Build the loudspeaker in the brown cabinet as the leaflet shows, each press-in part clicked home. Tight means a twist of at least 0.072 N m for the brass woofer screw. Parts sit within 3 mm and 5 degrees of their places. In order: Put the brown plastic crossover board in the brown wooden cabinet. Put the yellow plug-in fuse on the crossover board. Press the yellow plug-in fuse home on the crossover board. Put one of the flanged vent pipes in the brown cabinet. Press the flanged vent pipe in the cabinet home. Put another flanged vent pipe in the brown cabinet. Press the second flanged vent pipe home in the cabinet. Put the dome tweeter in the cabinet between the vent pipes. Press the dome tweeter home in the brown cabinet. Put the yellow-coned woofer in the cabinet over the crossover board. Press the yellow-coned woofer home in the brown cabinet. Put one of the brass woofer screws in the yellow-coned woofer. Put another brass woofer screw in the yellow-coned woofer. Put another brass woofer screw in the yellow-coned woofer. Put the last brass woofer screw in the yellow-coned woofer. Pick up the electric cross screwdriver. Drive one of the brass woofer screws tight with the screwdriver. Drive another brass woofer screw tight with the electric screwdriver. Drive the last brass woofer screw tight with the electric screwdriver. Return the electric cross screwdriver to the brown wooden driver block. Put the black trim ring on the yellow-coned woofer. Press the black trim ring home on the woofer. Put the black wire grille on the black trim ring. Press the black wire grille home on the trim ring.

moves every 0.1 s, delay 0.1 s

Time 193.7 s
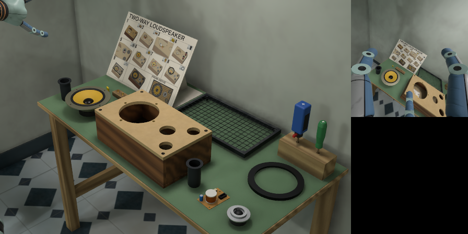C534 R398659637548529583584510447142t500418647i571541647m429541647e291599582

hold
B502498502
B509494508
B518489517
B528484526
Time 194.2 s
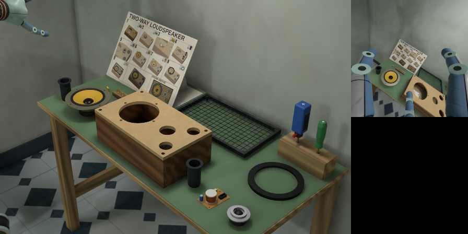C534 R399658637547529583585510449142t500418647i571541647m429541647e293599581

B537479533
B543474539
B549471544
B553469549
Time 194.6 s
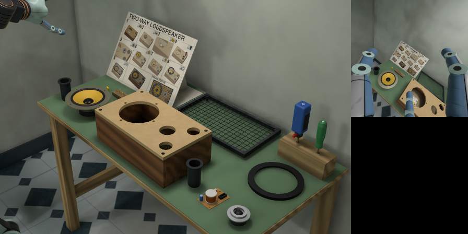C534 R412659641538530588590510458142t500418647i571541647m429541647e310599574

B557468552
B559467553
B557468551
B555468551
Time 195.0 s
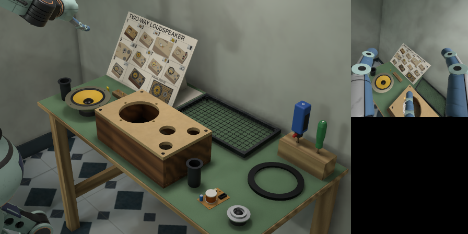C534 R430659648524529593596510472142t500418647i571541647m429541647e339599567

B553470549
B548473544
B542476538
B534480531
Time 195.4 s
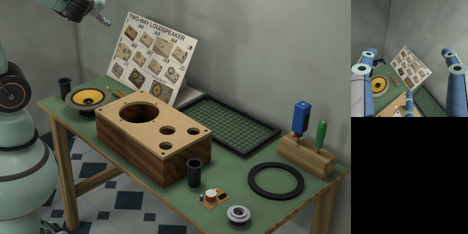C534 R445659658510529595599511486142t500418647i571541647m429541647e367599564

B526484524
B516489516
B508495508
hold
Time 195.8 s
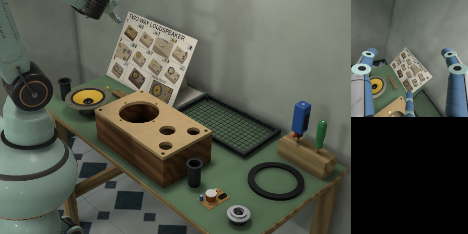C534 R451659663504529595599511493142t500418647i571541647m429541647e381599564

hold
hold
hold
hold
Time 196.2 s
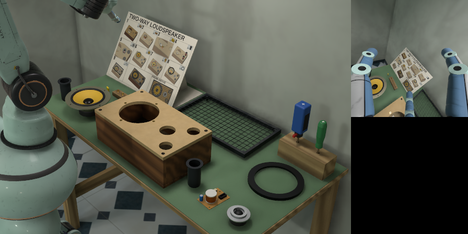C534 R450659663504529595599510493142t500418647i571541647m429541647e382599564

hold
hold
R515502504499500499500t500508500i493496500m507496500
R532506507497499497500t500512500i490494500m510494500
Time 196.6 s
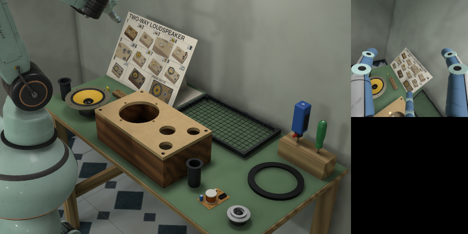C534 R451659663504529595599510493142t500418647i571541647m429541647e382599564

R542513500494498494500t500511500i490495500m510495500
R544520487491496490500t500509499i491495499m509495499
R538526469489495487500t500506500i491495500m509495500
R530532457487494485500t500505500i491494500m509494500
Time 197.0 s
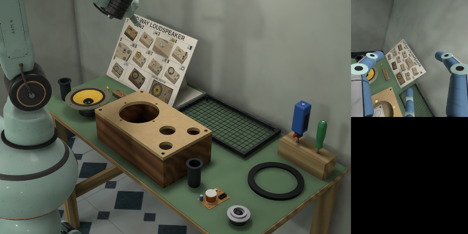C534 R469666660503539592600498498118t500433647i557533647m443533647e395597574

R524534453485492485500t500505500i490494500m510494500
R522536453484491485500t500507500i490494500m510494500
R520538452483490485500t500508500i490494500m510494500
R517539453483489485500t500508500i490494500m510494500
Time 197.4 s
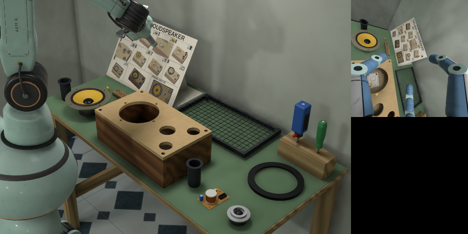C534 R480681639503557582596476513095t500440647i546526647m454526647e405597580

R517540455483488486500t500508500i490494500m510494500
R519543456483487487500t500508500i490494500m510494500
R523542459484487488500t500509500i490494500m510494500
R527541461484487489500t500511500i495497500m505497500
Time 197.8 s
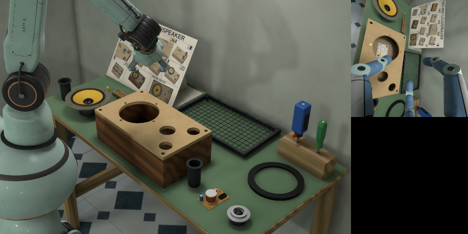C534 R488700619502574567585464538071t500450647i535520647m465520647e417598580

R530542461484486489500t500512500i495498500m505498500
R531542463484485490500t500512500
R531541464484485491500t500507499i488494497m512494497
R532542464485485492500t500504500i499499500m501499500
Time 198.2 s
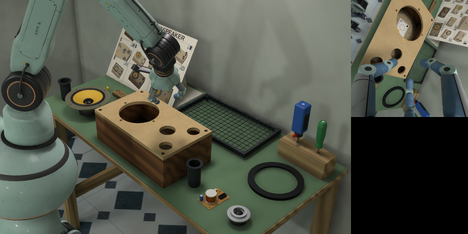C534 R501718601501587550568463563052t500464647i529517647m471517647e434603579

R532541464485485492500t500502500
R533542463484485492500
R532541464485485493500
R531541464485484493500
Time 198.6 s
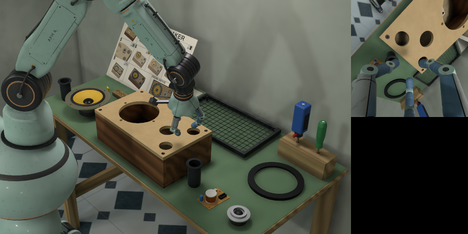C534 R515737584501595530547473584049t500467647i528516647m472516647e452613576

R532542464485483495500
R532542464485483497500
R531543465485484499500
R528543469487486499500
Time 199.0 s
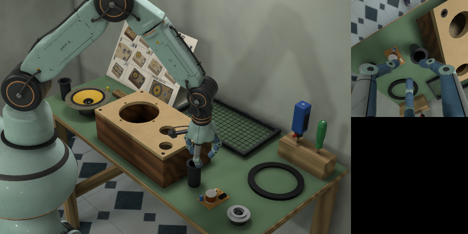C534 R526753570501599513526487596049t500467647i528516647m472516647e468626573

R518538481491491499500
R508529494496496499500
R502516500
R500505501
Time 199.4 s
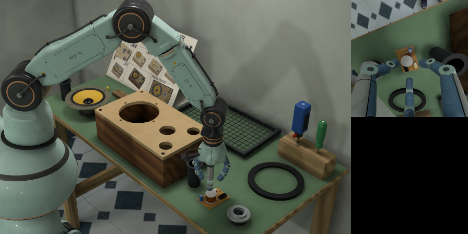C534 R534770560499600501512499599049t500467647i528516647m472516647e479640571

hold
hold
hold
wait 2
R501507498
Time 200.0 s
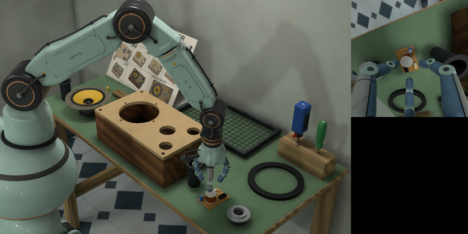C534 R534771561500600500512500599049t500467647i528516647m472516647e480640571

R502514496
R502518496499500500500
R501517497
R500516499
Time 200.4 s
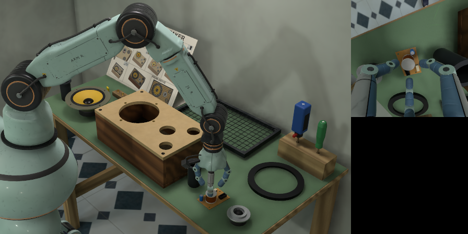C534 R535776559500600500512500599049t500467647i528516647m472516647e482644570

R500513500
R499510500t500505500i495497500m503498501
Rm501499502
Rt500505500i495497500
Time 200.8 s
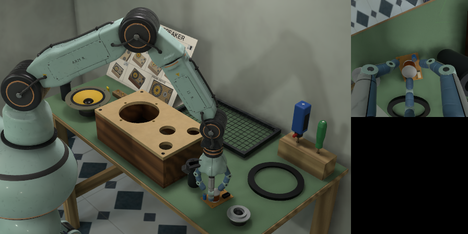C534 R536779559502600500512500599046t500468647i527516647m474515644e483647570

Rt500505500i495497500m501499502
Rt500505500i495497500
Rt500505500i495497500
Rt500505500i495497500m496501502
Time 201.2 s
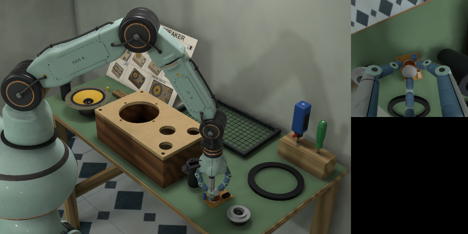C534 R536779559502600500512500599036t500475647i521512647m475515644e483647570

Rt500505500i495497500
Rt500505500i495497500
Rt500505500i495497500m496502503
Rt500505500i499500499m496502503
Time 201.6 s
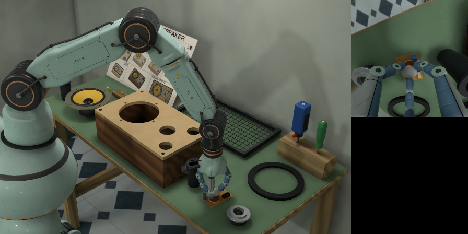C534 R536779559502600500512500599029t500481647i516509647m474516644e483647570

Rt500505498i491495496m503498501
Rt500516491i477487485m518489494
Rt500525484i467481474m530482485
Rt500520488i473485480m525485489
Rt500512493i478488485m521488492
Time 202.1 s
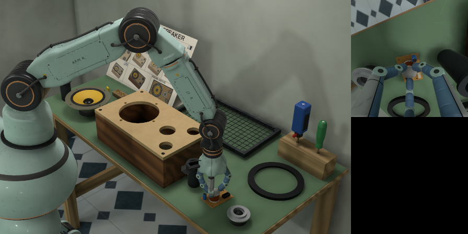C534 R535779559502600500512500599020t500489644i512506645m474515644e483647570

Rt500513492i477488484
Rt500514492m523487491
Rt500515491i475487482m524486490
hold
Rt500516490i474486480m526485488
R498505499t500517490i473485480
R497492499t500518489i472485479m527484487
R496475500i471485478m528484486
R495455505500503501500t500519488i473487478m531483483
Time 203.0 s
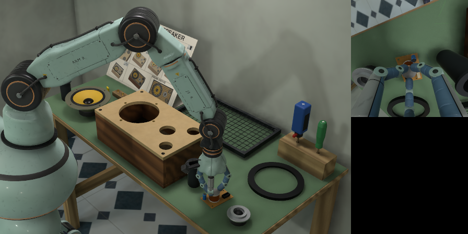C534 R535778559501600500512500599019t500489644i510503644m473515645e483645570

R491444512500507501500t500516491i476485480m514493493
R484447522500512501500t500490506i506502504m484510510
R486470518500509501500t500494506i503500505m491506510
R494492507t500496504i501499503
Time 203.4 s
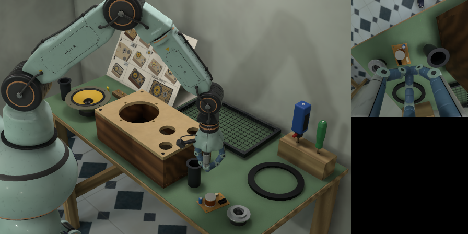C534 R531757564501600500522500598000t500494642i505504643m492504639e472630574

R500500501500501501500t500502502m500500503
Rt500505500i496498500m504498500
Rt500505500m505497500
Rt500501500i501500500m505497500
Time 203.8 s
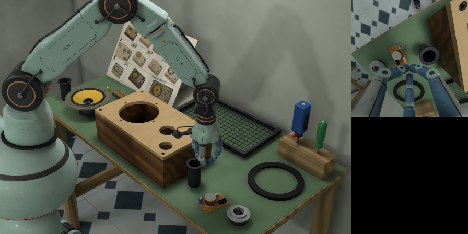C534 R529754566500600500525501597007t500491647i506504647m484509647e470628575

R502506495500501498500t500483500i515508499m493504500
R505515487500501496500t500477500i523512499m484509500
R508524480500502497500t500478499
R510529477
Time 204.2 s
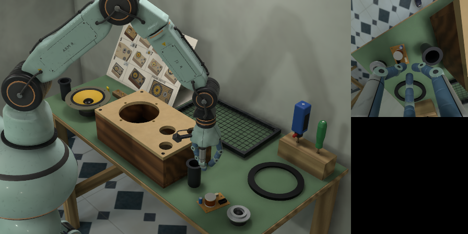C534 R530758564503600499526500597024t500479647i516509647m482510647e472629573

R509528480500502501500i505503500
R506522486500502503500
R503512493
R501504497500500501500
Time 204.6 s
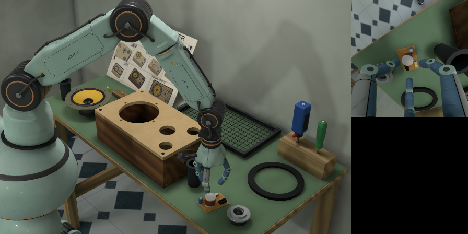C534 R534768556501600500529500596049t500468646i528516647m472516647e479639568

R500500499
hold
hold
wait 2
R500508500
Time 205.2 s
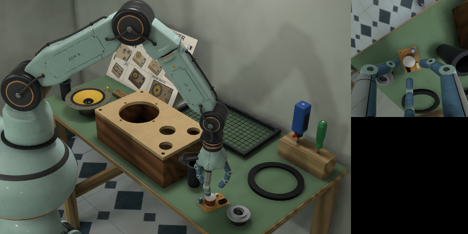C534 R534770555500600500529500596050t500467646i528516647m471516647e479640568

R501515500
R501519500
R500518500500499499500
R499517500
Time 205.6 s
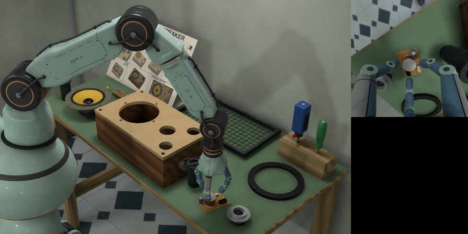C534 R534775555500600500529500596050t500467646i528516647m471516647e482644567

R500514501
R500509501
R500503500
hold
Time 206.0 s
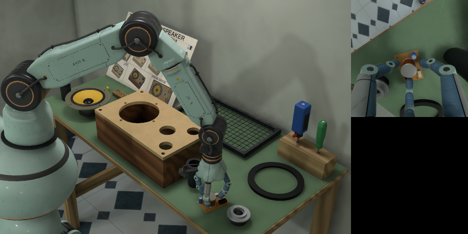C534 R534781555500600500528500596050t500467646i528516647m471516647e484648567

Rt500504501i495497500m505497500
hold
Rt500505500m505497500
Rt500506500i495497500m506497500
Rt500506500i495497500m505497500
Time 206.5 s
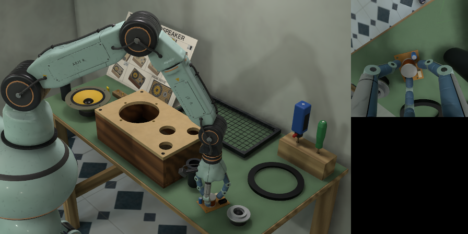C534 R534781555501600500528500596041t500471647i524514647m476514647e484648567

Rt500506500i495497500m506497500
Rt500500499i495497499m501499499
Rt500508497i492496497m509495496
Rt500520491i478487487m524486486
Rt500530484i468481476m534480475
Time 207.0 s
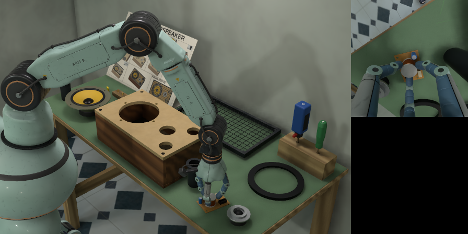C534 R534781555501600500528500596032t500475647i520511647m479512647e484648567

Rt500524488i473484482m529483481
hold
Ri474485483m527482482
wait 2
R498484502500501500500
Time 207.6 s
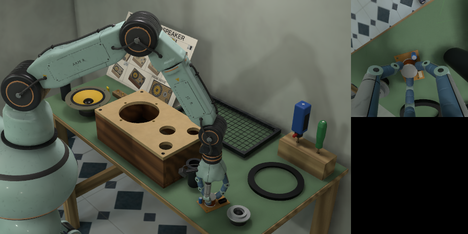C534 R534781555500600500528500596029t500477646i519511646m481512646e484648567

R496467505500502500500
R491453511500505500500t500524488i472484482m529481480
R487446518500508501500t500527485i469482478m532479476
R481448526500512501500t500530483i466480474m535477472
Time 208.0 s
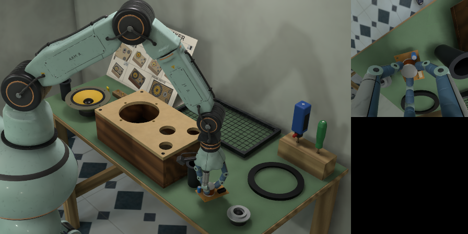C534 R532769557501600500532500595029t500477646i519511646m481512646e478638569

R475453534501515501500t500531482i465480473m536477471
R471460540501518501500
R469467543500520501500
R466481548500522501500
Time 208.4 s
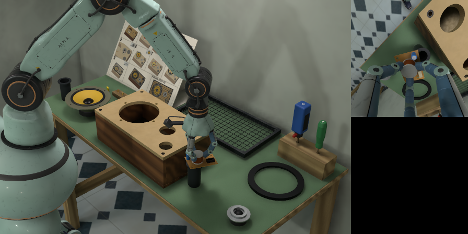C534 R522748571501600500552500586029t500477646i518511646m481512646e463621577

R463494551501523501500
R462500553501524501500
R461500554501524501500
R461500553501524501500
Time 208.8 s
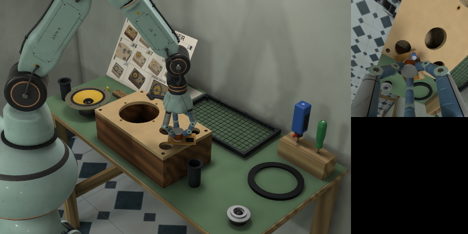C534 R507743593501600500577500563029t500477646i518511646m481512646e451613587

R462500553501524500500
R462500554501524500500
R462500553501524501500
R462501552501524501500
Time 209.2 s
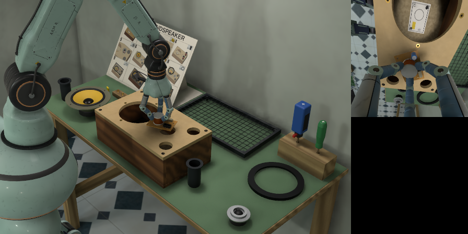C534 R490743616501600500595499532029t500477646i518511646m481512646e442610596

R465501548501522501500
R472502540501518501500
R481502527501512501500m536476471
R490501515501507501500
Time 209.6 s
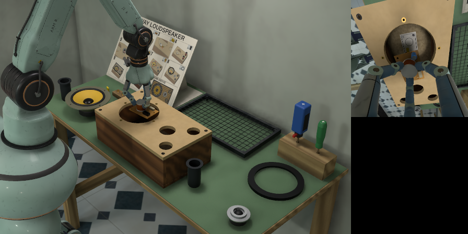C534 R476743636501600499600499501029t500477646i518511646m481512646e436610603

R497500505
hold
hold
hold
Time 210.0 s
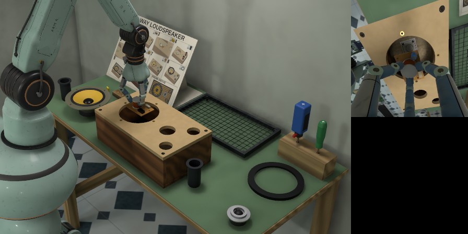C534 R473744640500600500600500494029t500477646i518511646m481512646e436610605

hold
hold
R501512501499501500500
R502524501498501500500
R502533501
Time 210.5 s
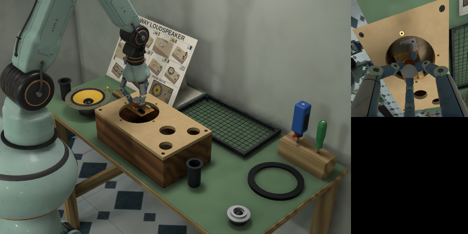C534 R473745640500600500600500494029t500477646i518511646m481512646e437611606

R501535501
R500537500
R500536500
R499531501m536475470
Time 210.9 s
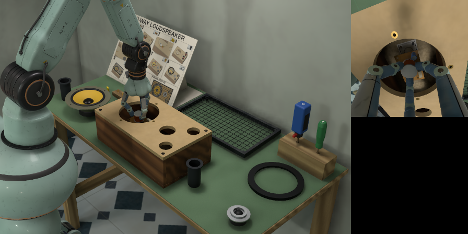C534 R474761640499600498600501493029t500477646i518511646m481512646e446620615

R498526502
R497519503
R496513503
R497507502
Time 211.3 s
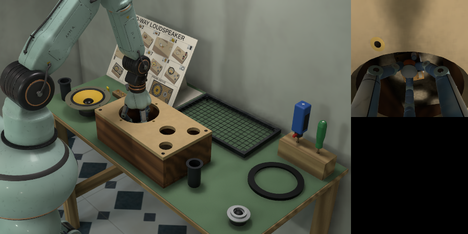C534 R473772641499600498600500493029t500477646i518511646m480512646e451628621

R499502501
hold
hold
R500501500
R500503500
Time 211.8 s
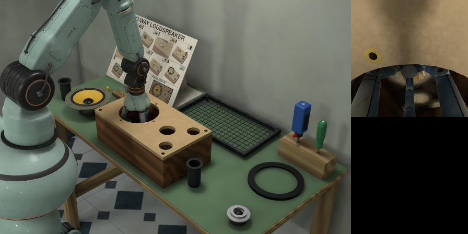C534 R472775641500600498600500493029t500477646i518511646m480512646e452630622

R500505500
R500505500
R500504500500501500500
R500504500
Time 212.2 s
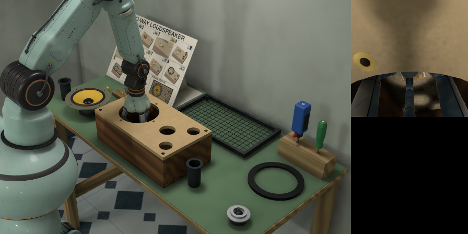C534 R472777642500600498600500493029t500477646i518511646m480511646e453631623

R501505500
R501506500
R500507500
Rm535475471
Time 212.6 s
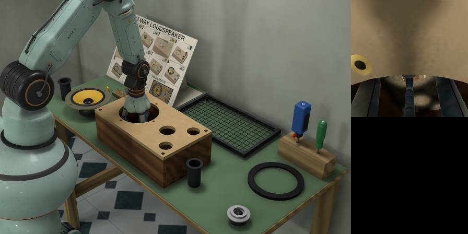C534 R472777642500600498600500493028t500477646i518511645m481511646e453632623

Rm537479472
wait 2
R501503500t500516493i480488489m521487489
R501500500t500499500i499500500m500499500
R501500500t500498500i501501500m498501500
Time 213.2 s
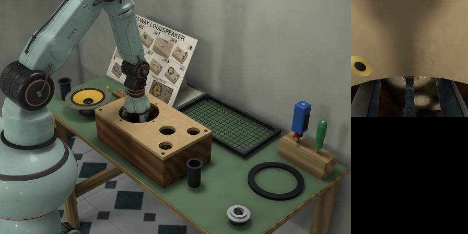C534 R472777642499600498600500493029t500477646i518511646m481512646e453632623

Rt500496500i503502500m497502500
Rt500495500i505503500m495503500
Rt500495500i506504500m495503500
Rt500497500i504502500m497502500
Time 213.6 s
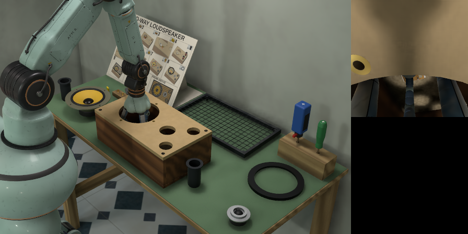C534 R472777642500600498600500493037t500472646i522513646m477514647e453631623

R500498499m499500500
R502491497t500501500
R504484496
R503478495
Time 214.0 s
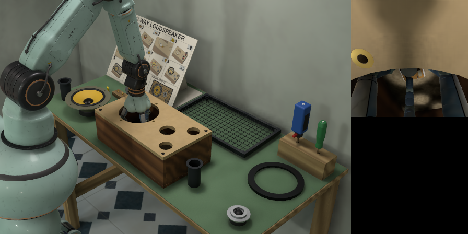C534 R473775641500600498600500493044t500470646i525515646m474515647e452630622

R503473496
R502465498
R500458500500499500500
R497457506499496500500
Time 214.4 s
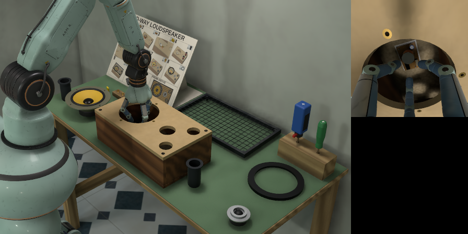C534 R474763640500600499600500493043t500471646i525515646m474515647e447621615

R493463515499492500500t500505500i496498500m505497500
R485478533500484498500t500511500i491495500m510494500
R477491549500476497500t500506500i496497501m504497500
R473499558501471496500t500508497i490494496m511494495
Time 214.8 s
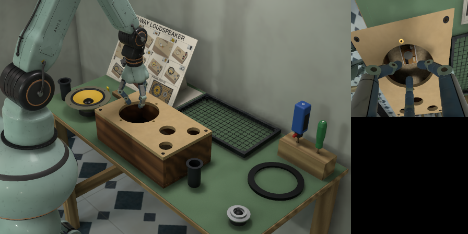C534 R471748647502600499600498506035t500475646i522513646m478513647e437613611

R474502558501471496500t500503500i497498500m503498500
R475507556500472498500t500508497i489494495m511494495
R475512556498472500500t500517491i479488487m521488487
R474518556496472501500t500502499i498499499m503499499
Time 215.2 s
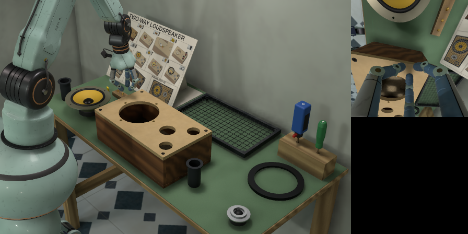C534 R460748672507600500588493547018t500483645i515509645m486508645e431617623

R475521554495472501500t500506498i492495496m508495496
R476522553494473502500t500492504i507505505m493505505
R476522554492474504500t500493504i508505505m491506505
R476523554490474505500t500492504
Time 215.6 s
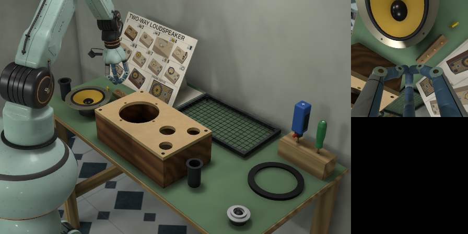C534 R448757696506600494560501580001t500489642i507503641m494503641e428632640

R477524553490474505500i505503503
R478525551492476505500
R481526546493478505500
R485523536495483504500
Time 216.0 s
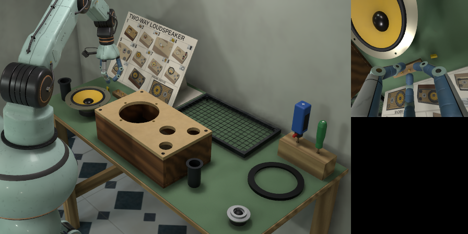C534 R438767718503598480525518595020t500482646i516509646m485509646e422659658

R489518525498488503500
R494510514
R499504505501498500500
hold
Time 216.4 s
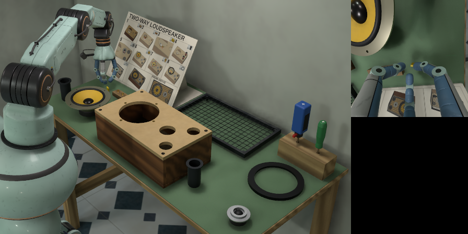C534 R433775730503597475505524597021t500482646i516509647m484509646e418684664

hold
R500500500
hold
hold
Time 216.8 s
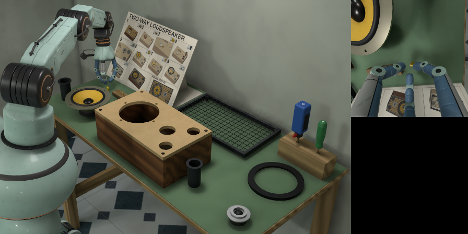C534 R433775730503597476505524597021t500482646i516509647m484509646e418683664

R500509502
R500519504500499500500
R500522503
R500519502
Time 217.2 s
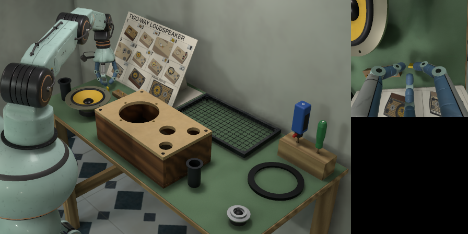C534 R433779731503597476504524597021t500482646i516509647m484509646e418689665

R500511500
hold
hold
Rt500505500i496498500m503498500
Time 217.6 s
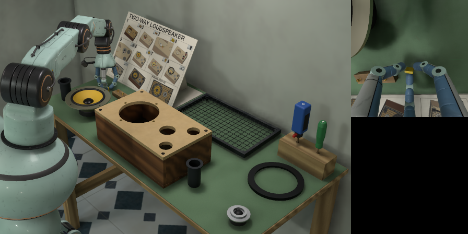C534 R433784731504597476504524597021t500482646i516509647m484509646e417695665

hold
Rt500505500i496498500
Rt500505500i495497500m503498500
Rt500505500m503498500
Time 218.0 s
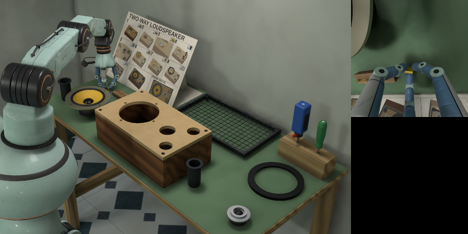C534 R433784731504597476504524597013t500486646i513507647m487508646e417695665

Rt500505500i495497500m503498500
Rt500503500i499500499m499500500
Rt500502498i495497497m504498498
Rt500503497i494497496m507496496
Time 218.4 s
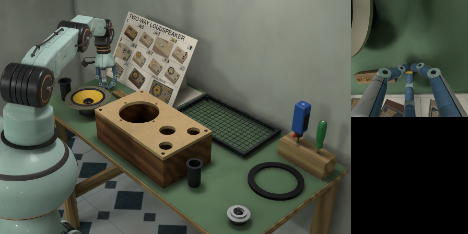C534 R433784731504597476504524597007t500491647i510505647m488507647e417695665

Rt500503498i493497497m508496496
hold
Rm507497497
Ri494499498
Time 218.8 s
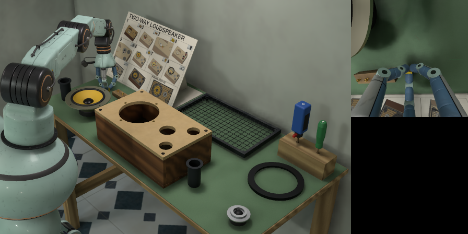C534 R433784731504597476504524597005t500491646i508504646m488506646e417695665

hold
hold
R501490498t500506497i490496495m512494494
R503480494t500510495i485493491m517491490
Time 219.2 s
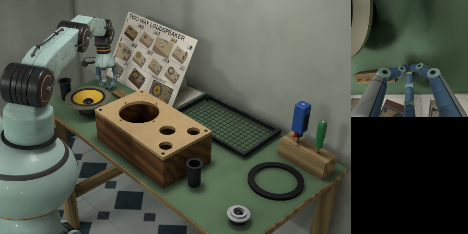C534 R433784731504597476504524597005t500491646i508504647m488506646e417695665

R509474483500499500500t500511494i484493490m518491489
R514473470500497500500m518491489
R517471460500497500500i485495491
R519470454500497500500
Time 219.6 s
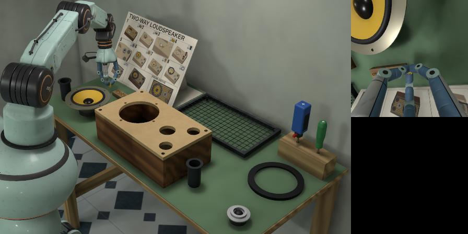C534 R436774724504597477502523597002t500493645i507503646m489506646e421672662

R521471451499496500500
R521474449499496500500i485496491
R522476449499496500500
R522476449499496500500
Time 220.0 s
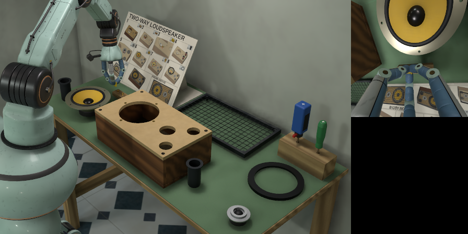C534 R445762703506597478497522597002t500493645i507503646m489506646e426646651

R522475448499496499500
R522477450499497499500
R523479448499497500500
R524483447499496500500
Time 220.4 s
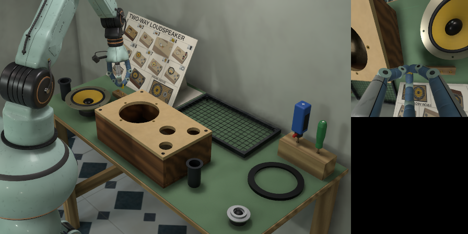C534 R455751681508597479491522597002t500493645i506503646m489506646e430628636

R524489446499496499500
R524495446499496499500t499509495i485497492
R523499446499496500500t499507497i488498494m515491491
R521502451499496499500t499508496i486498493m517490490
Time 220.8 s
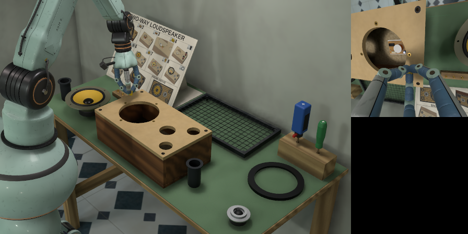C534 R465746657509597480485522597002t500493645i506503646m489506646e433617621

R517503463499497499500t499509496i485497492m518490489
R512503474499498500500t499509495
R506502487t499508495
Rt499504497i491499495m514492492
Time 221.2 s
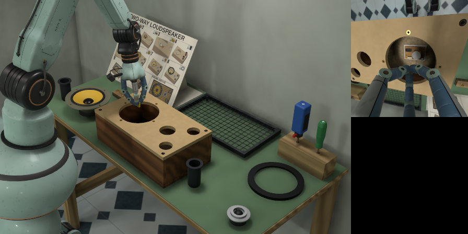C534 R472747641510597480481522596002t500493645i506504646m488506646e436614613

R500500500500500499500t499504498
Rt499504498i491500496
Rt499505498m516491490
hold
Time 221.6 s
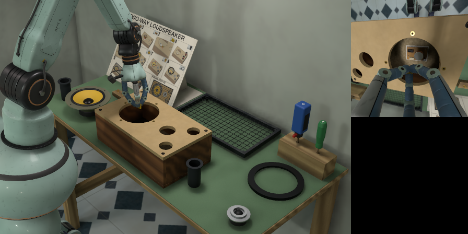C534 R473747639511597480481522596003t500493645i507504646m488506646e436614613

Rt499505498
Rt499504498m516492491
Rt499504498
Rt499504498
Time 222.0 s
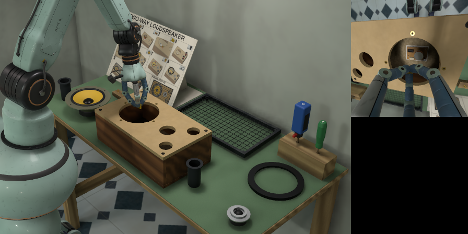C534 R473747639511597480481522596003t500493646i507504646m488506646e436614613

R500502500t499504498m516491490
R500510498500499500500t499504498
R500520495499498500500t499504498
R500525494499498499500t499504498
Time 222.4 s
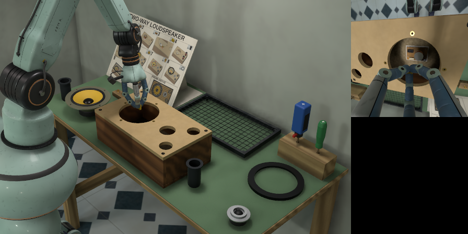C534 R473749639511597480480522596003t500493646i507504646m488506646e437615614

R501527494499499498500t499504498
R502527493498500498500t499505497i490500495m517491489
R502527493498500498500t499505497
R502527493t499504498i491500496m516492491
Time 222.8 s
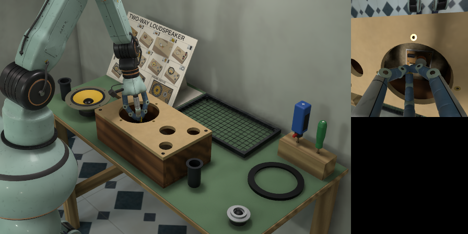C534 R473761635513597477479525595003t500493646i507504646m488506646e442621620

R501528493499500498500t499504498m515492491
R501525494498500498500t499506497i489500495m516491490
R501520496t499507496i487499494m519490488
R501511498499500499500t499504498i491500496m516492491
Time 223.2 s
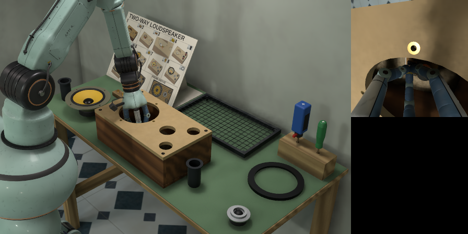C534 R474771633515596475480527594003t500493645i507504646m489506646e447630626

R501503499t499504498m515492491
Rt499504498
Rt499504498m516491490
hold
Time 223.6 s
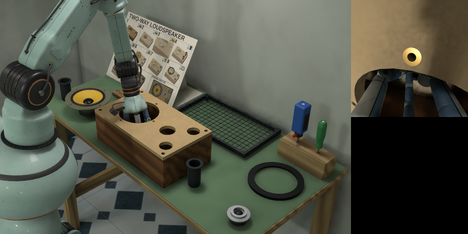C534 R474775632516595474480529594003t500493645i507504646m488506646e449632628

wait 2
R500501500
R499503501501500500500t499504498
R499504501t499504498m516492490
R500504500t499504498
R500504500t499504498
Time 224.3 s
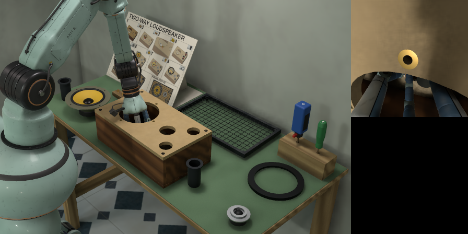C534 R474776632516595475480528594003t500493645i507504646m488506646e449633628

R500504500t499504498m515492491
R500499500t499506497i490500496m517492490
Rt499506497
Rt499506497
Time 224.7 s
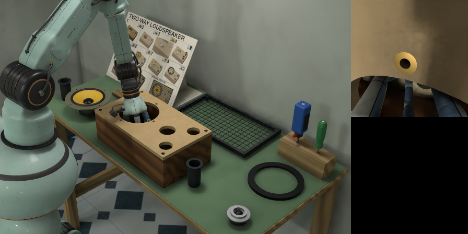C534 R474777632516595475480528594003t500492646i507503646m488506646e449633628

Rt499506497
Rt499506497
Rt499505497
Rt499504498i491501496m515492491
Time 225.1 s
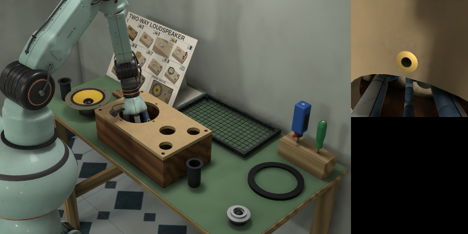C534 R474777632516595475480528594003t500493645i507504646m489506646e449633628

R501501500t499504498
R502501501t499504498
R502501502t499505498
Rt499506497i489500495m517491489
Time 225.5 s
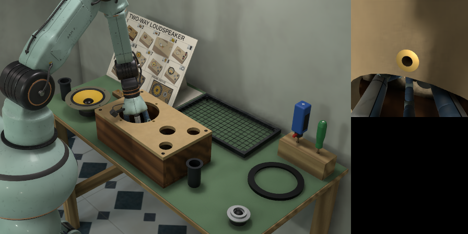C534 R474777632516595475480528594003t500493645i507504646m489506646e449633628

R502500501t499505498i491501496m516491490
R501500501t499506497i489500495m517491489
R500501502500499500500t499507496i487499494m519490488
R499501502t499508495i485498492m520489486
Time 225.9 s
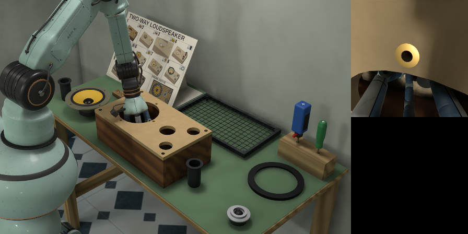C534 R475777632516595475480528594003t500493646i507504646m489506646e450634628

R499500503t499508496i486499493m520489487
R499500503t498508496
R499500501501500501500t498508496
R500501500502500502500t498508496m520490487
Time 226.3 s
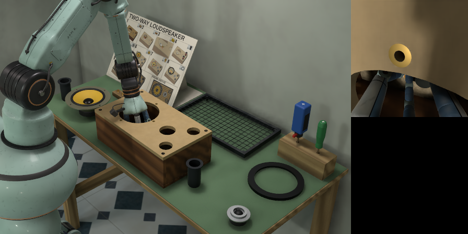C534 R474777633516595475480528594002t500493645i507503646m489506646e449634629

R501501499503500502500t498508496
R501500499t498508496
R501500499t498508496
Rt499504498i491501496m515492491
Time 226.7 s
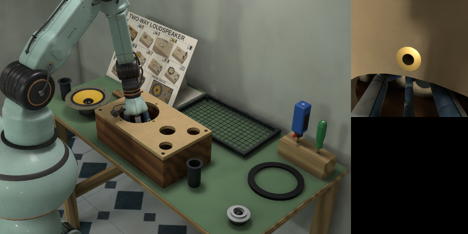C534 R474777633514596477479525594002t500493645i506504646m489506646e450633628

Rt499504498
Rt499504498
Rt499504498m516492491
R501501500501500501500t499504498m516492490
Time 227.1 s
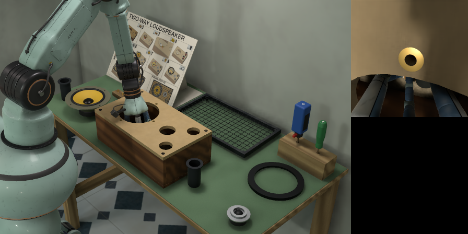C534 R474777632514596478479525595003t500493645i507504646m488506646e450633627

R501502499502500502500t499504498
R501503499t499504498m517491490
Rt499506497i489499495m518490489
R500500500t499506497m517491489
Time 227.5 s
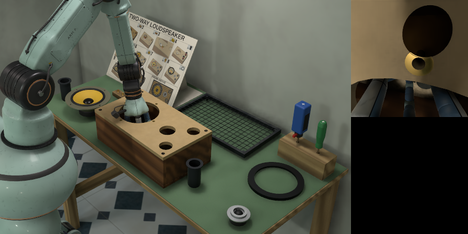C534 R474778632512597479479523595003t500493645i507504646m489506646e451633627

Rt499506497m518491489
Rt499506497m517491489
Rt499506497
Rt499506497
Rt498506497i489500495
R501500501t499505497i492499496m514492491
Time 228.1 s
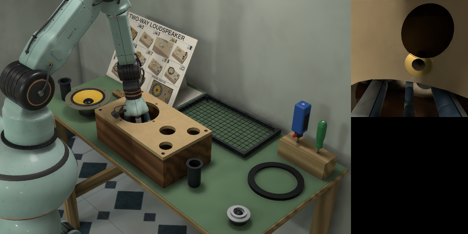C534 R474778632512597479479523595003t500493645i507504646m489506646e451633627

Rt500502499i497500499m506497497
Rt500499500i501500500m499500500
Rt500497500i502502500m498502500
Rt500495500i504503500m496502500
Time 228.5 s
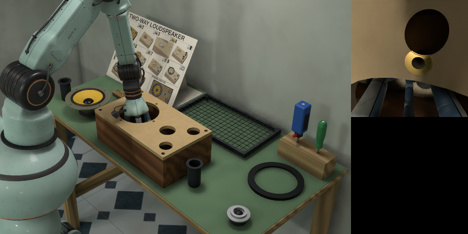C534 R474778632512597479479523595004t500492646i507504646m488507646e451633627

Rt500490501i508506501m494504500
Rt500489501i509506501m495503500
Rt500490501i506504501m500501501
Rt500497500i505503501m502499500
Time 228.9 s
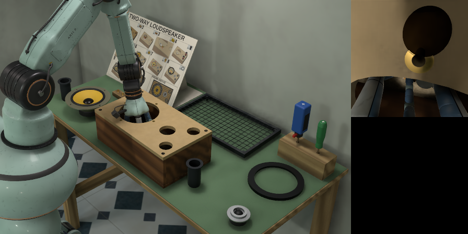C534 R475778632512597479479523595019t500483646i513507646m482510646e451633627

R499497500t500501500i501501500m502499500
R500492500t500503500i499500500
R502489500498501501500
R504490501498502503500
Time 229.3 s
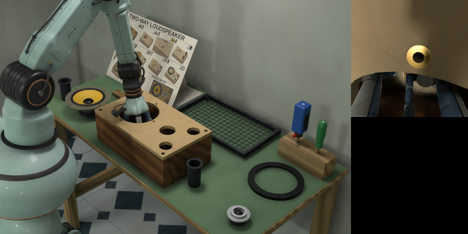C534 R475776632512597479479523595023t500481646i517510647m484510647e450632626

R503494502499502503500
R501498501499501501500
hold
R500500500t500504500i496497500m504498500
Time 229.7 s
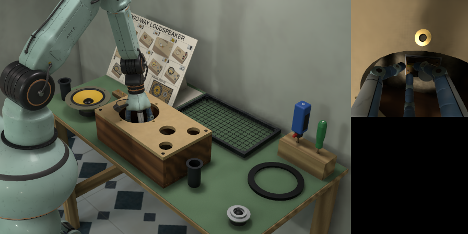C534 R476773633509597477480525595021t500482646i516510647m484510647e450631625

Rt500505500
Rt500505500i496497500m504497500
Rt500505500i495497500m504497500
Rt500505500i495497500m504497500
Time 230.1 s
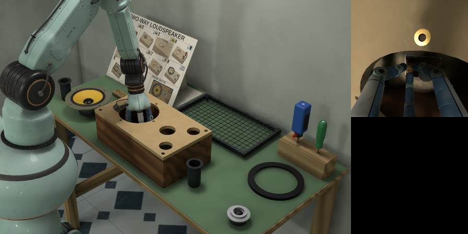C534 R476773633509597477480525595013t500486646i512507647m487508647e450631625

Rt500505500i495497500m505497500
Rt500505500i495497500m505497500
Rt500505500i495497500m505497500
Rt500502499i496498498m503498498
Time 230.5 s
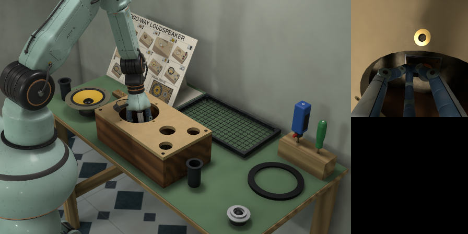C534 R476773633509597477480525595002t500492647i507504647m492504647e450631625

R500502500t500505498i493496497m506497497
R500503500i493496496m507496496
R500502500
R500501500t500505498
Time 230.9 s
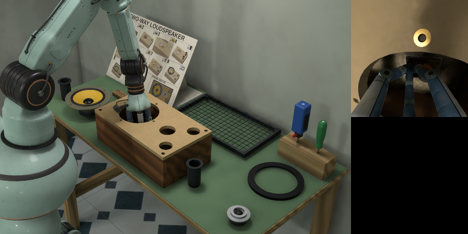C534 R476774633509597476480525595000t500493647i506504648m493504647e450631625

Rm506497497
hold
R500501500
R500504500i494497497
R500508500
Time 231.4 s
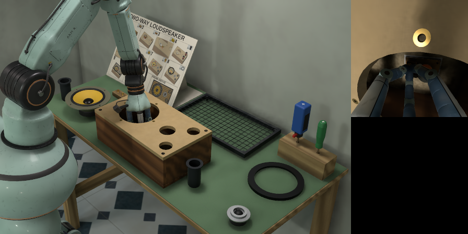C534 R476774633509597477480525595000t500493647i506503647m493504647e450631625

R500511500t500504497
R501513499i496498498m506497497
R501512498
R501511498t500515492i486494492m518491488
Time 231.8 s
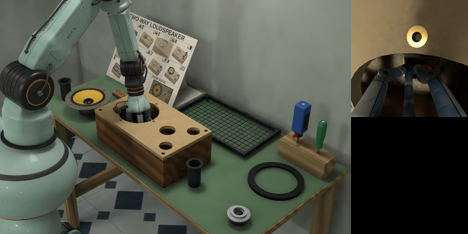C534 R475776633509597477480525595000t500491647i503501644m492503647e451633626

Rt500526484i474486479m531484474
Rt500531478i468483470m536481465
Rt500530479i469483472m535482467
Rt500531479i468482471m536482466
Rt500531478i468482469m536482465
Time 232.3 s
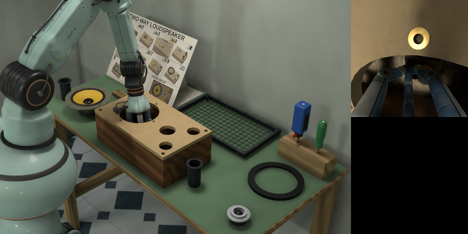C534 R475776633510597476480525595000t500493646i503501643m493501646e451633626

R501512500i468481469
R501513500
hold
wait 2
R501515499
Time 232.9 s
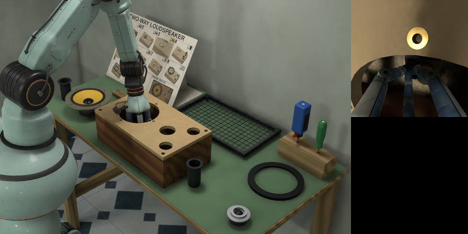C534 R475776633510597476480526595000t500493646i503501644m493501646e451633627

R501516499
hold
hold
hold
R501504500
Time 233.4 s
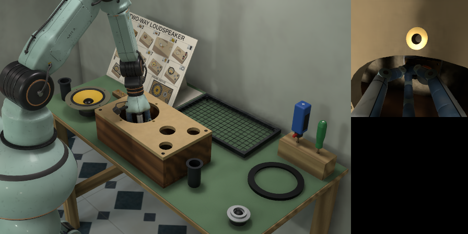C534 R475776633510597476480526595000t500492646i502501643m493501646e451633627

R500491501
R499474504
R496460508i467481468
R495457510
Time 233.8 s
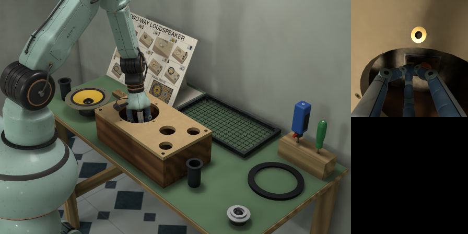C534 R476771634509597476480525595000t500493646i503502644m493502646e448629624

R496457510
R499456506500500501500m536481464
R504457499501498501500i468481468m536481465
R518470480503494501500t500515488i481488482m523488479
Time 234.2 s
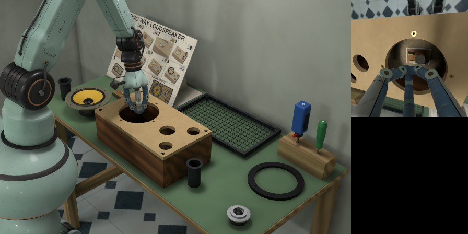C534 R474751638509597477480524595000t500494646i503502644m493502646e439617616

R532484461504489501500t500487499i510505499m494505497
R538493452505487500500t500468500i530518502m471517500
R538498453505487499500i533520504m469519502
R538499453504487498500t500475501
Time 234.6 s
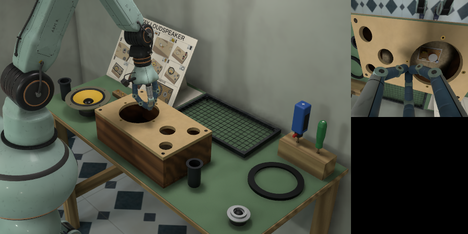C534 R486742624511598485466518592013t500482645i510506643m488505644e438610602

R539500453504487498500m488507500
R539501453503487500500m497503500
R539502453501487503500
R540504452501487506500t500500501
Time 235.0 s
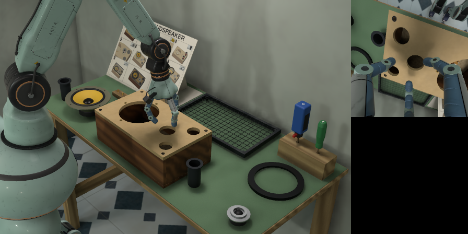C534 R500742606514599493451513586068t500458646i536521647m463520647e444610593

R539510454501487508500
R534522460501489507500t500501500i500499500m501500500
R527532468502491506500
R516532482501495503500
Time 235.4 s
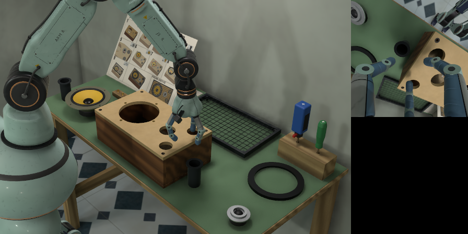C534 R519747584503600498433503574069t500457647i537522647m463521647e459618584

R505527494
R500515499
hold
hold
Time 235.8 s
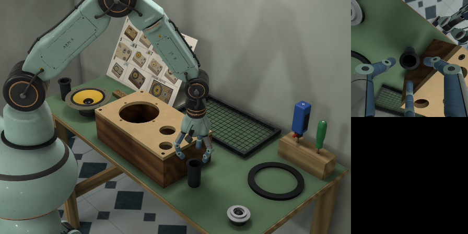C534 R523758580500600500430500571068t500458646i537521647m464521647e468626582

hold
hold
R499508499500499500500
R498516497
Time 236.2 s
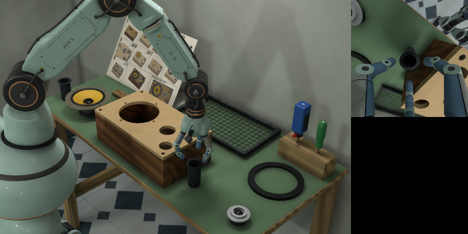C534 R523758580501600499430501571068t500458646i537521647m464521647e468626582

R499519497501500501500
R499519499
R500517500500500500500
R500515500
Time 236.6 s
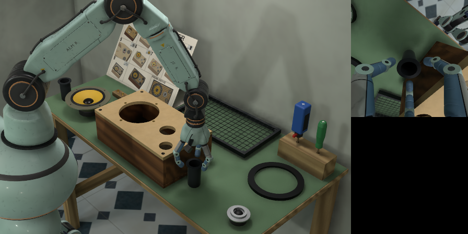C534 R522766579499600500430499571068t500458646i537521647m464521647e472631581

R500509500
hold
hold
Rt500505500i495498500m505497500
hold
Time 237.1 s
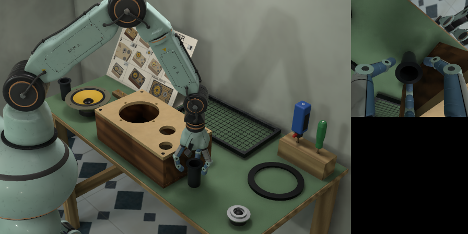C534 R522769579500600500429500571068t500458646i537521647m464521647e474634581

Ri495497500m505497500
Rt500505500i495497500m505497500
Rt500505500i495497500m505497500
Rt500505500i495497500m505497500
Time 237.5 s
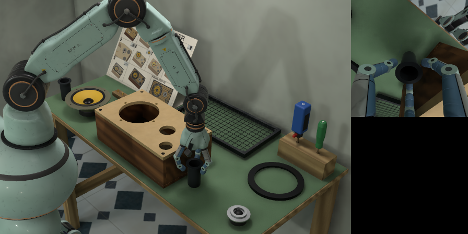C534 R522769579500600500429500571056t500463646i531518647m469518647e474634581

Rt500505500i495497500m505497500
Rt500505500i495497500m505497500
Rt500505500i495497500m505497500
Rt500502500i495497499m503499499
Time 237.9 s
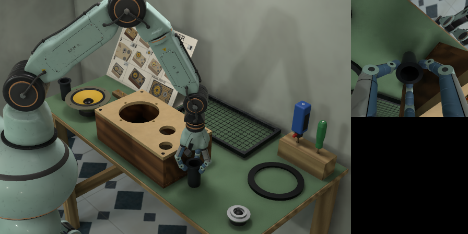C534 R522769579500600500429500571043t500470646i525515647m475514647e474634581

Rt500505498i492495497m508495496
Rt500511496i485491493m516491493
Rt500516493i479488489m522487489
Rt500515494
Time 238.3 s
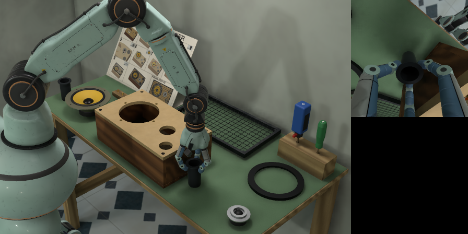C534 R522769579500600500429500571040t500472646i524514647m476514647e474634581

Rm521488490
hold
hold
R499487500i479489490
R499473500
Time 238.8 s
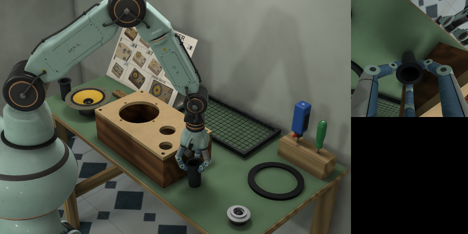C534 R522769579500600500429500571038t500473645i524513646m477513646e474634581

R499460499
R500450500
R499446501
R496446502
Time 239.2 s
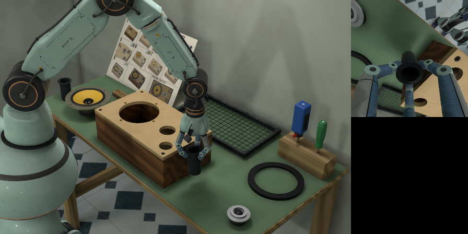C534 R522753579500600500430500571038t500473645i524513646m477513646e465623581

R483455507
R468464514
R459482518
R457497519
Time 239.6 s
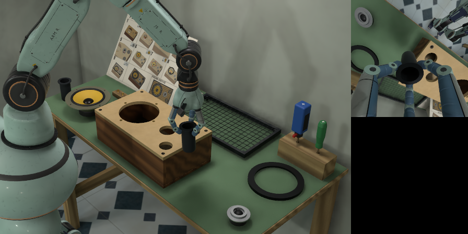C534 R515733582500600500429500571038t500473645i523513646m477513646e450611582

R466505516
R478506510
R489504504
hold
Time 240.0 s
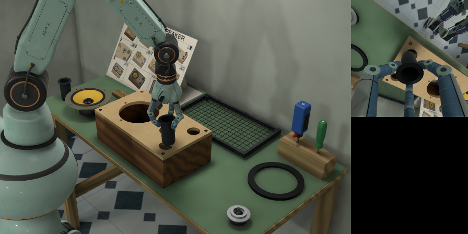C534 R500733588500600500430500571038t500473645i523513646m477513646e440606584

R500500501i479490490m521489490
R500500500500500501500
R500500500
hold
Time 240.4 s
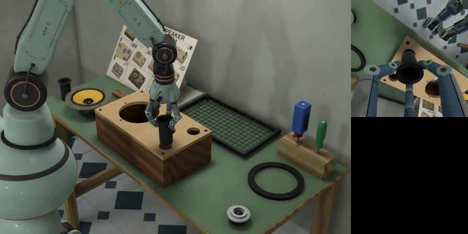C534 R499733589499600500429500571038t500473645i523514646m477513646e440606584

hold
R501503499502500501500
R502506499504500503500
R501509499503500503500
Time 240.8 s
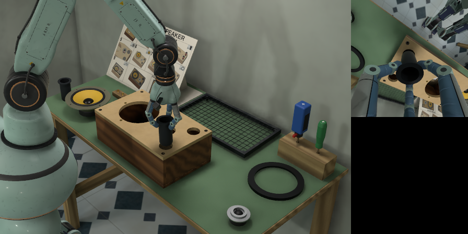C534 R499734589498600502429497571038t500473645i523514646m477513646e441607584

R500510498502500502500
R500512499
R500515500m522490489
R500522500
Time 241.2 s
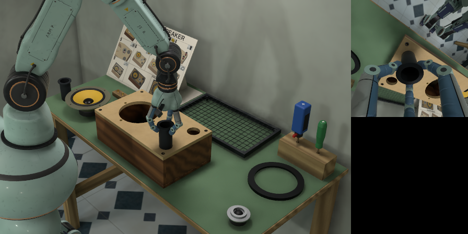C534 R499739588495600505430493571038t500473645i523514646m477513646e446609584

R500527500
R500527500
R500523500
R500513500
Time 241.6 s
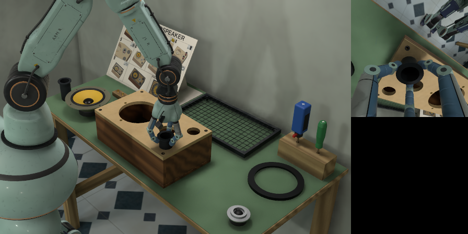C534 R499750588495600505430493571038t500473645i523514646m477514646e453614585

hold
Rt500513495i478490489
hold
R500500500t500510497i483493493m517492493
Rt500503499i494497498m506497498
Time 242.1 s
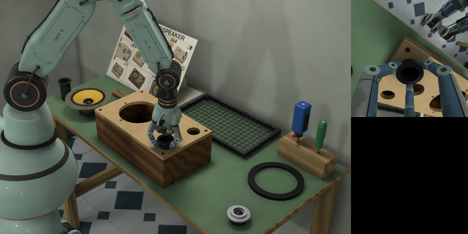C534 R499752588495600505430493571038t500473645i523514646m477514646e456616585

R499500499499500500500t500499500i501500500m499501500
R498497500497500498500t500497500i503501500m497502500
R498494502495500496500t500495500i504502500m496502500
R498495501496500496500t500490501i509505500m491505500
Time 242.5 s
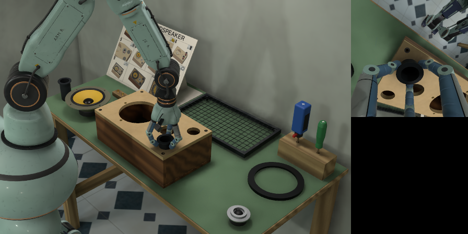C534 R499752588497600502430497571043t500471646i526515647m474515647e455615585

Ri507504500m493504500
R501500500
Rt500499500i501501500
hold
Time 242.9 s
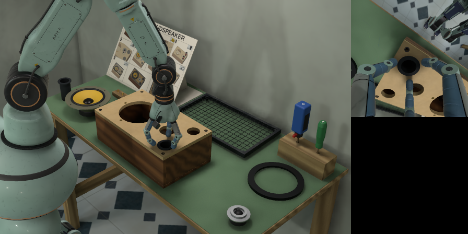C534 R498751588500600499430501571060t500462647i533519647m467519647e453614586

hold
Rt500511500i491495500m510494500
Rt500504500i495497499m506497499
Rt500503500i497498500m503498500
Rt500504500i496498500m504498500
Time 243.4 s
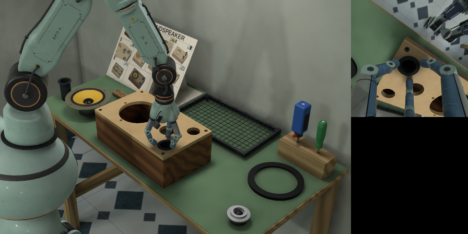C534 R498751588500600499430501571048t500468647i528516647m473516647e453614586

Rt500507498i493496498m507496498
Rt500504500i496498500m504498500
Rt500504499i494497498m506496498
Rt500509497i488493495m512493495
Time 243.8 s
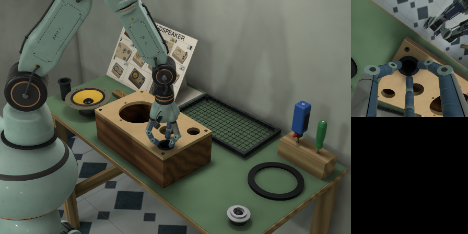C534 R498751588500600499430501571037t500473646i523513645m478513646e453614586

R500501500t500502499i497498499m503498499
R500502500t500497501i504502502m495503502
R500504500
R500505500t500497502
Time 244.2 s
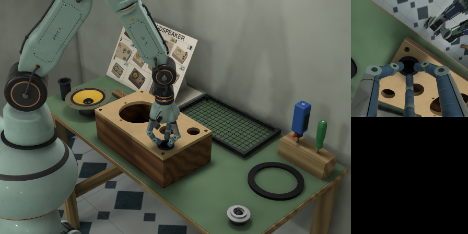C534 R498751588500600499430501571028t500476645i518510644m482510644e453614586

R500506500m498501501
R499507500
R499508500i502501501m498501501
hold
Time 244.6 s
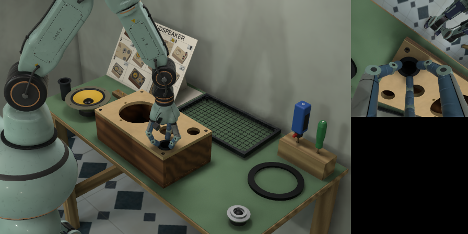C534 R499752588500600499430501571036t500473646i522513646m478513646e454615587

hold
Rt500499501i502501502m497501502
Ri503502502
hold
Rm496501502
R499499500i504502502
R499485500
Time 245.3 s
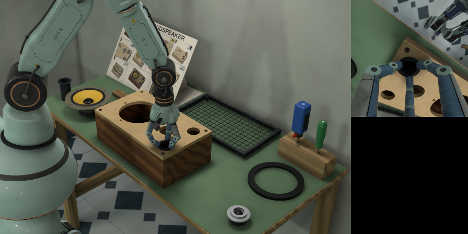C534 R498752588500600499430501571037t500473647i522513646m478513646e454615587

R492475510500501500500t500488500i512507501m487507501
R478475527501504499500t500486499i512507499m488507499
R466484540501506499500i509505499m491506499
R462492545502507498500
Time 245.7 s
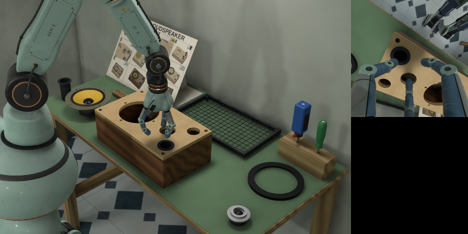C534 R494744594501600500431501573058t500464647i532518648m467518648e445609588

R460497545503508497500
R459498546504508497500
R459498548505508497500
R459499548505508498500
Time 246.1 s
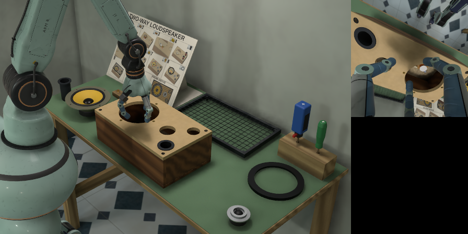C534 R475742616507600503441502581067t500459646i536521647m464521647e432605593

R459500548505507500500
R459500548505507501500
R459500548505508502500
R460501547504507503500
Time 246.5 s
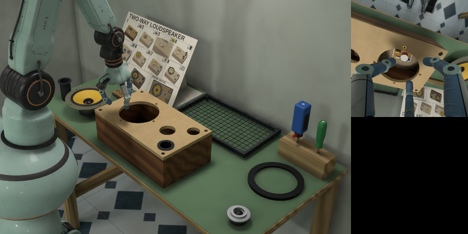C534 R457741637509599508451498587067t500459646i536521647m464521647e425603597

R460502547504507503500
R458504548504507504500
R459506548504507504500
R459509547504507503500
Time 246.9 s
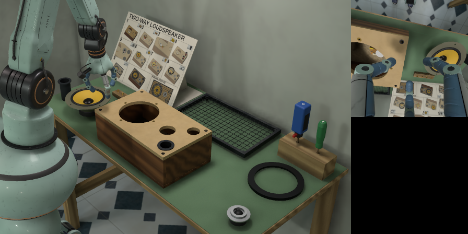C534 R440742658506599512461492592067t500459646i536521647m464521647e421605606

R460511546504507503500
R460512547502507504500
R461512547499507505500
R461511547497507504500
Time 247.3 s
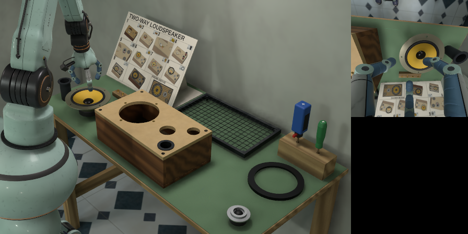C534 R424746676504599514471488595067t500459646i536521647m464521647e417611619

R460512548495508503500
R461512547494507503500
R461512546495507503500
R462512545496507502500
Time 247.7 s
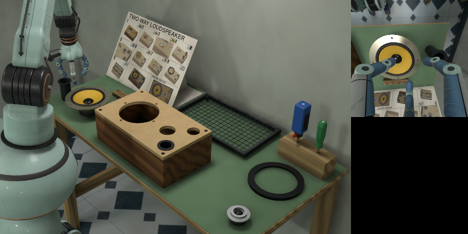C534 R405752698501600505483496599067t500459646i536521647m464521647e410622636

R468512538497506501500
R478512526498504500500
R487510516
R495504506501501501500
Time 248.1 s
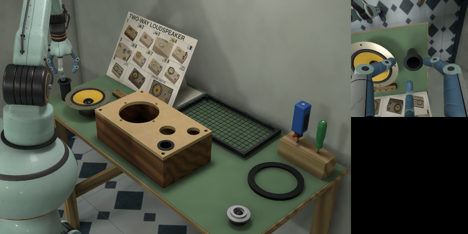C534 R393757713500600499491501600067t500459646i536521647m464521647e402635648

hold
hold
hold
hold
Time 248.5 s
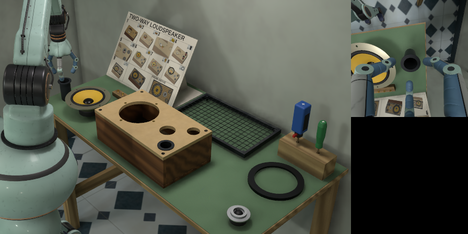C534 R392758713500600500492500600067t500459646i536521647m464521647e402636649

R501508502
R501516504500500499500
R501520503
R500519502
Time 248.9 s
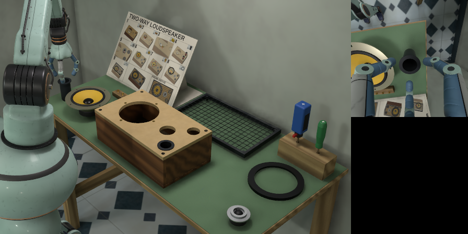C534 R392762715500600500492500600067t500459646i536521647m464521647e401639651

R500517501
R500515500
R500509500
hold
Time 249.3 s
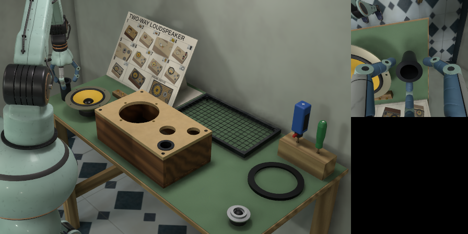C534 R393769715500600500492500600067t500459646i536521647m464521647e401644654

hold
Rt500504501i495498500m505497500
hold
Rt500504500i495497500
Rt500506500i495497500m505497500
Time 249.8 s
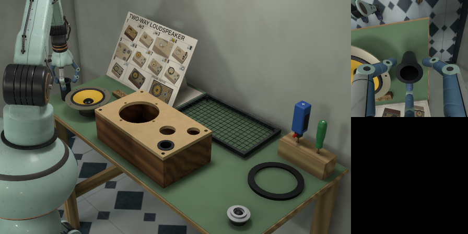C534 R393769715500600500492500600061t500461647i533519647m467519647e401644654

Rt500506500i495497500m505497500
Rt500505500i495497500m505497500
Rt500505500i495497500m505497500
Rt500506500i495497500m505497500
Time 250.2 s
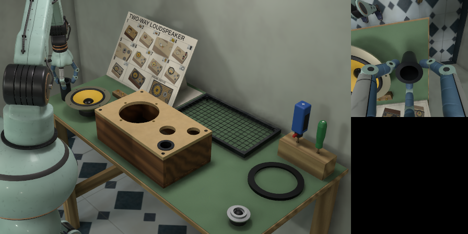C534 R393769715500600500492500600048t500468647i528516647m472516647e401644654

Ri495497500m505497500
Rt500501500i499499500m502499500
Rt500506498i491495497m508495497
Rt500513495i484490492m516491492
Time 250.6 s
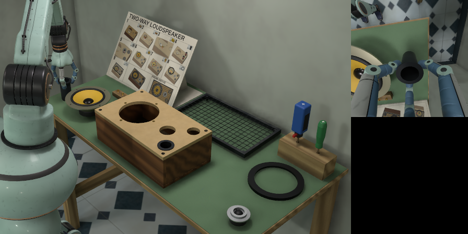C534 R393769715500600500492500600042t500471647i525515647m475514647e401644654

Rt500518493i478487489m522488489
Rt500514495i482489491m518490492
Rt500510496i485491493m515492494
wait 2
R501484499
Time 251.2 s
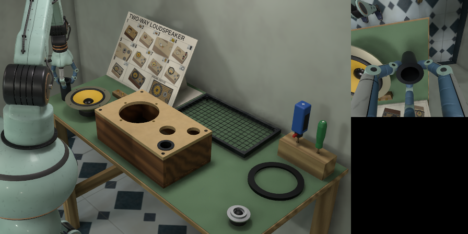C534 R393769715500600500492500600038t500473646i524514647m477513646e401644654

R503466496
R510453490
R520450483t500511496i483491492m516492493
R533460474t500513495i481490491m518490491
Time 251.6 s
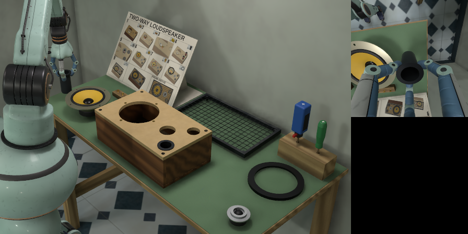C534 R395757713500600501492499600038t500473646i524514647m477513646e403635648

R544474465t500514495i479489490m520489491
R549481461t500515494i479488489m521489490
R549483460
R549484460
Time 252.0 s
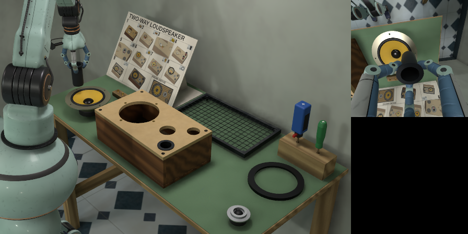C534 R412743699500600501492499600038t500473646i523514647m477513646e412621634

R549484461
R550484460
R551483459
R550484460
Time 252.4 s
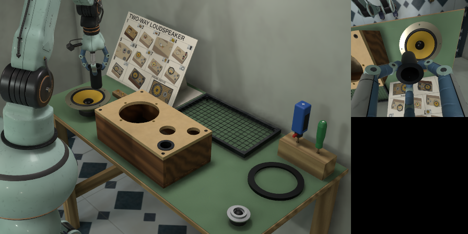C534 R433736682500600501492499600038t500474646i523514646m477513646e420612620

R550485460
R550488460
R551491458
R552495459
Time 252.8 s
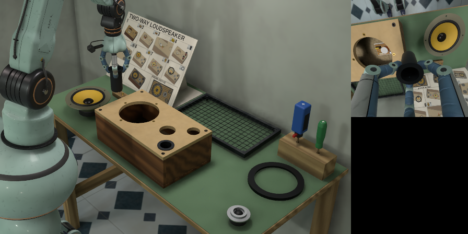C534 R455729664500600501492499600038t500474646i523514646m477513646e425607607

R552498459
R552500458
R553500458
R552500459
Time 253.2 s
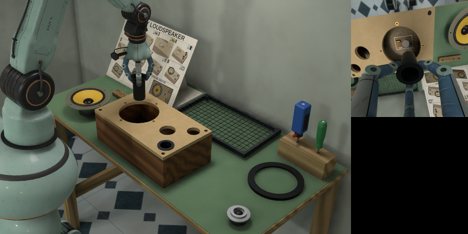C534 R477728646499600501492499600038t500474646i523514646m477513646e431606601

R553501458
R552501458
R552502458
R550505460
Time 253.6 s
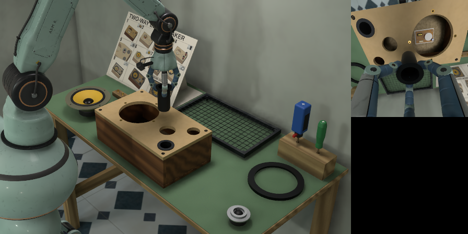C534 R500728628499600501492499600038t500474646i523514646m477513646e440609597

R548510462
R537514471i478489490m522490490
R524514481499500499500
R512509491
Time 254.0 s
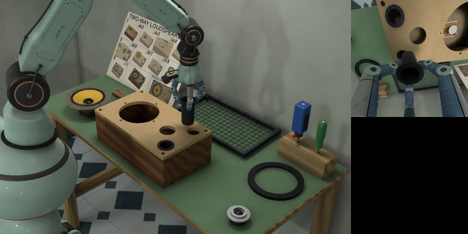C534 R519732612499600501492499600038t500474646i523514646m477513646e452615593

Rt500511496i481490491m519491491
R500500499499500499500t500509497i484492493m516493493
R500500500
hold
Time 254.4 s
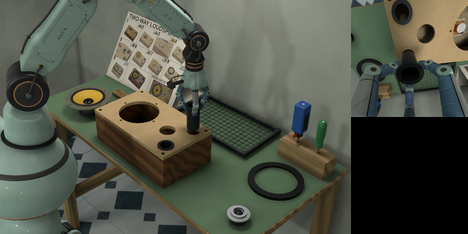C534 R522734610500600500492500600038t500474646i524514647m477514646e455617593

hold
hold
R501502498502500500500
R501504497504500500500
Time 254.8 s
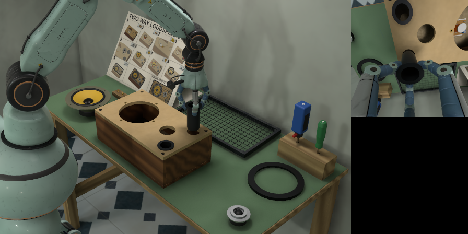C534 R522734610500600500492500600038t500473646i524514647m477514646e455617593

R501506497505500500500
R501507498504500501500
R501508499
R500510499501500500500
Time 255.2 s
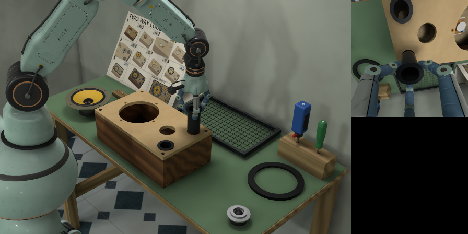C534 R522737609499600506492494599038t500473646i524514647m477514646e457618592

R500513500
R500517500
R500521500
R500524500
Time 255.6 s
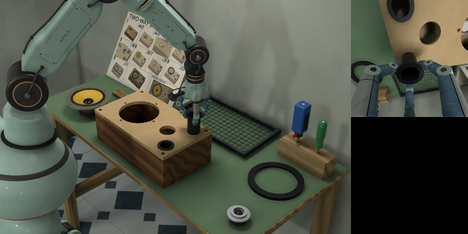C534 R522743609500600506492494599038t500473646i524514647m477514646e460620592

R500523500
R500520500
R500511500
hold
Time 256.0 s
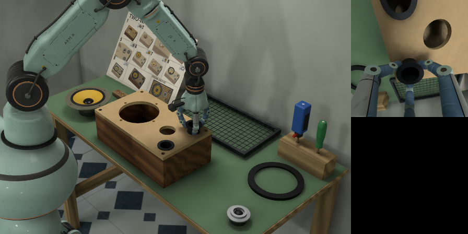C534 R522752609500600506492494599038t500473646i524514647m477514646e464625593

hold
R500499500t500507498i487494495m512495495
R500498500499500500500t500502500i495498499m504498499
R499496502496500500500t500499500i501500500m499500500
R499494503493500500500t500497500i503501500m498502500
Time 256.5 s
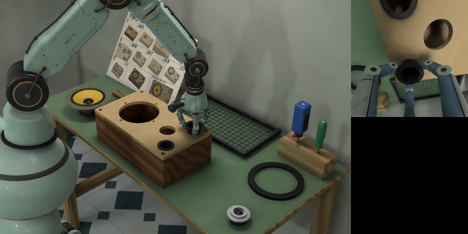C534 R522753609500600506492494599039t500473646i524514647m476514646e465625593

Rt500495500i504502500m496503500
Rt500490500i509505500m491505500
R500500500i507504500m493504500
hold
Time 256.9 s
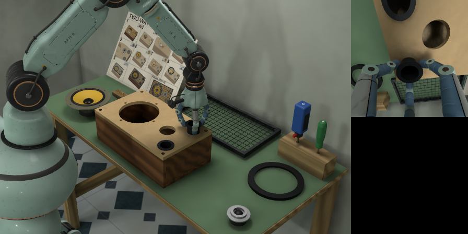C534 R522751609500600500492500600050t500467646i529517647m472517647e464625595

Rt500499500i501501499
hold
Rt500505500i494497500m505497500
Rt500501500i498499500m502498500
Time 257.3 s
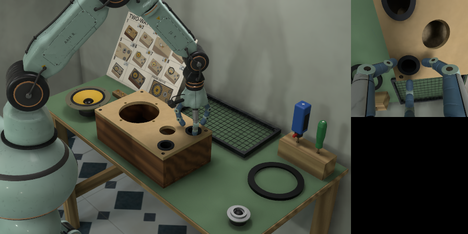C534 R522751609500600500492500600060t500462646i533519646m467519647e463625595

Rt500506499i491495498m509494498
Rt500504500i496497500m504497500
Rm504498500
Rt500503501i498498501m503499501
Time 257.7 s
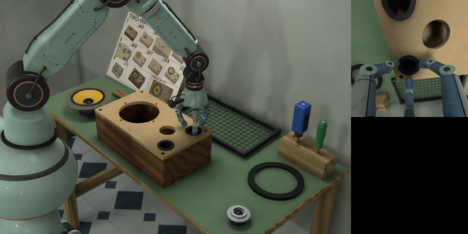C534 R522751609500600500492500600046t500467646i526515646m474515646e464625595

Rt500504500i497498500
Rt500501500m502499500
Rt500508497i490494496m510494496
Rt500501500i499500500m501499500
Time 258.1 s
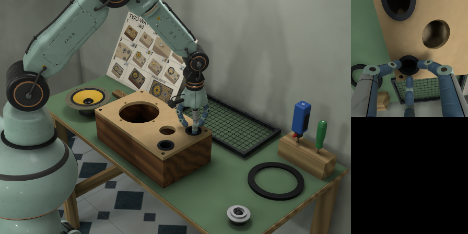C534 R522751609500600500492500600040t500471646i524513646m476514647e464625595

Rt500506499i494497498m507496498
R500502500t500498502i504503502m496502502
R500504500t500499501m496502501
R500506500
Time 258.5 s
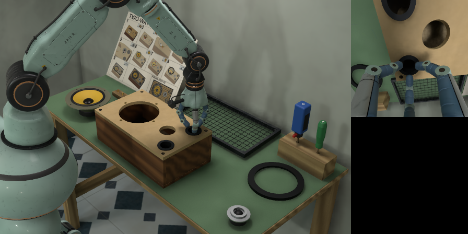C534 R522751609500600500492500600030t500476646i519511645m481511645e464625595

R500506500
R500507500
R500509500
Ri502501501m498501501
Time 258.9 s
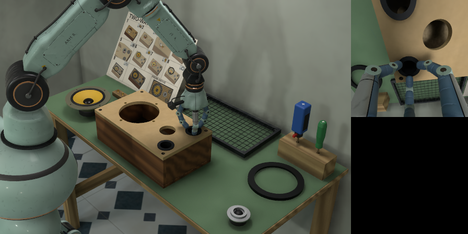C534 R522752609500600500492500600036t500474646i522513646m478513646e464626596

Rt500498500
Rt500498501
Ri503500502m497501502
R500508500i502500501m499501501
Rt500503499i496497499m505497499
R500505500t500507498i491494497m509495497
R500493500i490494496m510494496
R501478497500500499500i493496497
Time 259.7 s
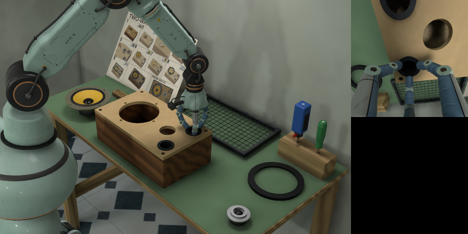C534 R522753609500600500492500600032t500475645i520512645m480512645e464626596

R508471479501500494500t500495501i504502501m496502501
R517476459502500489500t500481502i519511504m481511504
R523488447502500484500t500473502i527516504m472516504
R523501446500500482500t500478501i523514502m476514502
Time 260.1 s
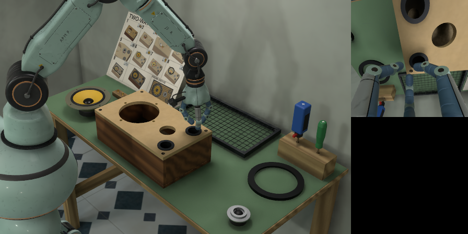C534 R526743600509600501492499600031t500473645i519511644m481511644e459619590

R523513447499501486500
R524521447498501491500
R525526446497501497500m498501500
R524526447496501502500
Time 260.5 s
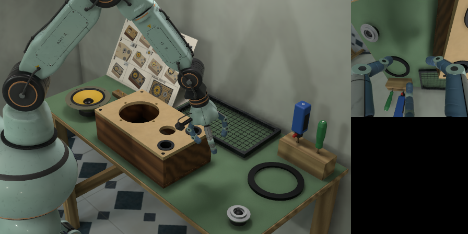C534 R537747577528596501493501600080t500452646i541524646m458524646e462621580

R525527447497500508500
R525527450499500512500
R525529450500500515500
R522529455501500514500
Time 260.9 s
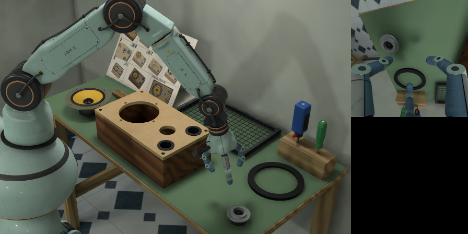C534 R547759554518598498493503600081t500452646i542525646m458524646e476635568

R516524465501500510500
R511517477500500506500
R506509488500500503500
hold
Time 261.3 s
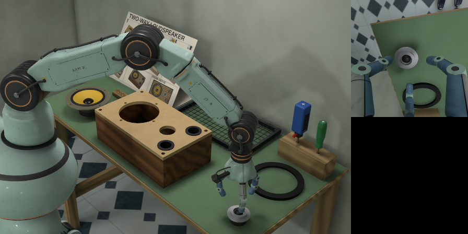C534 R554769538501600500492500600082t500452646i542525646m458524646e486655558

hold
hold
hold
R499508499
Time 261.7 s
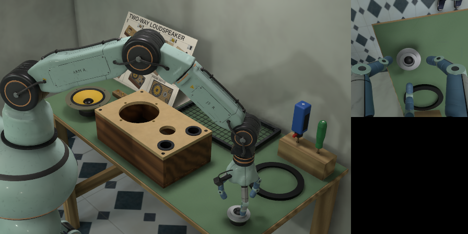C534 R555770537500600500492500600082t500452646i542525646m458524646e487656557

R499516498
R500519498
R500519499
R500517500
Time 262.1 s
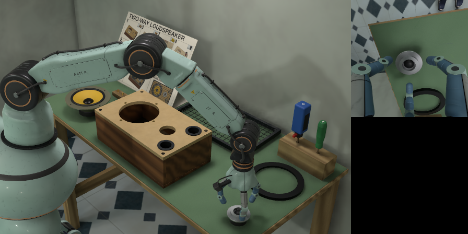C534 R555775537500600500492500600082t500452646i542525646m458524646e488660557

R500515500
R500509500
R500503500
hold
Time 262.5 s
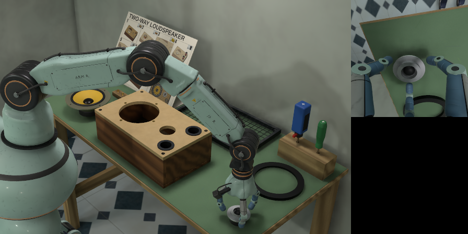C534 R555781537500600500492500600082t500452646i542525646m458524646e489664556

Rt500505500i496497500m504498500
hold
Rt500505500i496497500m504498500
Rt500505500i496498500m504498500
Rt500505500i496498500m504498500
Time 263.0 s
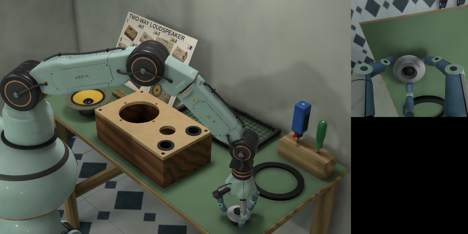C534 R555781537500600500492500600073t500456646i539522646m461523646e489664556

Rt500501500i496498500m504497500
Rt500499500i496498500m504497500
Rt500505499i495497499m505497499
Rt500514497i485491496m515491496
Rt500523494i475485491m525486491
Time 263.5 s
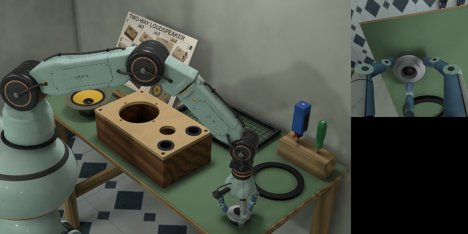C534 R555781537500600500492500600067t500458646i535520646m464520647e489664556

Rt500524493i473484489m528484489
hold
hold
R497487504
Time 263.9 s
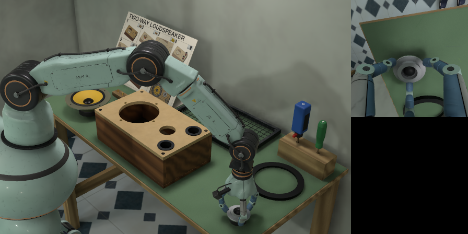C534 R555782537500600500492500600064t500460646i534520646m465520646e489664556

R492474511
R483467525
R473468537
R469468542
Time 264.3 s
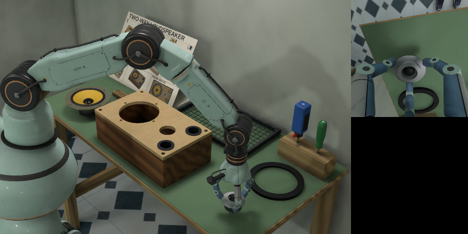C534 R549771545501600500492500600064t500460646i534520646m465520646e486654560

R468468542
R468468543500500501500
R468468544
R468468544
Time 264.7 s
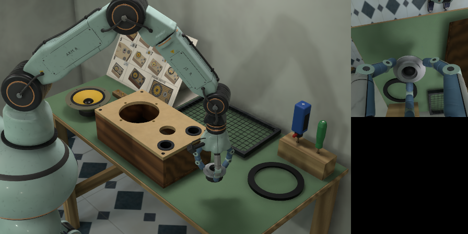C534 R535757563501600499492501600064t500460646i534520646m465520646e476634572

R468469543
R468469543
R467471545
R466481547500500501500
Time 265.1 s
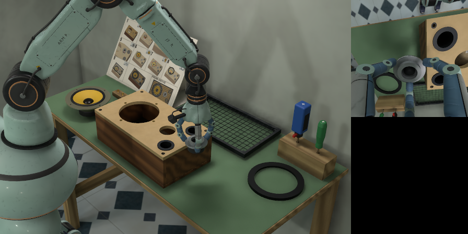C534 R521744582501600499492501600064t500460646i534520646m465520646e462620582

R464493549
R465503548
R469508544
R476512534
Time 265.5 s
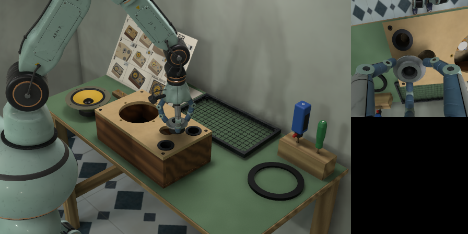C534 R506742603500600498492502600064t500460646i534520646m465520646e451613590

R483512523
R492507511
R498502503
R500500500
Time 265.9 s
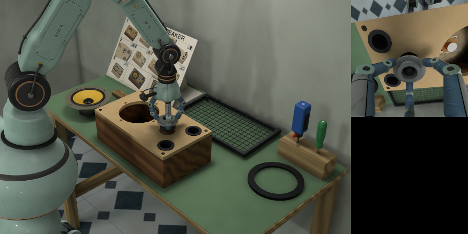C534 R500746611500600499492501600064t500460646i534520646m465520646e449614595

hold
hold
Ri474484490m526483490
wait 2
R500503499500500501500
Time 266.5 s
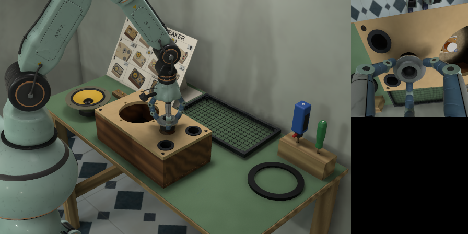C534 R500746611500600499492501600064t500460646i534520646m465520646e450614595

R500507498
R500509498
R500509499
R499511500
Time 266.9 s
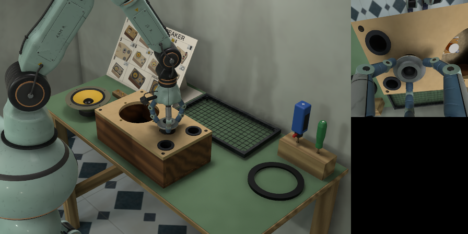C534 R500749610499600499492501600064t500460646i534520646m465520646e451615596

R499511500
R500506500
R500502500
hold
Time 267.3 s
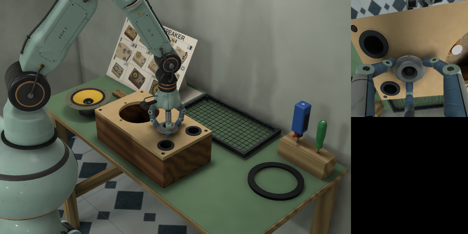C534 R500753610499600499492501600064t500460646i534520646m465520646e454618597

hold
R500500500t500517495i480487493m520487493
R500499500t500506499i493495499m507496499
R499495500t500499500i501501500m499500500
R499492501501500500500t500497500i502502500m497502500
Rt500496500i504502500m496502500
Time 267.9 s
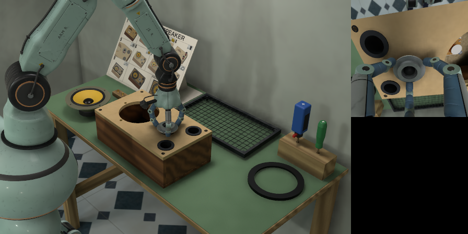C534 R500752610499600499492501600067t500458646i536521646m464521646e454617597

R500498500
Rt500497500i503501500
Ri502501500
Rt500506500i495497500m505497500
Rt500502500i497499500m503499500
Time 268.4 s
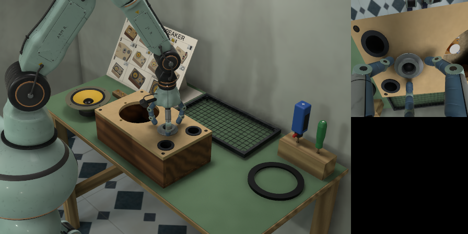C534 R500751611499600500492500600075t500454646i539522646m461522646e453616596

Rt500509499i488493498m512493498
Rt500505500i496498500m504498500
Ri496498500m504498500
Rt500504501i498499501m502499501
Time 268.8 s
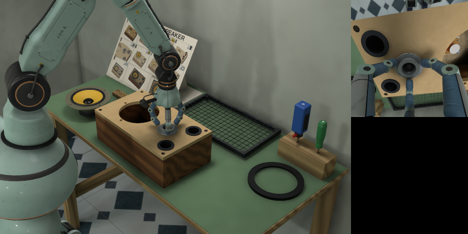C534 R500751611499600500492500600057t500463646i531518646m468518646e453616596

Rt500503499i495497499m505497499
Rt500512497i485491495m516491495
Rt500504499i496497499m504497499
R501502500t500510498i489494497m511494497
R501504500t500495502i508505503m492504503
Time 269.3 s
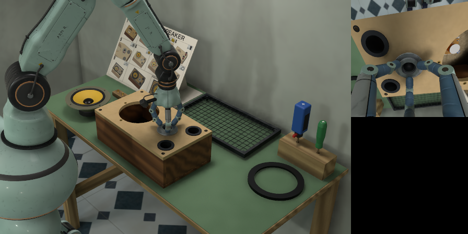C534 R500751611499600500492500600038t500471645i522513644m478513644e453616596

R500506500t500494503m490505504
R500509500t500492503i509506503m489506504
R500510500t500494501i507505502m491505502
R500509500i503502501m494503501
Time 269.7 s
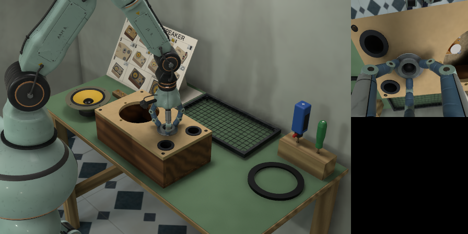C534 R500752611499600500492500600049t500467647i528516646m472516646e454617596

R500509500
Rt500496501
hold
Rt500501500i498499500m501500500
Rt500505499i493496499m507496499
Rt500509498i488493497m511494497
R500506500t500511497i486492496m513493496
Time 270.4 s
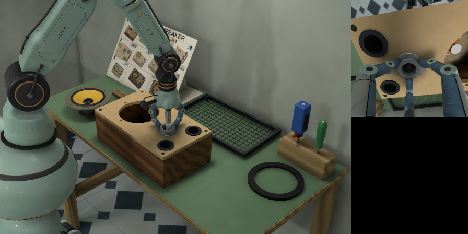C534 R500752611499600500492500600050t500467646i529517646m472516645e454617597

R500492500t500510497i488493496
R498477503500502501500t500505499i494496498m506496498
R489472519499510504500t500499500i501500500m499500500
R479478537498518508500t500490502i511506503m489507503
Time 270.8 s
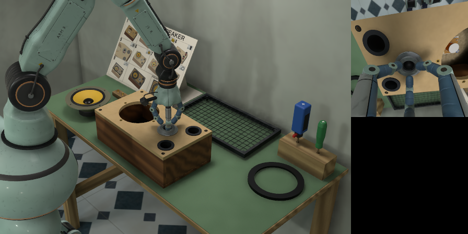C534 R500748611499600500494500600029t500475644i519511643m482511643e451615596

R476486546497521511500t500491502i511507503m489507503
R476492548496522512500m492505502
R476495546494522513500t500497501
R477496544493521514500m498501501
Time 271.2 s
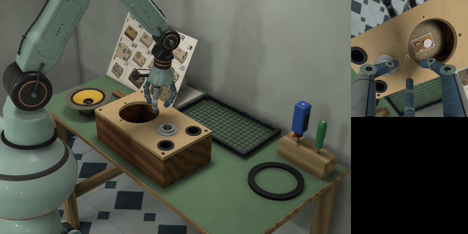C534 R490741629485599497523506597052t500466646i529517646m471517646e447615602

R477498544492520514500
R477499545491520513500
R476499547490521513500
R475499546489521512500
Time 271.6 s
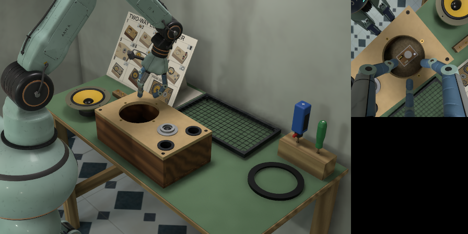C534 R479739648465593492548525584055t500464646i530518646m469518647e450622613

R476499545488520512500
R475501547487519512500
R475508547486519511500
R476516546486518510500
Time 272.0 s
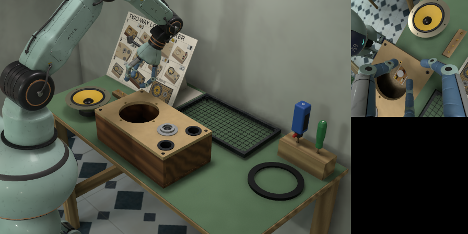C534 R468738669446584489564549560055t500464646i530518646m469518647e453634625

R476524545485517511500
R477530544484517511500
R479538541485515509500
R482542534488512507500
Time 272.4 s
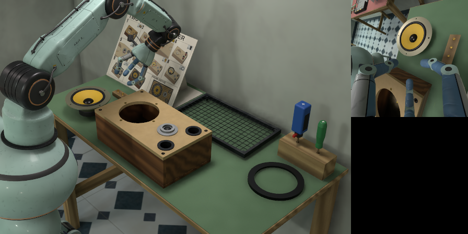C534 R457747688431571486566570527055t500464646i530518646m469518647e455655640

R489539519493507505500
R497531506
R501518500
hold
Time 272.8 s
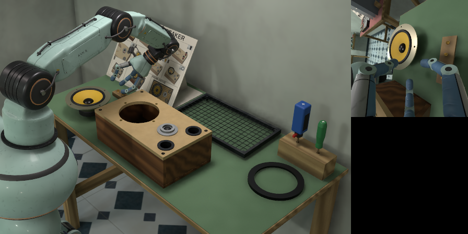C534 R451762698425564485563577512055t500464646i530518646m469518647e456677647

R500501500
hold
hold
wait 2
R493510498
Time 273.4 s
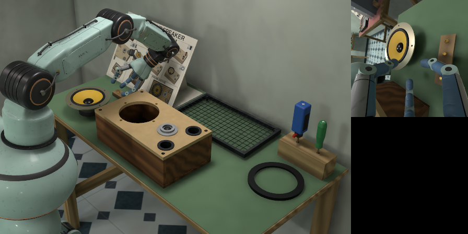C534 R452764698425564486563577512055t500464646i530518646m469518647e456677647

R485519496
R481521495
R481518495
R480513495
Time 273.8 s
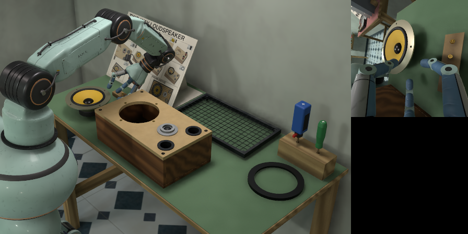C534 R446771696425564486563577512055t500464646i530518646m469518647e455678648

R481507496
R482503497
R484502497
R490501498
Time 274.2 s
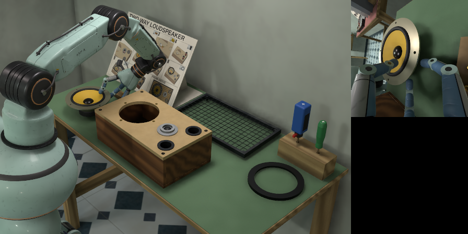C534 R438775694425564485563577512055t500464646i530518646m469518647e452675649

hold
R500500500
Rt500505500i497498500m504497500
hold
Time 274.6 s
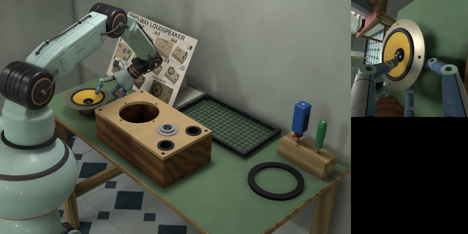C534 R435775694425564486563577512055t500464646i530518646m469518647e451673650

Ri497498501m505497500
Rt500505500i497498501m505497500
Ri496498500m505497500
Rt500504500i495497500m505497500
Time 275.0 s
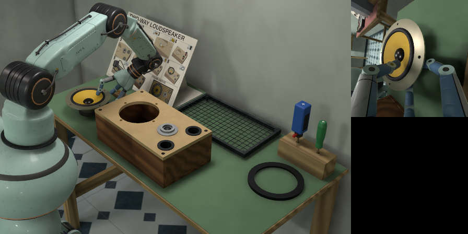C534 R435775694425564486563577512044t500471646i527515647m475514647e451673650

Rt500504500i495497500m505497500
Rt500504500i496497500m505497500
Rt500504500i495497500m505497500
Rt500504500i495497500m505497500
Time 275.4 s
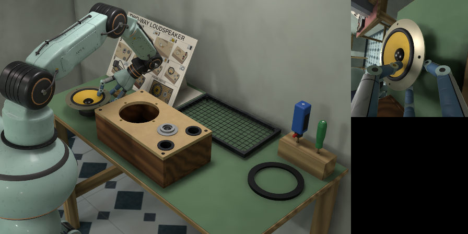C534 R435775694425564486563577512032t500476646i522512647m481511647e451673650

Rt500504500i495498500m505497500
Rt500504500i495497500m505497500
Rt500504501i495497500m505497500
Rt500504501i495497500m505497500
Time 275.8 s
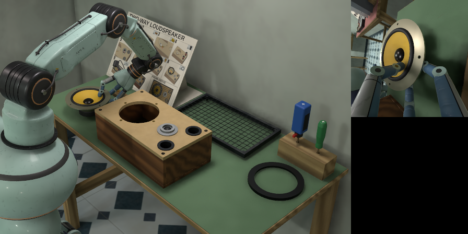C534 R435775694425564486563577512020t500480646i516509647m486508647e451673650

Rt500499500i495497500m502499500
Rt500499499i495497499m501500499
Rt500514493i486492491m516490490
Rt500526486i475485480m528483478
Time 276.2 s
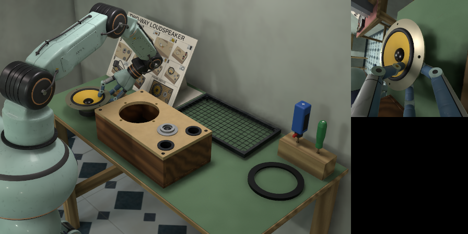C534 R435775694425564486563577512015t500480647i511507647m488507647e451673650

Rt500533480i468480469m534479468
Ri472480473m529479472
Rt500532479i476479475m525478474
Ri474480474m524478475
hold
R499500500500500500500m524477475
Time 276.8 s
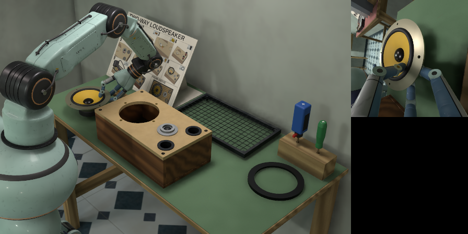C534 R435775694425564486563576512006t500483646i504507643m497507644e451673650

Rm523477475
R499499500m523476475
R499493500
R499486500
R500482499m522475475
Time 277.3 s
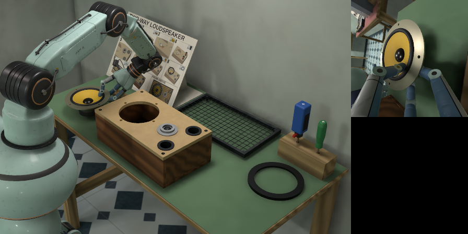C534 R435774694425565486564576512006t500483646i504507643m496507644e450672650

R502480497m528479471
R508476492
R514470487
R520465481
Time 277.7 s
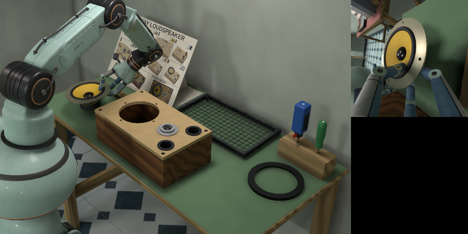C534 R437765692426566486565575512007t500483646i503508643m495507644e450664648

R523463477500500502500
R525461475
R525462476
R525463475
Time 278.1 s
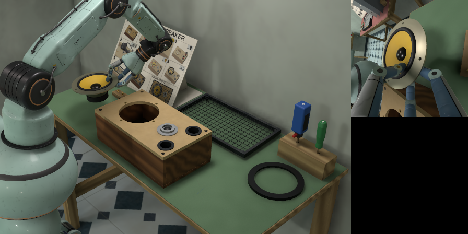C534 R447749682426566487565575512007t500483646i503508643m495507644e453651639

R526464474
R528468472
R531474470
R534480467
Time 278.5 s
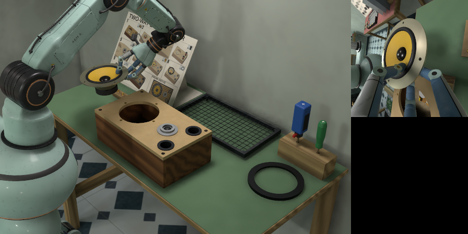C534 R459735670426566487565575512007t500484646i503508643m494507644e456642630

R534486467
R535492466
R536497465
R534504466
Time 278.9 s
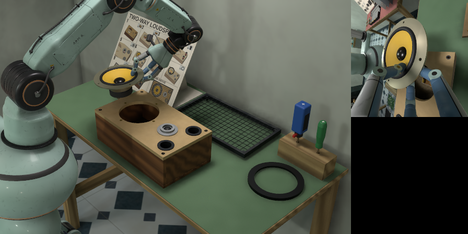C534 R474730656426566487565575512007t500483646i503508643m494507644e462640621

R533508467
R526512474
R516512484
R507508493
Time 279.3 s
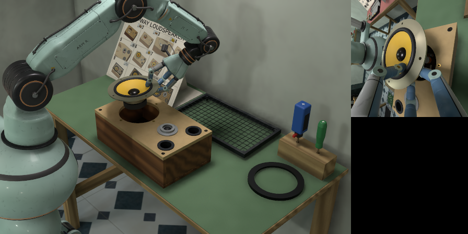C534 R487734643426565487564576512006t500484646i503508642m496508644e470644616

R502502498
hold
R500498500499500502500
hold
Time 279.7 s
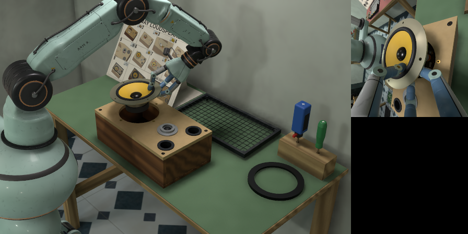C534 R488736642426565486564576512007t500484646i503508642m495507644e471646615

hold
R500498500500500503500t500531480
hold
hold
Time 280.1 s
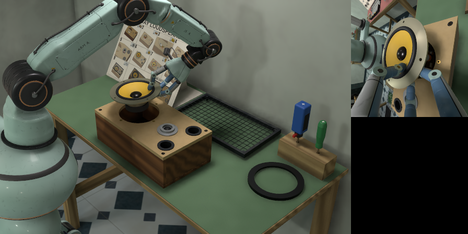C534 R488736642425565486563576512007t500484646i502508642m495507644e472647615

R500499501500497500500
R499499502501493498500
R499500502501491497500
R500502502501492497500i476479475
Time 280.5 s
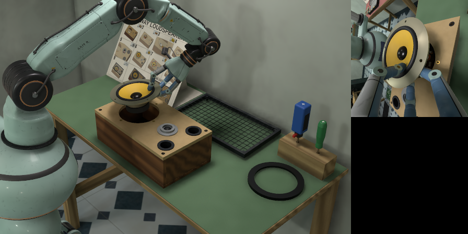C534 R488736642428567482565574517007t500484646i503508642m494507645e471646616

R502510501501495499500
R503519501
R503524500500499501500
R503523500
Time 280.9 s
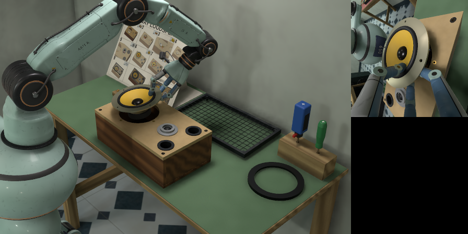C534 R489742643432570478566572522007t500484646i503508642m494507645e470648618

R502516500
R501511500
R501508500
R501506500
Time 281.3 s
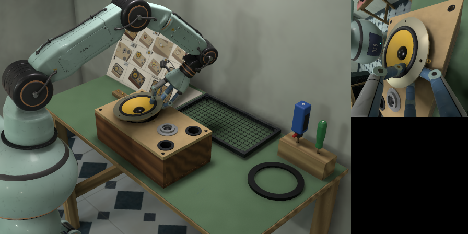C534 R490751643432570478567571522007t500484647i503508642m494507645e473654620

R501502500
hold
R500498500
hold
R499500500500500500500t500524486i480484482m525483479
R500500499t500509496i493494495m509494494
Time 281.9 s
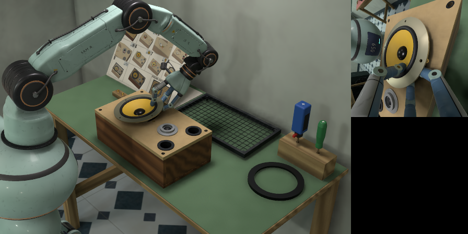C534 R490752643432570478567571522007t500484646i503508642m494507645e473656620

R501498498t500499500i501500500m499500500
R501497497t500497500i502501500m498502500
R502496496t500499500i500499500m501500500
R502496496t500498500i501500500m500500499
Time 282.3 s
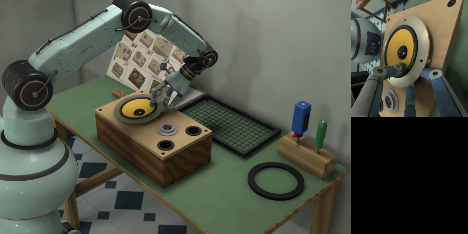C534 R490752642433570478567571522012t500482647i504510643m491509646e473655620

R502497497t500492500i510503501m490504500
R505498499t500490500i515504502m487504500
R508499502t500495500i518502502m485504500
R510499503i516499502m488501500
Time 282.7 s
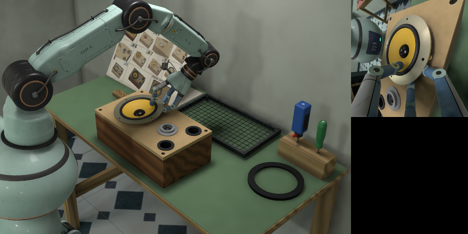C534 R491751641432570478567571522027t500475647i512515644m485513646e474655619

R511499504t500502500i512499502m491500500
R511499504i508498501
R511499504m502499501
R512497504i502498500m505499500
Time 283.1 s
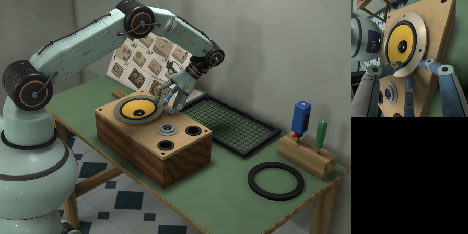C534 R496751642432570478567571522042t500475647i527515647m472514646e476659619

R514494504i497498500m506499500
R516490505i493499500
R516487505i493500500
R510492503
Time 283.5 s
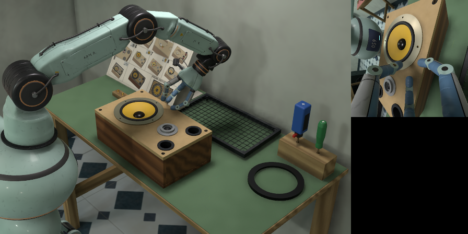C534 R502748645432570478567571522038t500475647i527512647m477513646e477664619

hold
R500500500
hold
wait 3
R490496495500502494500t500493500i506503500m494503501
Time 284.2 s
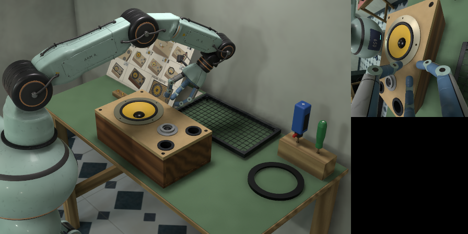C534 R505746645432570478567571522035t500475647i522513647m478513646e478667619

R478491488501503487500
R467488482503504482500i505503500m495503500
R462491478504505479500
R459495477505506477500
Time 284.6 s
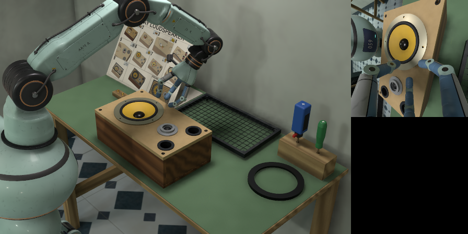C534 R497744641444581482578559521047t500468647i527515647m473515647e469644616

R457499476506507475500
R456503475506507475500
R457506476507507477500
R460509478506507480500
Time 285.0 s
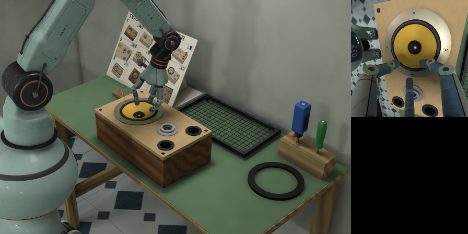C534 R479744631476597494596525515048t500468647i528516647m472516647e447616605

R467512480504506484500
R477514487503504490500
R489513494501502495500
R496512498
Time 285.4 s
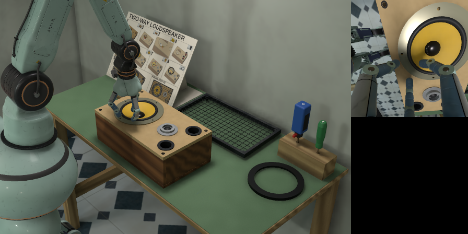C534 R466749623500600503600500508048t500468647i528516647m472516647e435607599

R499512500t500504500i496498500m503498500
R500508500t500506500i495497500m509495500
R501503500t500506500i495497500m504498500
Rt500506500i495497500m504498500
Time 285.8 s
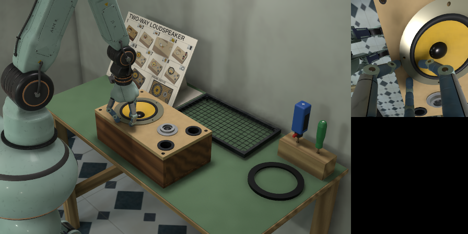C534 R464753623501600502600499507045t500470647i526515647m474515646e437609602

Rt500506500i494497500m504498500
Rt500504499i494497498m505497499
Rt500507497i489494495m511494496
Ri488494495
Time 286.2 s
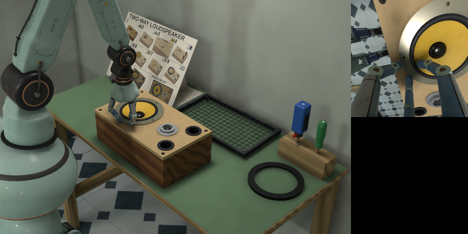C534 R465753623501600503600498507035t500476647i524513647m478512647e437609602

hold
hold
R501502498
R502502497
R502502497
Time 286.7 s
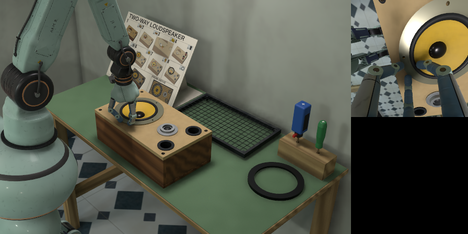C534 R465753622502600503600498507030t500478646i523512646m480508646e437609601

R502502496
hold
R501502498
hold
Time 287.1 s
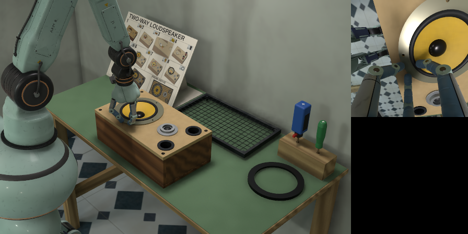C534 R466753622501600503600498507028t500479645i524510646m483506645e437609601

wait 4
R501502497
R502501496
R503501496
Rt500501500i490498498m503502500
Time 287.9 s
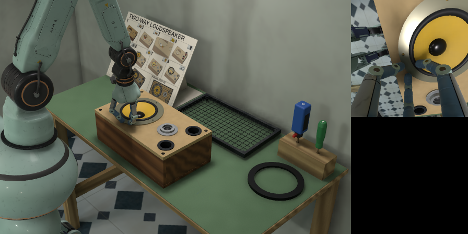C534 R466752621501600503600498507025t500480645i523510646m486506644e437609601

R501502497
R501502498t500503499i490498498
Rm501500499
Ri490499497m501499499
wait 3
R502502498
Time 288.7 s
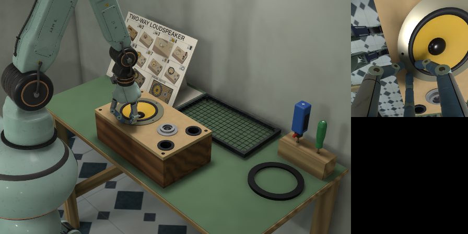C534 R467752621502600503600498508024t500479646i522509646m488507643e438609600

R504502499
R504502499
hold
hold
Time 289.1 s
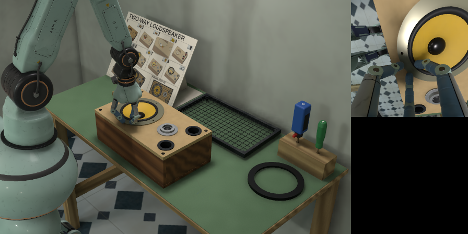C534 R467752620501600503600499508024t500478646i522508645m488507643e438609600

hold
hold
hold
hold
R502502499
hold
R502502499
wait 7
R501502498
hold
R501502498500500500500
hold
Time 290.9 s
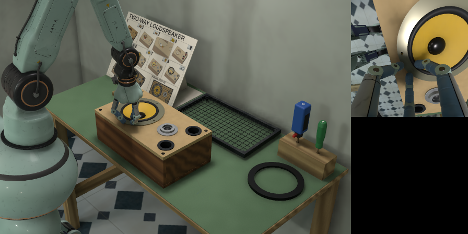C534 R468752620501600503600498508024t500478646i522508645m488507643e438609600

R500502498500501500500
hold
hold
hold
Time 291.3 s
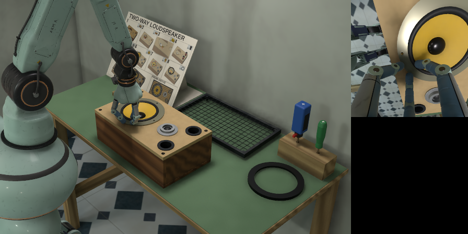C534 R468752620502600503600498508024t500478646i523508645m488507643e438609600

R497501502t500503498i492499498m499501500
R493501505t500498500i497502500m493504502
R494501504t500492501i504504501m487507503
Rt500489502i508505502m487508503
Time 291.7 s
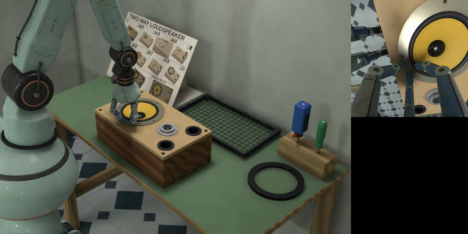C534 R467752621502600503600498508023t500480645i519511645m487508644e437609600

Ri509505502
Ri505503501m493504502
R501498500i502501500
R500487502501500499500m499501500
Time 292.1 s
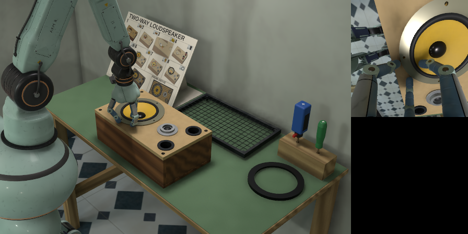C534 R466752621501600503600498507046t500469647i527516647m474515647e437609601

R499477508501498498500t500499500m499500500
R494477525502494495500
R491482543503490494500
R489493553500487497500
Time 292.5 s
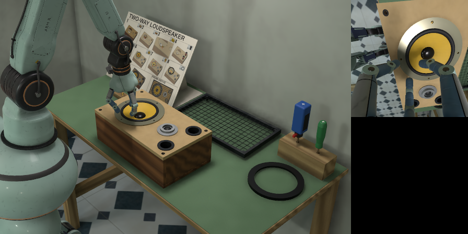C534 R464744629507600506599492514047t500468647i527516647m473516647e430605598

R490503553496487501500
R492512544494490503500
R494517530494493504500
R497517516497496503500
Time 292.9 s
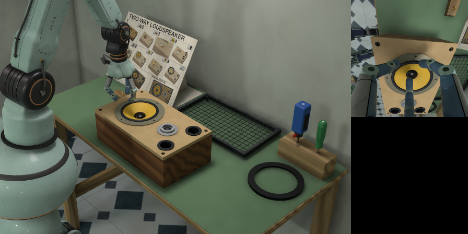C534 R460746649505600500595495530048t500468647i527516647m472516647e430609608

R499514507499499502500
R500512502
R500511501
R500507500
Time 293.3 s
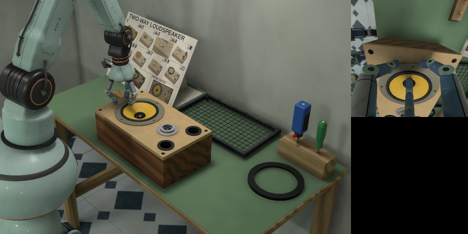C534 R460752652503600498595498532048t500468647i527516647m472516647e434614616

hold
hold
Rt500505500i496498500m505498500
hold
Rt500505500m505497500
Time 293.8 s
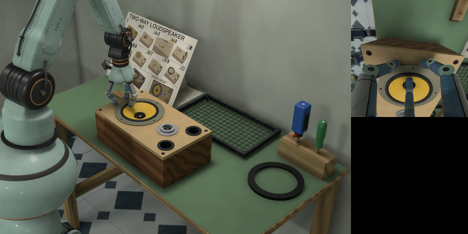C534 R460753652502600498595498532047t500469647i527516647m473515647e434615616

Rt500505500i496497500m505497500
Rt500505500i496497500m505497500
Ri496497500
Rt500503499i496498499m506496498
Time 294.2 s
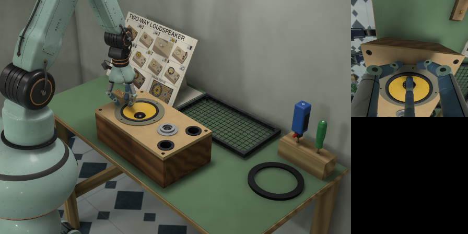C534 R460753652503600498595498532036t500475647i522512647m476514648e434615616

Rt500506498i493496497m510494496
Rt500506497i493496496m511493495
hold
Ri493498497
hold
Rt500503499i495500499m509495497
hold
R498501500
R497501501
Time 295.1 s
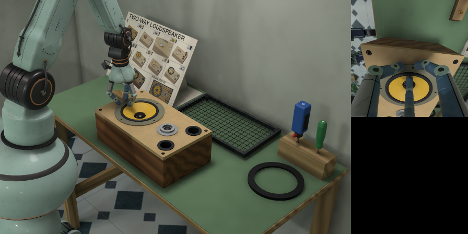C534 R460753652503600498595498532031t500478646i520509646m477513647e434615616

R496502501t500504499i494498498m510494496
R495502501t500502499i495499498m509494496
Ri496499498
hold
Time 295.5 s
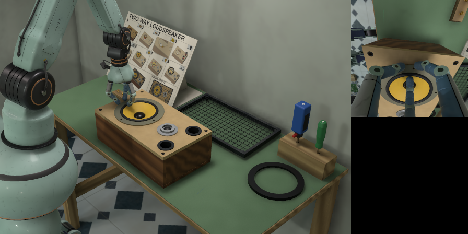C534 R459753652503600498595498532029t500481645i519509645m476515647e434615616

Rm509494497
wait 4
R498502498500499501500
R499502496
hold
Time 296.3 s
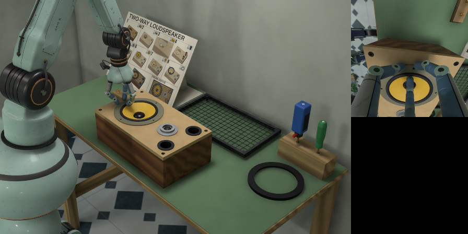C534 R459753652503600498594498533030t500480645i519509645m477515646e433615616

hold
Rt500502499i494499498m509493497
Rt500503499
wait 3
R500502500
R501502502
R502502504
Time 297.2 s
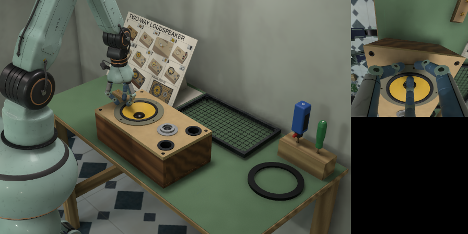C534 R459753652503600498594498533030t500479645i520509645m478515646e434615616

R503502505
hold
hold
hold
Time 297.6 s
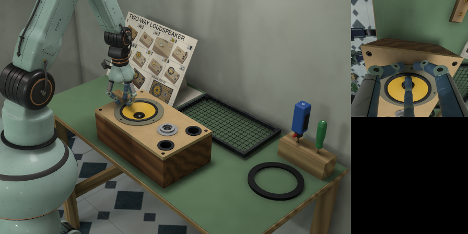C534 R460753653502600497594499533029t500479645i518507644m475511646e434615617

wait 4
R501502502
R502502503
R502502503
hold
hold
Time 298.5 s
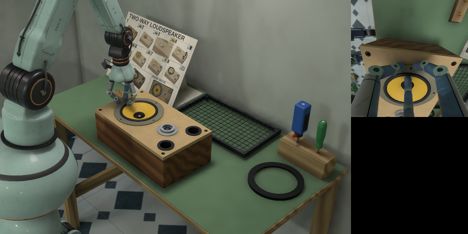C534 R460753654502600497594499533029t500479645i517507644m475510646e434615617

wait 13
R502502502
R502502503
hold
hold
hold
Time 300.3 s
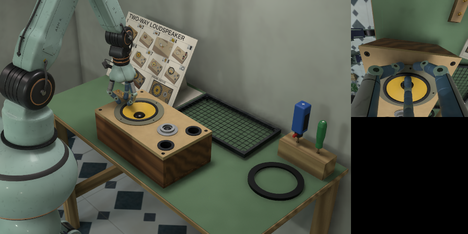C534 R460753654502600497594499533029t500478645i517507644m475510646e434616617

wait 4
R499501498t500502500i498500500m506499499
R497501495t500499500i500499500m501500500
R497501495t500497500i502501500m498501500
Rt500495500i503502500m496501500
Rt500493500i506505500m494502500
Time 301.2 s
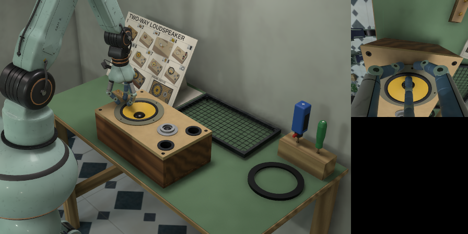C534 R460753653503600498594498533031t500478646i519508645m475512646e434615617

Rt500494501i507507501m496504500
Rt500496501m500503500
R500498500t500498501m502502500
R499491500
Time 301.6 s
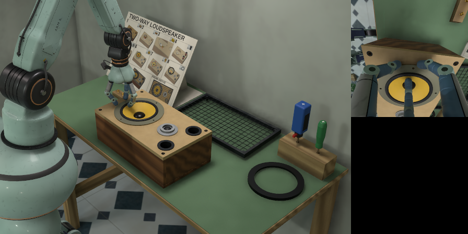C534 R459753653502600498594499533045t500471646i525514646m471515647e434615617

R498485500t500499500i501501501
R498489500m501500500
hold
R500500500
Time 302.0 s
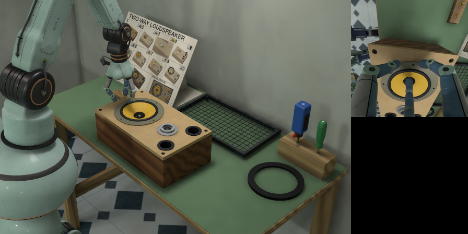C534 R459748653503600498594498533046t500469647i527516646m472515646e432612614

hold
hold
Rt500492502i506503502m494504502
Rt500476505i520512505m480512505
Rt500460502i535520502m466520502
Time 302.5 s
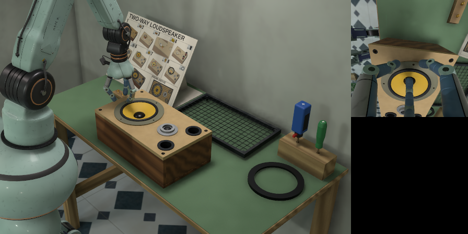C534 R459748653502600498594498533049t500468647i528516647m472516647e432612614

Rt500461499i537521498m463521498
Rt500472495i526515495m474515495
Rt500486496m486508496
Rt500494498
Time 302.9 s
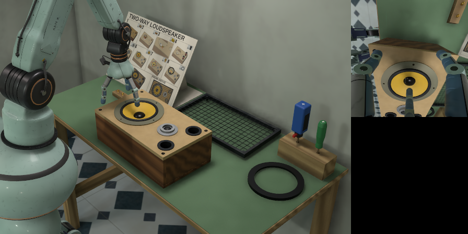C534 R459748653502600498594499533136t500424649i566538649m434538648e432612614

hold
hold
R501494515503503498500t500506501i495497500m505497500
R502489532507506497500t500513500i490494500m511494500
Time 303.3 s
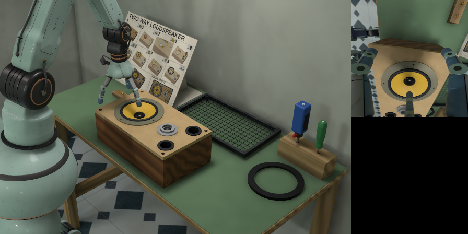C534 R459748653502600498594499533142t500418646i571541647m429541647e432612614

R502490547509508496500t500512500i490494500m510494500
R503494558511510496500t500509499i491495499m509495499
R503502564509511499500t500506500i491495500m510495500
R504512562504511502500t500505500i490495500m510494500
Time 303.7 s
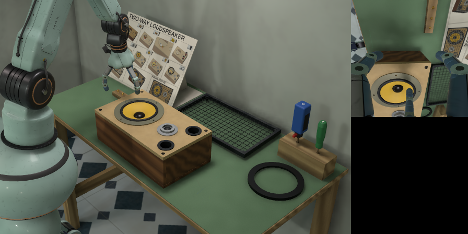C534 R460745672508599510597490521121t500431647i559534647m441534647e430614618

R504527557497510505500t500505500i490494500m511494500
R504540550491508507500t500507500i490494500m510494500
R503552536491506506500t500508500i490494500m510494500
R501555520496504503500t500508500i490494499m510494498
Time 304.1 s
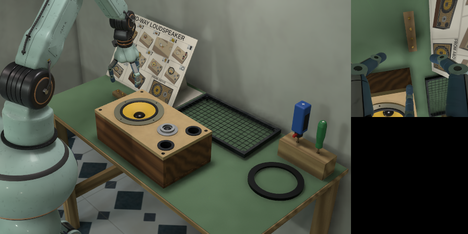C534 R461755697503600504600497506098t500438647i548527647m453527647e435632637

R500547510499502501500t500508500i490494495m510494494
R501535506t500509500i490494491m510494491
R501518503501500500500t500509500i488493487m511493488
R501506500t500511495i490494490m510494491
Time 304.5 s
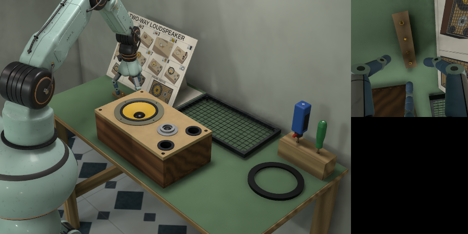C534 R462775703500600499600500502071t500449647i535520642m466520641e438649648

R500500499t500512491i490495494m510495495
Rt500512488i491495498m509495498
Rt500513490i489494500m511494500
Rt500510494m504497500
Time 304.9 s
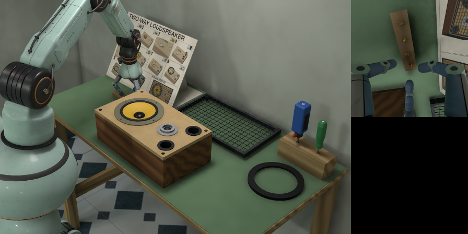C534 R462777703500600500600500502043t500464639i523513632m478513633e439650648

Rt500507498i496497500m504497500
Rt500505500i497498500m503498500
Rt500504500
Rt500506500
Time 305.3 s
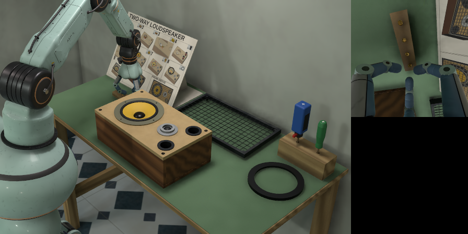C534 R462777703500600500600500502025t500474633i515509633m484509633e439650648

Rt500507500
hold
Rt500501499i499500499m501500499
Rt500502498i496498497m504498497
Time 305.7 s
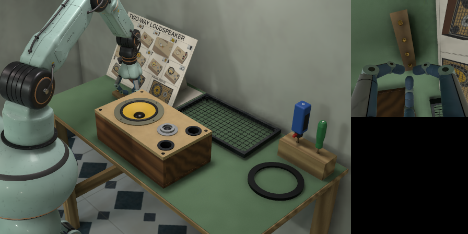C534 R462777703500600500600500502018t500481633i514508633m486508633e439650648

Rt500502500i500500499m500500499
Ri501500501m499500501
hold
Ri501501501m499501501
hold
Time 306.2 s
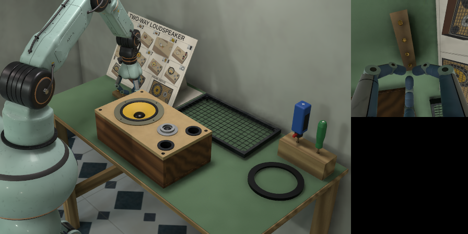C534 R462777703500600500600500502016t500484633i513508633m486508633e439650648

R500501500
R501506501
R501511501500499500500
R501512501
R500510500500499500500
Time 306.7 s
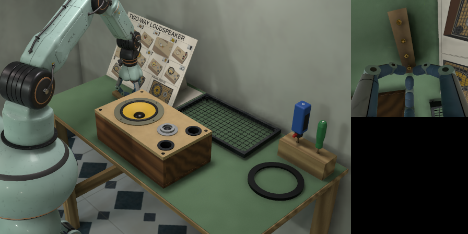C534 R462780704500600500600500503016t500484633i514508633m486508633e439652649

R500508500
R500507500
R500505500
hold
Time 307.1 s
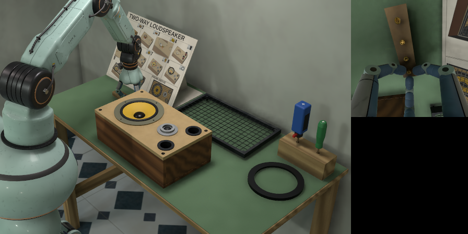C534 R462783704500600500600500504016t500484633i514508633m486508633e440655650

hold
Rt500505500i496497500m504497500
hold
Rt500505500i496497500m504497500
Rt500505500i495497500m505498500
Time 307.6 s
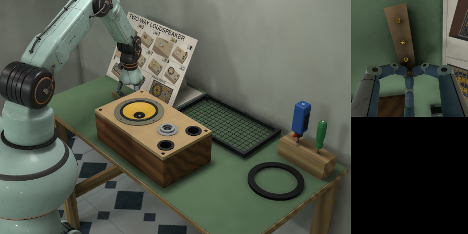C534 R462783704500600500600500504010t500487633i511506633m488506633e440655650

Rt500505500i495498500m505498500
Rt500500499i495498500m500500499
Rt500502498i498499498m503498497
Rt500504497i496497495m505496495
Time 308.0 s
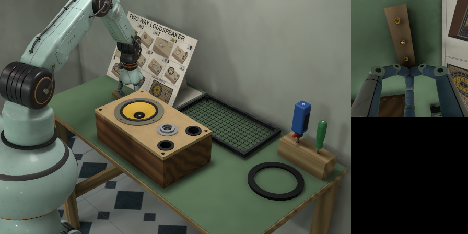C534 R462783704500600500600500504003t500491634i508504634m491506634e440655650

Rm506496496
Rt500505497i495497496m507496495
Rm508495495
Rt500506496i494497495m508495494
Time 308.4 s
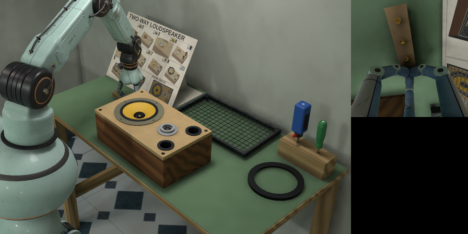C534 R462783704500600500600500504003t500491633i507504632m491506633e440655650

Ri493496495m509494494
R500500500
R500497500
R500493500
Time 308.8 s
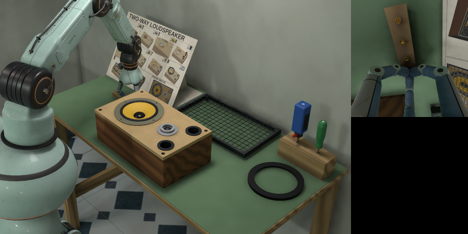C534 R462783704500600500600500504003t500491633i507504632m491506633e440655650

R500490500
R500488499
R500481496500502500500
R500474490500505500500
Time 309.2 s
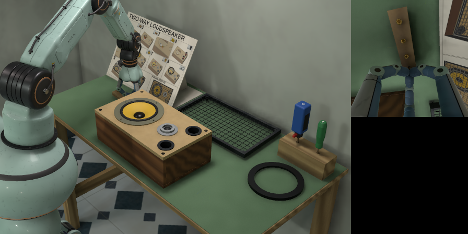C534 R462779703500600500600500504003t500490633i507504632m491505633e439652649

R499465478500511500500
R499459467499517500500m509494492
R498457459499520501500
R498458453499523501500
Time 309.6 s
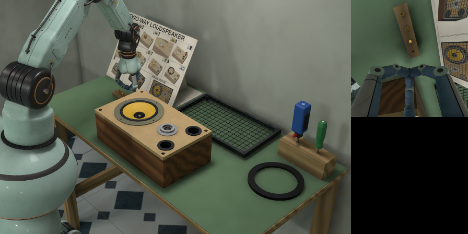C534 R462765695500600500599500488003t500490633i507504632m491505633e437638640

R498463449499525500500
R497469447499527500500
R497482444499528501500
R498496445499527501500
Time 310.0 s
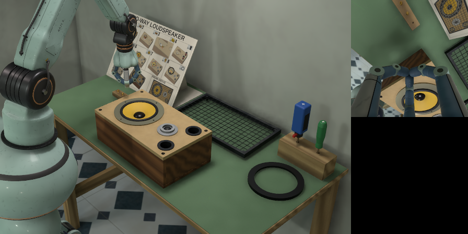C534 R461748673500600501588500453003t500490633i507504632m491505633e434619623

R499505456499522500500
R499508471499515500500
R499506485499508500500
hold
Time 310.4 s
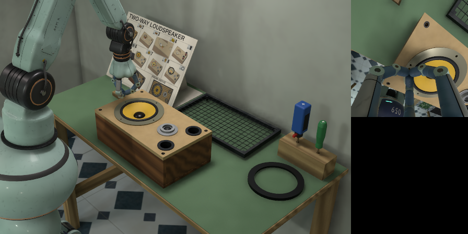C534 R460749654500600500568500427003t500490633i507504632m491505633e433613614

hold
hold
hold
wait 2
R500501501
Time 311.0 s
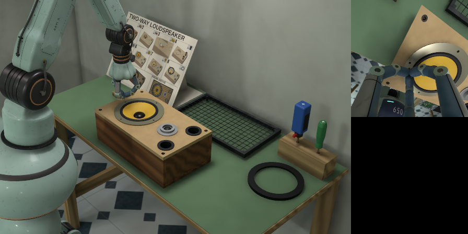C534 R460749653500600500567500425003t500490633i507504632m491505633e433613614

R501502502
R502504503
R502504503
R502504503
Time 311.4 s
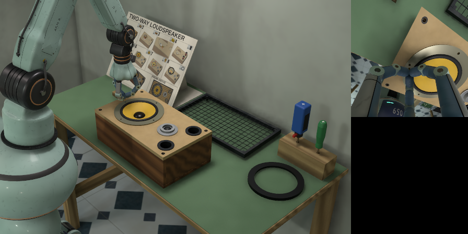C534 R460750654500600500567500425003t500490633i507504632m491505633e434614615

R501504503
R501505502
R500505500
R500505500
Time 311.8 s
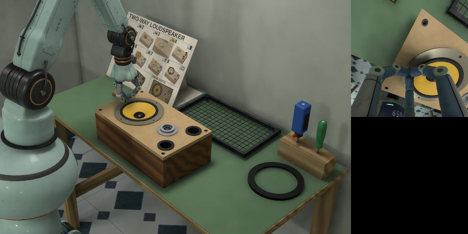C534 R461752655500600500567500426003t500490633i507504632m491505633e435615617

R500505500
R500505500
R500500500
hold
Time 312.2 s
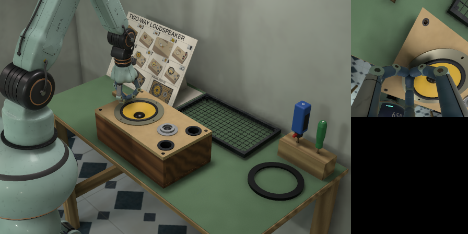C534 R461754655500600500567500426003t500491632i507504632m491505633e436616617

hold
hold
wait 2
R501500500
hold
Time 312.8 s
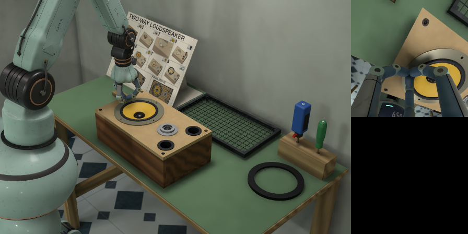C534 R461753655500600500567500426003t500491633i507504632m491505633e436616617

Ri494496495m509493492
hold
R499501501
R498501501
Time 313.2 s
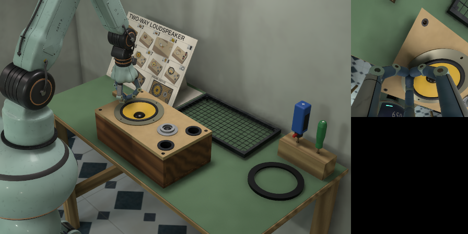C534 R461753655500600500567500425003t500490633i507504632m491505633e436616617

R498501499
hold
R500500499
R500500499
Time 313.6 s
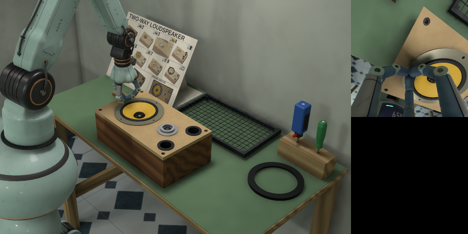C534 R460754655500600500567500426003t500490633i507504632m491505632e435616617

R501500498
hold
R502500499
R502501500
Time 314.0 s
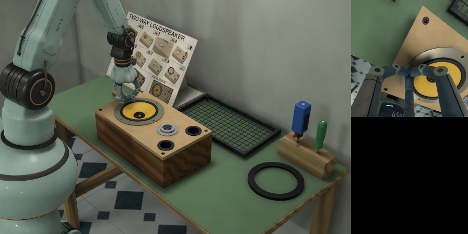C534 R461753654500600500567500425003t500490633i507504632m491505632e436616617

R501501501
hold
R500500501
R499500501
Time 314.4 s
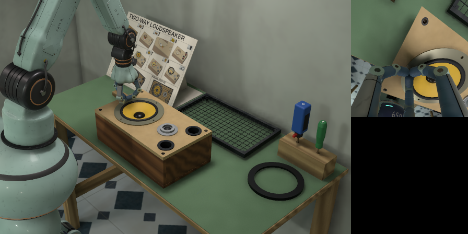C534 R461754654500600500567500425003t500490633i507504633m491505632e436616617

hold
hold
hold
R500501499
R500502500
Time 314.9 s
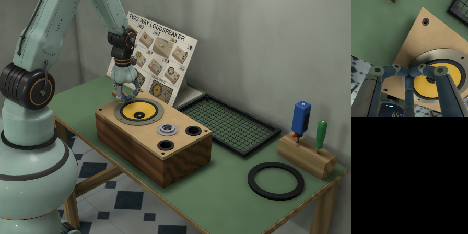C534 R461754655500600500567500426003t500490633i507504633m491504632e436616617

R500502500i495496496m510495493
hold
hold
hold
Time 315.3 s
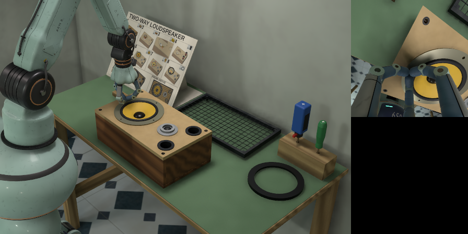C534 R461754654500600500567500425003t500491633i508504633m491505632e436616618

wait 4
Rt500504497i496497497m507497496
Rt500501499i499499499m502499499
Rt500498500i501501500m499501500
Rt500496500i503502500m497502500
Rt500494500i507504500m494503500
Rt500495500i506503500m496503500
Ri504502500
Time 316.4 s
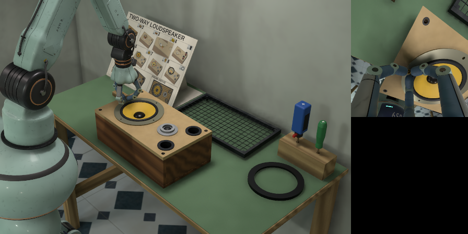C534 R461754654500600500567500425012t500486633i511507632m487507632e436616618

hold
hold
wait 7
R500492500
R499483502501499500500
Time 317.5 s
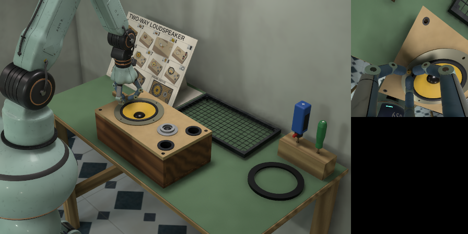C534 R461754654500600500567500425016t500484633i514508633m486508632e436616618

R498479514503493499500
R498481529505487496500
R496493541509481493500
R495506549512477491500
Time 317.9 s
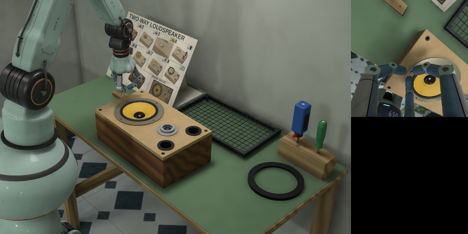C534 R460746663504600506576501435016t500484633i514508633m486508632e432613615

R496520552509476492500
R496530551503477495500
R496536550498477498500
R496540549493477500500
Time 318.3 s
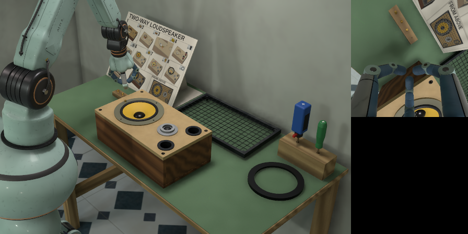C534 R458755686508598517594498466016t500484633i514508633m486508632e432621626

R497539547490479503500
R497537544489481504500
R498530534491485503500
R498521523495489502500
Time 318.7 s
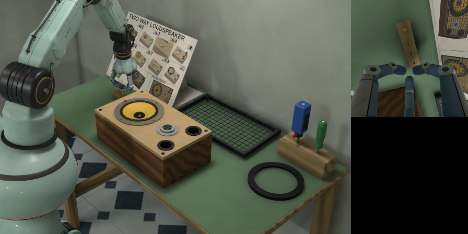C534 R457772705501600503600499497016t500484633i514508633m486508632e435643645

R499509511499494501500
R500503503
hold
R500500500
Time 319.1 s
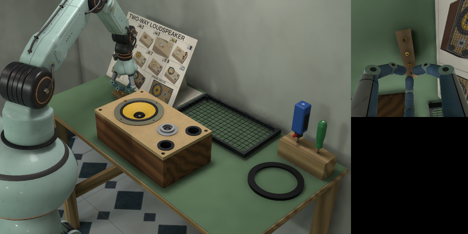C534 R457776709500600500600500504016t500484633i514508633m486508632e435652650

hold
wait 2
R500507500
R500513500500501500500
R501514500
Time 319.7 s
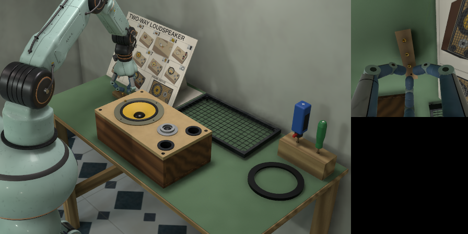C534 R456778709500600500600500504016t500484633i514508633m486508632e436653651

R501511500
R500510500
R500508500
R500505500
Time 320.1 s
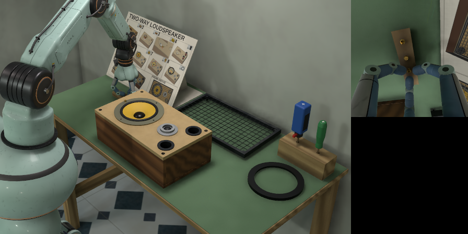C534 R457782709500600500600500503016t500484633i514508633m486508632e436657652

hold
hold
Rt500505500i496498500m504498500
hold
Rt500505500i496498500m504498500
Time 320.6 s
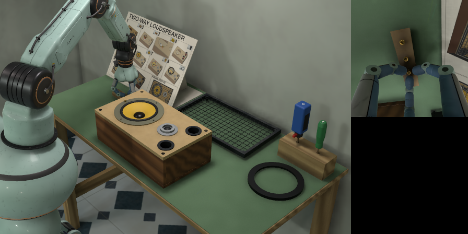C534 R457783709500600500600500503013t500486633i513507633m488507632e436657653

Rt500505500i495498500m504497500
Rt500505500i496498500m504497500
Rt500502500i496497500m502499500
Ri500499500
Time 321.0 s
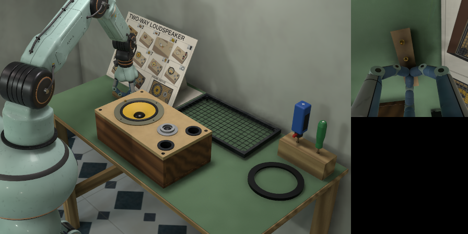C534 R457783709500600500600500503003t500491633i508505633m491505633e436657652

R500502500499500500500t500503498i496498497m504498497
Rt500504497i495497496m505497496
Ri495497496
Rt500504497i494497495m506497496
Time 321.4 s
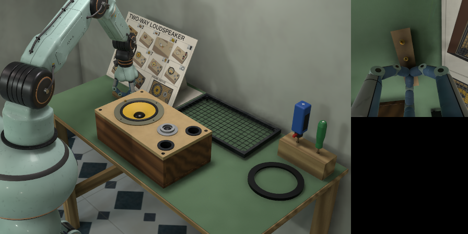C534 R457783709500600500600500503003t500491633i508505633m491505633e436657653

Rt500505497i493496495m506496495
Rt500505496i493496494m507496494
R500500500
R500497500t500506495i491495493m509495493
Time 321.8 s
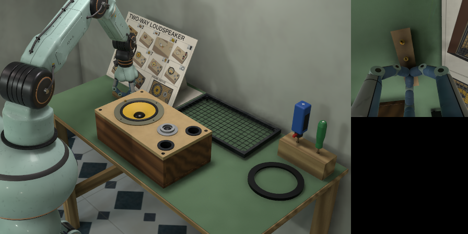C534 R457783709500600500600500503003t500491633i508505633m491505633e436658653

R500493500t500505496i493496494m508496494
R500490500t500504497i494496495m506497496
R500488499
R502482495
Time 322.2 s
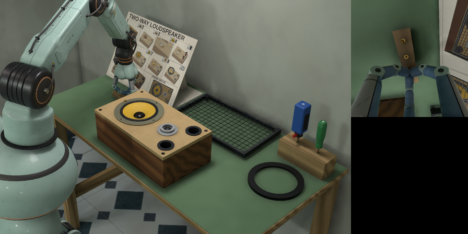C534 R457780709500600500600500503003t500491633i508505633m491505633e436656652

R504476488500499500500
R509468477
R513463466500498500500
R515460460t500505497i493495495m507497495
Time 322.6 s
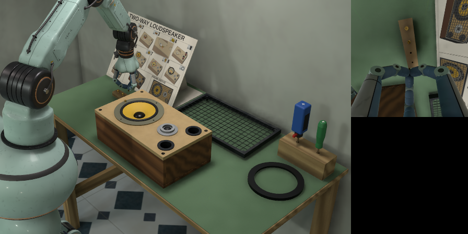C534 R459768702500600500600500505003t500491633i508505633m491505633e436645646

R516458456499498500500i493495494m508496495
R517460454499497500500t500506496i492494493m509496494
R518464451499497500500
R520474447499497501500
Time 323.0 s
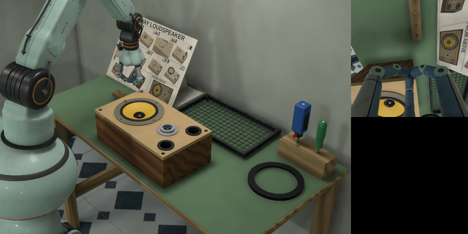C534 R467750683500600501600500509003t500491633i508505633m491505633e437627631

R521484445499497501500
R522492443499497500500
R522498442499496500500
R522501442498496500500
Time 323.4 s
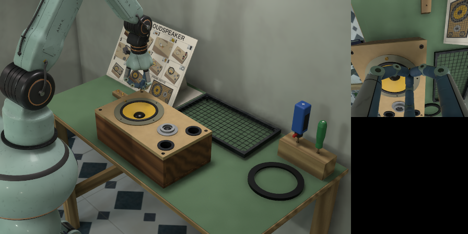C534 R476744658500600501599500514003t500491633i508505633m491505633e438616615

R522502441498497500500t500505497i493495494m507496495
R521506444499497500500t500506496i492495493m508496494
R520510447499497500500m509496494
R516512460499498499500
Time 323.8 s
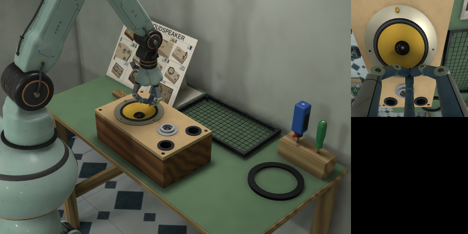C534 R485746633499600500598501519003t500491633i508505633m491505633e442613605

R511510472499499499500i492494493
R505506486
Rt500505496i493495494m507496494
R500501500t500504497i494496495m506497496
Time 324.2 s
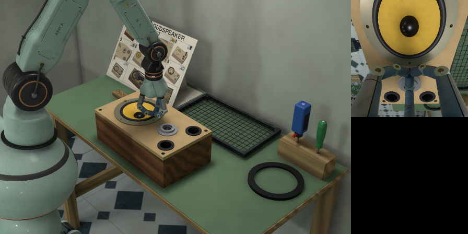C534 R489749623500600500598500520003t500491633i508505633m491505633e446614601

R500500500
hold
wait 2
R500501501
R498502502
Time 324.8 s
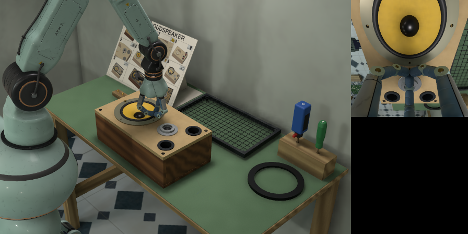C534 R489749623500600499598500520003t500491633i508505633m491505633e446614601

R497503503
R497504503
R498505502
R498505501
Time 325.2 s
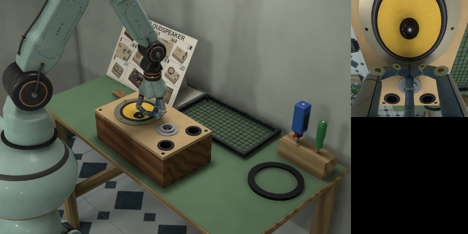C534 R488751624500600499598500520003t500491633i508505633m491505633e446614602

R499504501
R500504500
R500504500
R500505500
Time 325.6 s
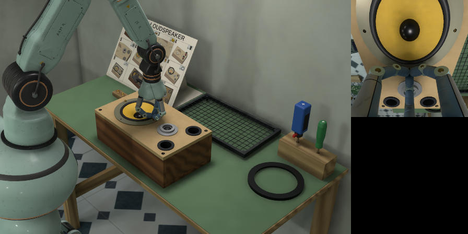C534 R487753624500600499598500520003t500491633i508505633m491505633e448615603

R500505500
R500500500
Rt500505497i493495495m507497495
hold
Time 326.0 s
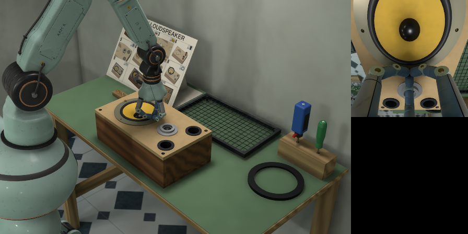C534 R487753624500600500598500520003t500491632i508505632m491505633e448616603

Rt500505497
hold
hold
Rt500504498i494495496m506497496
R501500500
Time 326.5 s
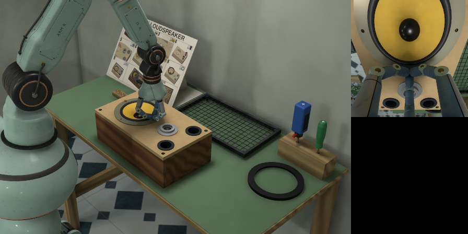C534 R487753624500600499598500520003t500491633i508505632m491505633e448616603

hold
R500501501
R499501501
R498501500
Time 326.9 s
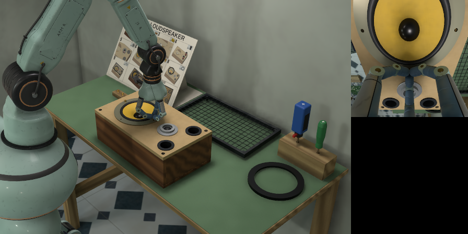C534 R488753624500600499598500520003t500491633i508504633m491505633e448616603

Rt500506496i493495494m508497495
R499501499m508497494
Ri493496494m507497495
R500501499t500505496i494496495m506497496
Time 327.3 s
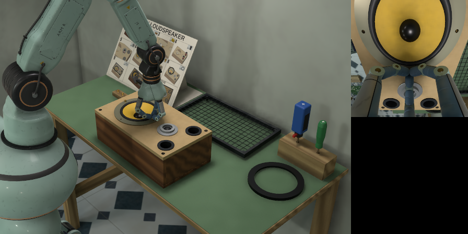C534 R487754624500600499598500520003t500491633i508504633m491505633e448616603

R501500499
R501500499
R502500499
R502500500
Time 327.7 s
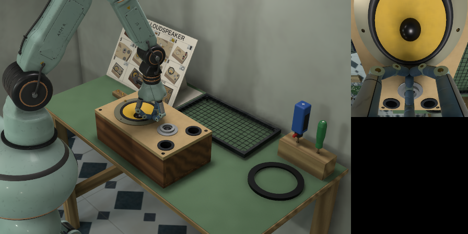C534 R487754624500600499598500520003t500491633i508504633m491505633e448616603

R501500501
hold
R500500501
R499500501
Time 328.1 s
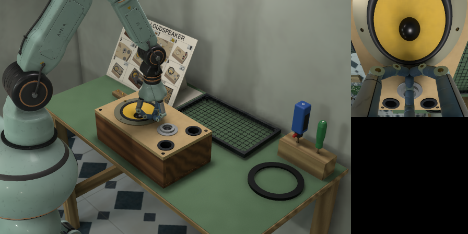C534 R488754624500600499598500520003t500491633i508504633m491505633e448616603

R499500500
hold
hold
hold
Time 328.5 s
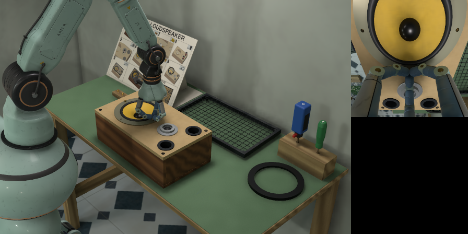C534 R487754624500600499598500520003t500491633i508504633m491505633e448616603

R500501500
R500502500
R499503500
hold
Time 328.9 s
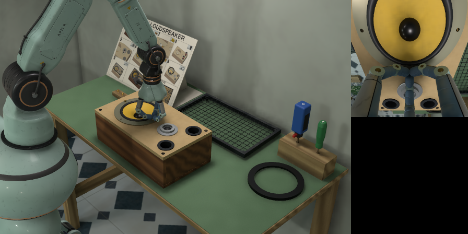C534 R487754624500600500598500520003t500491633i508504633m491505633e448616603

R500500500t500505496i493496494m507495494
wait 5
Rt500503498i496498497m504497497
R499500500t500501500i499500500m501500500
Rt500498500i502501500m498501500
Rt500495500i504502500m496502500
R500500500t500493500i506503500m494503500
Rm496502500
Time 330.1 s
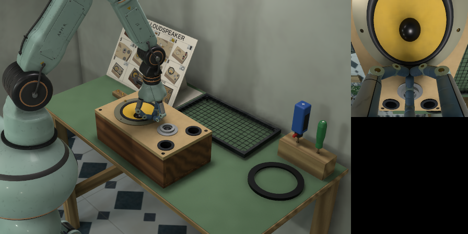C534 R487754624500600499598500520006t500489633i509505633m490506633e448616603

hold
Ri501501500
hold
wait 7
R500491500
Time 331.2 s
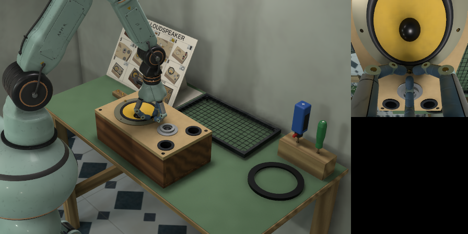C534 R487754624500600499598500520016t500484633i514508633m486508633e448616603

R499482502501499500500
R494477514
R488477529502500498500
R482482544504500496500
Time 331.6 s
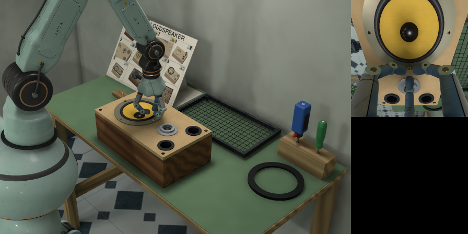C534 R486748627500600500598500521016t500484633i514508633m486508633e444613602

R478490552506500494500
R477495555508500494500
R476498556508500495500
R476501557508500497500
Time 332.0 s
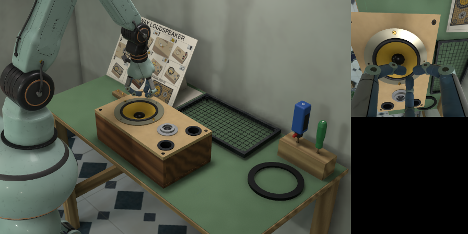C534 R478742648508599508597490520016t500484633i514508633m486508633e435610606

R477504557507499499500
R478511556505499500500
R478519555502500502500
R479527552499500504500
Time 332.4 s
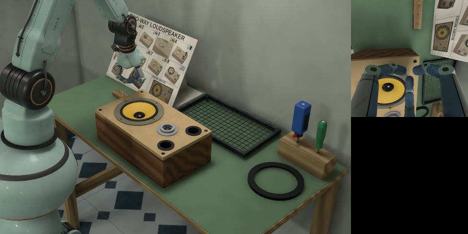C534 R468744673511598517597485520016t500484633i514508633m486508633e432614617

R481533549497499505500
R482536548495499505500
R482538548493500505500
R482538546493500504500
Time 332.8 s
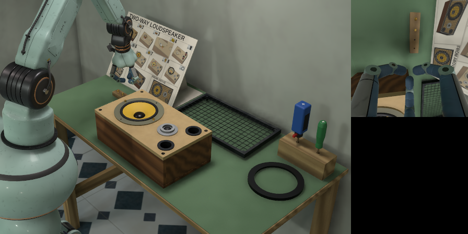C534 R459757695505599511598493521016t500484633i514508633m486508633e434629635

R483537542494500504500
R487530532496500502500
R492521521498500501500
R496511511
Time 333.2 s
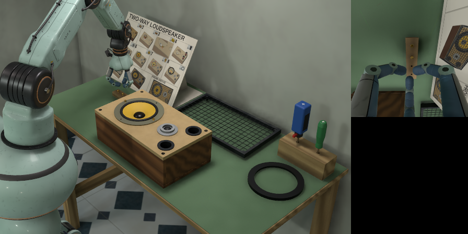C534 R452773713500600501598500521016t500484633i514508633m486508633e432650651

R499504503
hold
hold
R500500500
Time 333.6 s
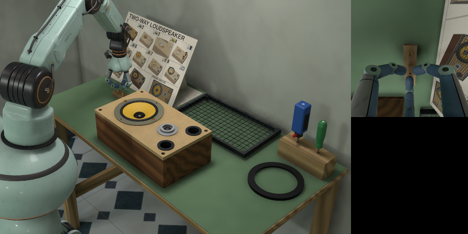C534 R450775715499600500598501521016t500484633i514508633m486508633e432654653

hold
hold
R501507500
R502513501499500499500
R502514501
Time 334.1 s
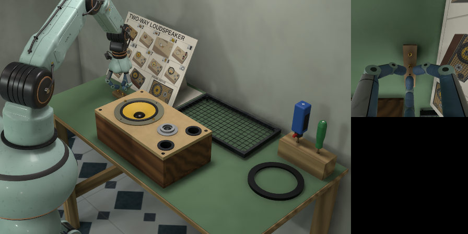C534 R451777715500600500598500521016t500484633i514508633m486508633e432655653

R501512500
R500510500
R500508500
R500505500
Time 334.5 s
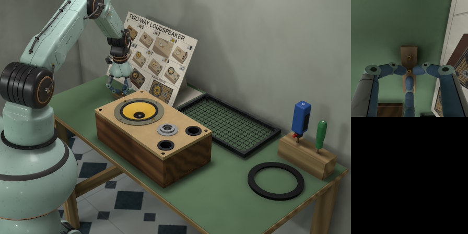C534 R451782715500600500598500521016t500484633i514508633m486508633e432659655

hold
hold
Rt500505500i495497500m505497500
hold
Rt500505500
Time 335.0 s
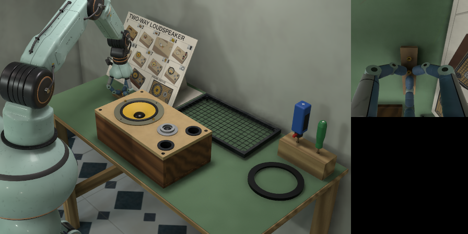C534 R451783715500600500598500521012t500487633i512507633m488507633e433660655

Rt500505500i495497500m505497500
Rt500505500i495497500m505497500
Rt500499500i495497500m501499500
Rt500502498i497498497m503498497
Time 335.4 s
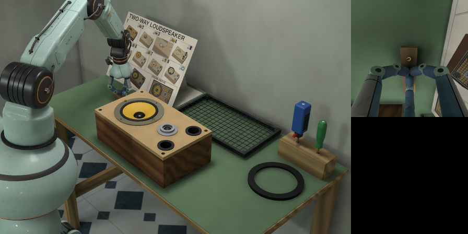C534 R451783715500600500598500521003t500491634i508505634m492505634e433660655

Rt500504496i495497494m506496494
Ri496498495m506497495
Ri495498495
Rt500505497i494497495m507496495
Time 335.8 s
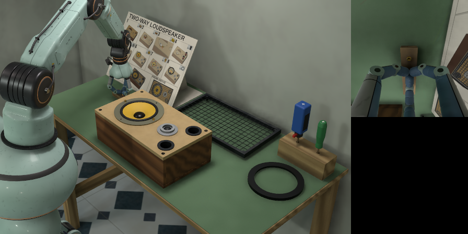C534 R451783715500600500598500521003t500490633i508504633m492505633e433660655

Ri493497495m507495494
Rt500506496i492496494m508495494
R500499500
R500495500
R500492500m509494493
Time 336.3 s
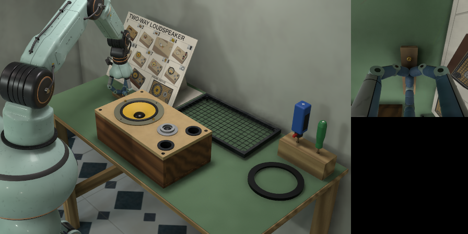C534 R451783715500600500598500521003t500490633i508504633m492505633e433660655

R500490500
R500486497500499500500
R501481492500498500500
R502477481500497500500
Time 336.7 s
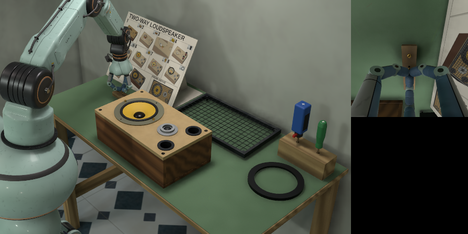C534 R451778715500600500598500522003t500490633i508504633m492505633e432656654

R504474466500495500500
R505471456499493500500
R505470451499492501500
R506469449499491501500
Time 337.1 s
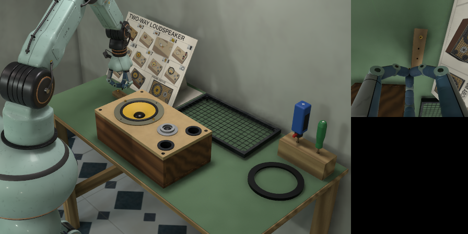C534 R453767702501600500596499529003t500490633i508504633m492505633e433640645

R506468448499491500500
R506469449499491500500
R506471448499491500500
R506475445499491500500
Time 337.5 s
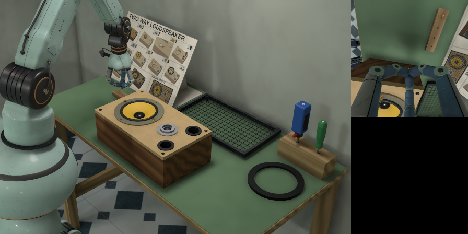C534 R455753679500600501591499541003t500490633i508504633m492505633e433623629

R507480443498491501500
R507488442498491501500
R507495441499490500500
R507502442499490500500
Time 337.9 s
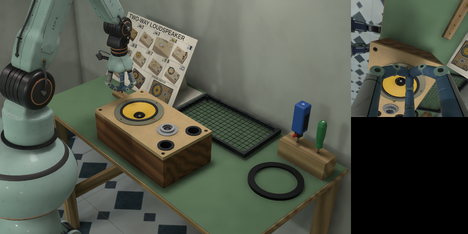C534 R458744655500600500584500553003t500490633i508504633m492505633e431611612

R507508444499491500500
R506511453499492500500
R504512464499494500500
R503509479499496500500
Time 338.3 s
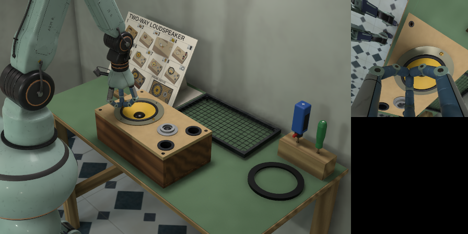C534 R461747631499600501576500565003t500490633i508504633m492505633e432607602

R502504492
R500501498
R500500500499500499500
R500500500
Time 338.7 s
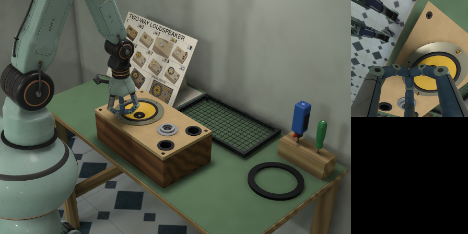C534 R461749625499600500574500567003t500490633i508504633m492505633e433608601

hold
hold
hold
R499501500
R497502500
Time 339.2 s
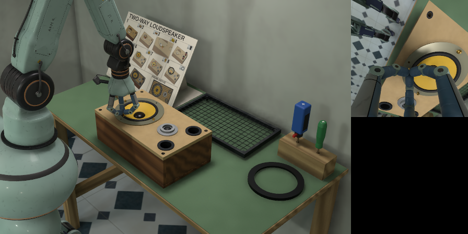C534 R461749625500600499574500567003t500490633i508504633m492505633e433608601

R496503501t500507495m508493493
R496503501
R496503501
R496504501
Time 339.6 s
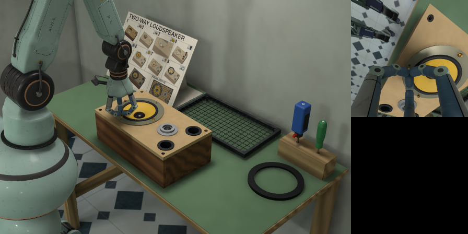C534 R460750626500600499574500567003t500490633i508504633m491505633e433608602

R498505500
R499505500
R500504500
R500504500
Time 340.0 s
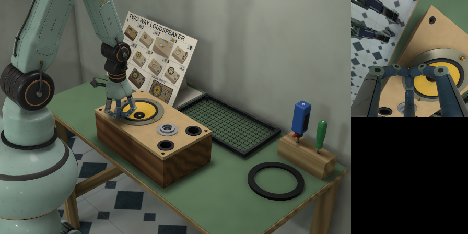C534 R459753626500600499574500567003t500490633i508504633m491505633e434609604

R500505500
R500504500
R500502500t500506496m509495493
R500500500
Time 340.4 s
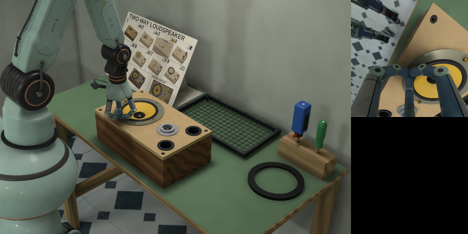C534 R459754626500600499574500567003t500491632i508504633m491505633e436610605

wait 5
Rt500505497i493496495m508495494
Rt500502499i497498498m504498498
Rt500499500i501500500m499500500
Rt500497500i503502500m497502500
Rt500495500i505503500m495503500
Rt500494500i506503500m495503500
hold
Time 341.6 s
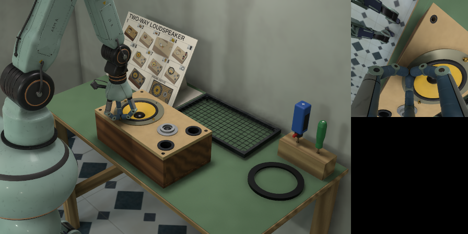C534 R459754626500600499574500567006t500489632i509505633m490506633e436610605

Rm499501499
hold
hold
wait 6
R500492500
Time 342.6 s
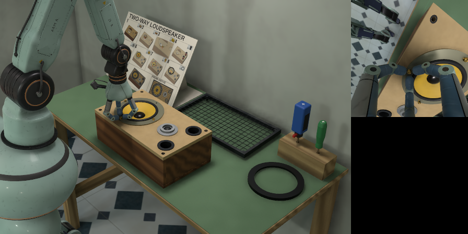C534 R459754626500600499574500567016t500484632i514508633m486508632e436610605

R499484502
R497480512501499500500
R497479525501497499500
R495483541503496498500
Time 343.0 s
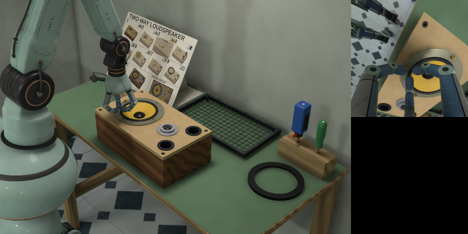C534 R458747630501600501573499568016t500484632i514508633m486508632e431607602

R492489553505495497500
R491496558506494497500
R492502559507493497500
R492511558507494497500
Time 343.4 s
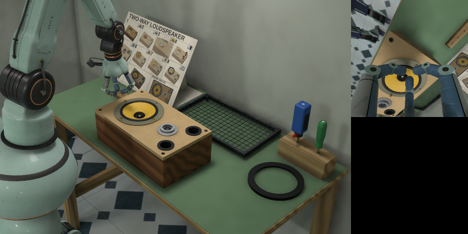C534 R455743653505600507567491574016t500484632i514508633m486508632e427607606

R492519556506494497500
R492525556506494497500
R492527555506494498500
R492528554502494500500
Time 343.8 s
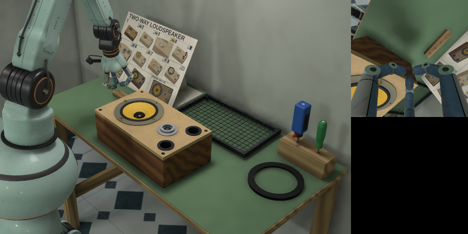C534 R452752677508598515560483578016t500484632i514508633m486508632e428615621

R493529554498494502500
R494529554495494503500
R493528555493494503500
R493528553492495503500
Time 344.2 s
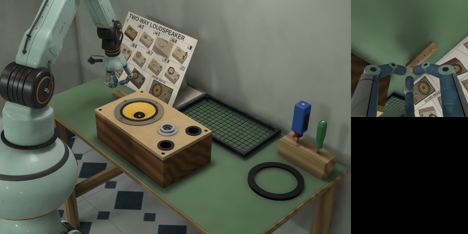C534 R449764701504599511553489584016t500484632i514508633m486508632e430631639

R494526548492495503500
R495521536495496502500
R497516525498498501500
R499509512
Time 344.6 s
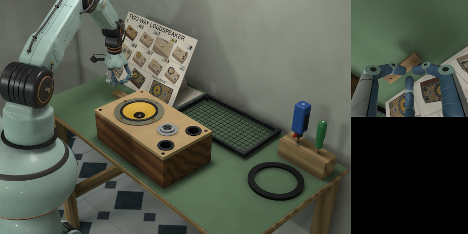C534 R446774719500600500548500588016t500484632i514508633m486508632e429654654

R499503503
R500500501
hold
hold
hold
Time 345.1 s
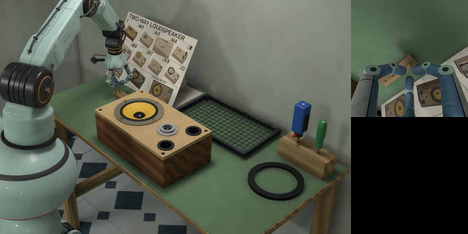C534 R446776722500600500547500588016t500484632i514508633m486508632e429658656

hold
R500506500500499500500
R500513499
R500514499
R500512500500499500500
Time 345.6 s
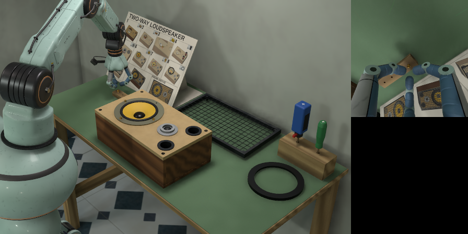C534 R446778721500600500546500589016t500484632i514508633m486508632e429660656

R500510500
R500508500
R500505500
hold
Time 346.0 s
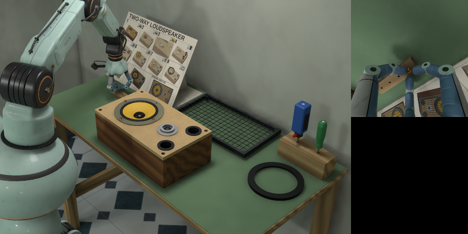C534 R446783721500600500546500589016t500484632i514508633m486508632e429663657

hold
Rt500505500i495498500m504498500
hold
Rt500505500i495498500m504498500
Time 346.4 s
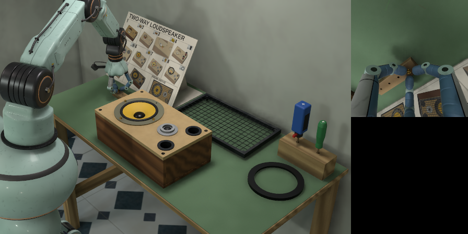C534 R446783721500600500546500589012t500486632i512507633m488507633e429663657

Rt500504500i495497500m504497500
Rt500504500i496497500m504497500
Rt500504500i495497500m504497500
Rt500501499i498499498m502499498
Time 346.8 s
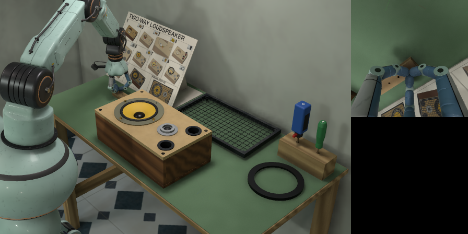C534 R446783721500600500546500589003t500491633i508504634m491505633e429663657

Rt500503497i495497495m505497495
hold
hold
Rt500504497i494497495m506496495
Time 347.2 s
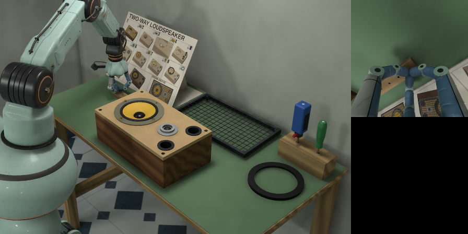C534 R446783721500600500546500589003t500491633i507504633m491505633e429663657

hold
hold
R500496500
R500493500
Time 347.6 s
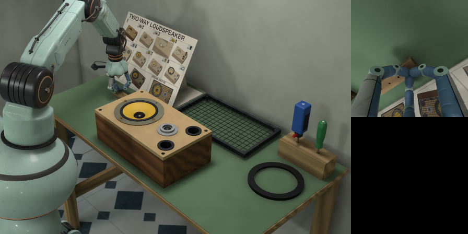C534 R446783721500600500546500589003t500491632i507505633m491505633e429663657

R500490500
R501488499
R504483495500499500500
R508479488500497500500
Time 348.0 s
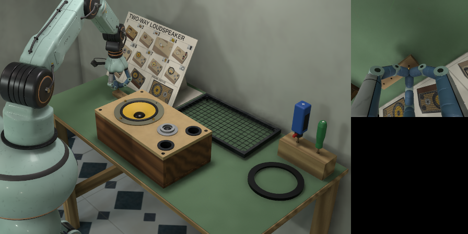C534 R446778721500600500545500589003t500491632i507505633m491505633e429660656

R516475476500493500500
R524472464499489500500
R529468458499487501500
R530468457499487501500t500505497i494496495m508496494
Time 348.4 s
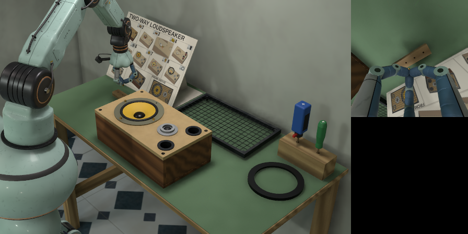C534 R454767709500600500534500594003t500491632i507505633m491505633e432647649

R531468455499487500500t500506496i493495494
R530468455499487500500m509496493
R530469455499486500500
R531472454499486500500
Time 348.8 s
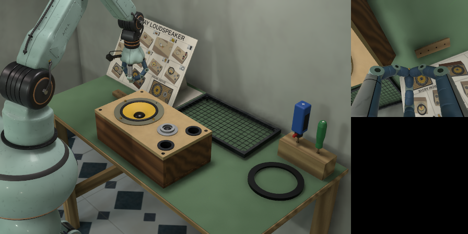C534 R467752690499600501515500599003t500491632i507505633m491505633e438631635

R533479453499486500500
R534487452499486500500
R533499452499485499500
R531508455499486499500
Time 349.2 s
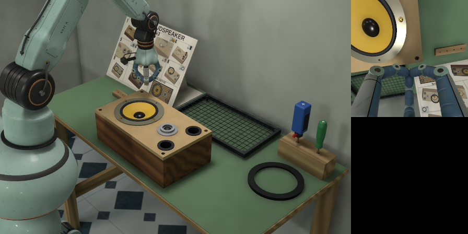C534 R482745669499600501493499600003t500491632i507505633m491505633e441622621

R524512465499490500500
R516511476499493500500
R508507488t500505496i494495495m508497494
Rt500504497i495496496m507497495
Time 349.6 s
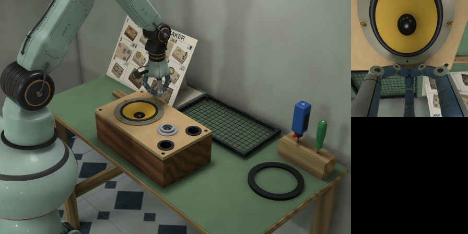C534 R491749655499600500479500598003t500491632i507505633m491505633e447622616

R500500500
hold
hold
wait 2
R499501499
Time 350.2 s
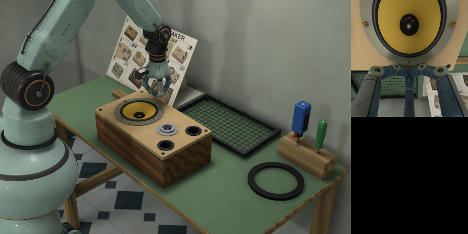C534 R491749655500600499479500598003t500491632i507504633m491505633e448622615

R498502498
R497503497
R496503497
R496503497
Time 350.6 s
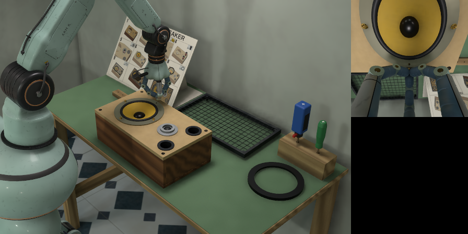C534 R490750654500600499479500598003t500491632i507504633m491505633e448622615

R497503497
R498504498
R499505499
R500506500
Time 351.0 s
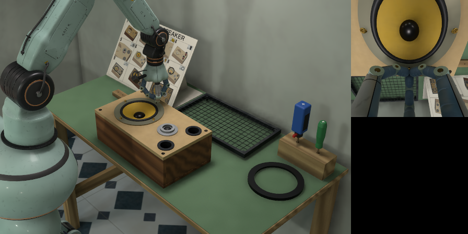C534 R489752653500600499479500598003t500491632i507504633m491505633e448622615

R500505500
R500500500
Rm508497495
hold
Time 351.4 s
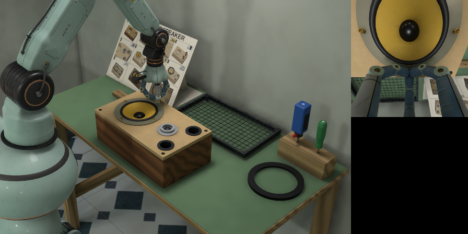C534 R489753653500600499479501598003t500491632i508504633m491505632e448622616

Ri494496496
Rt500505497
hold
Rt500504498i495496496m506497496
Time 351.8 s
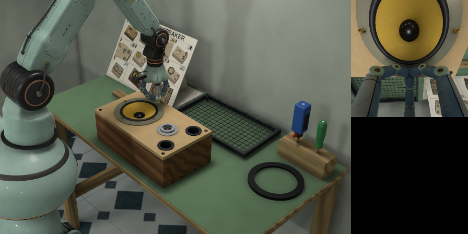C534 R489753653500600499479501598003t500491632i508504633m491505632e448622616

R501500500
R502500501i494496496
R501500501t500504497
R499500501
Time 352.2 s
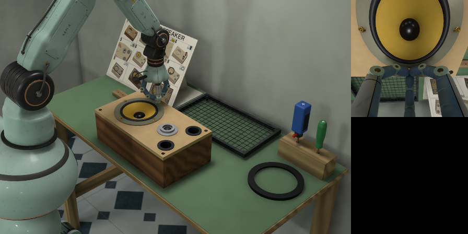C534 R489753653500600499479500598003t500491633i508504633m492506632e448623616

hold
R498500500
hold
R499500499
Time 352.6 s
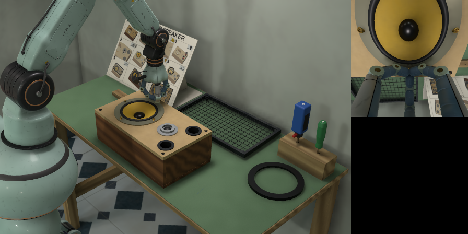C534 R489753653500600499479501598003t500491633i508504633m492506632e448622616

R500500498
hold
R501501499
hold
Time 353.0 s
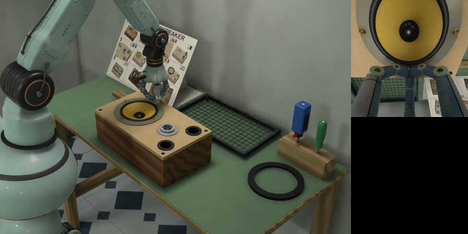C534 R489753653500600499479500598003t500491633i508504633m492505632e448622616

R502500500
hold
R501500501
hold
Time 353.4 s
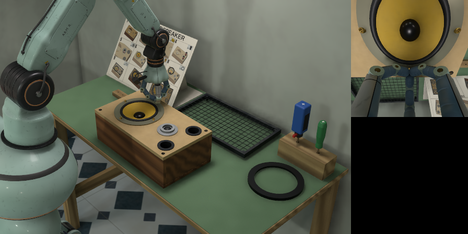C534 R489753652500600499479500598003t500491633i508504633m492505632e448622616

Ri494497495
R499500500
hold
R499500500
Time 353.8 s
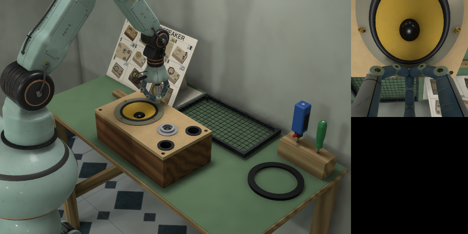C534 R489753653500600499479500598003t500491633i508504633m492505632e448623616

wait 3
R500502500
R500503500
R500504500
R500503500
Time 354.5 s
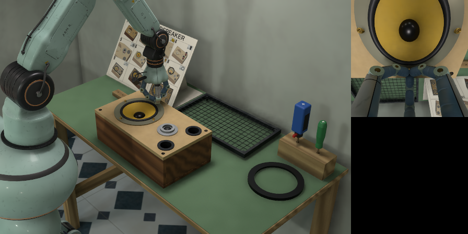C534 R489754653500600499479501598003t500491633i508504633m492506632e448623616

R500502500
hold
Rm505496496
hold
Rt500503498i496498497m504497497
Rt500501499i499499499m501499499
Rt500499500i501501500m499501500
Rt500496500i503502500m497502500
Rt500494500i506504500m495503500
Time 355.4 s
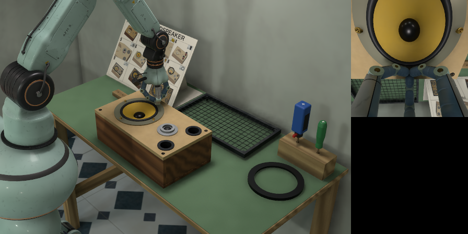C534 R489754653500600499479500598004t500490632i508504633m491506633e449623616

Ri506503500
hold
Ri502501500m499500500
hold
hold
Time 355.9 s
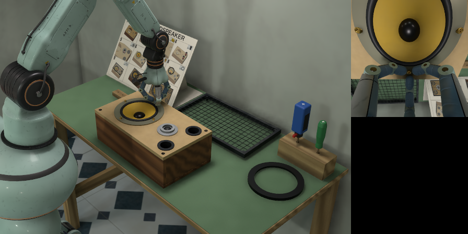C534 R489754653500600499479500598016t500484632i514508633m486508633e449623616

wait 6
R500494500
R500488500
R500484500
R500485500
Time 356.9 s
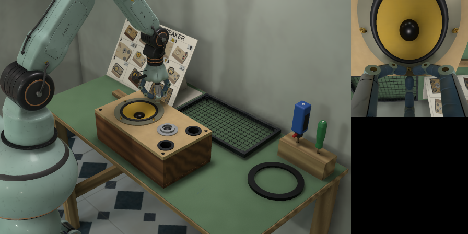C534 R489751653500600499479500598016t500484632i514508633m486508633e448622615

R500491500
hold
R500500500
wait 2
Rt500492506i507504506m493504506
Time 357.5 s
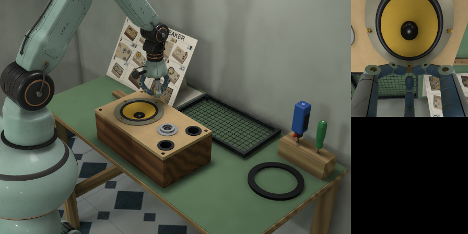C534 R489748653500600499479500598016t500484632i514508633m486508633e446620614

Rt500474514i524514515m476514515
Rt500449516i543525516m457525516
Rt500445508i545526509m455526509
Rt500464501i536521500m464521500
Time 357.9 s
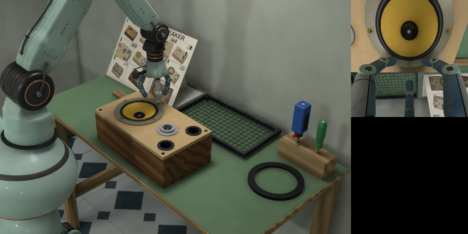C534 R489748653500600499479500598086t500448650i544525650m456525650e446620614

Rt500480496m480511496
Ri509505497
Rt500496499
hold
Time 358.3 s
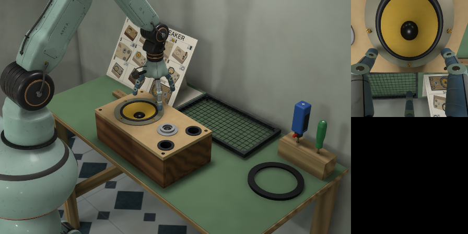C534 R489748653500600499479500598142t500419647i570540647m429540647e446620614

hold
R513493496504505495500t500506500i495497500m505497500
R526487492508510490500t500512500i490494500m511494500
R537484487511515487500t500512500i490494500m510494500
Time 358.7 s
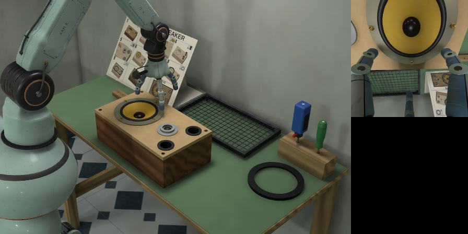C534 R493746652505600503484497599141t500422647i568539647m432539647e446619613

R543485486513517485500t500509500i491495500m510495500
R537489488512515487500t500506500i490495500m510495500
R526494492509511491500t500505500i490495500m510495500
R514497496505506495500t500505500i491495500m510494500
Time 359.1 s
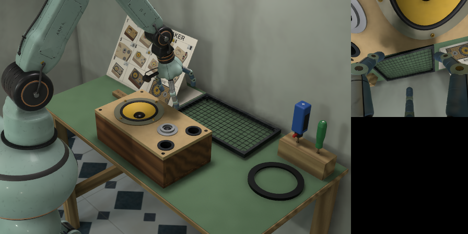C534 R509740647525595517504481598113t500434647i555532647m445532647e445615605

Rt500506500i491494500m510494500
Rt500507500i490494500m510494500
Rt500508500i490494500m510494500
Rt500509500i490494500m509495500
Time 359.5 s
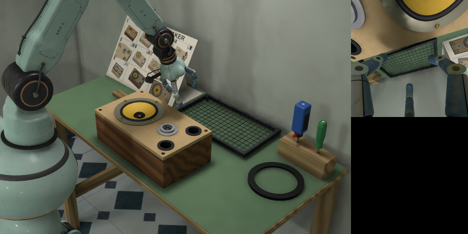C534 R512740646528594519507479597090t500441647i544525647m457525647e446615604

Rt500509500i496498500m504497500
Rt500508500i496498500m504498500
Rt500510500m502499500
Rt500501499i495497499m505497499
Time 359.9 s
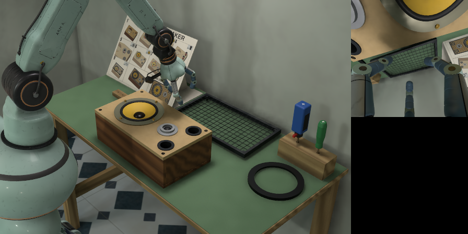C534 R512740646528594519507479597073t500452647i537522647m463521647e446615604

Rt500503500i499499500m501499500 B501497500
Rt500503499i496498499m503498499 B504492500
Rt500509499i492496498m507496498 B508486500
Rt500501500i499500500m501500500 B511481500
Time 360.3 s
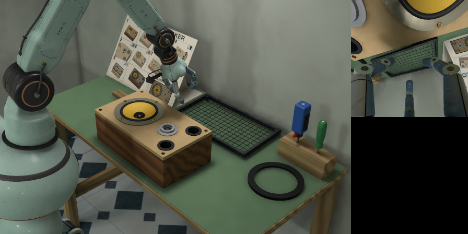C534 R513740646529594519507479597065t500457646i534520646m466519646e447615604

Rt500500501i503502501m497502501 B513476500
B515471500
B517468500
Rt500501500 B518466500
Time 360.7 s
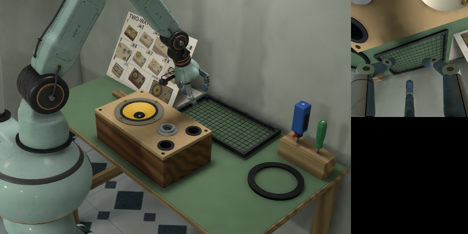C534 R526740641529594519507479597065t500458647i535520647m466520647e458615600

B519465500
B519465500
B519466500
B518468500
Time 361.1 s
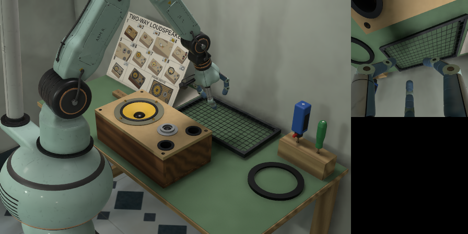C534 R543740636528594519507479597066t500459647i535521647m465520647e474615594

B516470500
B514474500
B511479500
B509484500
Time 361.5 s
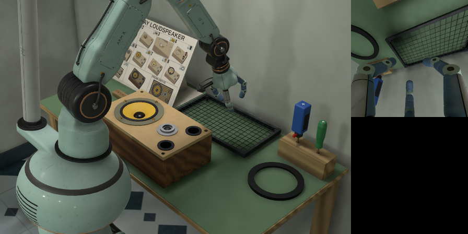C534 R556740631528594519507479597066t500459647i535521647m465520647e488615589

B505490500
hold
hold
hold
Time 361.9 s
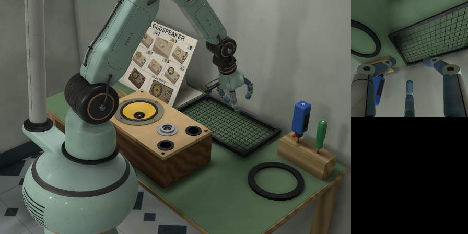C534 R560740630528594519507479597066t500459647i535521647m465520647e494615587

hold
hold
hold
hold
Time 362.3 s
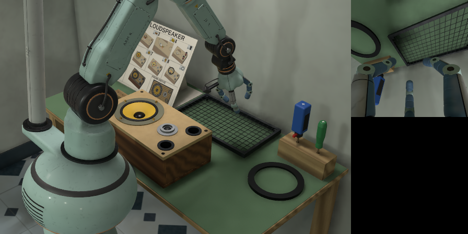C534 R560740630528594519507479597066t500459647i535521647m465520647e493615587

R511494497500504502500
R524487493500508505500
R536481489500512507500
R544477486500516509500
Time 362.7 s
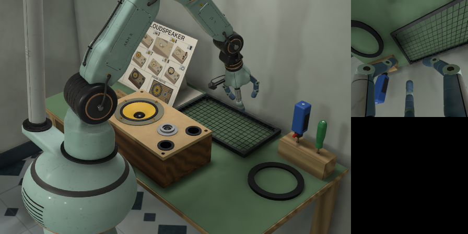C534 R564737628526595517513479597066t500459647i535521647m465520647e495615587

R548477486499518510500
R550479486498519510500
R553482486498520510500
R554485486497521509500
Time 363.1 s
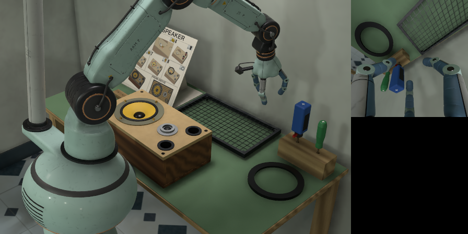C534 R587726621514599509545485588066t500459647i535521647m465520647e505622585

R550489487496519508500
R545492489496517507500
R537495490497515506500
R528498493498511504500
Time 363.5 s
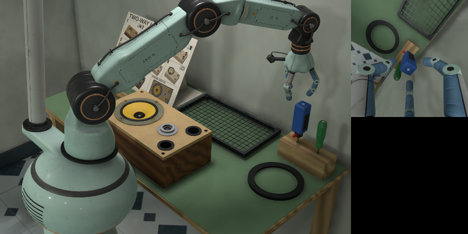C534 R608721615503600502568497573066t500459647i535521647m465521647e523642586

R516500496499506502500
hold
hold
hold
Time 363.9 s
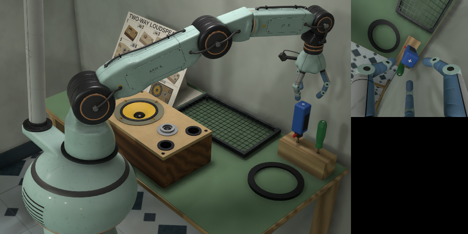C534 R613721614499600500574500567066t500459647i535521647m465520647e531659585

hold
hold
hold
R500511501
R500522501500500499500
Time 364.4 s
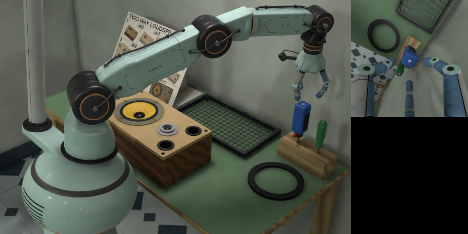C534 R613722614500600500574500567066t500459647i535521647m465520647e531658586

R500527501
R500526501
R500527501
R500525501
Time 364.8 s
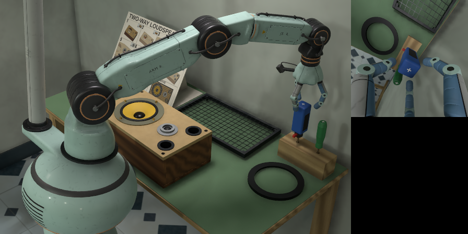C534 R613733614500600500574500567066t500459647i535521647m465520647e531659586

R500525501
R501525500
R501524500
R500524500
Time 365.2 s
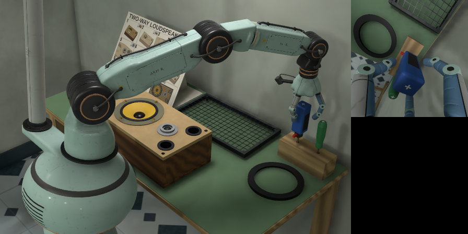C534 R614744615500600500574500567066t500459647i535521647m465520647e532663587

R500523500
R501520500
R500513500
hold
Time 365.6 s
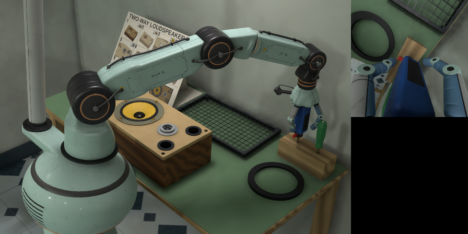C534 R613753614500600500574500567066t500459647i535521647m465520647e534668587

R500500500
Rt500506500i495497500m505497500
hold
Rt500506500
Rt500506500i495497500m505497500
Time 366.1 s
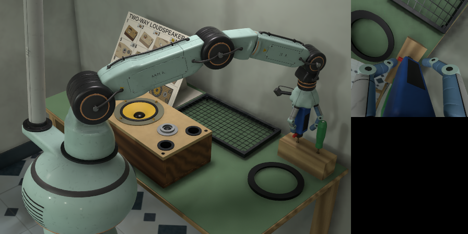C534 R614754615501600500574499567058t500464647i532519647m468519647e534668587

Rt500506500i495497500m505497500
Rt500506500i495497500m505497500
Rt500506500i498499500m505497500
Rt500507498i491495497m508495497
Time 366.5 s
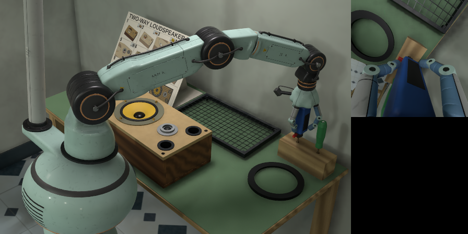C534 R614754615501600500574499567047t500470647i528516647m472516647e534668587

Rt500519491i476486488m523486488
Rt500529485i464478477m536479477
Rt500531483i461478474m538478474
Rt500529484
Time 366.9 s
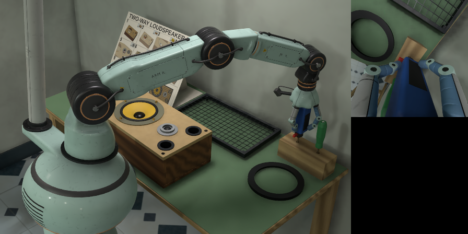C534 R614754615500600500574500567041t500474646i526515646m474515646e534668587

Ri462479475m537479475
hold
Rt500528485
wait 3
Rm538480474
R500498500
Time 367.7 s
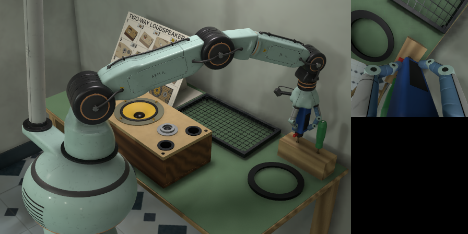C534 R614754615501600500574499567041t500474645i526515646m474515646e534668587

hold
R500498500
hold
hold
R499486500
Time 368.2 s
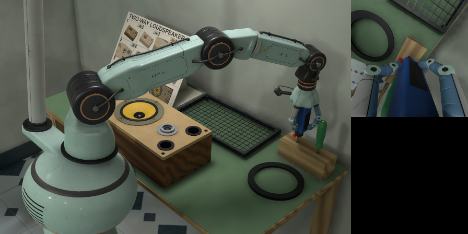C534 R614754615500600500574500567041t500474645i526515646m475515646e534668587

R499472500
R499464499
R498463499
R495461501
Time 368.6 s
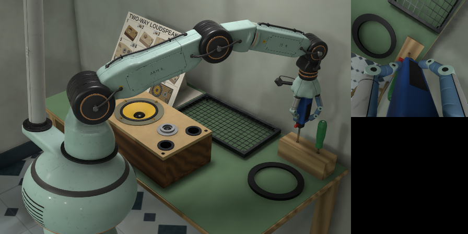C534 R613742614501600500574499567041t500474645i526515646m475515646e532663587

R489462503i461480474m538480474
R471466508
R452470513
R443474515
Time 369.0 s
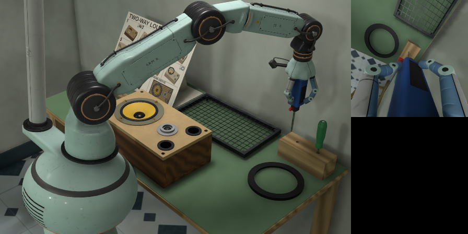C534 R607729616501600500574499567041t500474645i526515646m475515646e526649587

R441476515
R440479516
R439483516
R440488516
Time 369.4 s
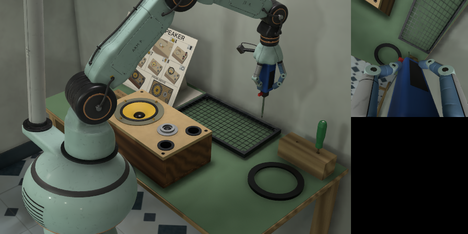C534 R578718624502600500574499567041t500474645i526516646m475515646e507625587

R440491516t500527486m539481474
R440494516
R444497515
R456499513
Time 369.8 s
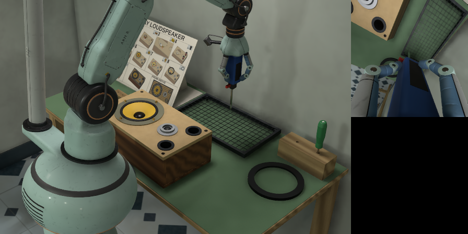C534 R552715631502600500574499567041t500475645i526515646m475515646e490612586

R470500509
R485500505
hold
R500499500
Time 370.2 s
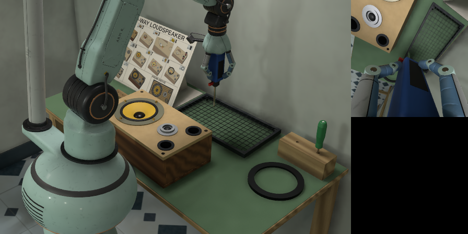C534 R541715634501600500574499567041t500475645i526515646m475515646e482608585

hold
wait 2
R500500500
hold
hold
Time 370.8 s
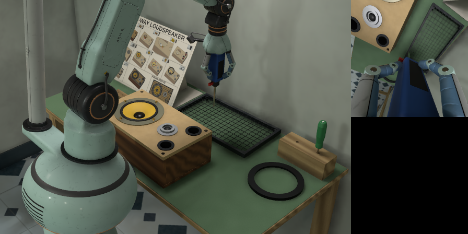C534 R541715634501600500574499567041t500475645i526515646m475515646e483608585

hold
Rt500526487i460481474m539481474 B497498500
B487491500
R499499499 B475483500
B467477499
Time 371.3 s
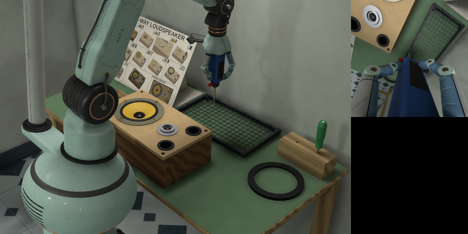C534 R541715633500600500574500567041t500475645i526516646m475515646e482608583

B465475499
B470478499
B481486500
hold
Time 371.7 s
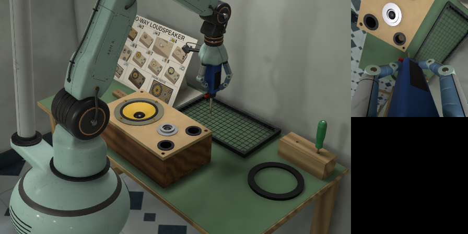C534 R536715613501600500574499567041t500475645i526516646m475515646e478608566

Ri460480473m540482473
hold
hold
hold
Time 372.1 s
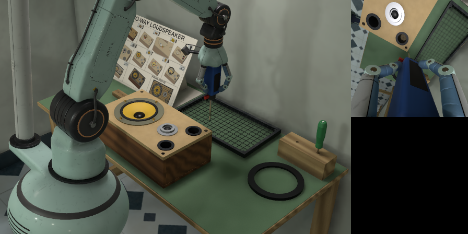C534 R536715613501600500574500567041t500475645i526516646m475515646e478608564

hold
hold
R487496504
R471493507
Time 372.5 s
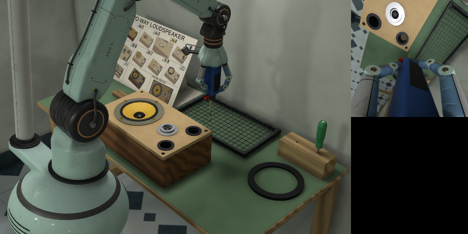C534 R536715613501600500574499567041t500475645i526516646m475515646e478608564

R457492510
R448493513
R445496514
R444500514
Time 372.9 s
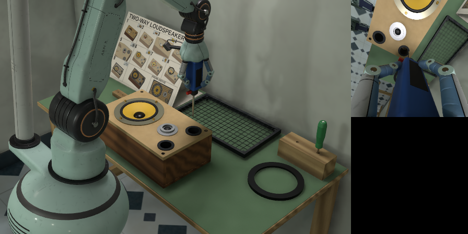C534 R519712617501600500574499567041t500475645i526516646m475515646e469604561

R445505515t500525488
R450508514
R460509511
R473507506i459481472
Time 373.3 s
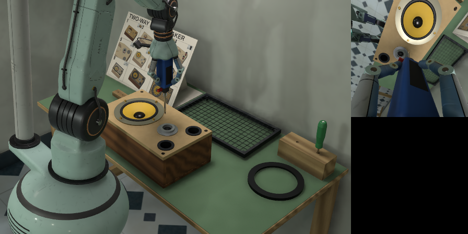C534 R495714623502600500574499567041t500474645i526515646m475515646e462602559

R486504503
hold
R500499500500500501500
hold
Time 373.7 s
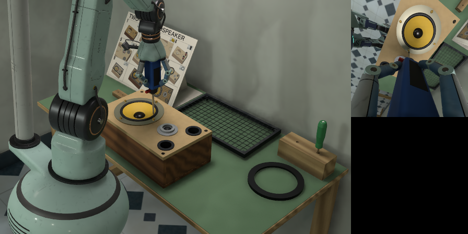C534 R488717625501600500574499567041t500474645i526516646m475515646e460602560

hold
hold
hold
R500504500
R500508499
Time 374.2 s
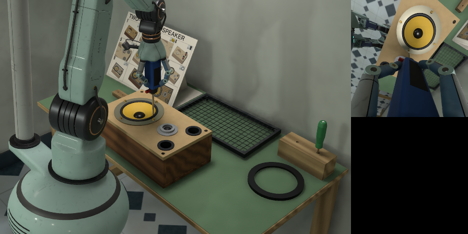C534 R488717625500600500574500567041t500475645i526516646m475515646e460602560

R500509499t500524489m541482472
R500507500
R500506500
R500505499
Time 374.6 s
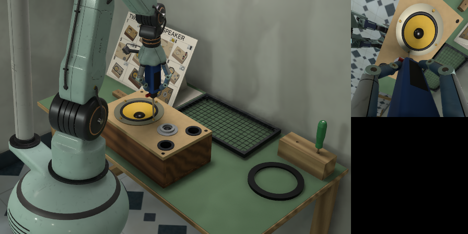C534 R488721625500600500574500567041t500474645i526515646m475515646e461603562

R500506499
R499507500i460482474m540482474
R499507500
hold
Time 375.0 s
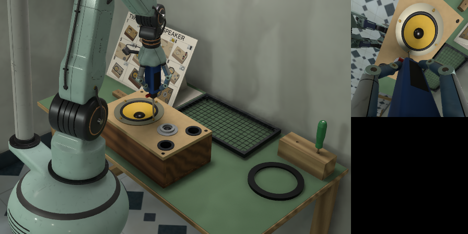C534 R488721625501600500574499567041t500475645i526516646m475516646e461603563

R500507499t500528485i463478475m536478476
hold
hold
hold
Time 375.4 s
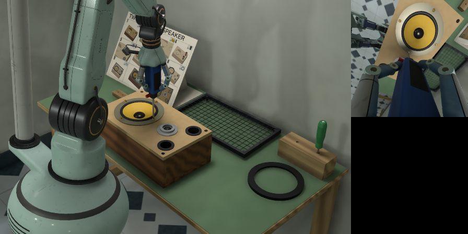C534 R488721625501600500574499567040t500475645i526515646m475515646e462603563

R500507500
hold
R499507499
R499507499
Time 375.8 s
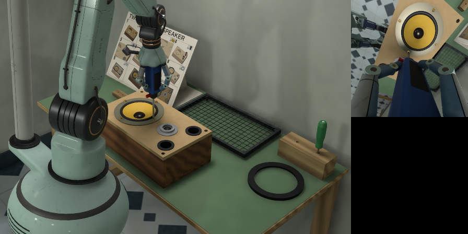C534 R488721625501600500574499567040t500475645i526515646m475515646e462603563

hold
hold
R500507500
hold
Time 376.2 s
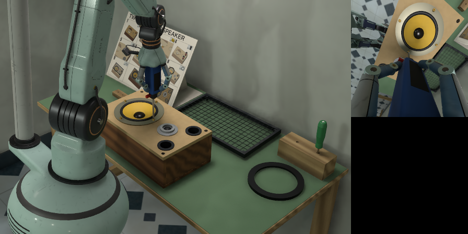C534 R488722625501600500574499567040t500475645i526515646m475515646e462603563

R500507499499501501500
hold
R499507499
R499507499500500500500
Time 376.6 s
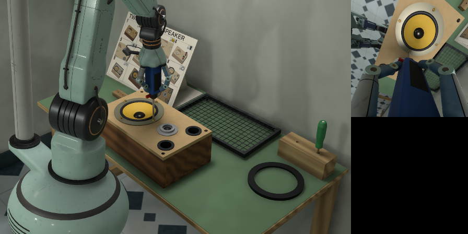C534 R488722625500600500575500567040t500475645i526515646m475515646e462603563

hold
hold
R500507500
hold
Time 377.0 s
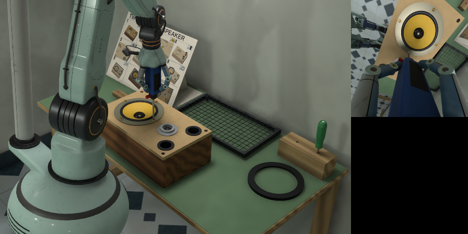C534 R488722625501600500574499567040t500475645i526515646m475515646e462603563

hold
Ri460482475
Ri458482475
R499499501500500500500
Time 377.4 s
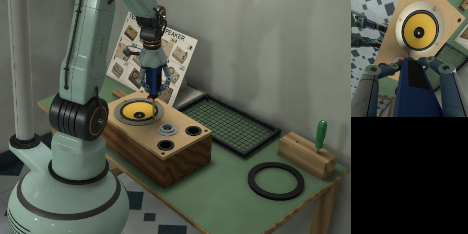C534 R489722624501600500573499568041t500476644i531511646m481520645e462603563

hold
hold
hold
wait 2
R500499501501500500500
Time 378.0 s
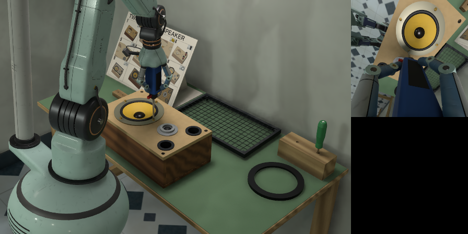C534 R489722625501600500572499569041t500476645i531511646m480519645e462603563

R499498501501497500500
R499497501500493501500
R499497501500490501500
R500497501501489500500i460481475m533477476
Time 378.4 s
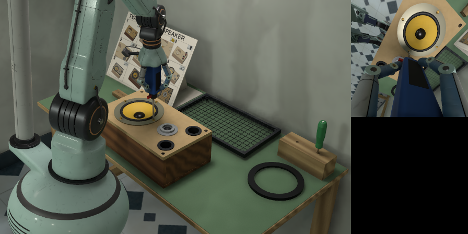C534 R488722625501600499566500575041t500475645i530512646m479517645e462603563

R500497501501489500500
R500498500500491500500t500528485i461479475m534479476
R500499500500494500500
R499499500500496500500
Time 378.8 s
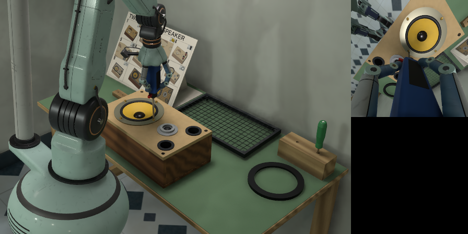C534 R488721625501600500554500584041t500475645i530512646m479518645e462603563

R499498500
R500497500
R500497500i461479475m534479476
R500496500
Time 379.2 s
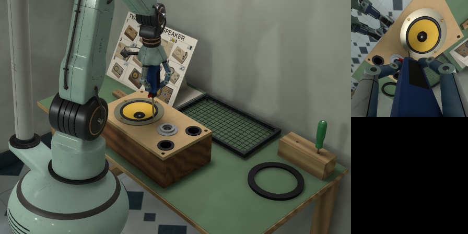C534 R488720625501600500552500585041t500475645i530512646m479518645e461603563

R500496500
R500497500
hold
Ri461478476m534480477
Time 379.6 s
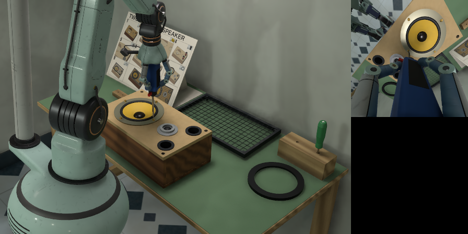C534 R488719625501600500552500585041t500475645i530512646m479518645e461603562

hold
hold
R500494505
R500488514501500500500
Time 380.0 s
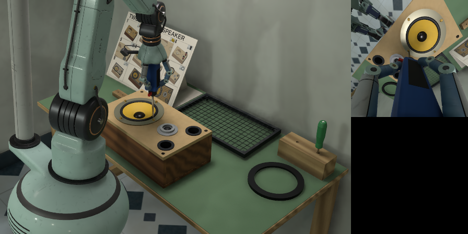C534 R488719626501600500552500585041t500475645i531511646m480519645e461603562

R500487527
R501489538501500499500
R501495543
R501502543501500500500
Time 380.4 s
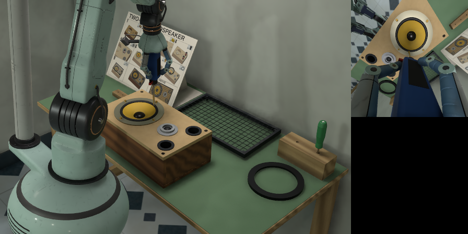C534 R489714639502600501552498585041t500475645i531511646m480519645e462605567

R501506533502500500500
R500507523
R500504512
R500501504
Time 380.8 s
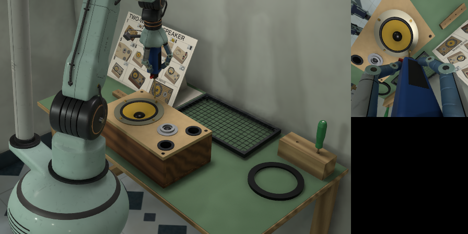C534 R489717652502600502552497585041t500475645i531511646m480519645e464610578

hold
hold
Rm534481477
R500499500
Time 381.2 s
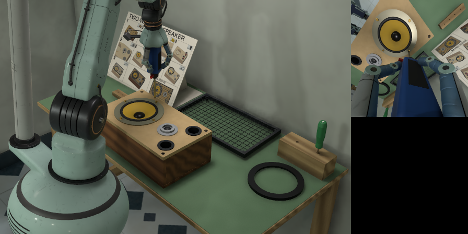C534 R489718652502600503552497585041t500475645i531511646m480519645e465611579

hold
hold
R502501500
R504502499
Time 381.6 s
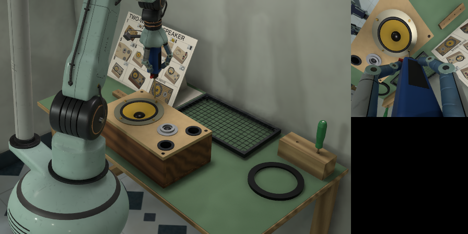C534 R489718652502600503552497585041t500475645i531510646m481519645e465611579

R504501499
hold
hold
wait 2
Ri461478475
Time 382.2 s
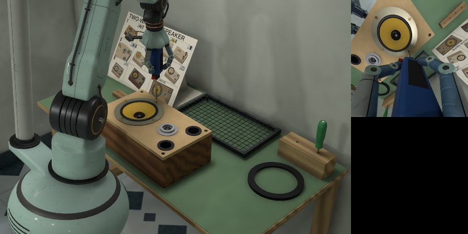C534 R490718652502600503552497585041t500475645i531510646m481519645e465611579

hold
hold
R499502500
R499505500
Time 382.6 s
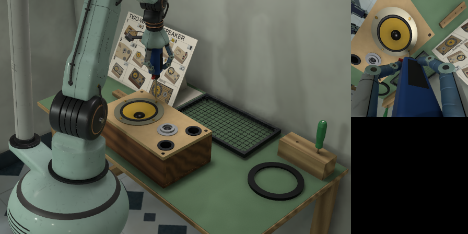C534 R490718652502600503552497585041t500475645i532509646m481520645e465611579

R500505500
R500504500
R500504500i459481475m532479477
R500505500
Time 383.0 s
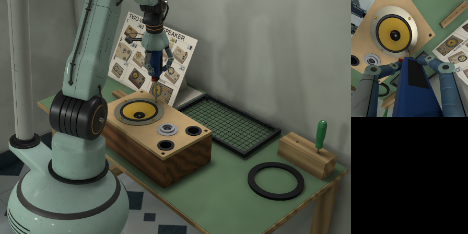C534 R490721652502600503552497585041t500475645i532509646m482520645e465612580

R500507500
R500508500
hold
hold
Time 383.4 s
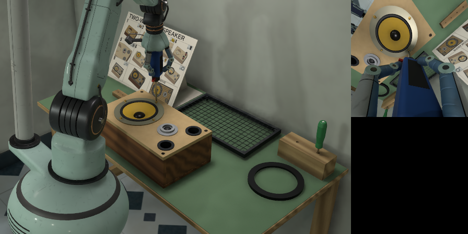C534 R490721652502600503552497585040t500476645i531509645m481520645e466612580

Rt500527486i457485476m530474477
hold
R499507500
R500507500
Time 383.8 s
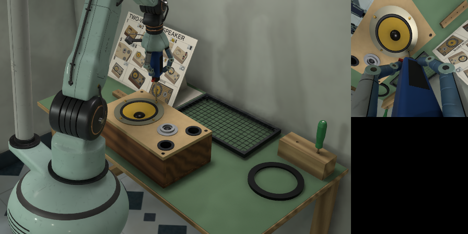C534 R490721652502600503552497585040t500475645i531510646m480518645e466612581

Ri459482476
R500507500500501500500
hold
Rm532477477
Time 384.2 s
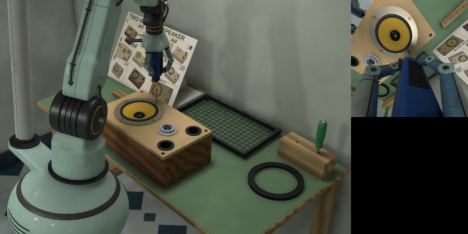C534 R490721652502600503553497585040t500475645i531510646m480518645e466612581

R500507501
hold
hold
R500507500
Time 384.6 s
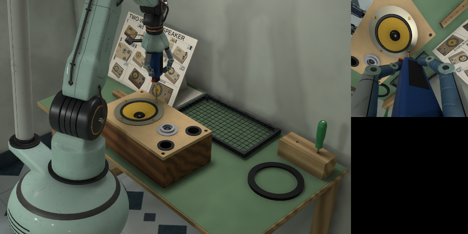C534 R490722652502600503553497585040t500475645i531510646m480519645e466612581

hold
hold
R500507500i459481476m532478477
hold
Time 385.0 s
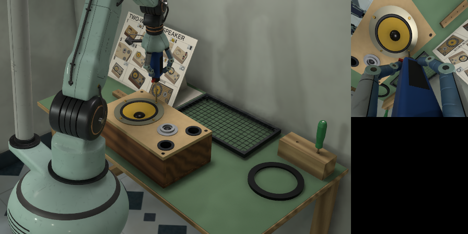C534 R490722652502600503553497585040t500475645i531510646m480519645e466612581

hold
R500507501
hold
hold
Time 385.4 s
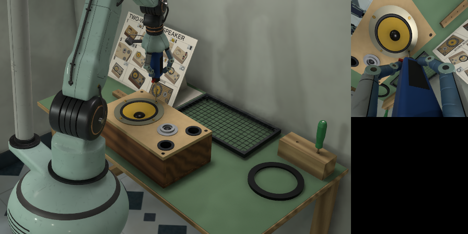C534 R490722652502600503553497585040t500475645i531510646m481519645e466612581

hold
hold
R499506500500501500500
hold
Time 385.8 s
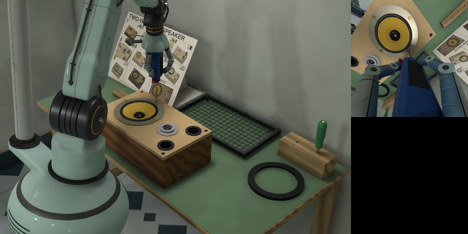C534 R490722652502600503553497585040t500476645i531509646m481519645e466612581

hold
R500499501500500500500
hold
hold
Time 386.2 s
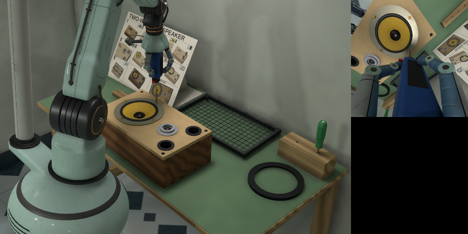C534 R490722652502600502553497585040t500476645i532508646m482520645e466612581

hold
hold
hold
hold
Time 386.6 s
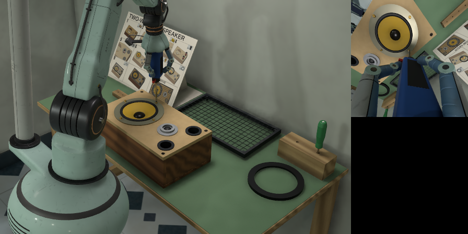C534 R490722652503600502552497585040t500476645i532508645m482520645e466612581

R499501500
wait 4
R500503500
R500504500i458484476m530476477
hold
hold
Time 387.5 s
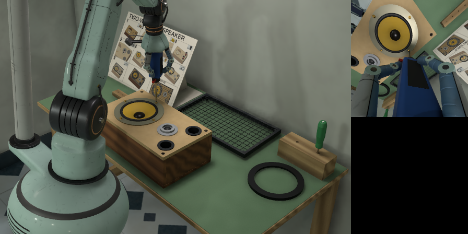C534 R490722652503600502553497585040t500476645i532508645m482520645e466612581

hold
hold
hold
Ri456486476m528474477
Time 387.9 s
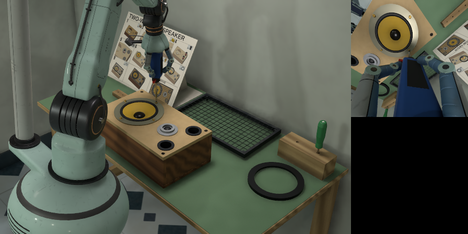C534 R490722652503600503552496585040t500476645i533507645m483521645e466612581

hold
hold
hold
R499502501500500501500i455487476m527472478
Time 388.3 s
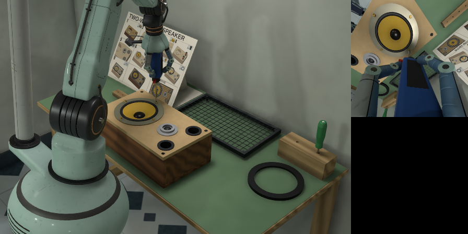C534 R490722652503600503552496586040t500476644i533507645m484521645e466612581

R499499501500498501500
R499499501500496501500
R500499501501494501500
R500499501501493501500
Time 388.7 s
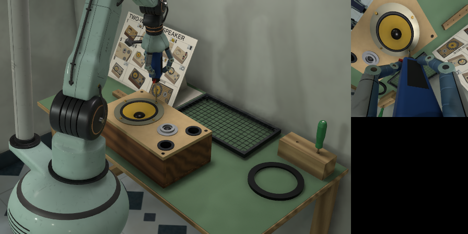C534 R490722652502600502546497589040t500476645i532508646m482520645e466612581

R500499500500494501500
R500498500500495500500
R500498500501496500500m531476476
hold
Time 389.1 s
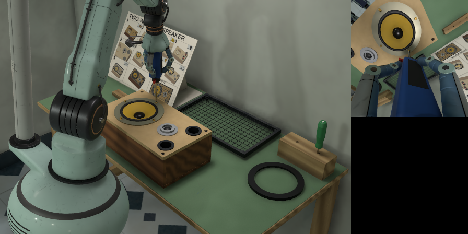C534 R490722652501600503537497593040t500475645i530510646m480518646e466612581

R500497500
Ri459483476m532477476
R500496500
R500497500
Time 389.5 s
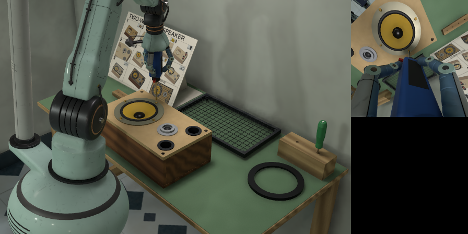C534 R490721653501600503536497593040t500475645i530510646m480518646e466612580

R500497500m533478476
hold
hold
hold
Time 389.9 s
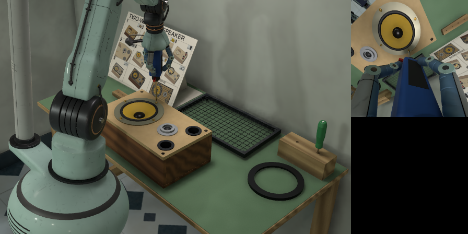C534 R490721653501600503536496593040t500475645i531510646m480518646e466612580

R491492500
R481485500i459482475m533478475
R468484500
R457488501
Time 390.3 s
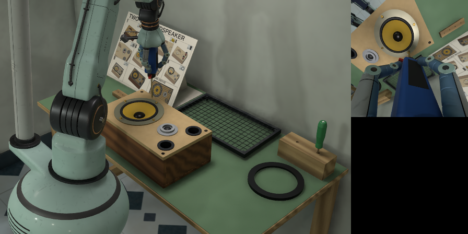C534 R485717653501600503536496593040t500475645i531510646m480519646e464610578

R453495502
R456503501500500500500
R466506501
R477506500i460482476m533479476
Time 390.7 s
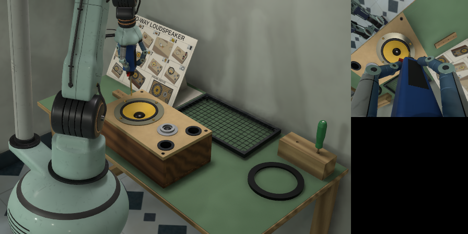C534 R467716653502600503536496593040t500475645i531510646m480519646e457608577

R489503500
hold
hold
hold
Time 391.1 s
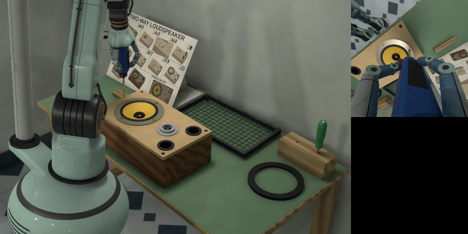C534 R461717653502600503536496593040t500475645i531509646m481519646e455608577

hold
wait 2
R501504500
R501508501
R501508501
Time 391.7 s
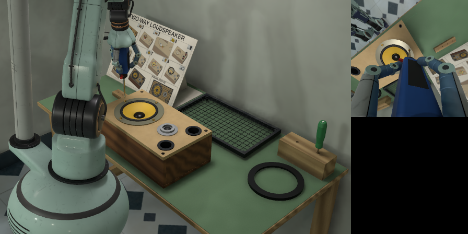C534 R461719653502600503536496593040t500475645i531509646m481519646e455608578

R500506500
R500505499
R500506500
R500508500
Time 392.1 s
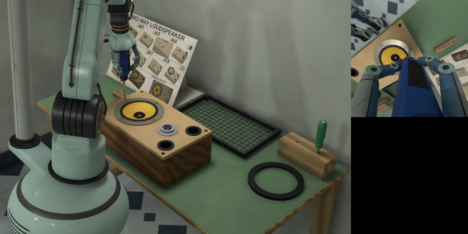C534 R461721654502600504536496593040t500476645i531509646m481519645e456609579

R500509500
Ri458484476m530474477
hold
R500509500
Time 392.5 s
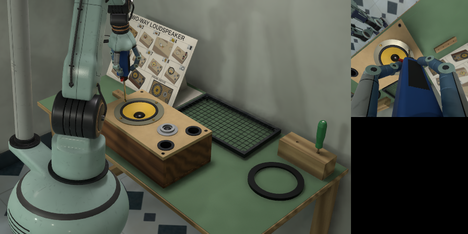C534 R461721654502600504536496593040t500476645i531509645m481519645e456609580

hold
hold
hold
R500509500
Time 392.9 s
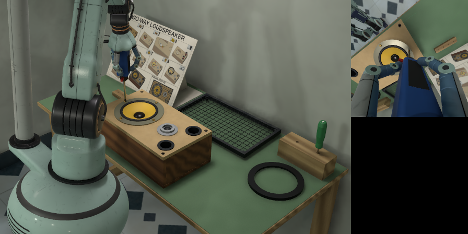C534 R461721654502600504536496593040t500476645i531510646m480518645e456609580

hold
R500509500
hold
hold
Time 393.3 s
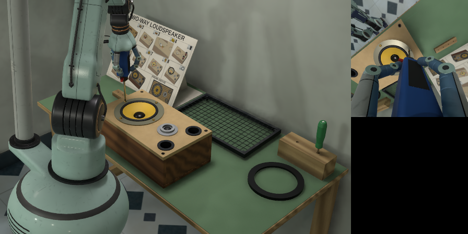C534 R461722654502600504536496593040t500476645i531510646m480518645e456609580

R500509500
hold
R501509500
hold
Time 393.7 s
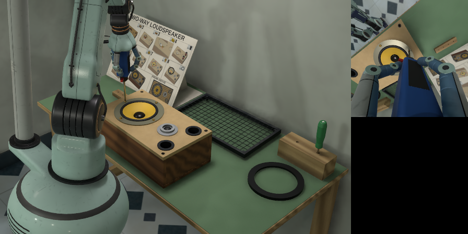C534 R461722654502600504536496593040t500476645i531510646m480518645e456609580

R500509500500501500500
hold
R500509500
hold
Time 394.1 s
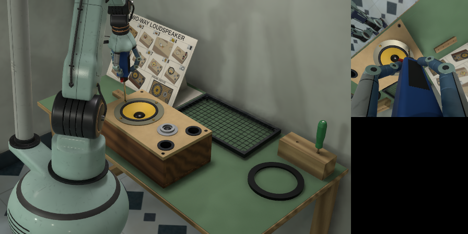C534 R461722654501600504537495593040t500476645i531510646m480518645e456609580

R500509500
hold
hold
hold
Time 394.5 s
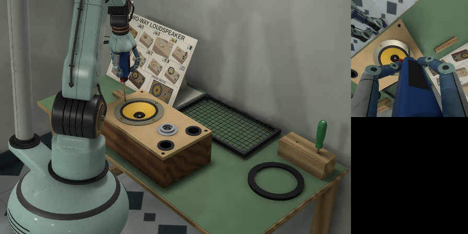C534 R461722654502600504537495593040t500476645i531510646m480518645e456609580

hold
R500500501500500500500
hold
Ri456487476
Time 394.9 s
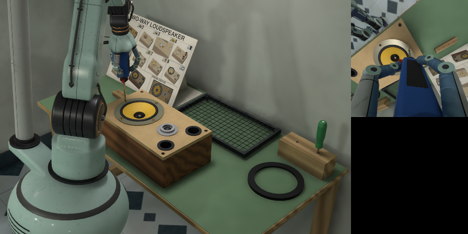C534 R462722653503600504535495594040t500476645i533506645m484520645e456609580

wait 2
Rm527472477
R499499501500500501500
R499497501500498501500i455489475m526472477
R499497501501496501500
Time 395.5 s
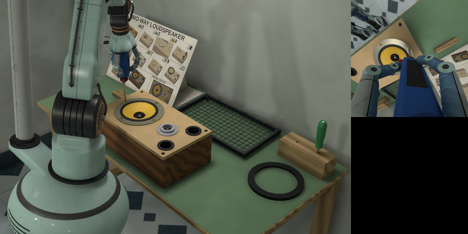C534 R462722654503600504534496594040t500476645i533507645m483520645e456609580

R499497500501494501500
R499496500501493501500
R500496500501493501500
R500496500501495500500t500528485i458485476m530476477
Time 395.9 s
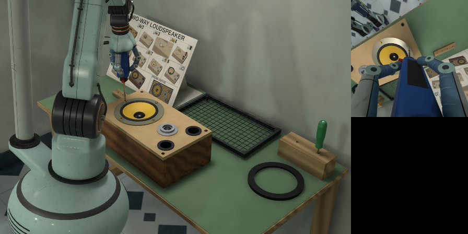C534 R461722654501600504524496597040t500475645i531509646m481518645e456609580

R500496500501497500500
R500496500501498500500m532477476
hold
R500498500i460482476m533478476
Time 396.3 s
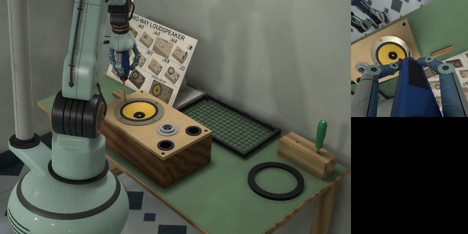C534 R461721654501600505518495598040t500475645i530510646m479517646e456609579

R500497500
R500497499
R500497499
hold
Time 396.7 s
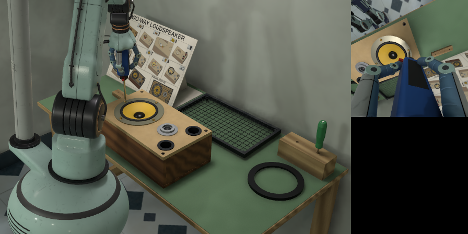C534 R461720654501600505518495598040t500475645i530510646m480518645e456609578

hold
Ri460481476m533479476
hold
R500498499
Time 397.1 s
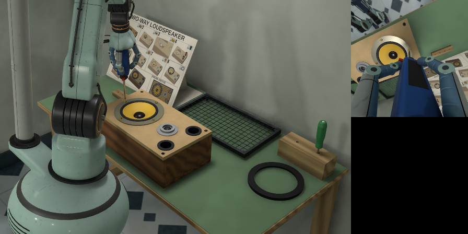C534 R461720654501600505518495598040t500475645i530510646m480518645e456609578

R499493492
R499488482
R498486469499500500500
R498489458
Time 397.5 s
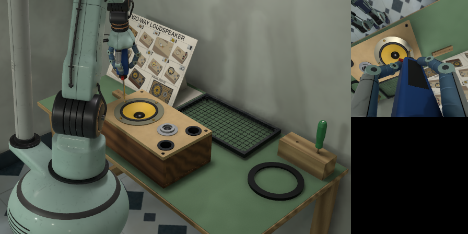C534 R461717650501600505518495598040t500475645i531509646m480519645e455606574

R497496455
R498503456499500499500i461481476m533479476
R498507466
R499507477
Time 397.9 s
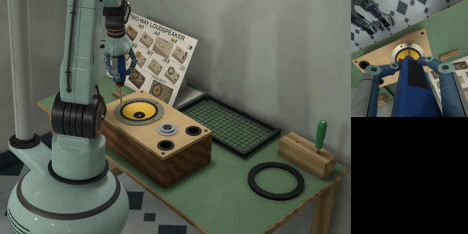C534 R460716632502600504518495598040t500475645i531509646m481519645e454601559

R500504488
hold
hold
hold
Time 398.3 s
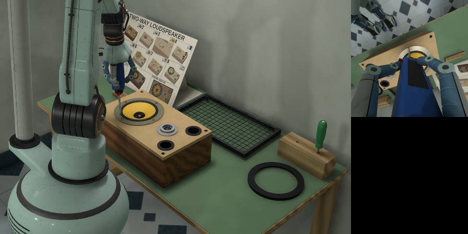C534 R460718625502600504518496598040t500475645i531508646m481519645e454600555

hold
hold
Ri461481476m533480476
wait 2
R500503500
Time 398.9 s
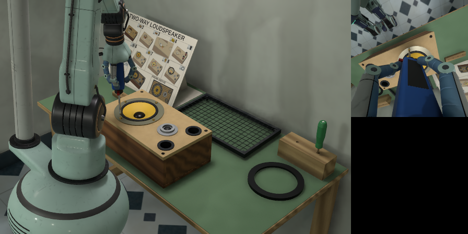C534 R460718625502600504518496598040t500476645i532508645m482520645e454600556

R500506500
R500507500
R500505500
R499504500
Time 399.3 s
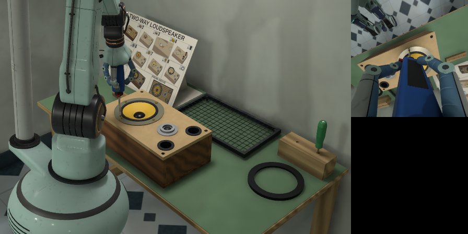C534 R460720625502600504518496598040t500476645i532508645m482520645e454600557

R499505500
R500506500
R500507500
R499508500
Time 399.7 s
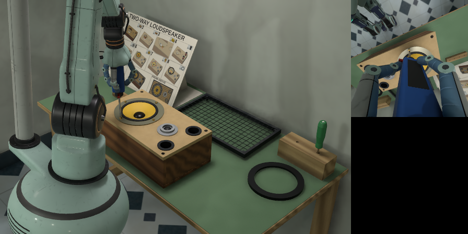C534 R460721625502600504518496598040t500476645i532508645m482520645e454600558

Ri457486476m529473477
hold
hold
R500508500
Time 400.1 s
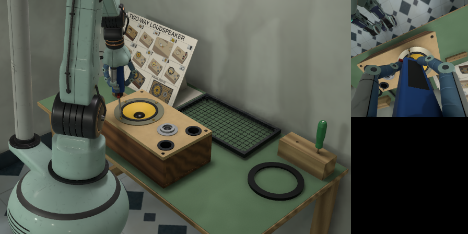C534 R460721625502600504518496598040t500476645i531508645m481519645e454600558

hold
hold
R500508500
hold
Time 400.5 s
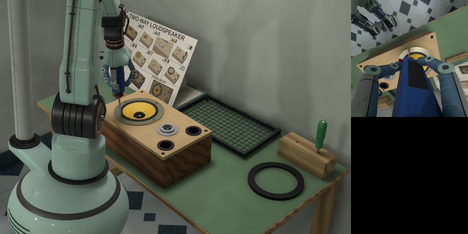C534 R460721625502600504518496598040t500476645i531509645m481519645e454600558

hold
R500508500500501500500
hold
hold
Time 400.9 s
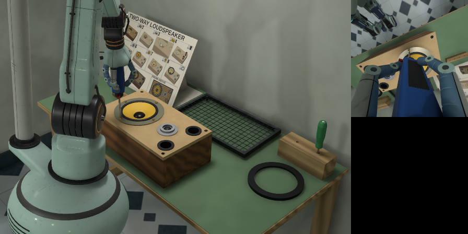C534 R460721625502600504518496598040t500476645i531509645m481519645e454601559

R500508500
hold
hold
R500508500
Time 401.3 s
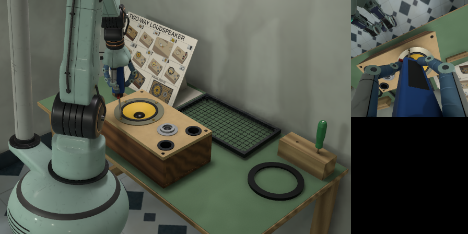C534 R460722625502600504519496598040t500476645i531509645m481519645e454601559

hold
hold
hold
hold
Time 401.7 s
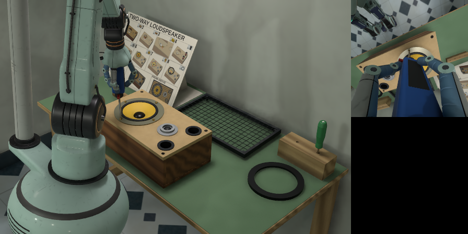C534 R460722625502600504519496598040t500476645i531509645m481519645e454601559

hold
hold
R500507500
R500499501
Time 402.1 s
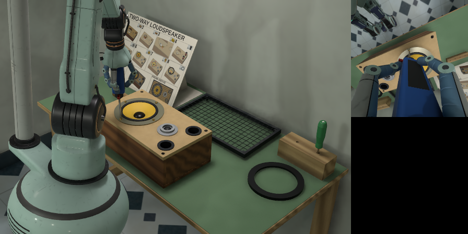C534 R460722625502600504518496598040t500476645i531508645m481519645e454601559

hold
hold
hold
Ri455489476m526472478
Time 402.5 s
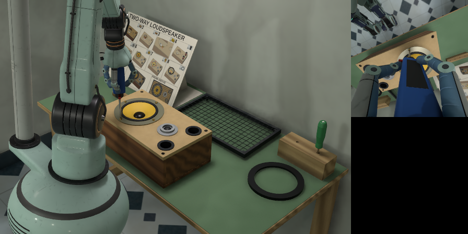C534 R460722625503600503517496599040t500476645i533506645m484521645e454601559

hold
R499499500500501501500
R499498500500499501500
R498497500500498501500
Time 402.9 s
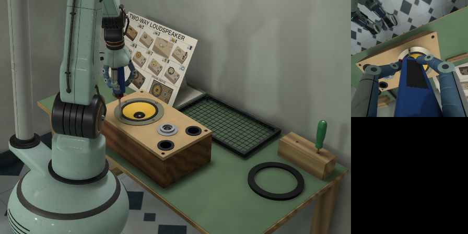C534 R460722626503600503515497599040t500476645i533506645m483520645e454601559

R498497500501496501500i455489476m526471477
R499497500501495501500
R499496500500496501500
R499496500500497501500
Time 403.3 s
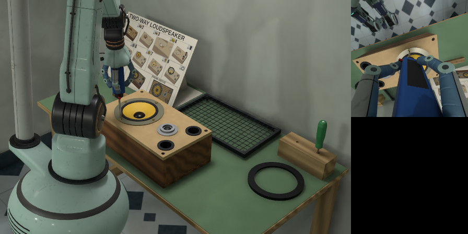C534 R460722626502600503507497600040t500475645i531508646m481518645e454601559

R499496500501497500500m529474476
hold
hold
R500494500i458486476m531476476
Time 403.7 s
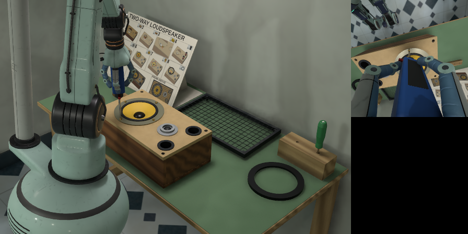C534 R459722626502600503503497600040t500475645i530509646m480518646e454601559

R500493500
R500499499500500500500i458485475
hold
hold
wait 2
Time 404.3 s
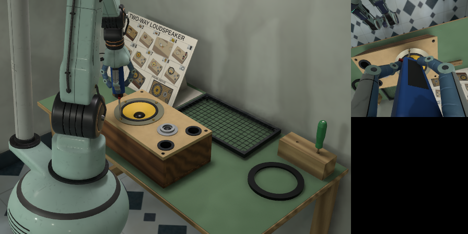C534 R459722626502600503503497600040t500475645i531509646m480518645e454601559

R500498500
hold
R500498500501500501500
R500496500501498501500
R500496500500496500500
R499496500500495500500
R500498500500495500500
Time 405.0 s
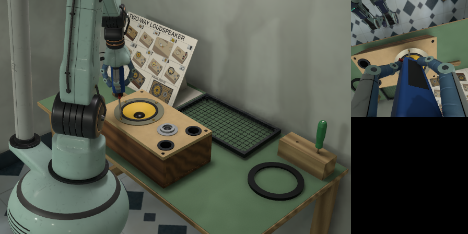C534 R460721626501600504499496600040t500475645i530509646m480517646e454600558

R500499500500494500500
R500499500500495500500
R500499499500497500500
R500498499500498500500
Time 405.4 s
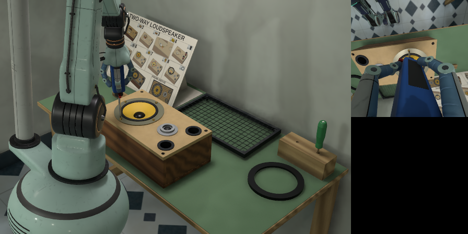C534 R459721626501600504491496600040t500475645i530509646m480517646e454600558

R500498500
R500498500
R500497500
R500496500
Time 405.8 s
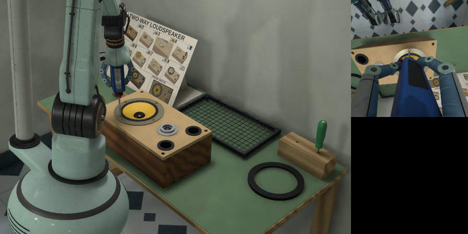C534 R459720626501600504490496599040t500475645i530509646m480517646e454600557

R500496500
R500497500
hold
Rt500527485i459484475m532477476
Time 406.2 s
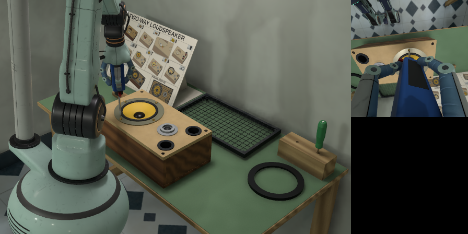C534 R459719626501600504490496599040t500475645i530509646m480517646e454600557

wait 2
R507495499500501500500
R518490498500504500500
R533487496500508500500
R546487494500510500500
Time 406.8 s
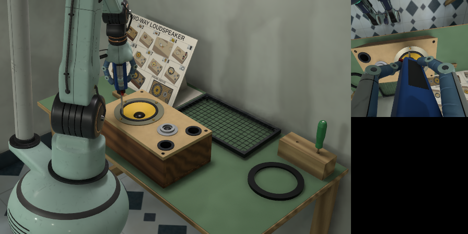C534 R463717625501600504492496600040t500475645i530509646m480518646e454600555

R553488494500512500500
R556491494500513500500
R558494494500513499500
R557496494499513499500
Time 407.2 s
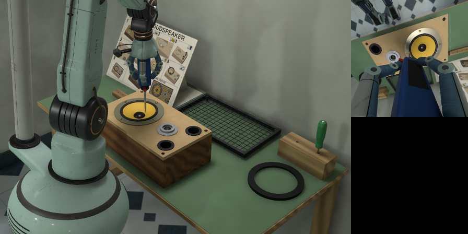C534 R485713623500600504510496599040t500475645i530509646m480518646e457600554

R557498494499513499500
R558501493500513499500
R559504493500513499500
R558507494500513499500
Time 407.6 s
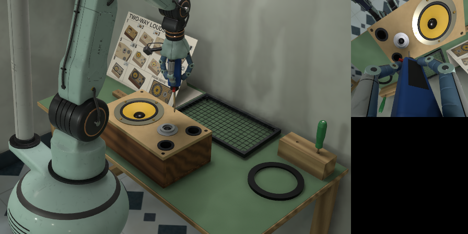C534 R510712620501600503528496596040t500475645i530509646m480518646e465603559

R555509494500513499500
R554510494500513499500
R544509495499510499500
R531507497499507499500
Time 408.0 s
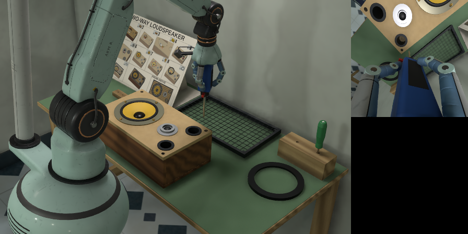C534 R535716617501600503547497588040t500475645i530509646m480518646e478609565

R518504498500504499500
R507502499i459483475
hold
hold
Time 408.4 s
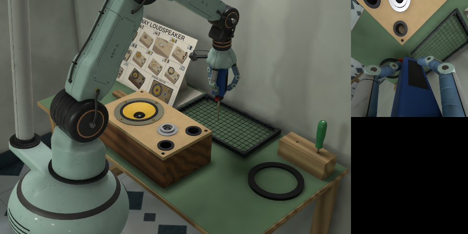C534 R544718616502600502552497585040t500475645i530509646m480518645e483612567

hold
B505498500
B515492500
B526486500
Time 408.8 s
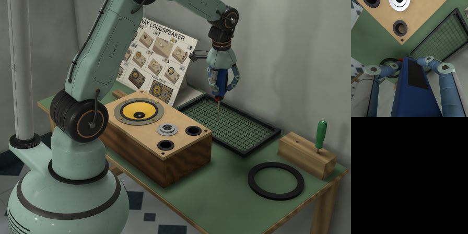C534 R544718616502600503552497585040t500475645i530509646m480518645e484612567

B531484500
B525487500
hold
hold
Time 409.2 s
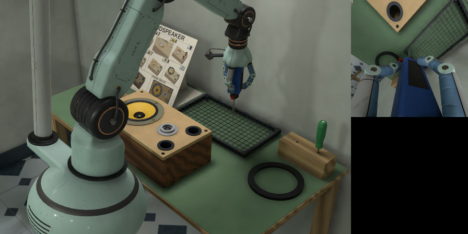C534 R558719620502600502552497585040t500475645i530509646m480518646e496612571

hold
hold
hold
Ri460483475m533478476
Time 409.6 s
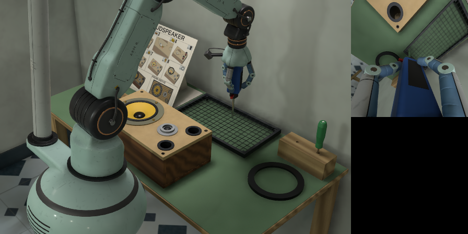C534 R556718619502600503552497585040t500475645i530509646m480518645e496612570

hold
hold
hold
R503499500
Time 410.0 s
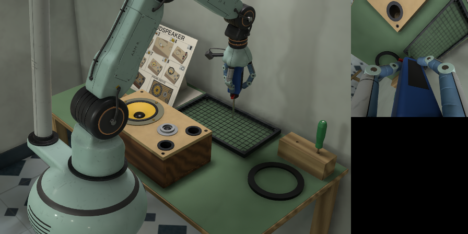C534 R557718620502600502552497585040t500475645i531509646m480518645e496612571

R513500499500503500500
R526501498500506500500
R540503496500509500500
R550506495500511500500
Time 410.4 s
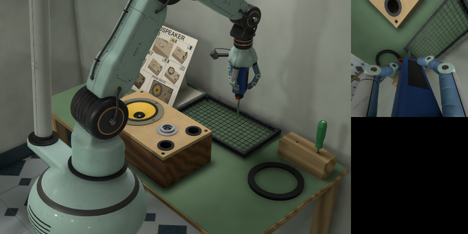C534 R563719619502600502556497583040t500475645i531509646m480518645e500614572

R554509494500512500500
R554512494500512499500
R554516494500513499500
R551519495501512499500
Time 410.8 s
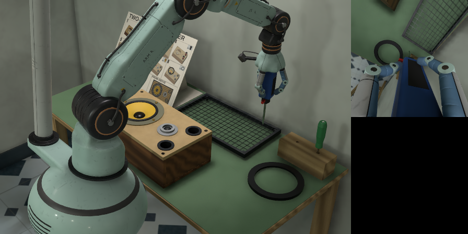C534 R586723617502600501570498572040t500475645i531509646m480518645e515627575

R549521495501511499500
R545521495500510499500
R535518496500508499500
R523512498500505499500
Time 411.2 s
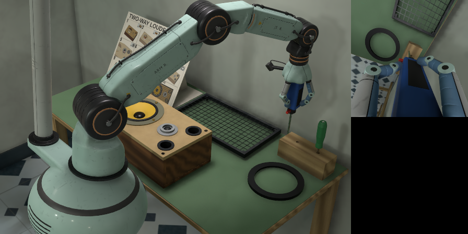C534 R607732614502600501581498559040t500475645i531509646m480518645e530647576

R512505499500503499500
Ri459484476m531476476
R500499500501500499500
hold
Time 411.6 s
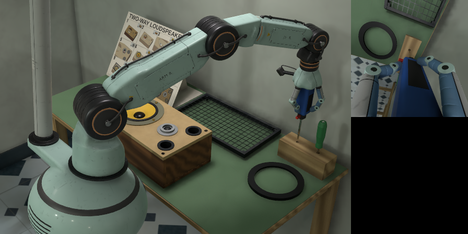C534 R613736613503600501584497554040t500475645i531509646m480518645e535655576

hold
hold
hold
R499503501
R499507501
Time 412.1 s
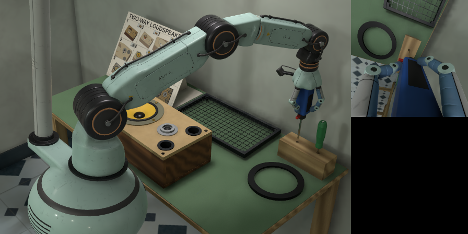C534 R613736614503600502584496554040t500475645i530509646m480518645e534654576

R499508501
R499506501
R499506500
R500505500
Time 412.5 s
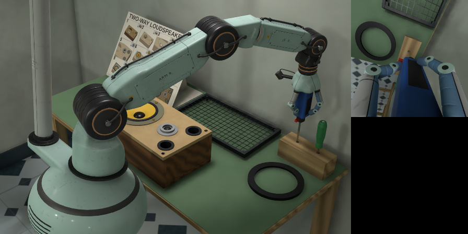C534 R613739614503600502584497554040t500475645i530509646m480518645e535655577

R500502500
hold
hold
hold
R500499500500500500500
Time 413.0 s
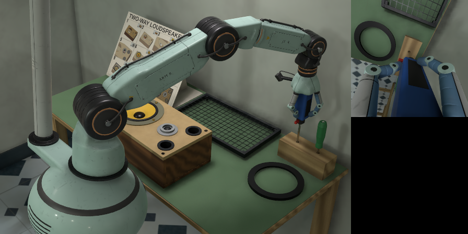C534 R613741614503600501584497554040t500475645i530509646m480518645e535656577

R500505500
R500515500
R500523500
R500526499
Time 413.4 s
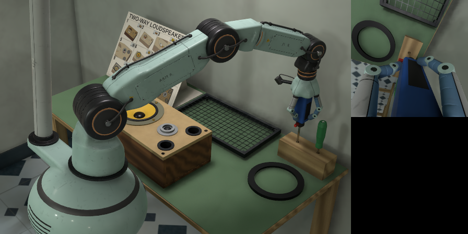C534 R613745614503600501584497554040t500475645i530509646m480518645e535657577

R500522499
R500515500
R500508500
R500502500
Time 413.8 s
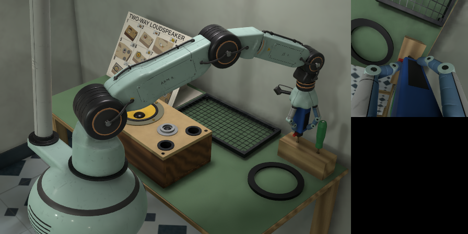C534 R613754614503600501584497554040t500475645i530509646m480518645e537662578

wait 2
R500500500t500514494i477491491m518487491
Rt500499500i499500500m501500500
Rt500498500i502501500m498501500
Rt500496500i503502500m497502500
Rt500494500i503505500m493502500
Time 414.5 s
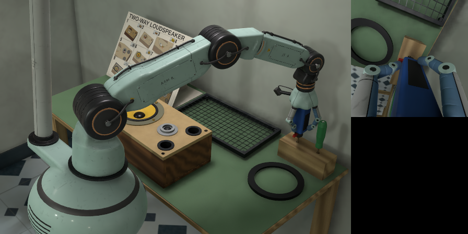C534 R613754614503600501584496554044t500473645i532510646m478519646e537663578

R500500501t500492501i502506500m491501500
Rt500494501i499506500m493499500
Rt500494501i500505500m494500500
hold
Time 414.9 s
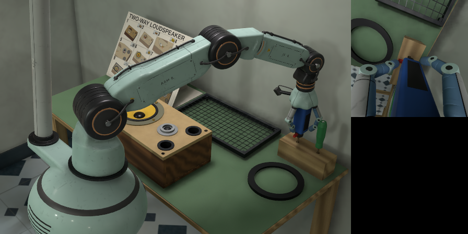C534 R613754614503600501584497554056t500465646i534515646m470520646e537663578

R500500501t500495500i502503500m496501500
hold
R500500502i501502500
hold
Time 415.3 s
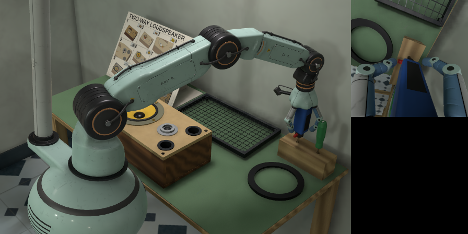C534 R613754614503600501584497554064t500460646i535519646m466520646e537663578

hold
hold
R499485500t500498500i502501500m497501500
R499469501
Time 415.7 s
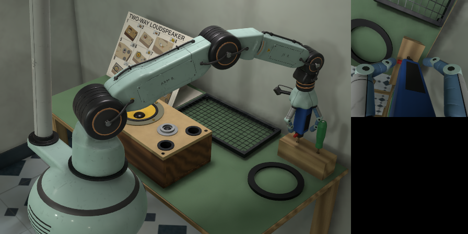C534 R613754615503600501584497554065t500459646i535520646m465520646e537663578

R499460501
R499457500
R500454500
R499458498500500499500t500493500i506503500m495503500
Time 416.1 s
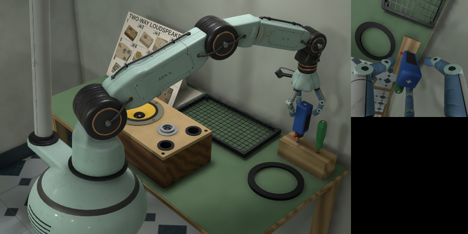C534 R613736615504600501584496554069t500458646i537521646m463521646e534655577

R493474490502500495500t500482500i516509500m485509500
R486493481504499491500t500470500i525515500m475515500
R482501476505499489500t500467500i529517500m471517500
R481503474504500490500
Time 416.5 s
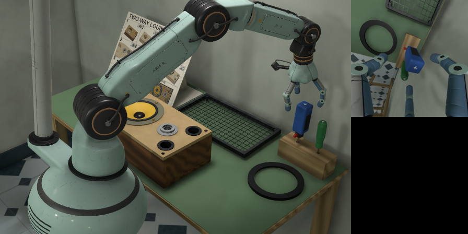C534 R609727610513599506582486555113t500434647i555532647m445532647e527640573

R477512467502500493500t500490500
R472525460500499497500t500497500
R476541464498499503500
R483553474496500508500t500500499
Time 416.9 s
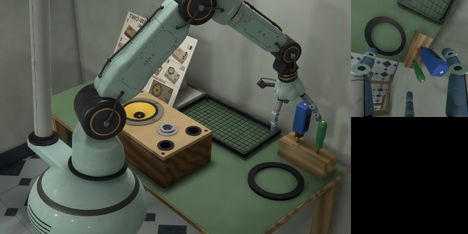C534 R599735595522597509580477555142t500418647i571541646m429541646e518625565

R490560483495500510500t500501500
R491562486496500510500
R492561487496500509500
R492558487497499507500
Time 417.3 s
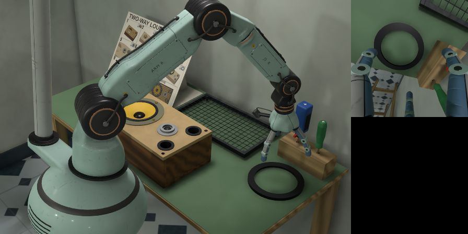C534 R594761587508600503583492556142t500418647i571541646m429541646e527636566

R493547489498499505500
R496532493499500503500
R498518496
hold
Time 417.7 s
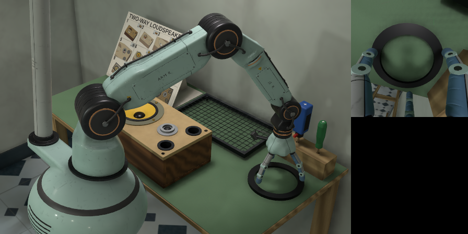C534 R591779583500600500582500557142t500418647i571541646m429541646e536650567

hold
hold
hold
Rt500496498i503502498m497502498
Rt500487492i511507493m489506493
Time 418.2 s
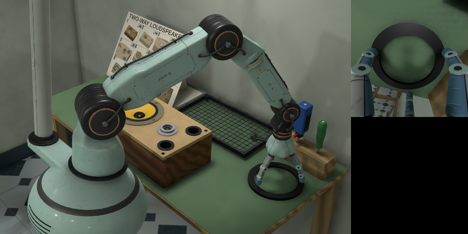C534 R591780582501600500582500557142t500418647i571541646m429541646e536650567

Rt500479486i519511487m481511487
Rt500478483i521512484m479512484
Rt500484488
Rt500492493
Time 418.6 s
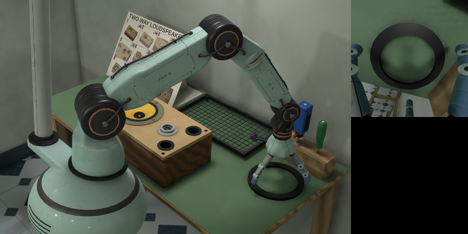C534 R591780582501600500582500557142t500395631i590552633m410552633e536650567

hold
hold
R499509499500500501500
R498518498
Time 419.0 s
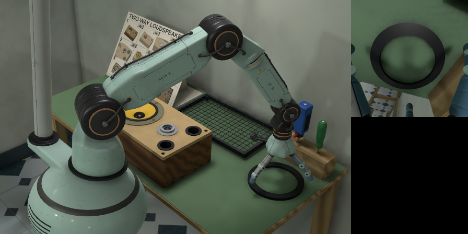C534 R591780582501600500582500557142t500391627i595555629m406554630e536650567

R498521498
R499517500
R500510500
hold
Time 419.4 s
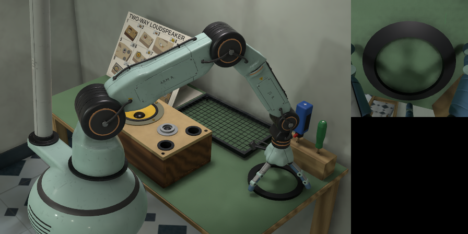C534 R590788582500600500582500557142t500391627i595555629m406554630e539656568

R500501500
Rt500506505i494496504m506497504
Rt500512510i489493509m511493509
Ri489493508m511494508
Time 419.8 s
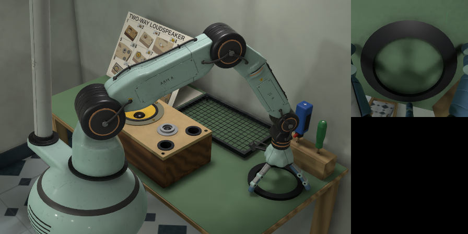C534 R590789582500600500582500557142t500393630i591553632m409553632e539657568

Rt500503502i498499502m502499502
Rt500502501i499500501m502499501
Rt500505502i495498502m506496503
R500500500
Rt500508504i492496504m509495505
Ri493496504
Rt500507504m508495505
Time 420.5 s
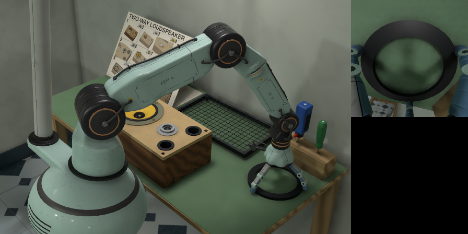C534 R590788582500600500582500557142t500401635i585549636m414550635e539657568

hold
R500498500
R499489501
R497479502
R488471506
R476467511
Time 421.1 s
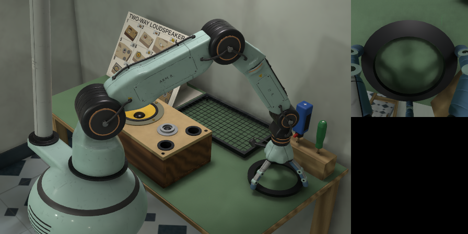C534 R590784582500600500582500557142t500401635i585549636m414550635e537653568

R466462516500499500500
R460459519500498501500
R457456521
R457457521500499501500t500506504i492496505m508494506
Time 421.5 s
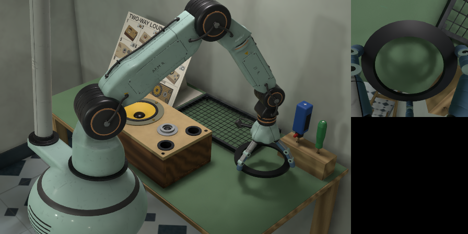C534 R576767589500600500582500558142t500401635i585549636m414550635e526636570

R455460522500498501500
R452466523500498501500
R447476526499498501500
R445488527499498501500
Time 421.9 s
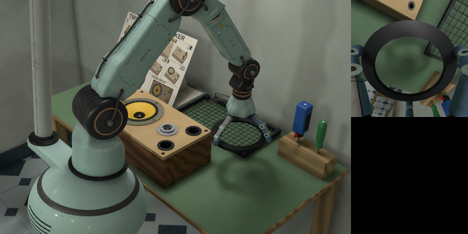C534 R556750599501600500580499560142t500401635i585549636m414550636e508619571

R442495529500498501500
R442498529t499505503m509494505
R442500529500498501500
R442500529
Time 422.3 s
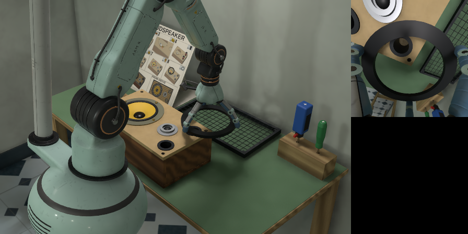C534 R531746611501600499579500561142t500401635i585549636m414549636e495613575

R441500529500498501500
R442500529501498501500
R441500529501498501500
R442501529500498501500
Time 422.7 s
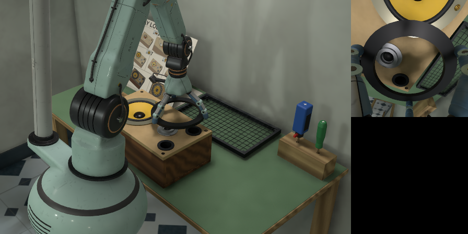C534 R506746623501600499577500564142t500400635i585549636m414549635e484611580

R443505529500498501500
R446508527501498501500
R458510521
R472509514500499501500
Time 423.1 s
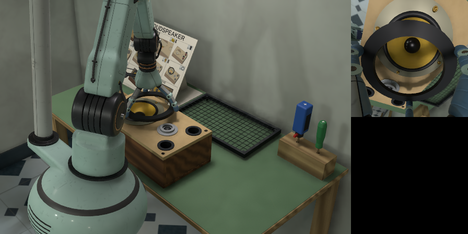C534 R481748635501600499575499566142t500400635i585549636m414549635e474613587

R486506508
R495503503
Rt499505503i493495505m509495506
R500500500501500501500
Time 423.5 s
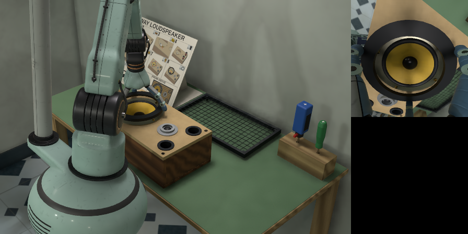C534 R473751639501600499575500567142t500400635i585549636m414549635e471615592

hold
hold
hold
R500502501499499497500
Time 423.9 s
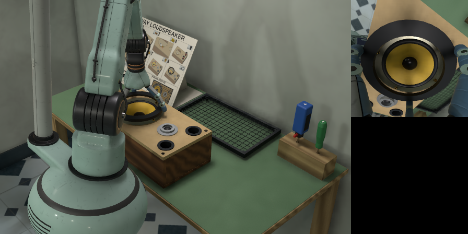C534 R473751639500600500575500567142t500400635i585548636m415549636e471615591

R500505502498499495500
R500507502
R500507501
R502504500
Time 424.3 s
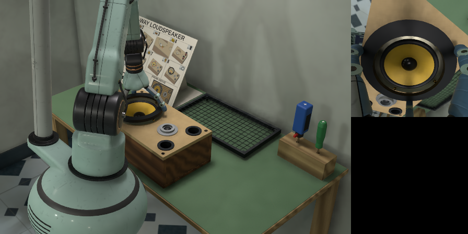C534 R473753640504600498574498567142t500400635i585548636m415549636e470616594

R503502499
R503502499501500501500
R502503500501500503500
R501503500501500504500
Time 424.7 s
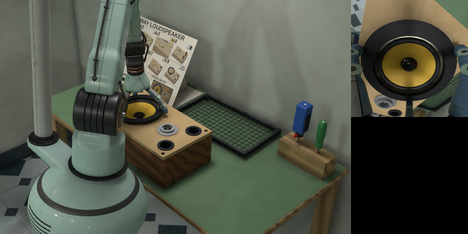C534 R474754640504600499574498567142t500400635i585548636m415549636e471617594

R500502500501500503500
R500501500501500502500t499506503i492497504m508494505
R500501500
hold
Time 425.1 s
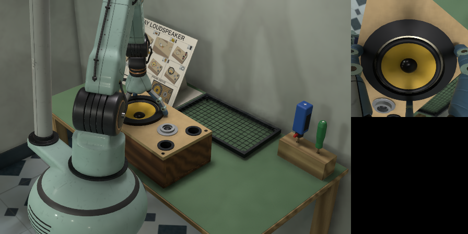C534 R474755640499600500574501567142t500400635i585548636m415549636e473618595

hold
Rt499504502i494498503m507495504
Rt500501501i498499501m502499502
Rt500499499i501500499m499501499
Rt500497497i503502498m497502498
Rt500495496i505503497m495503497
Rt500494495i507505496m494504496
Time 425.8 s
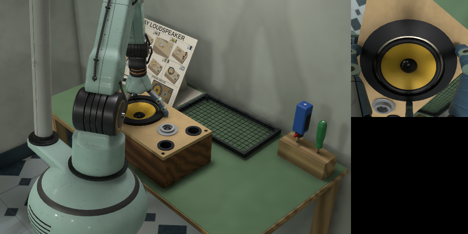C534 R474755640499600500574501567142t500398633i586549635m413550635e473618595

Rt500497498i505503497m496503497
hold
Rt500501500
Rt500501500
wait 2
R499493500
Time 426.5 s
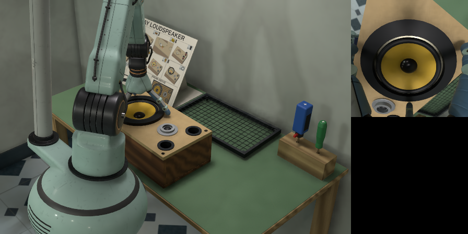C534 R474755640499600500574501567142t500394629i593553631m407553631e473618595

R499487500
R499486499
R500489499t500506505i495498502m505497503
R500493500t500512510i490495507m511494508
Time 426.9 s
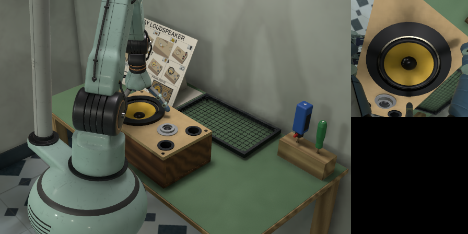C534 R474751639499600500574501567142t500394629i593553631m407553631e472615592

R500497501i490495507m511494508
Rt500511508i490494507m510495507
R500501500t500511507i488493509m512493509
R500505500t500510507i489494508m511494508
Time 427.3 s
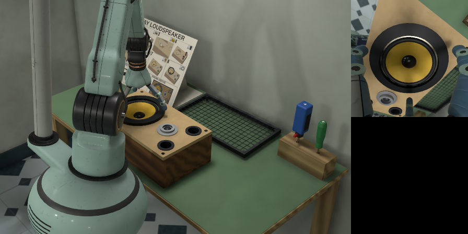C534 R474749640499600500574501567142t500406639i583548638m418547639e472614590

R500509500t500499499i499500500m501499500
R501509500t500503501i495497502m506497502
R501507500t500502501i497498502m503498502
R500507500t500502502i499499502m501500502
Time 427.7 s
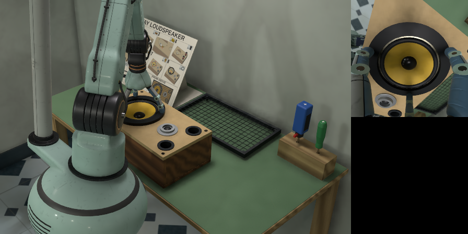C534 R474751640499600500574500567142t500412643i575543643m425543643e472616592

Rt500505503i498499502m502499502
Rt500503502i498499501
Rt500508503i492496503m508496503
Rt500510504i489494505m511494505
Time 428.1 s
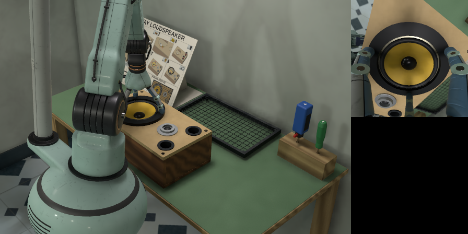C534 R474752640500600500574500567142t500413644i575543645m425543645e472616592

hold
R501504500i490494504
R502492500
R508480501502499500500
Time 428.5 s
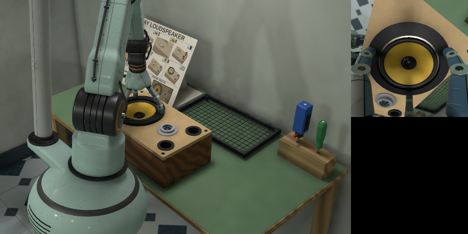C534 R474751640500600500574501567142t500417646i571541646m427542646e472616592

R528477507505495499500t500506502i493496503m508496503
R547483512508491497500t500505501
R556488515510489494500t500498498i500500498m498501497
R536494510507493495500t500506498i496498497m503498497
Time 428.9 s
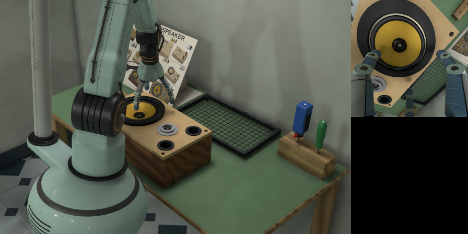C534 R489743644502600509567492574129t500426649i562536650m438536650e475612586

R512498503t500507498m503498497
Rt500502499i502501499m498501499
R500500500500500500500t500504500i495498501m505497501
Rt500501500i500501500m499500500
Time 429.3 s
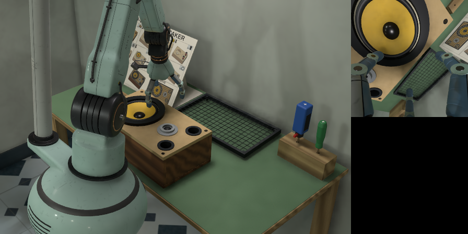C534 R495742645505599513564487576125t500430647i561535647m438536647e478612584

Ri494497500m506497500
Ri501500499m499501499
R500500500t500501500i499499500m501500500
R525497507503495496500t500499500i501500500m499501500
R561493517508488491500t500503500i495497500m505497500
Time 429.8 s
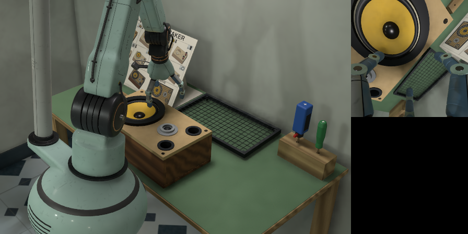C534 R496742646505599514563486577118t500433647i557533647m442534647e478612584

R573501519507486491500t500500499i500500499m499500500
R566514517501488494500i501501499m500500499
R556527516497490496500t500499500i503502500
R550536515495491497500i502501500
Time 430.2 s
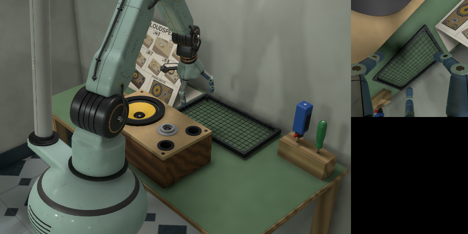C534 R525744654511597521545477586117t500433646i557533646m442533647e488617587

R546540513492492500500
R545543513490492504500
R543543513490492505500
R542544512490492505500
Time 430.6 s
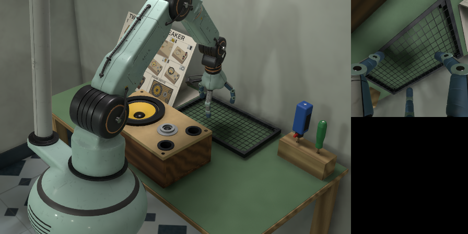C534 R545762659506599509534490593118t500433647i558533647m442534646e503637599

R534536510493493504500
R524526507497495502500
R514515503499498500500
hold
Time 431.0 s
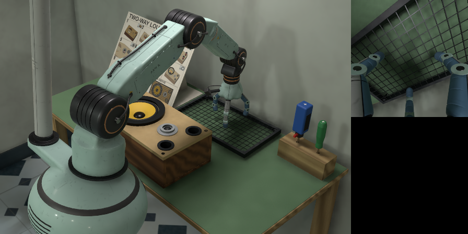C534 R558776663499600500526500597118t500433647i558533647m442534646e514662607

hold
hold
hold
hold
hold
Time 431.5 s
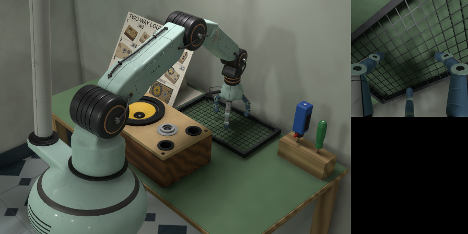C534 R559777663500600500526500596118t500433647i558533647m442534646e514663607

R499507500500499500500
R498513500
R498514500499500500500
R499511501
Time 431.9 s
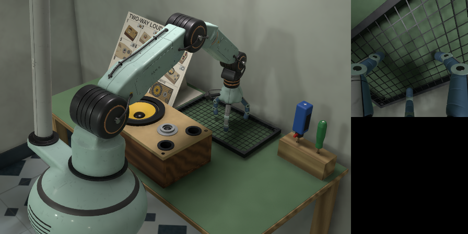C534 R558780663500600500525500597118t500433647i558533647m442534646e514665607

R499507500
hold
Rt500501500
Rt500507500i496498500m505497500
Rt500502500
Ri496497500
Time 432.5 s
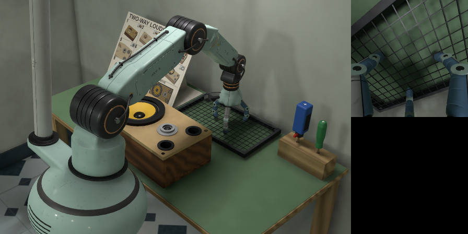C534 R558783662500600499526501597115t500434647i556532647m443533646e514668608

R500500501i499499500m502499500
Rt500506501i495497501m507496501
R500500500t500511501i489494501m512493501
Rt500513501i486492501m516491501
Rm515491501
hold
hold
Rm514491501
hold
R501499500
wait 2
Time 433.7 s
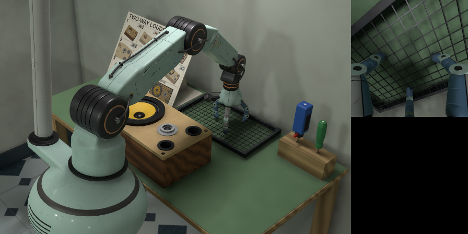C534 R558783663500600499526501597110t500435647i553530647m445532646e514668608

hold
R500491500
R499481500i488493500m514490501
R499477499
R498476499
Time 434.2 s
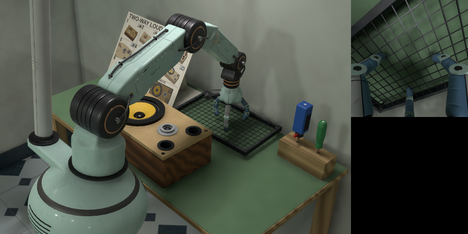C534 R558779663500600499526501597110t500435647i553530647m445532647e514665608

R498472499
R497466498
R496460497500500501500
R494455496
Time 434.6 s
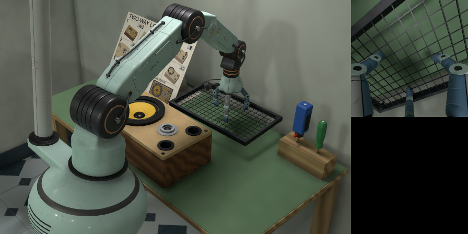C534 R557767662501600500526500597110t500435647i553530647m445532647e512656605

R494453496
R494453497m513489501
R494452497
R495453496
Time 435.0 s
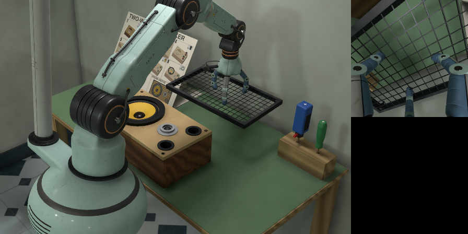C534 R555747661500600500526500597110t500435647i552530647m445532647e508642600

R495452496
R494452496
R491456494
R486461491
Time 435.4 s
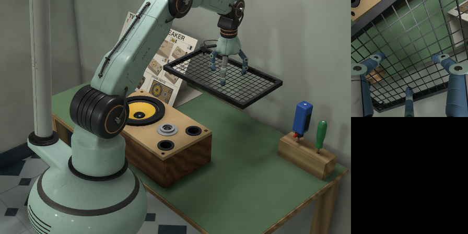C534 R552726659500600500526500597110t500435647i552530647m444531647e503632595

R475480486500501500500
R466501481
R462513479500501501500i490493501
R463517479
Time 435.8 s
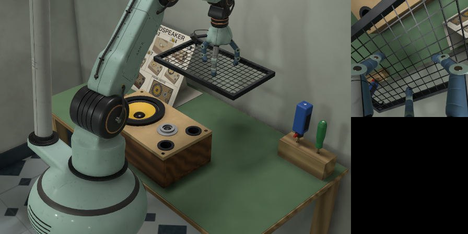C534 R542717653501600500527500596110t500435647i552530647m444531647e495621587

R462519479
R462518479500501501500
R463518479
R463518478
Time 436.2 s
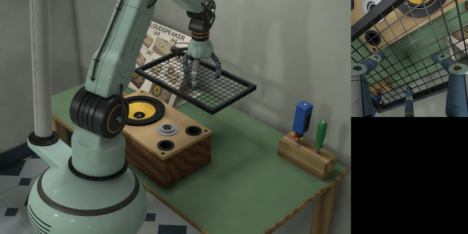C534 R525725644500600501528500596110t500434647i552530647m445531647e488614582

R462518479500501501500
R463518480
R463519479
R464518479499501501500
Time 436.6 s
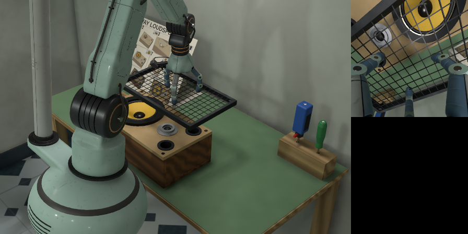C534 R509734635500600501529499596110t500434647i552530647m445531647e482610578

R465518480
R468517482500501501500
R479517488
R490516495
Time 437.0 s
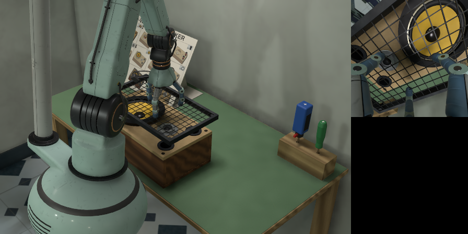C534 R493742626499600500530500595110t500434647i552530647m445531647e478608578

R497510499
Rt499512501i490493500
hold
hold
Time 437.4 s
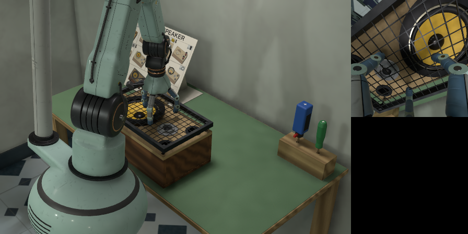C534 R491747625499600500531500595110t500434647i552530647m445531647e478610580

hold
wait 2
R500500500
R499503501499500500500
R499504502498500500500
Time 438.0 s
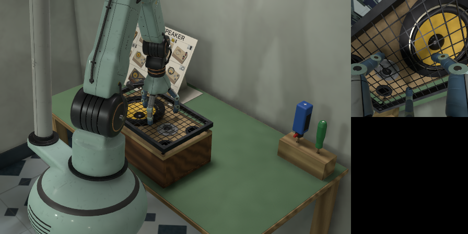C534 R491747625499600500531500595110t500434647i552529647m445531647e478610581

R499505502t499512501i491493500
R499504501
R499504501
R500504500
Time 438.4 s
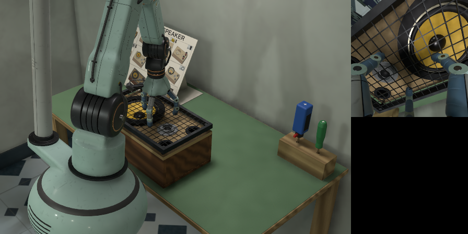C534 R490749625499600498531502595110t500434647i553529647m445531647e479612583

R500504500
R500504500
R500504500
R500503500
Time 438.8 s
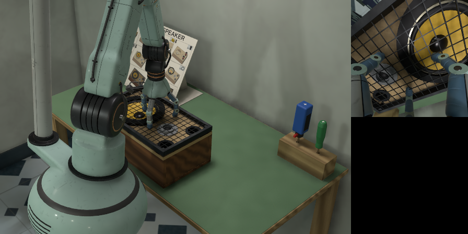C534 R490752625499600498531502595110t500434647i553529647m445531647e480613585

hold
Rt499512501i492495500m514489501
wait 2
R500501500500500500500t499506501i496497500m507495501
Rt500501500i500499500m499500500
Rt500498500i502501500m498501500
Rt500497500i503502500m497502500
Rm498501500
hold
Rt500501500i502501500
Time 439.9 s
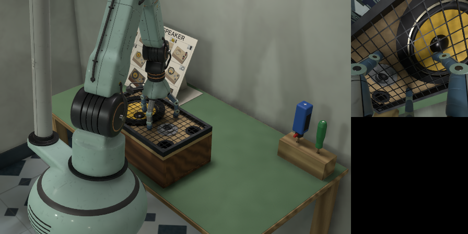C534 R490752625499600498531502595117t500430647i556531647m442532647e480613586

Rt500501500
Ri502501500
hold
Ri502501500
Ri502502500
hold
R500498500
R500494500
R500489500
R500487500
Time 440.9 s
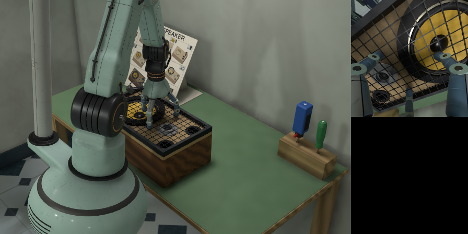C534 R490751625499600498531502595118t500431647i557532648m442532647e480613585

R496490500i500500499
R490495501t500501500m500501500
R489500501
R494504500t500501500i500501500
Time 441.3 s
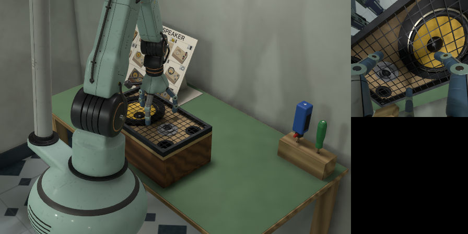C534 R488747625499600498531502595118t500432647i558533647m442533647e477610582

R498506500t500501500
R500506500
R500506500
R500508500
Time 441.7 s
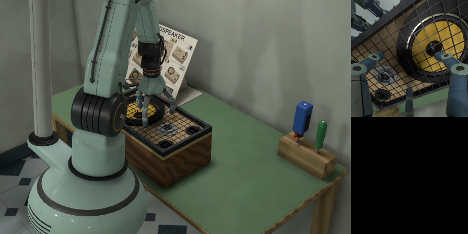C534 R487748626499600498531502595118t500433647i558533647m442533647e477611583

R501509500
hold
R500508500m501502501
Ri500501501
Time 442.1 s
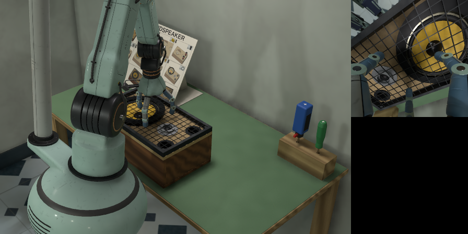C534 R487749626500600500531500595118t500433647i558533646m442532646e477611583

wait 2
R500495500
R500480500
R499461497503500499500
R498449492508500497500m500499500
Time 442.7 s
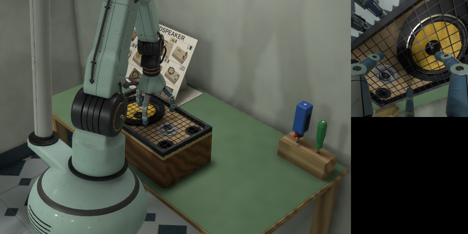C534 R487747626499600499531501595119t500433647i558534647m442534647e476609580

R497447488511500496500
R496451489511500496500
R497462492509500497500
R498475495506500498500
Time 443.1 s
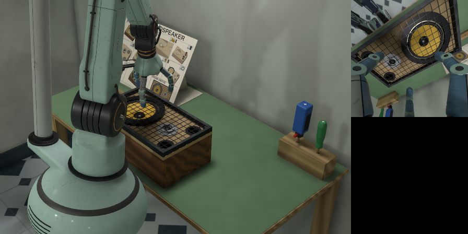C534 R486723622505599515530485594118t500433647i558534647m442534647e468599553

R499487498503500499500
hold
hold
hold
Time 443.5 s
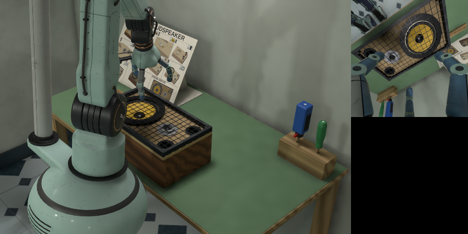C534 R485716621507598520530478593118t500433647i558534647m442533647e465597544

hold
hold
hold
hold
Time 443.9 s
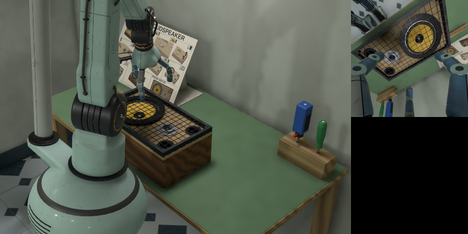C534 R485716621507598520530479593118t500433647i558534647m442533647e465597544

hold
hold
hold
hold
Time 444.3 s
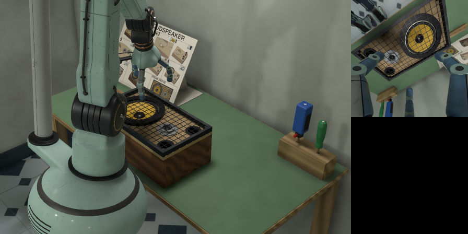C534 R485716621507598520530479593118t500433647i558534647m442533647e465597544

done
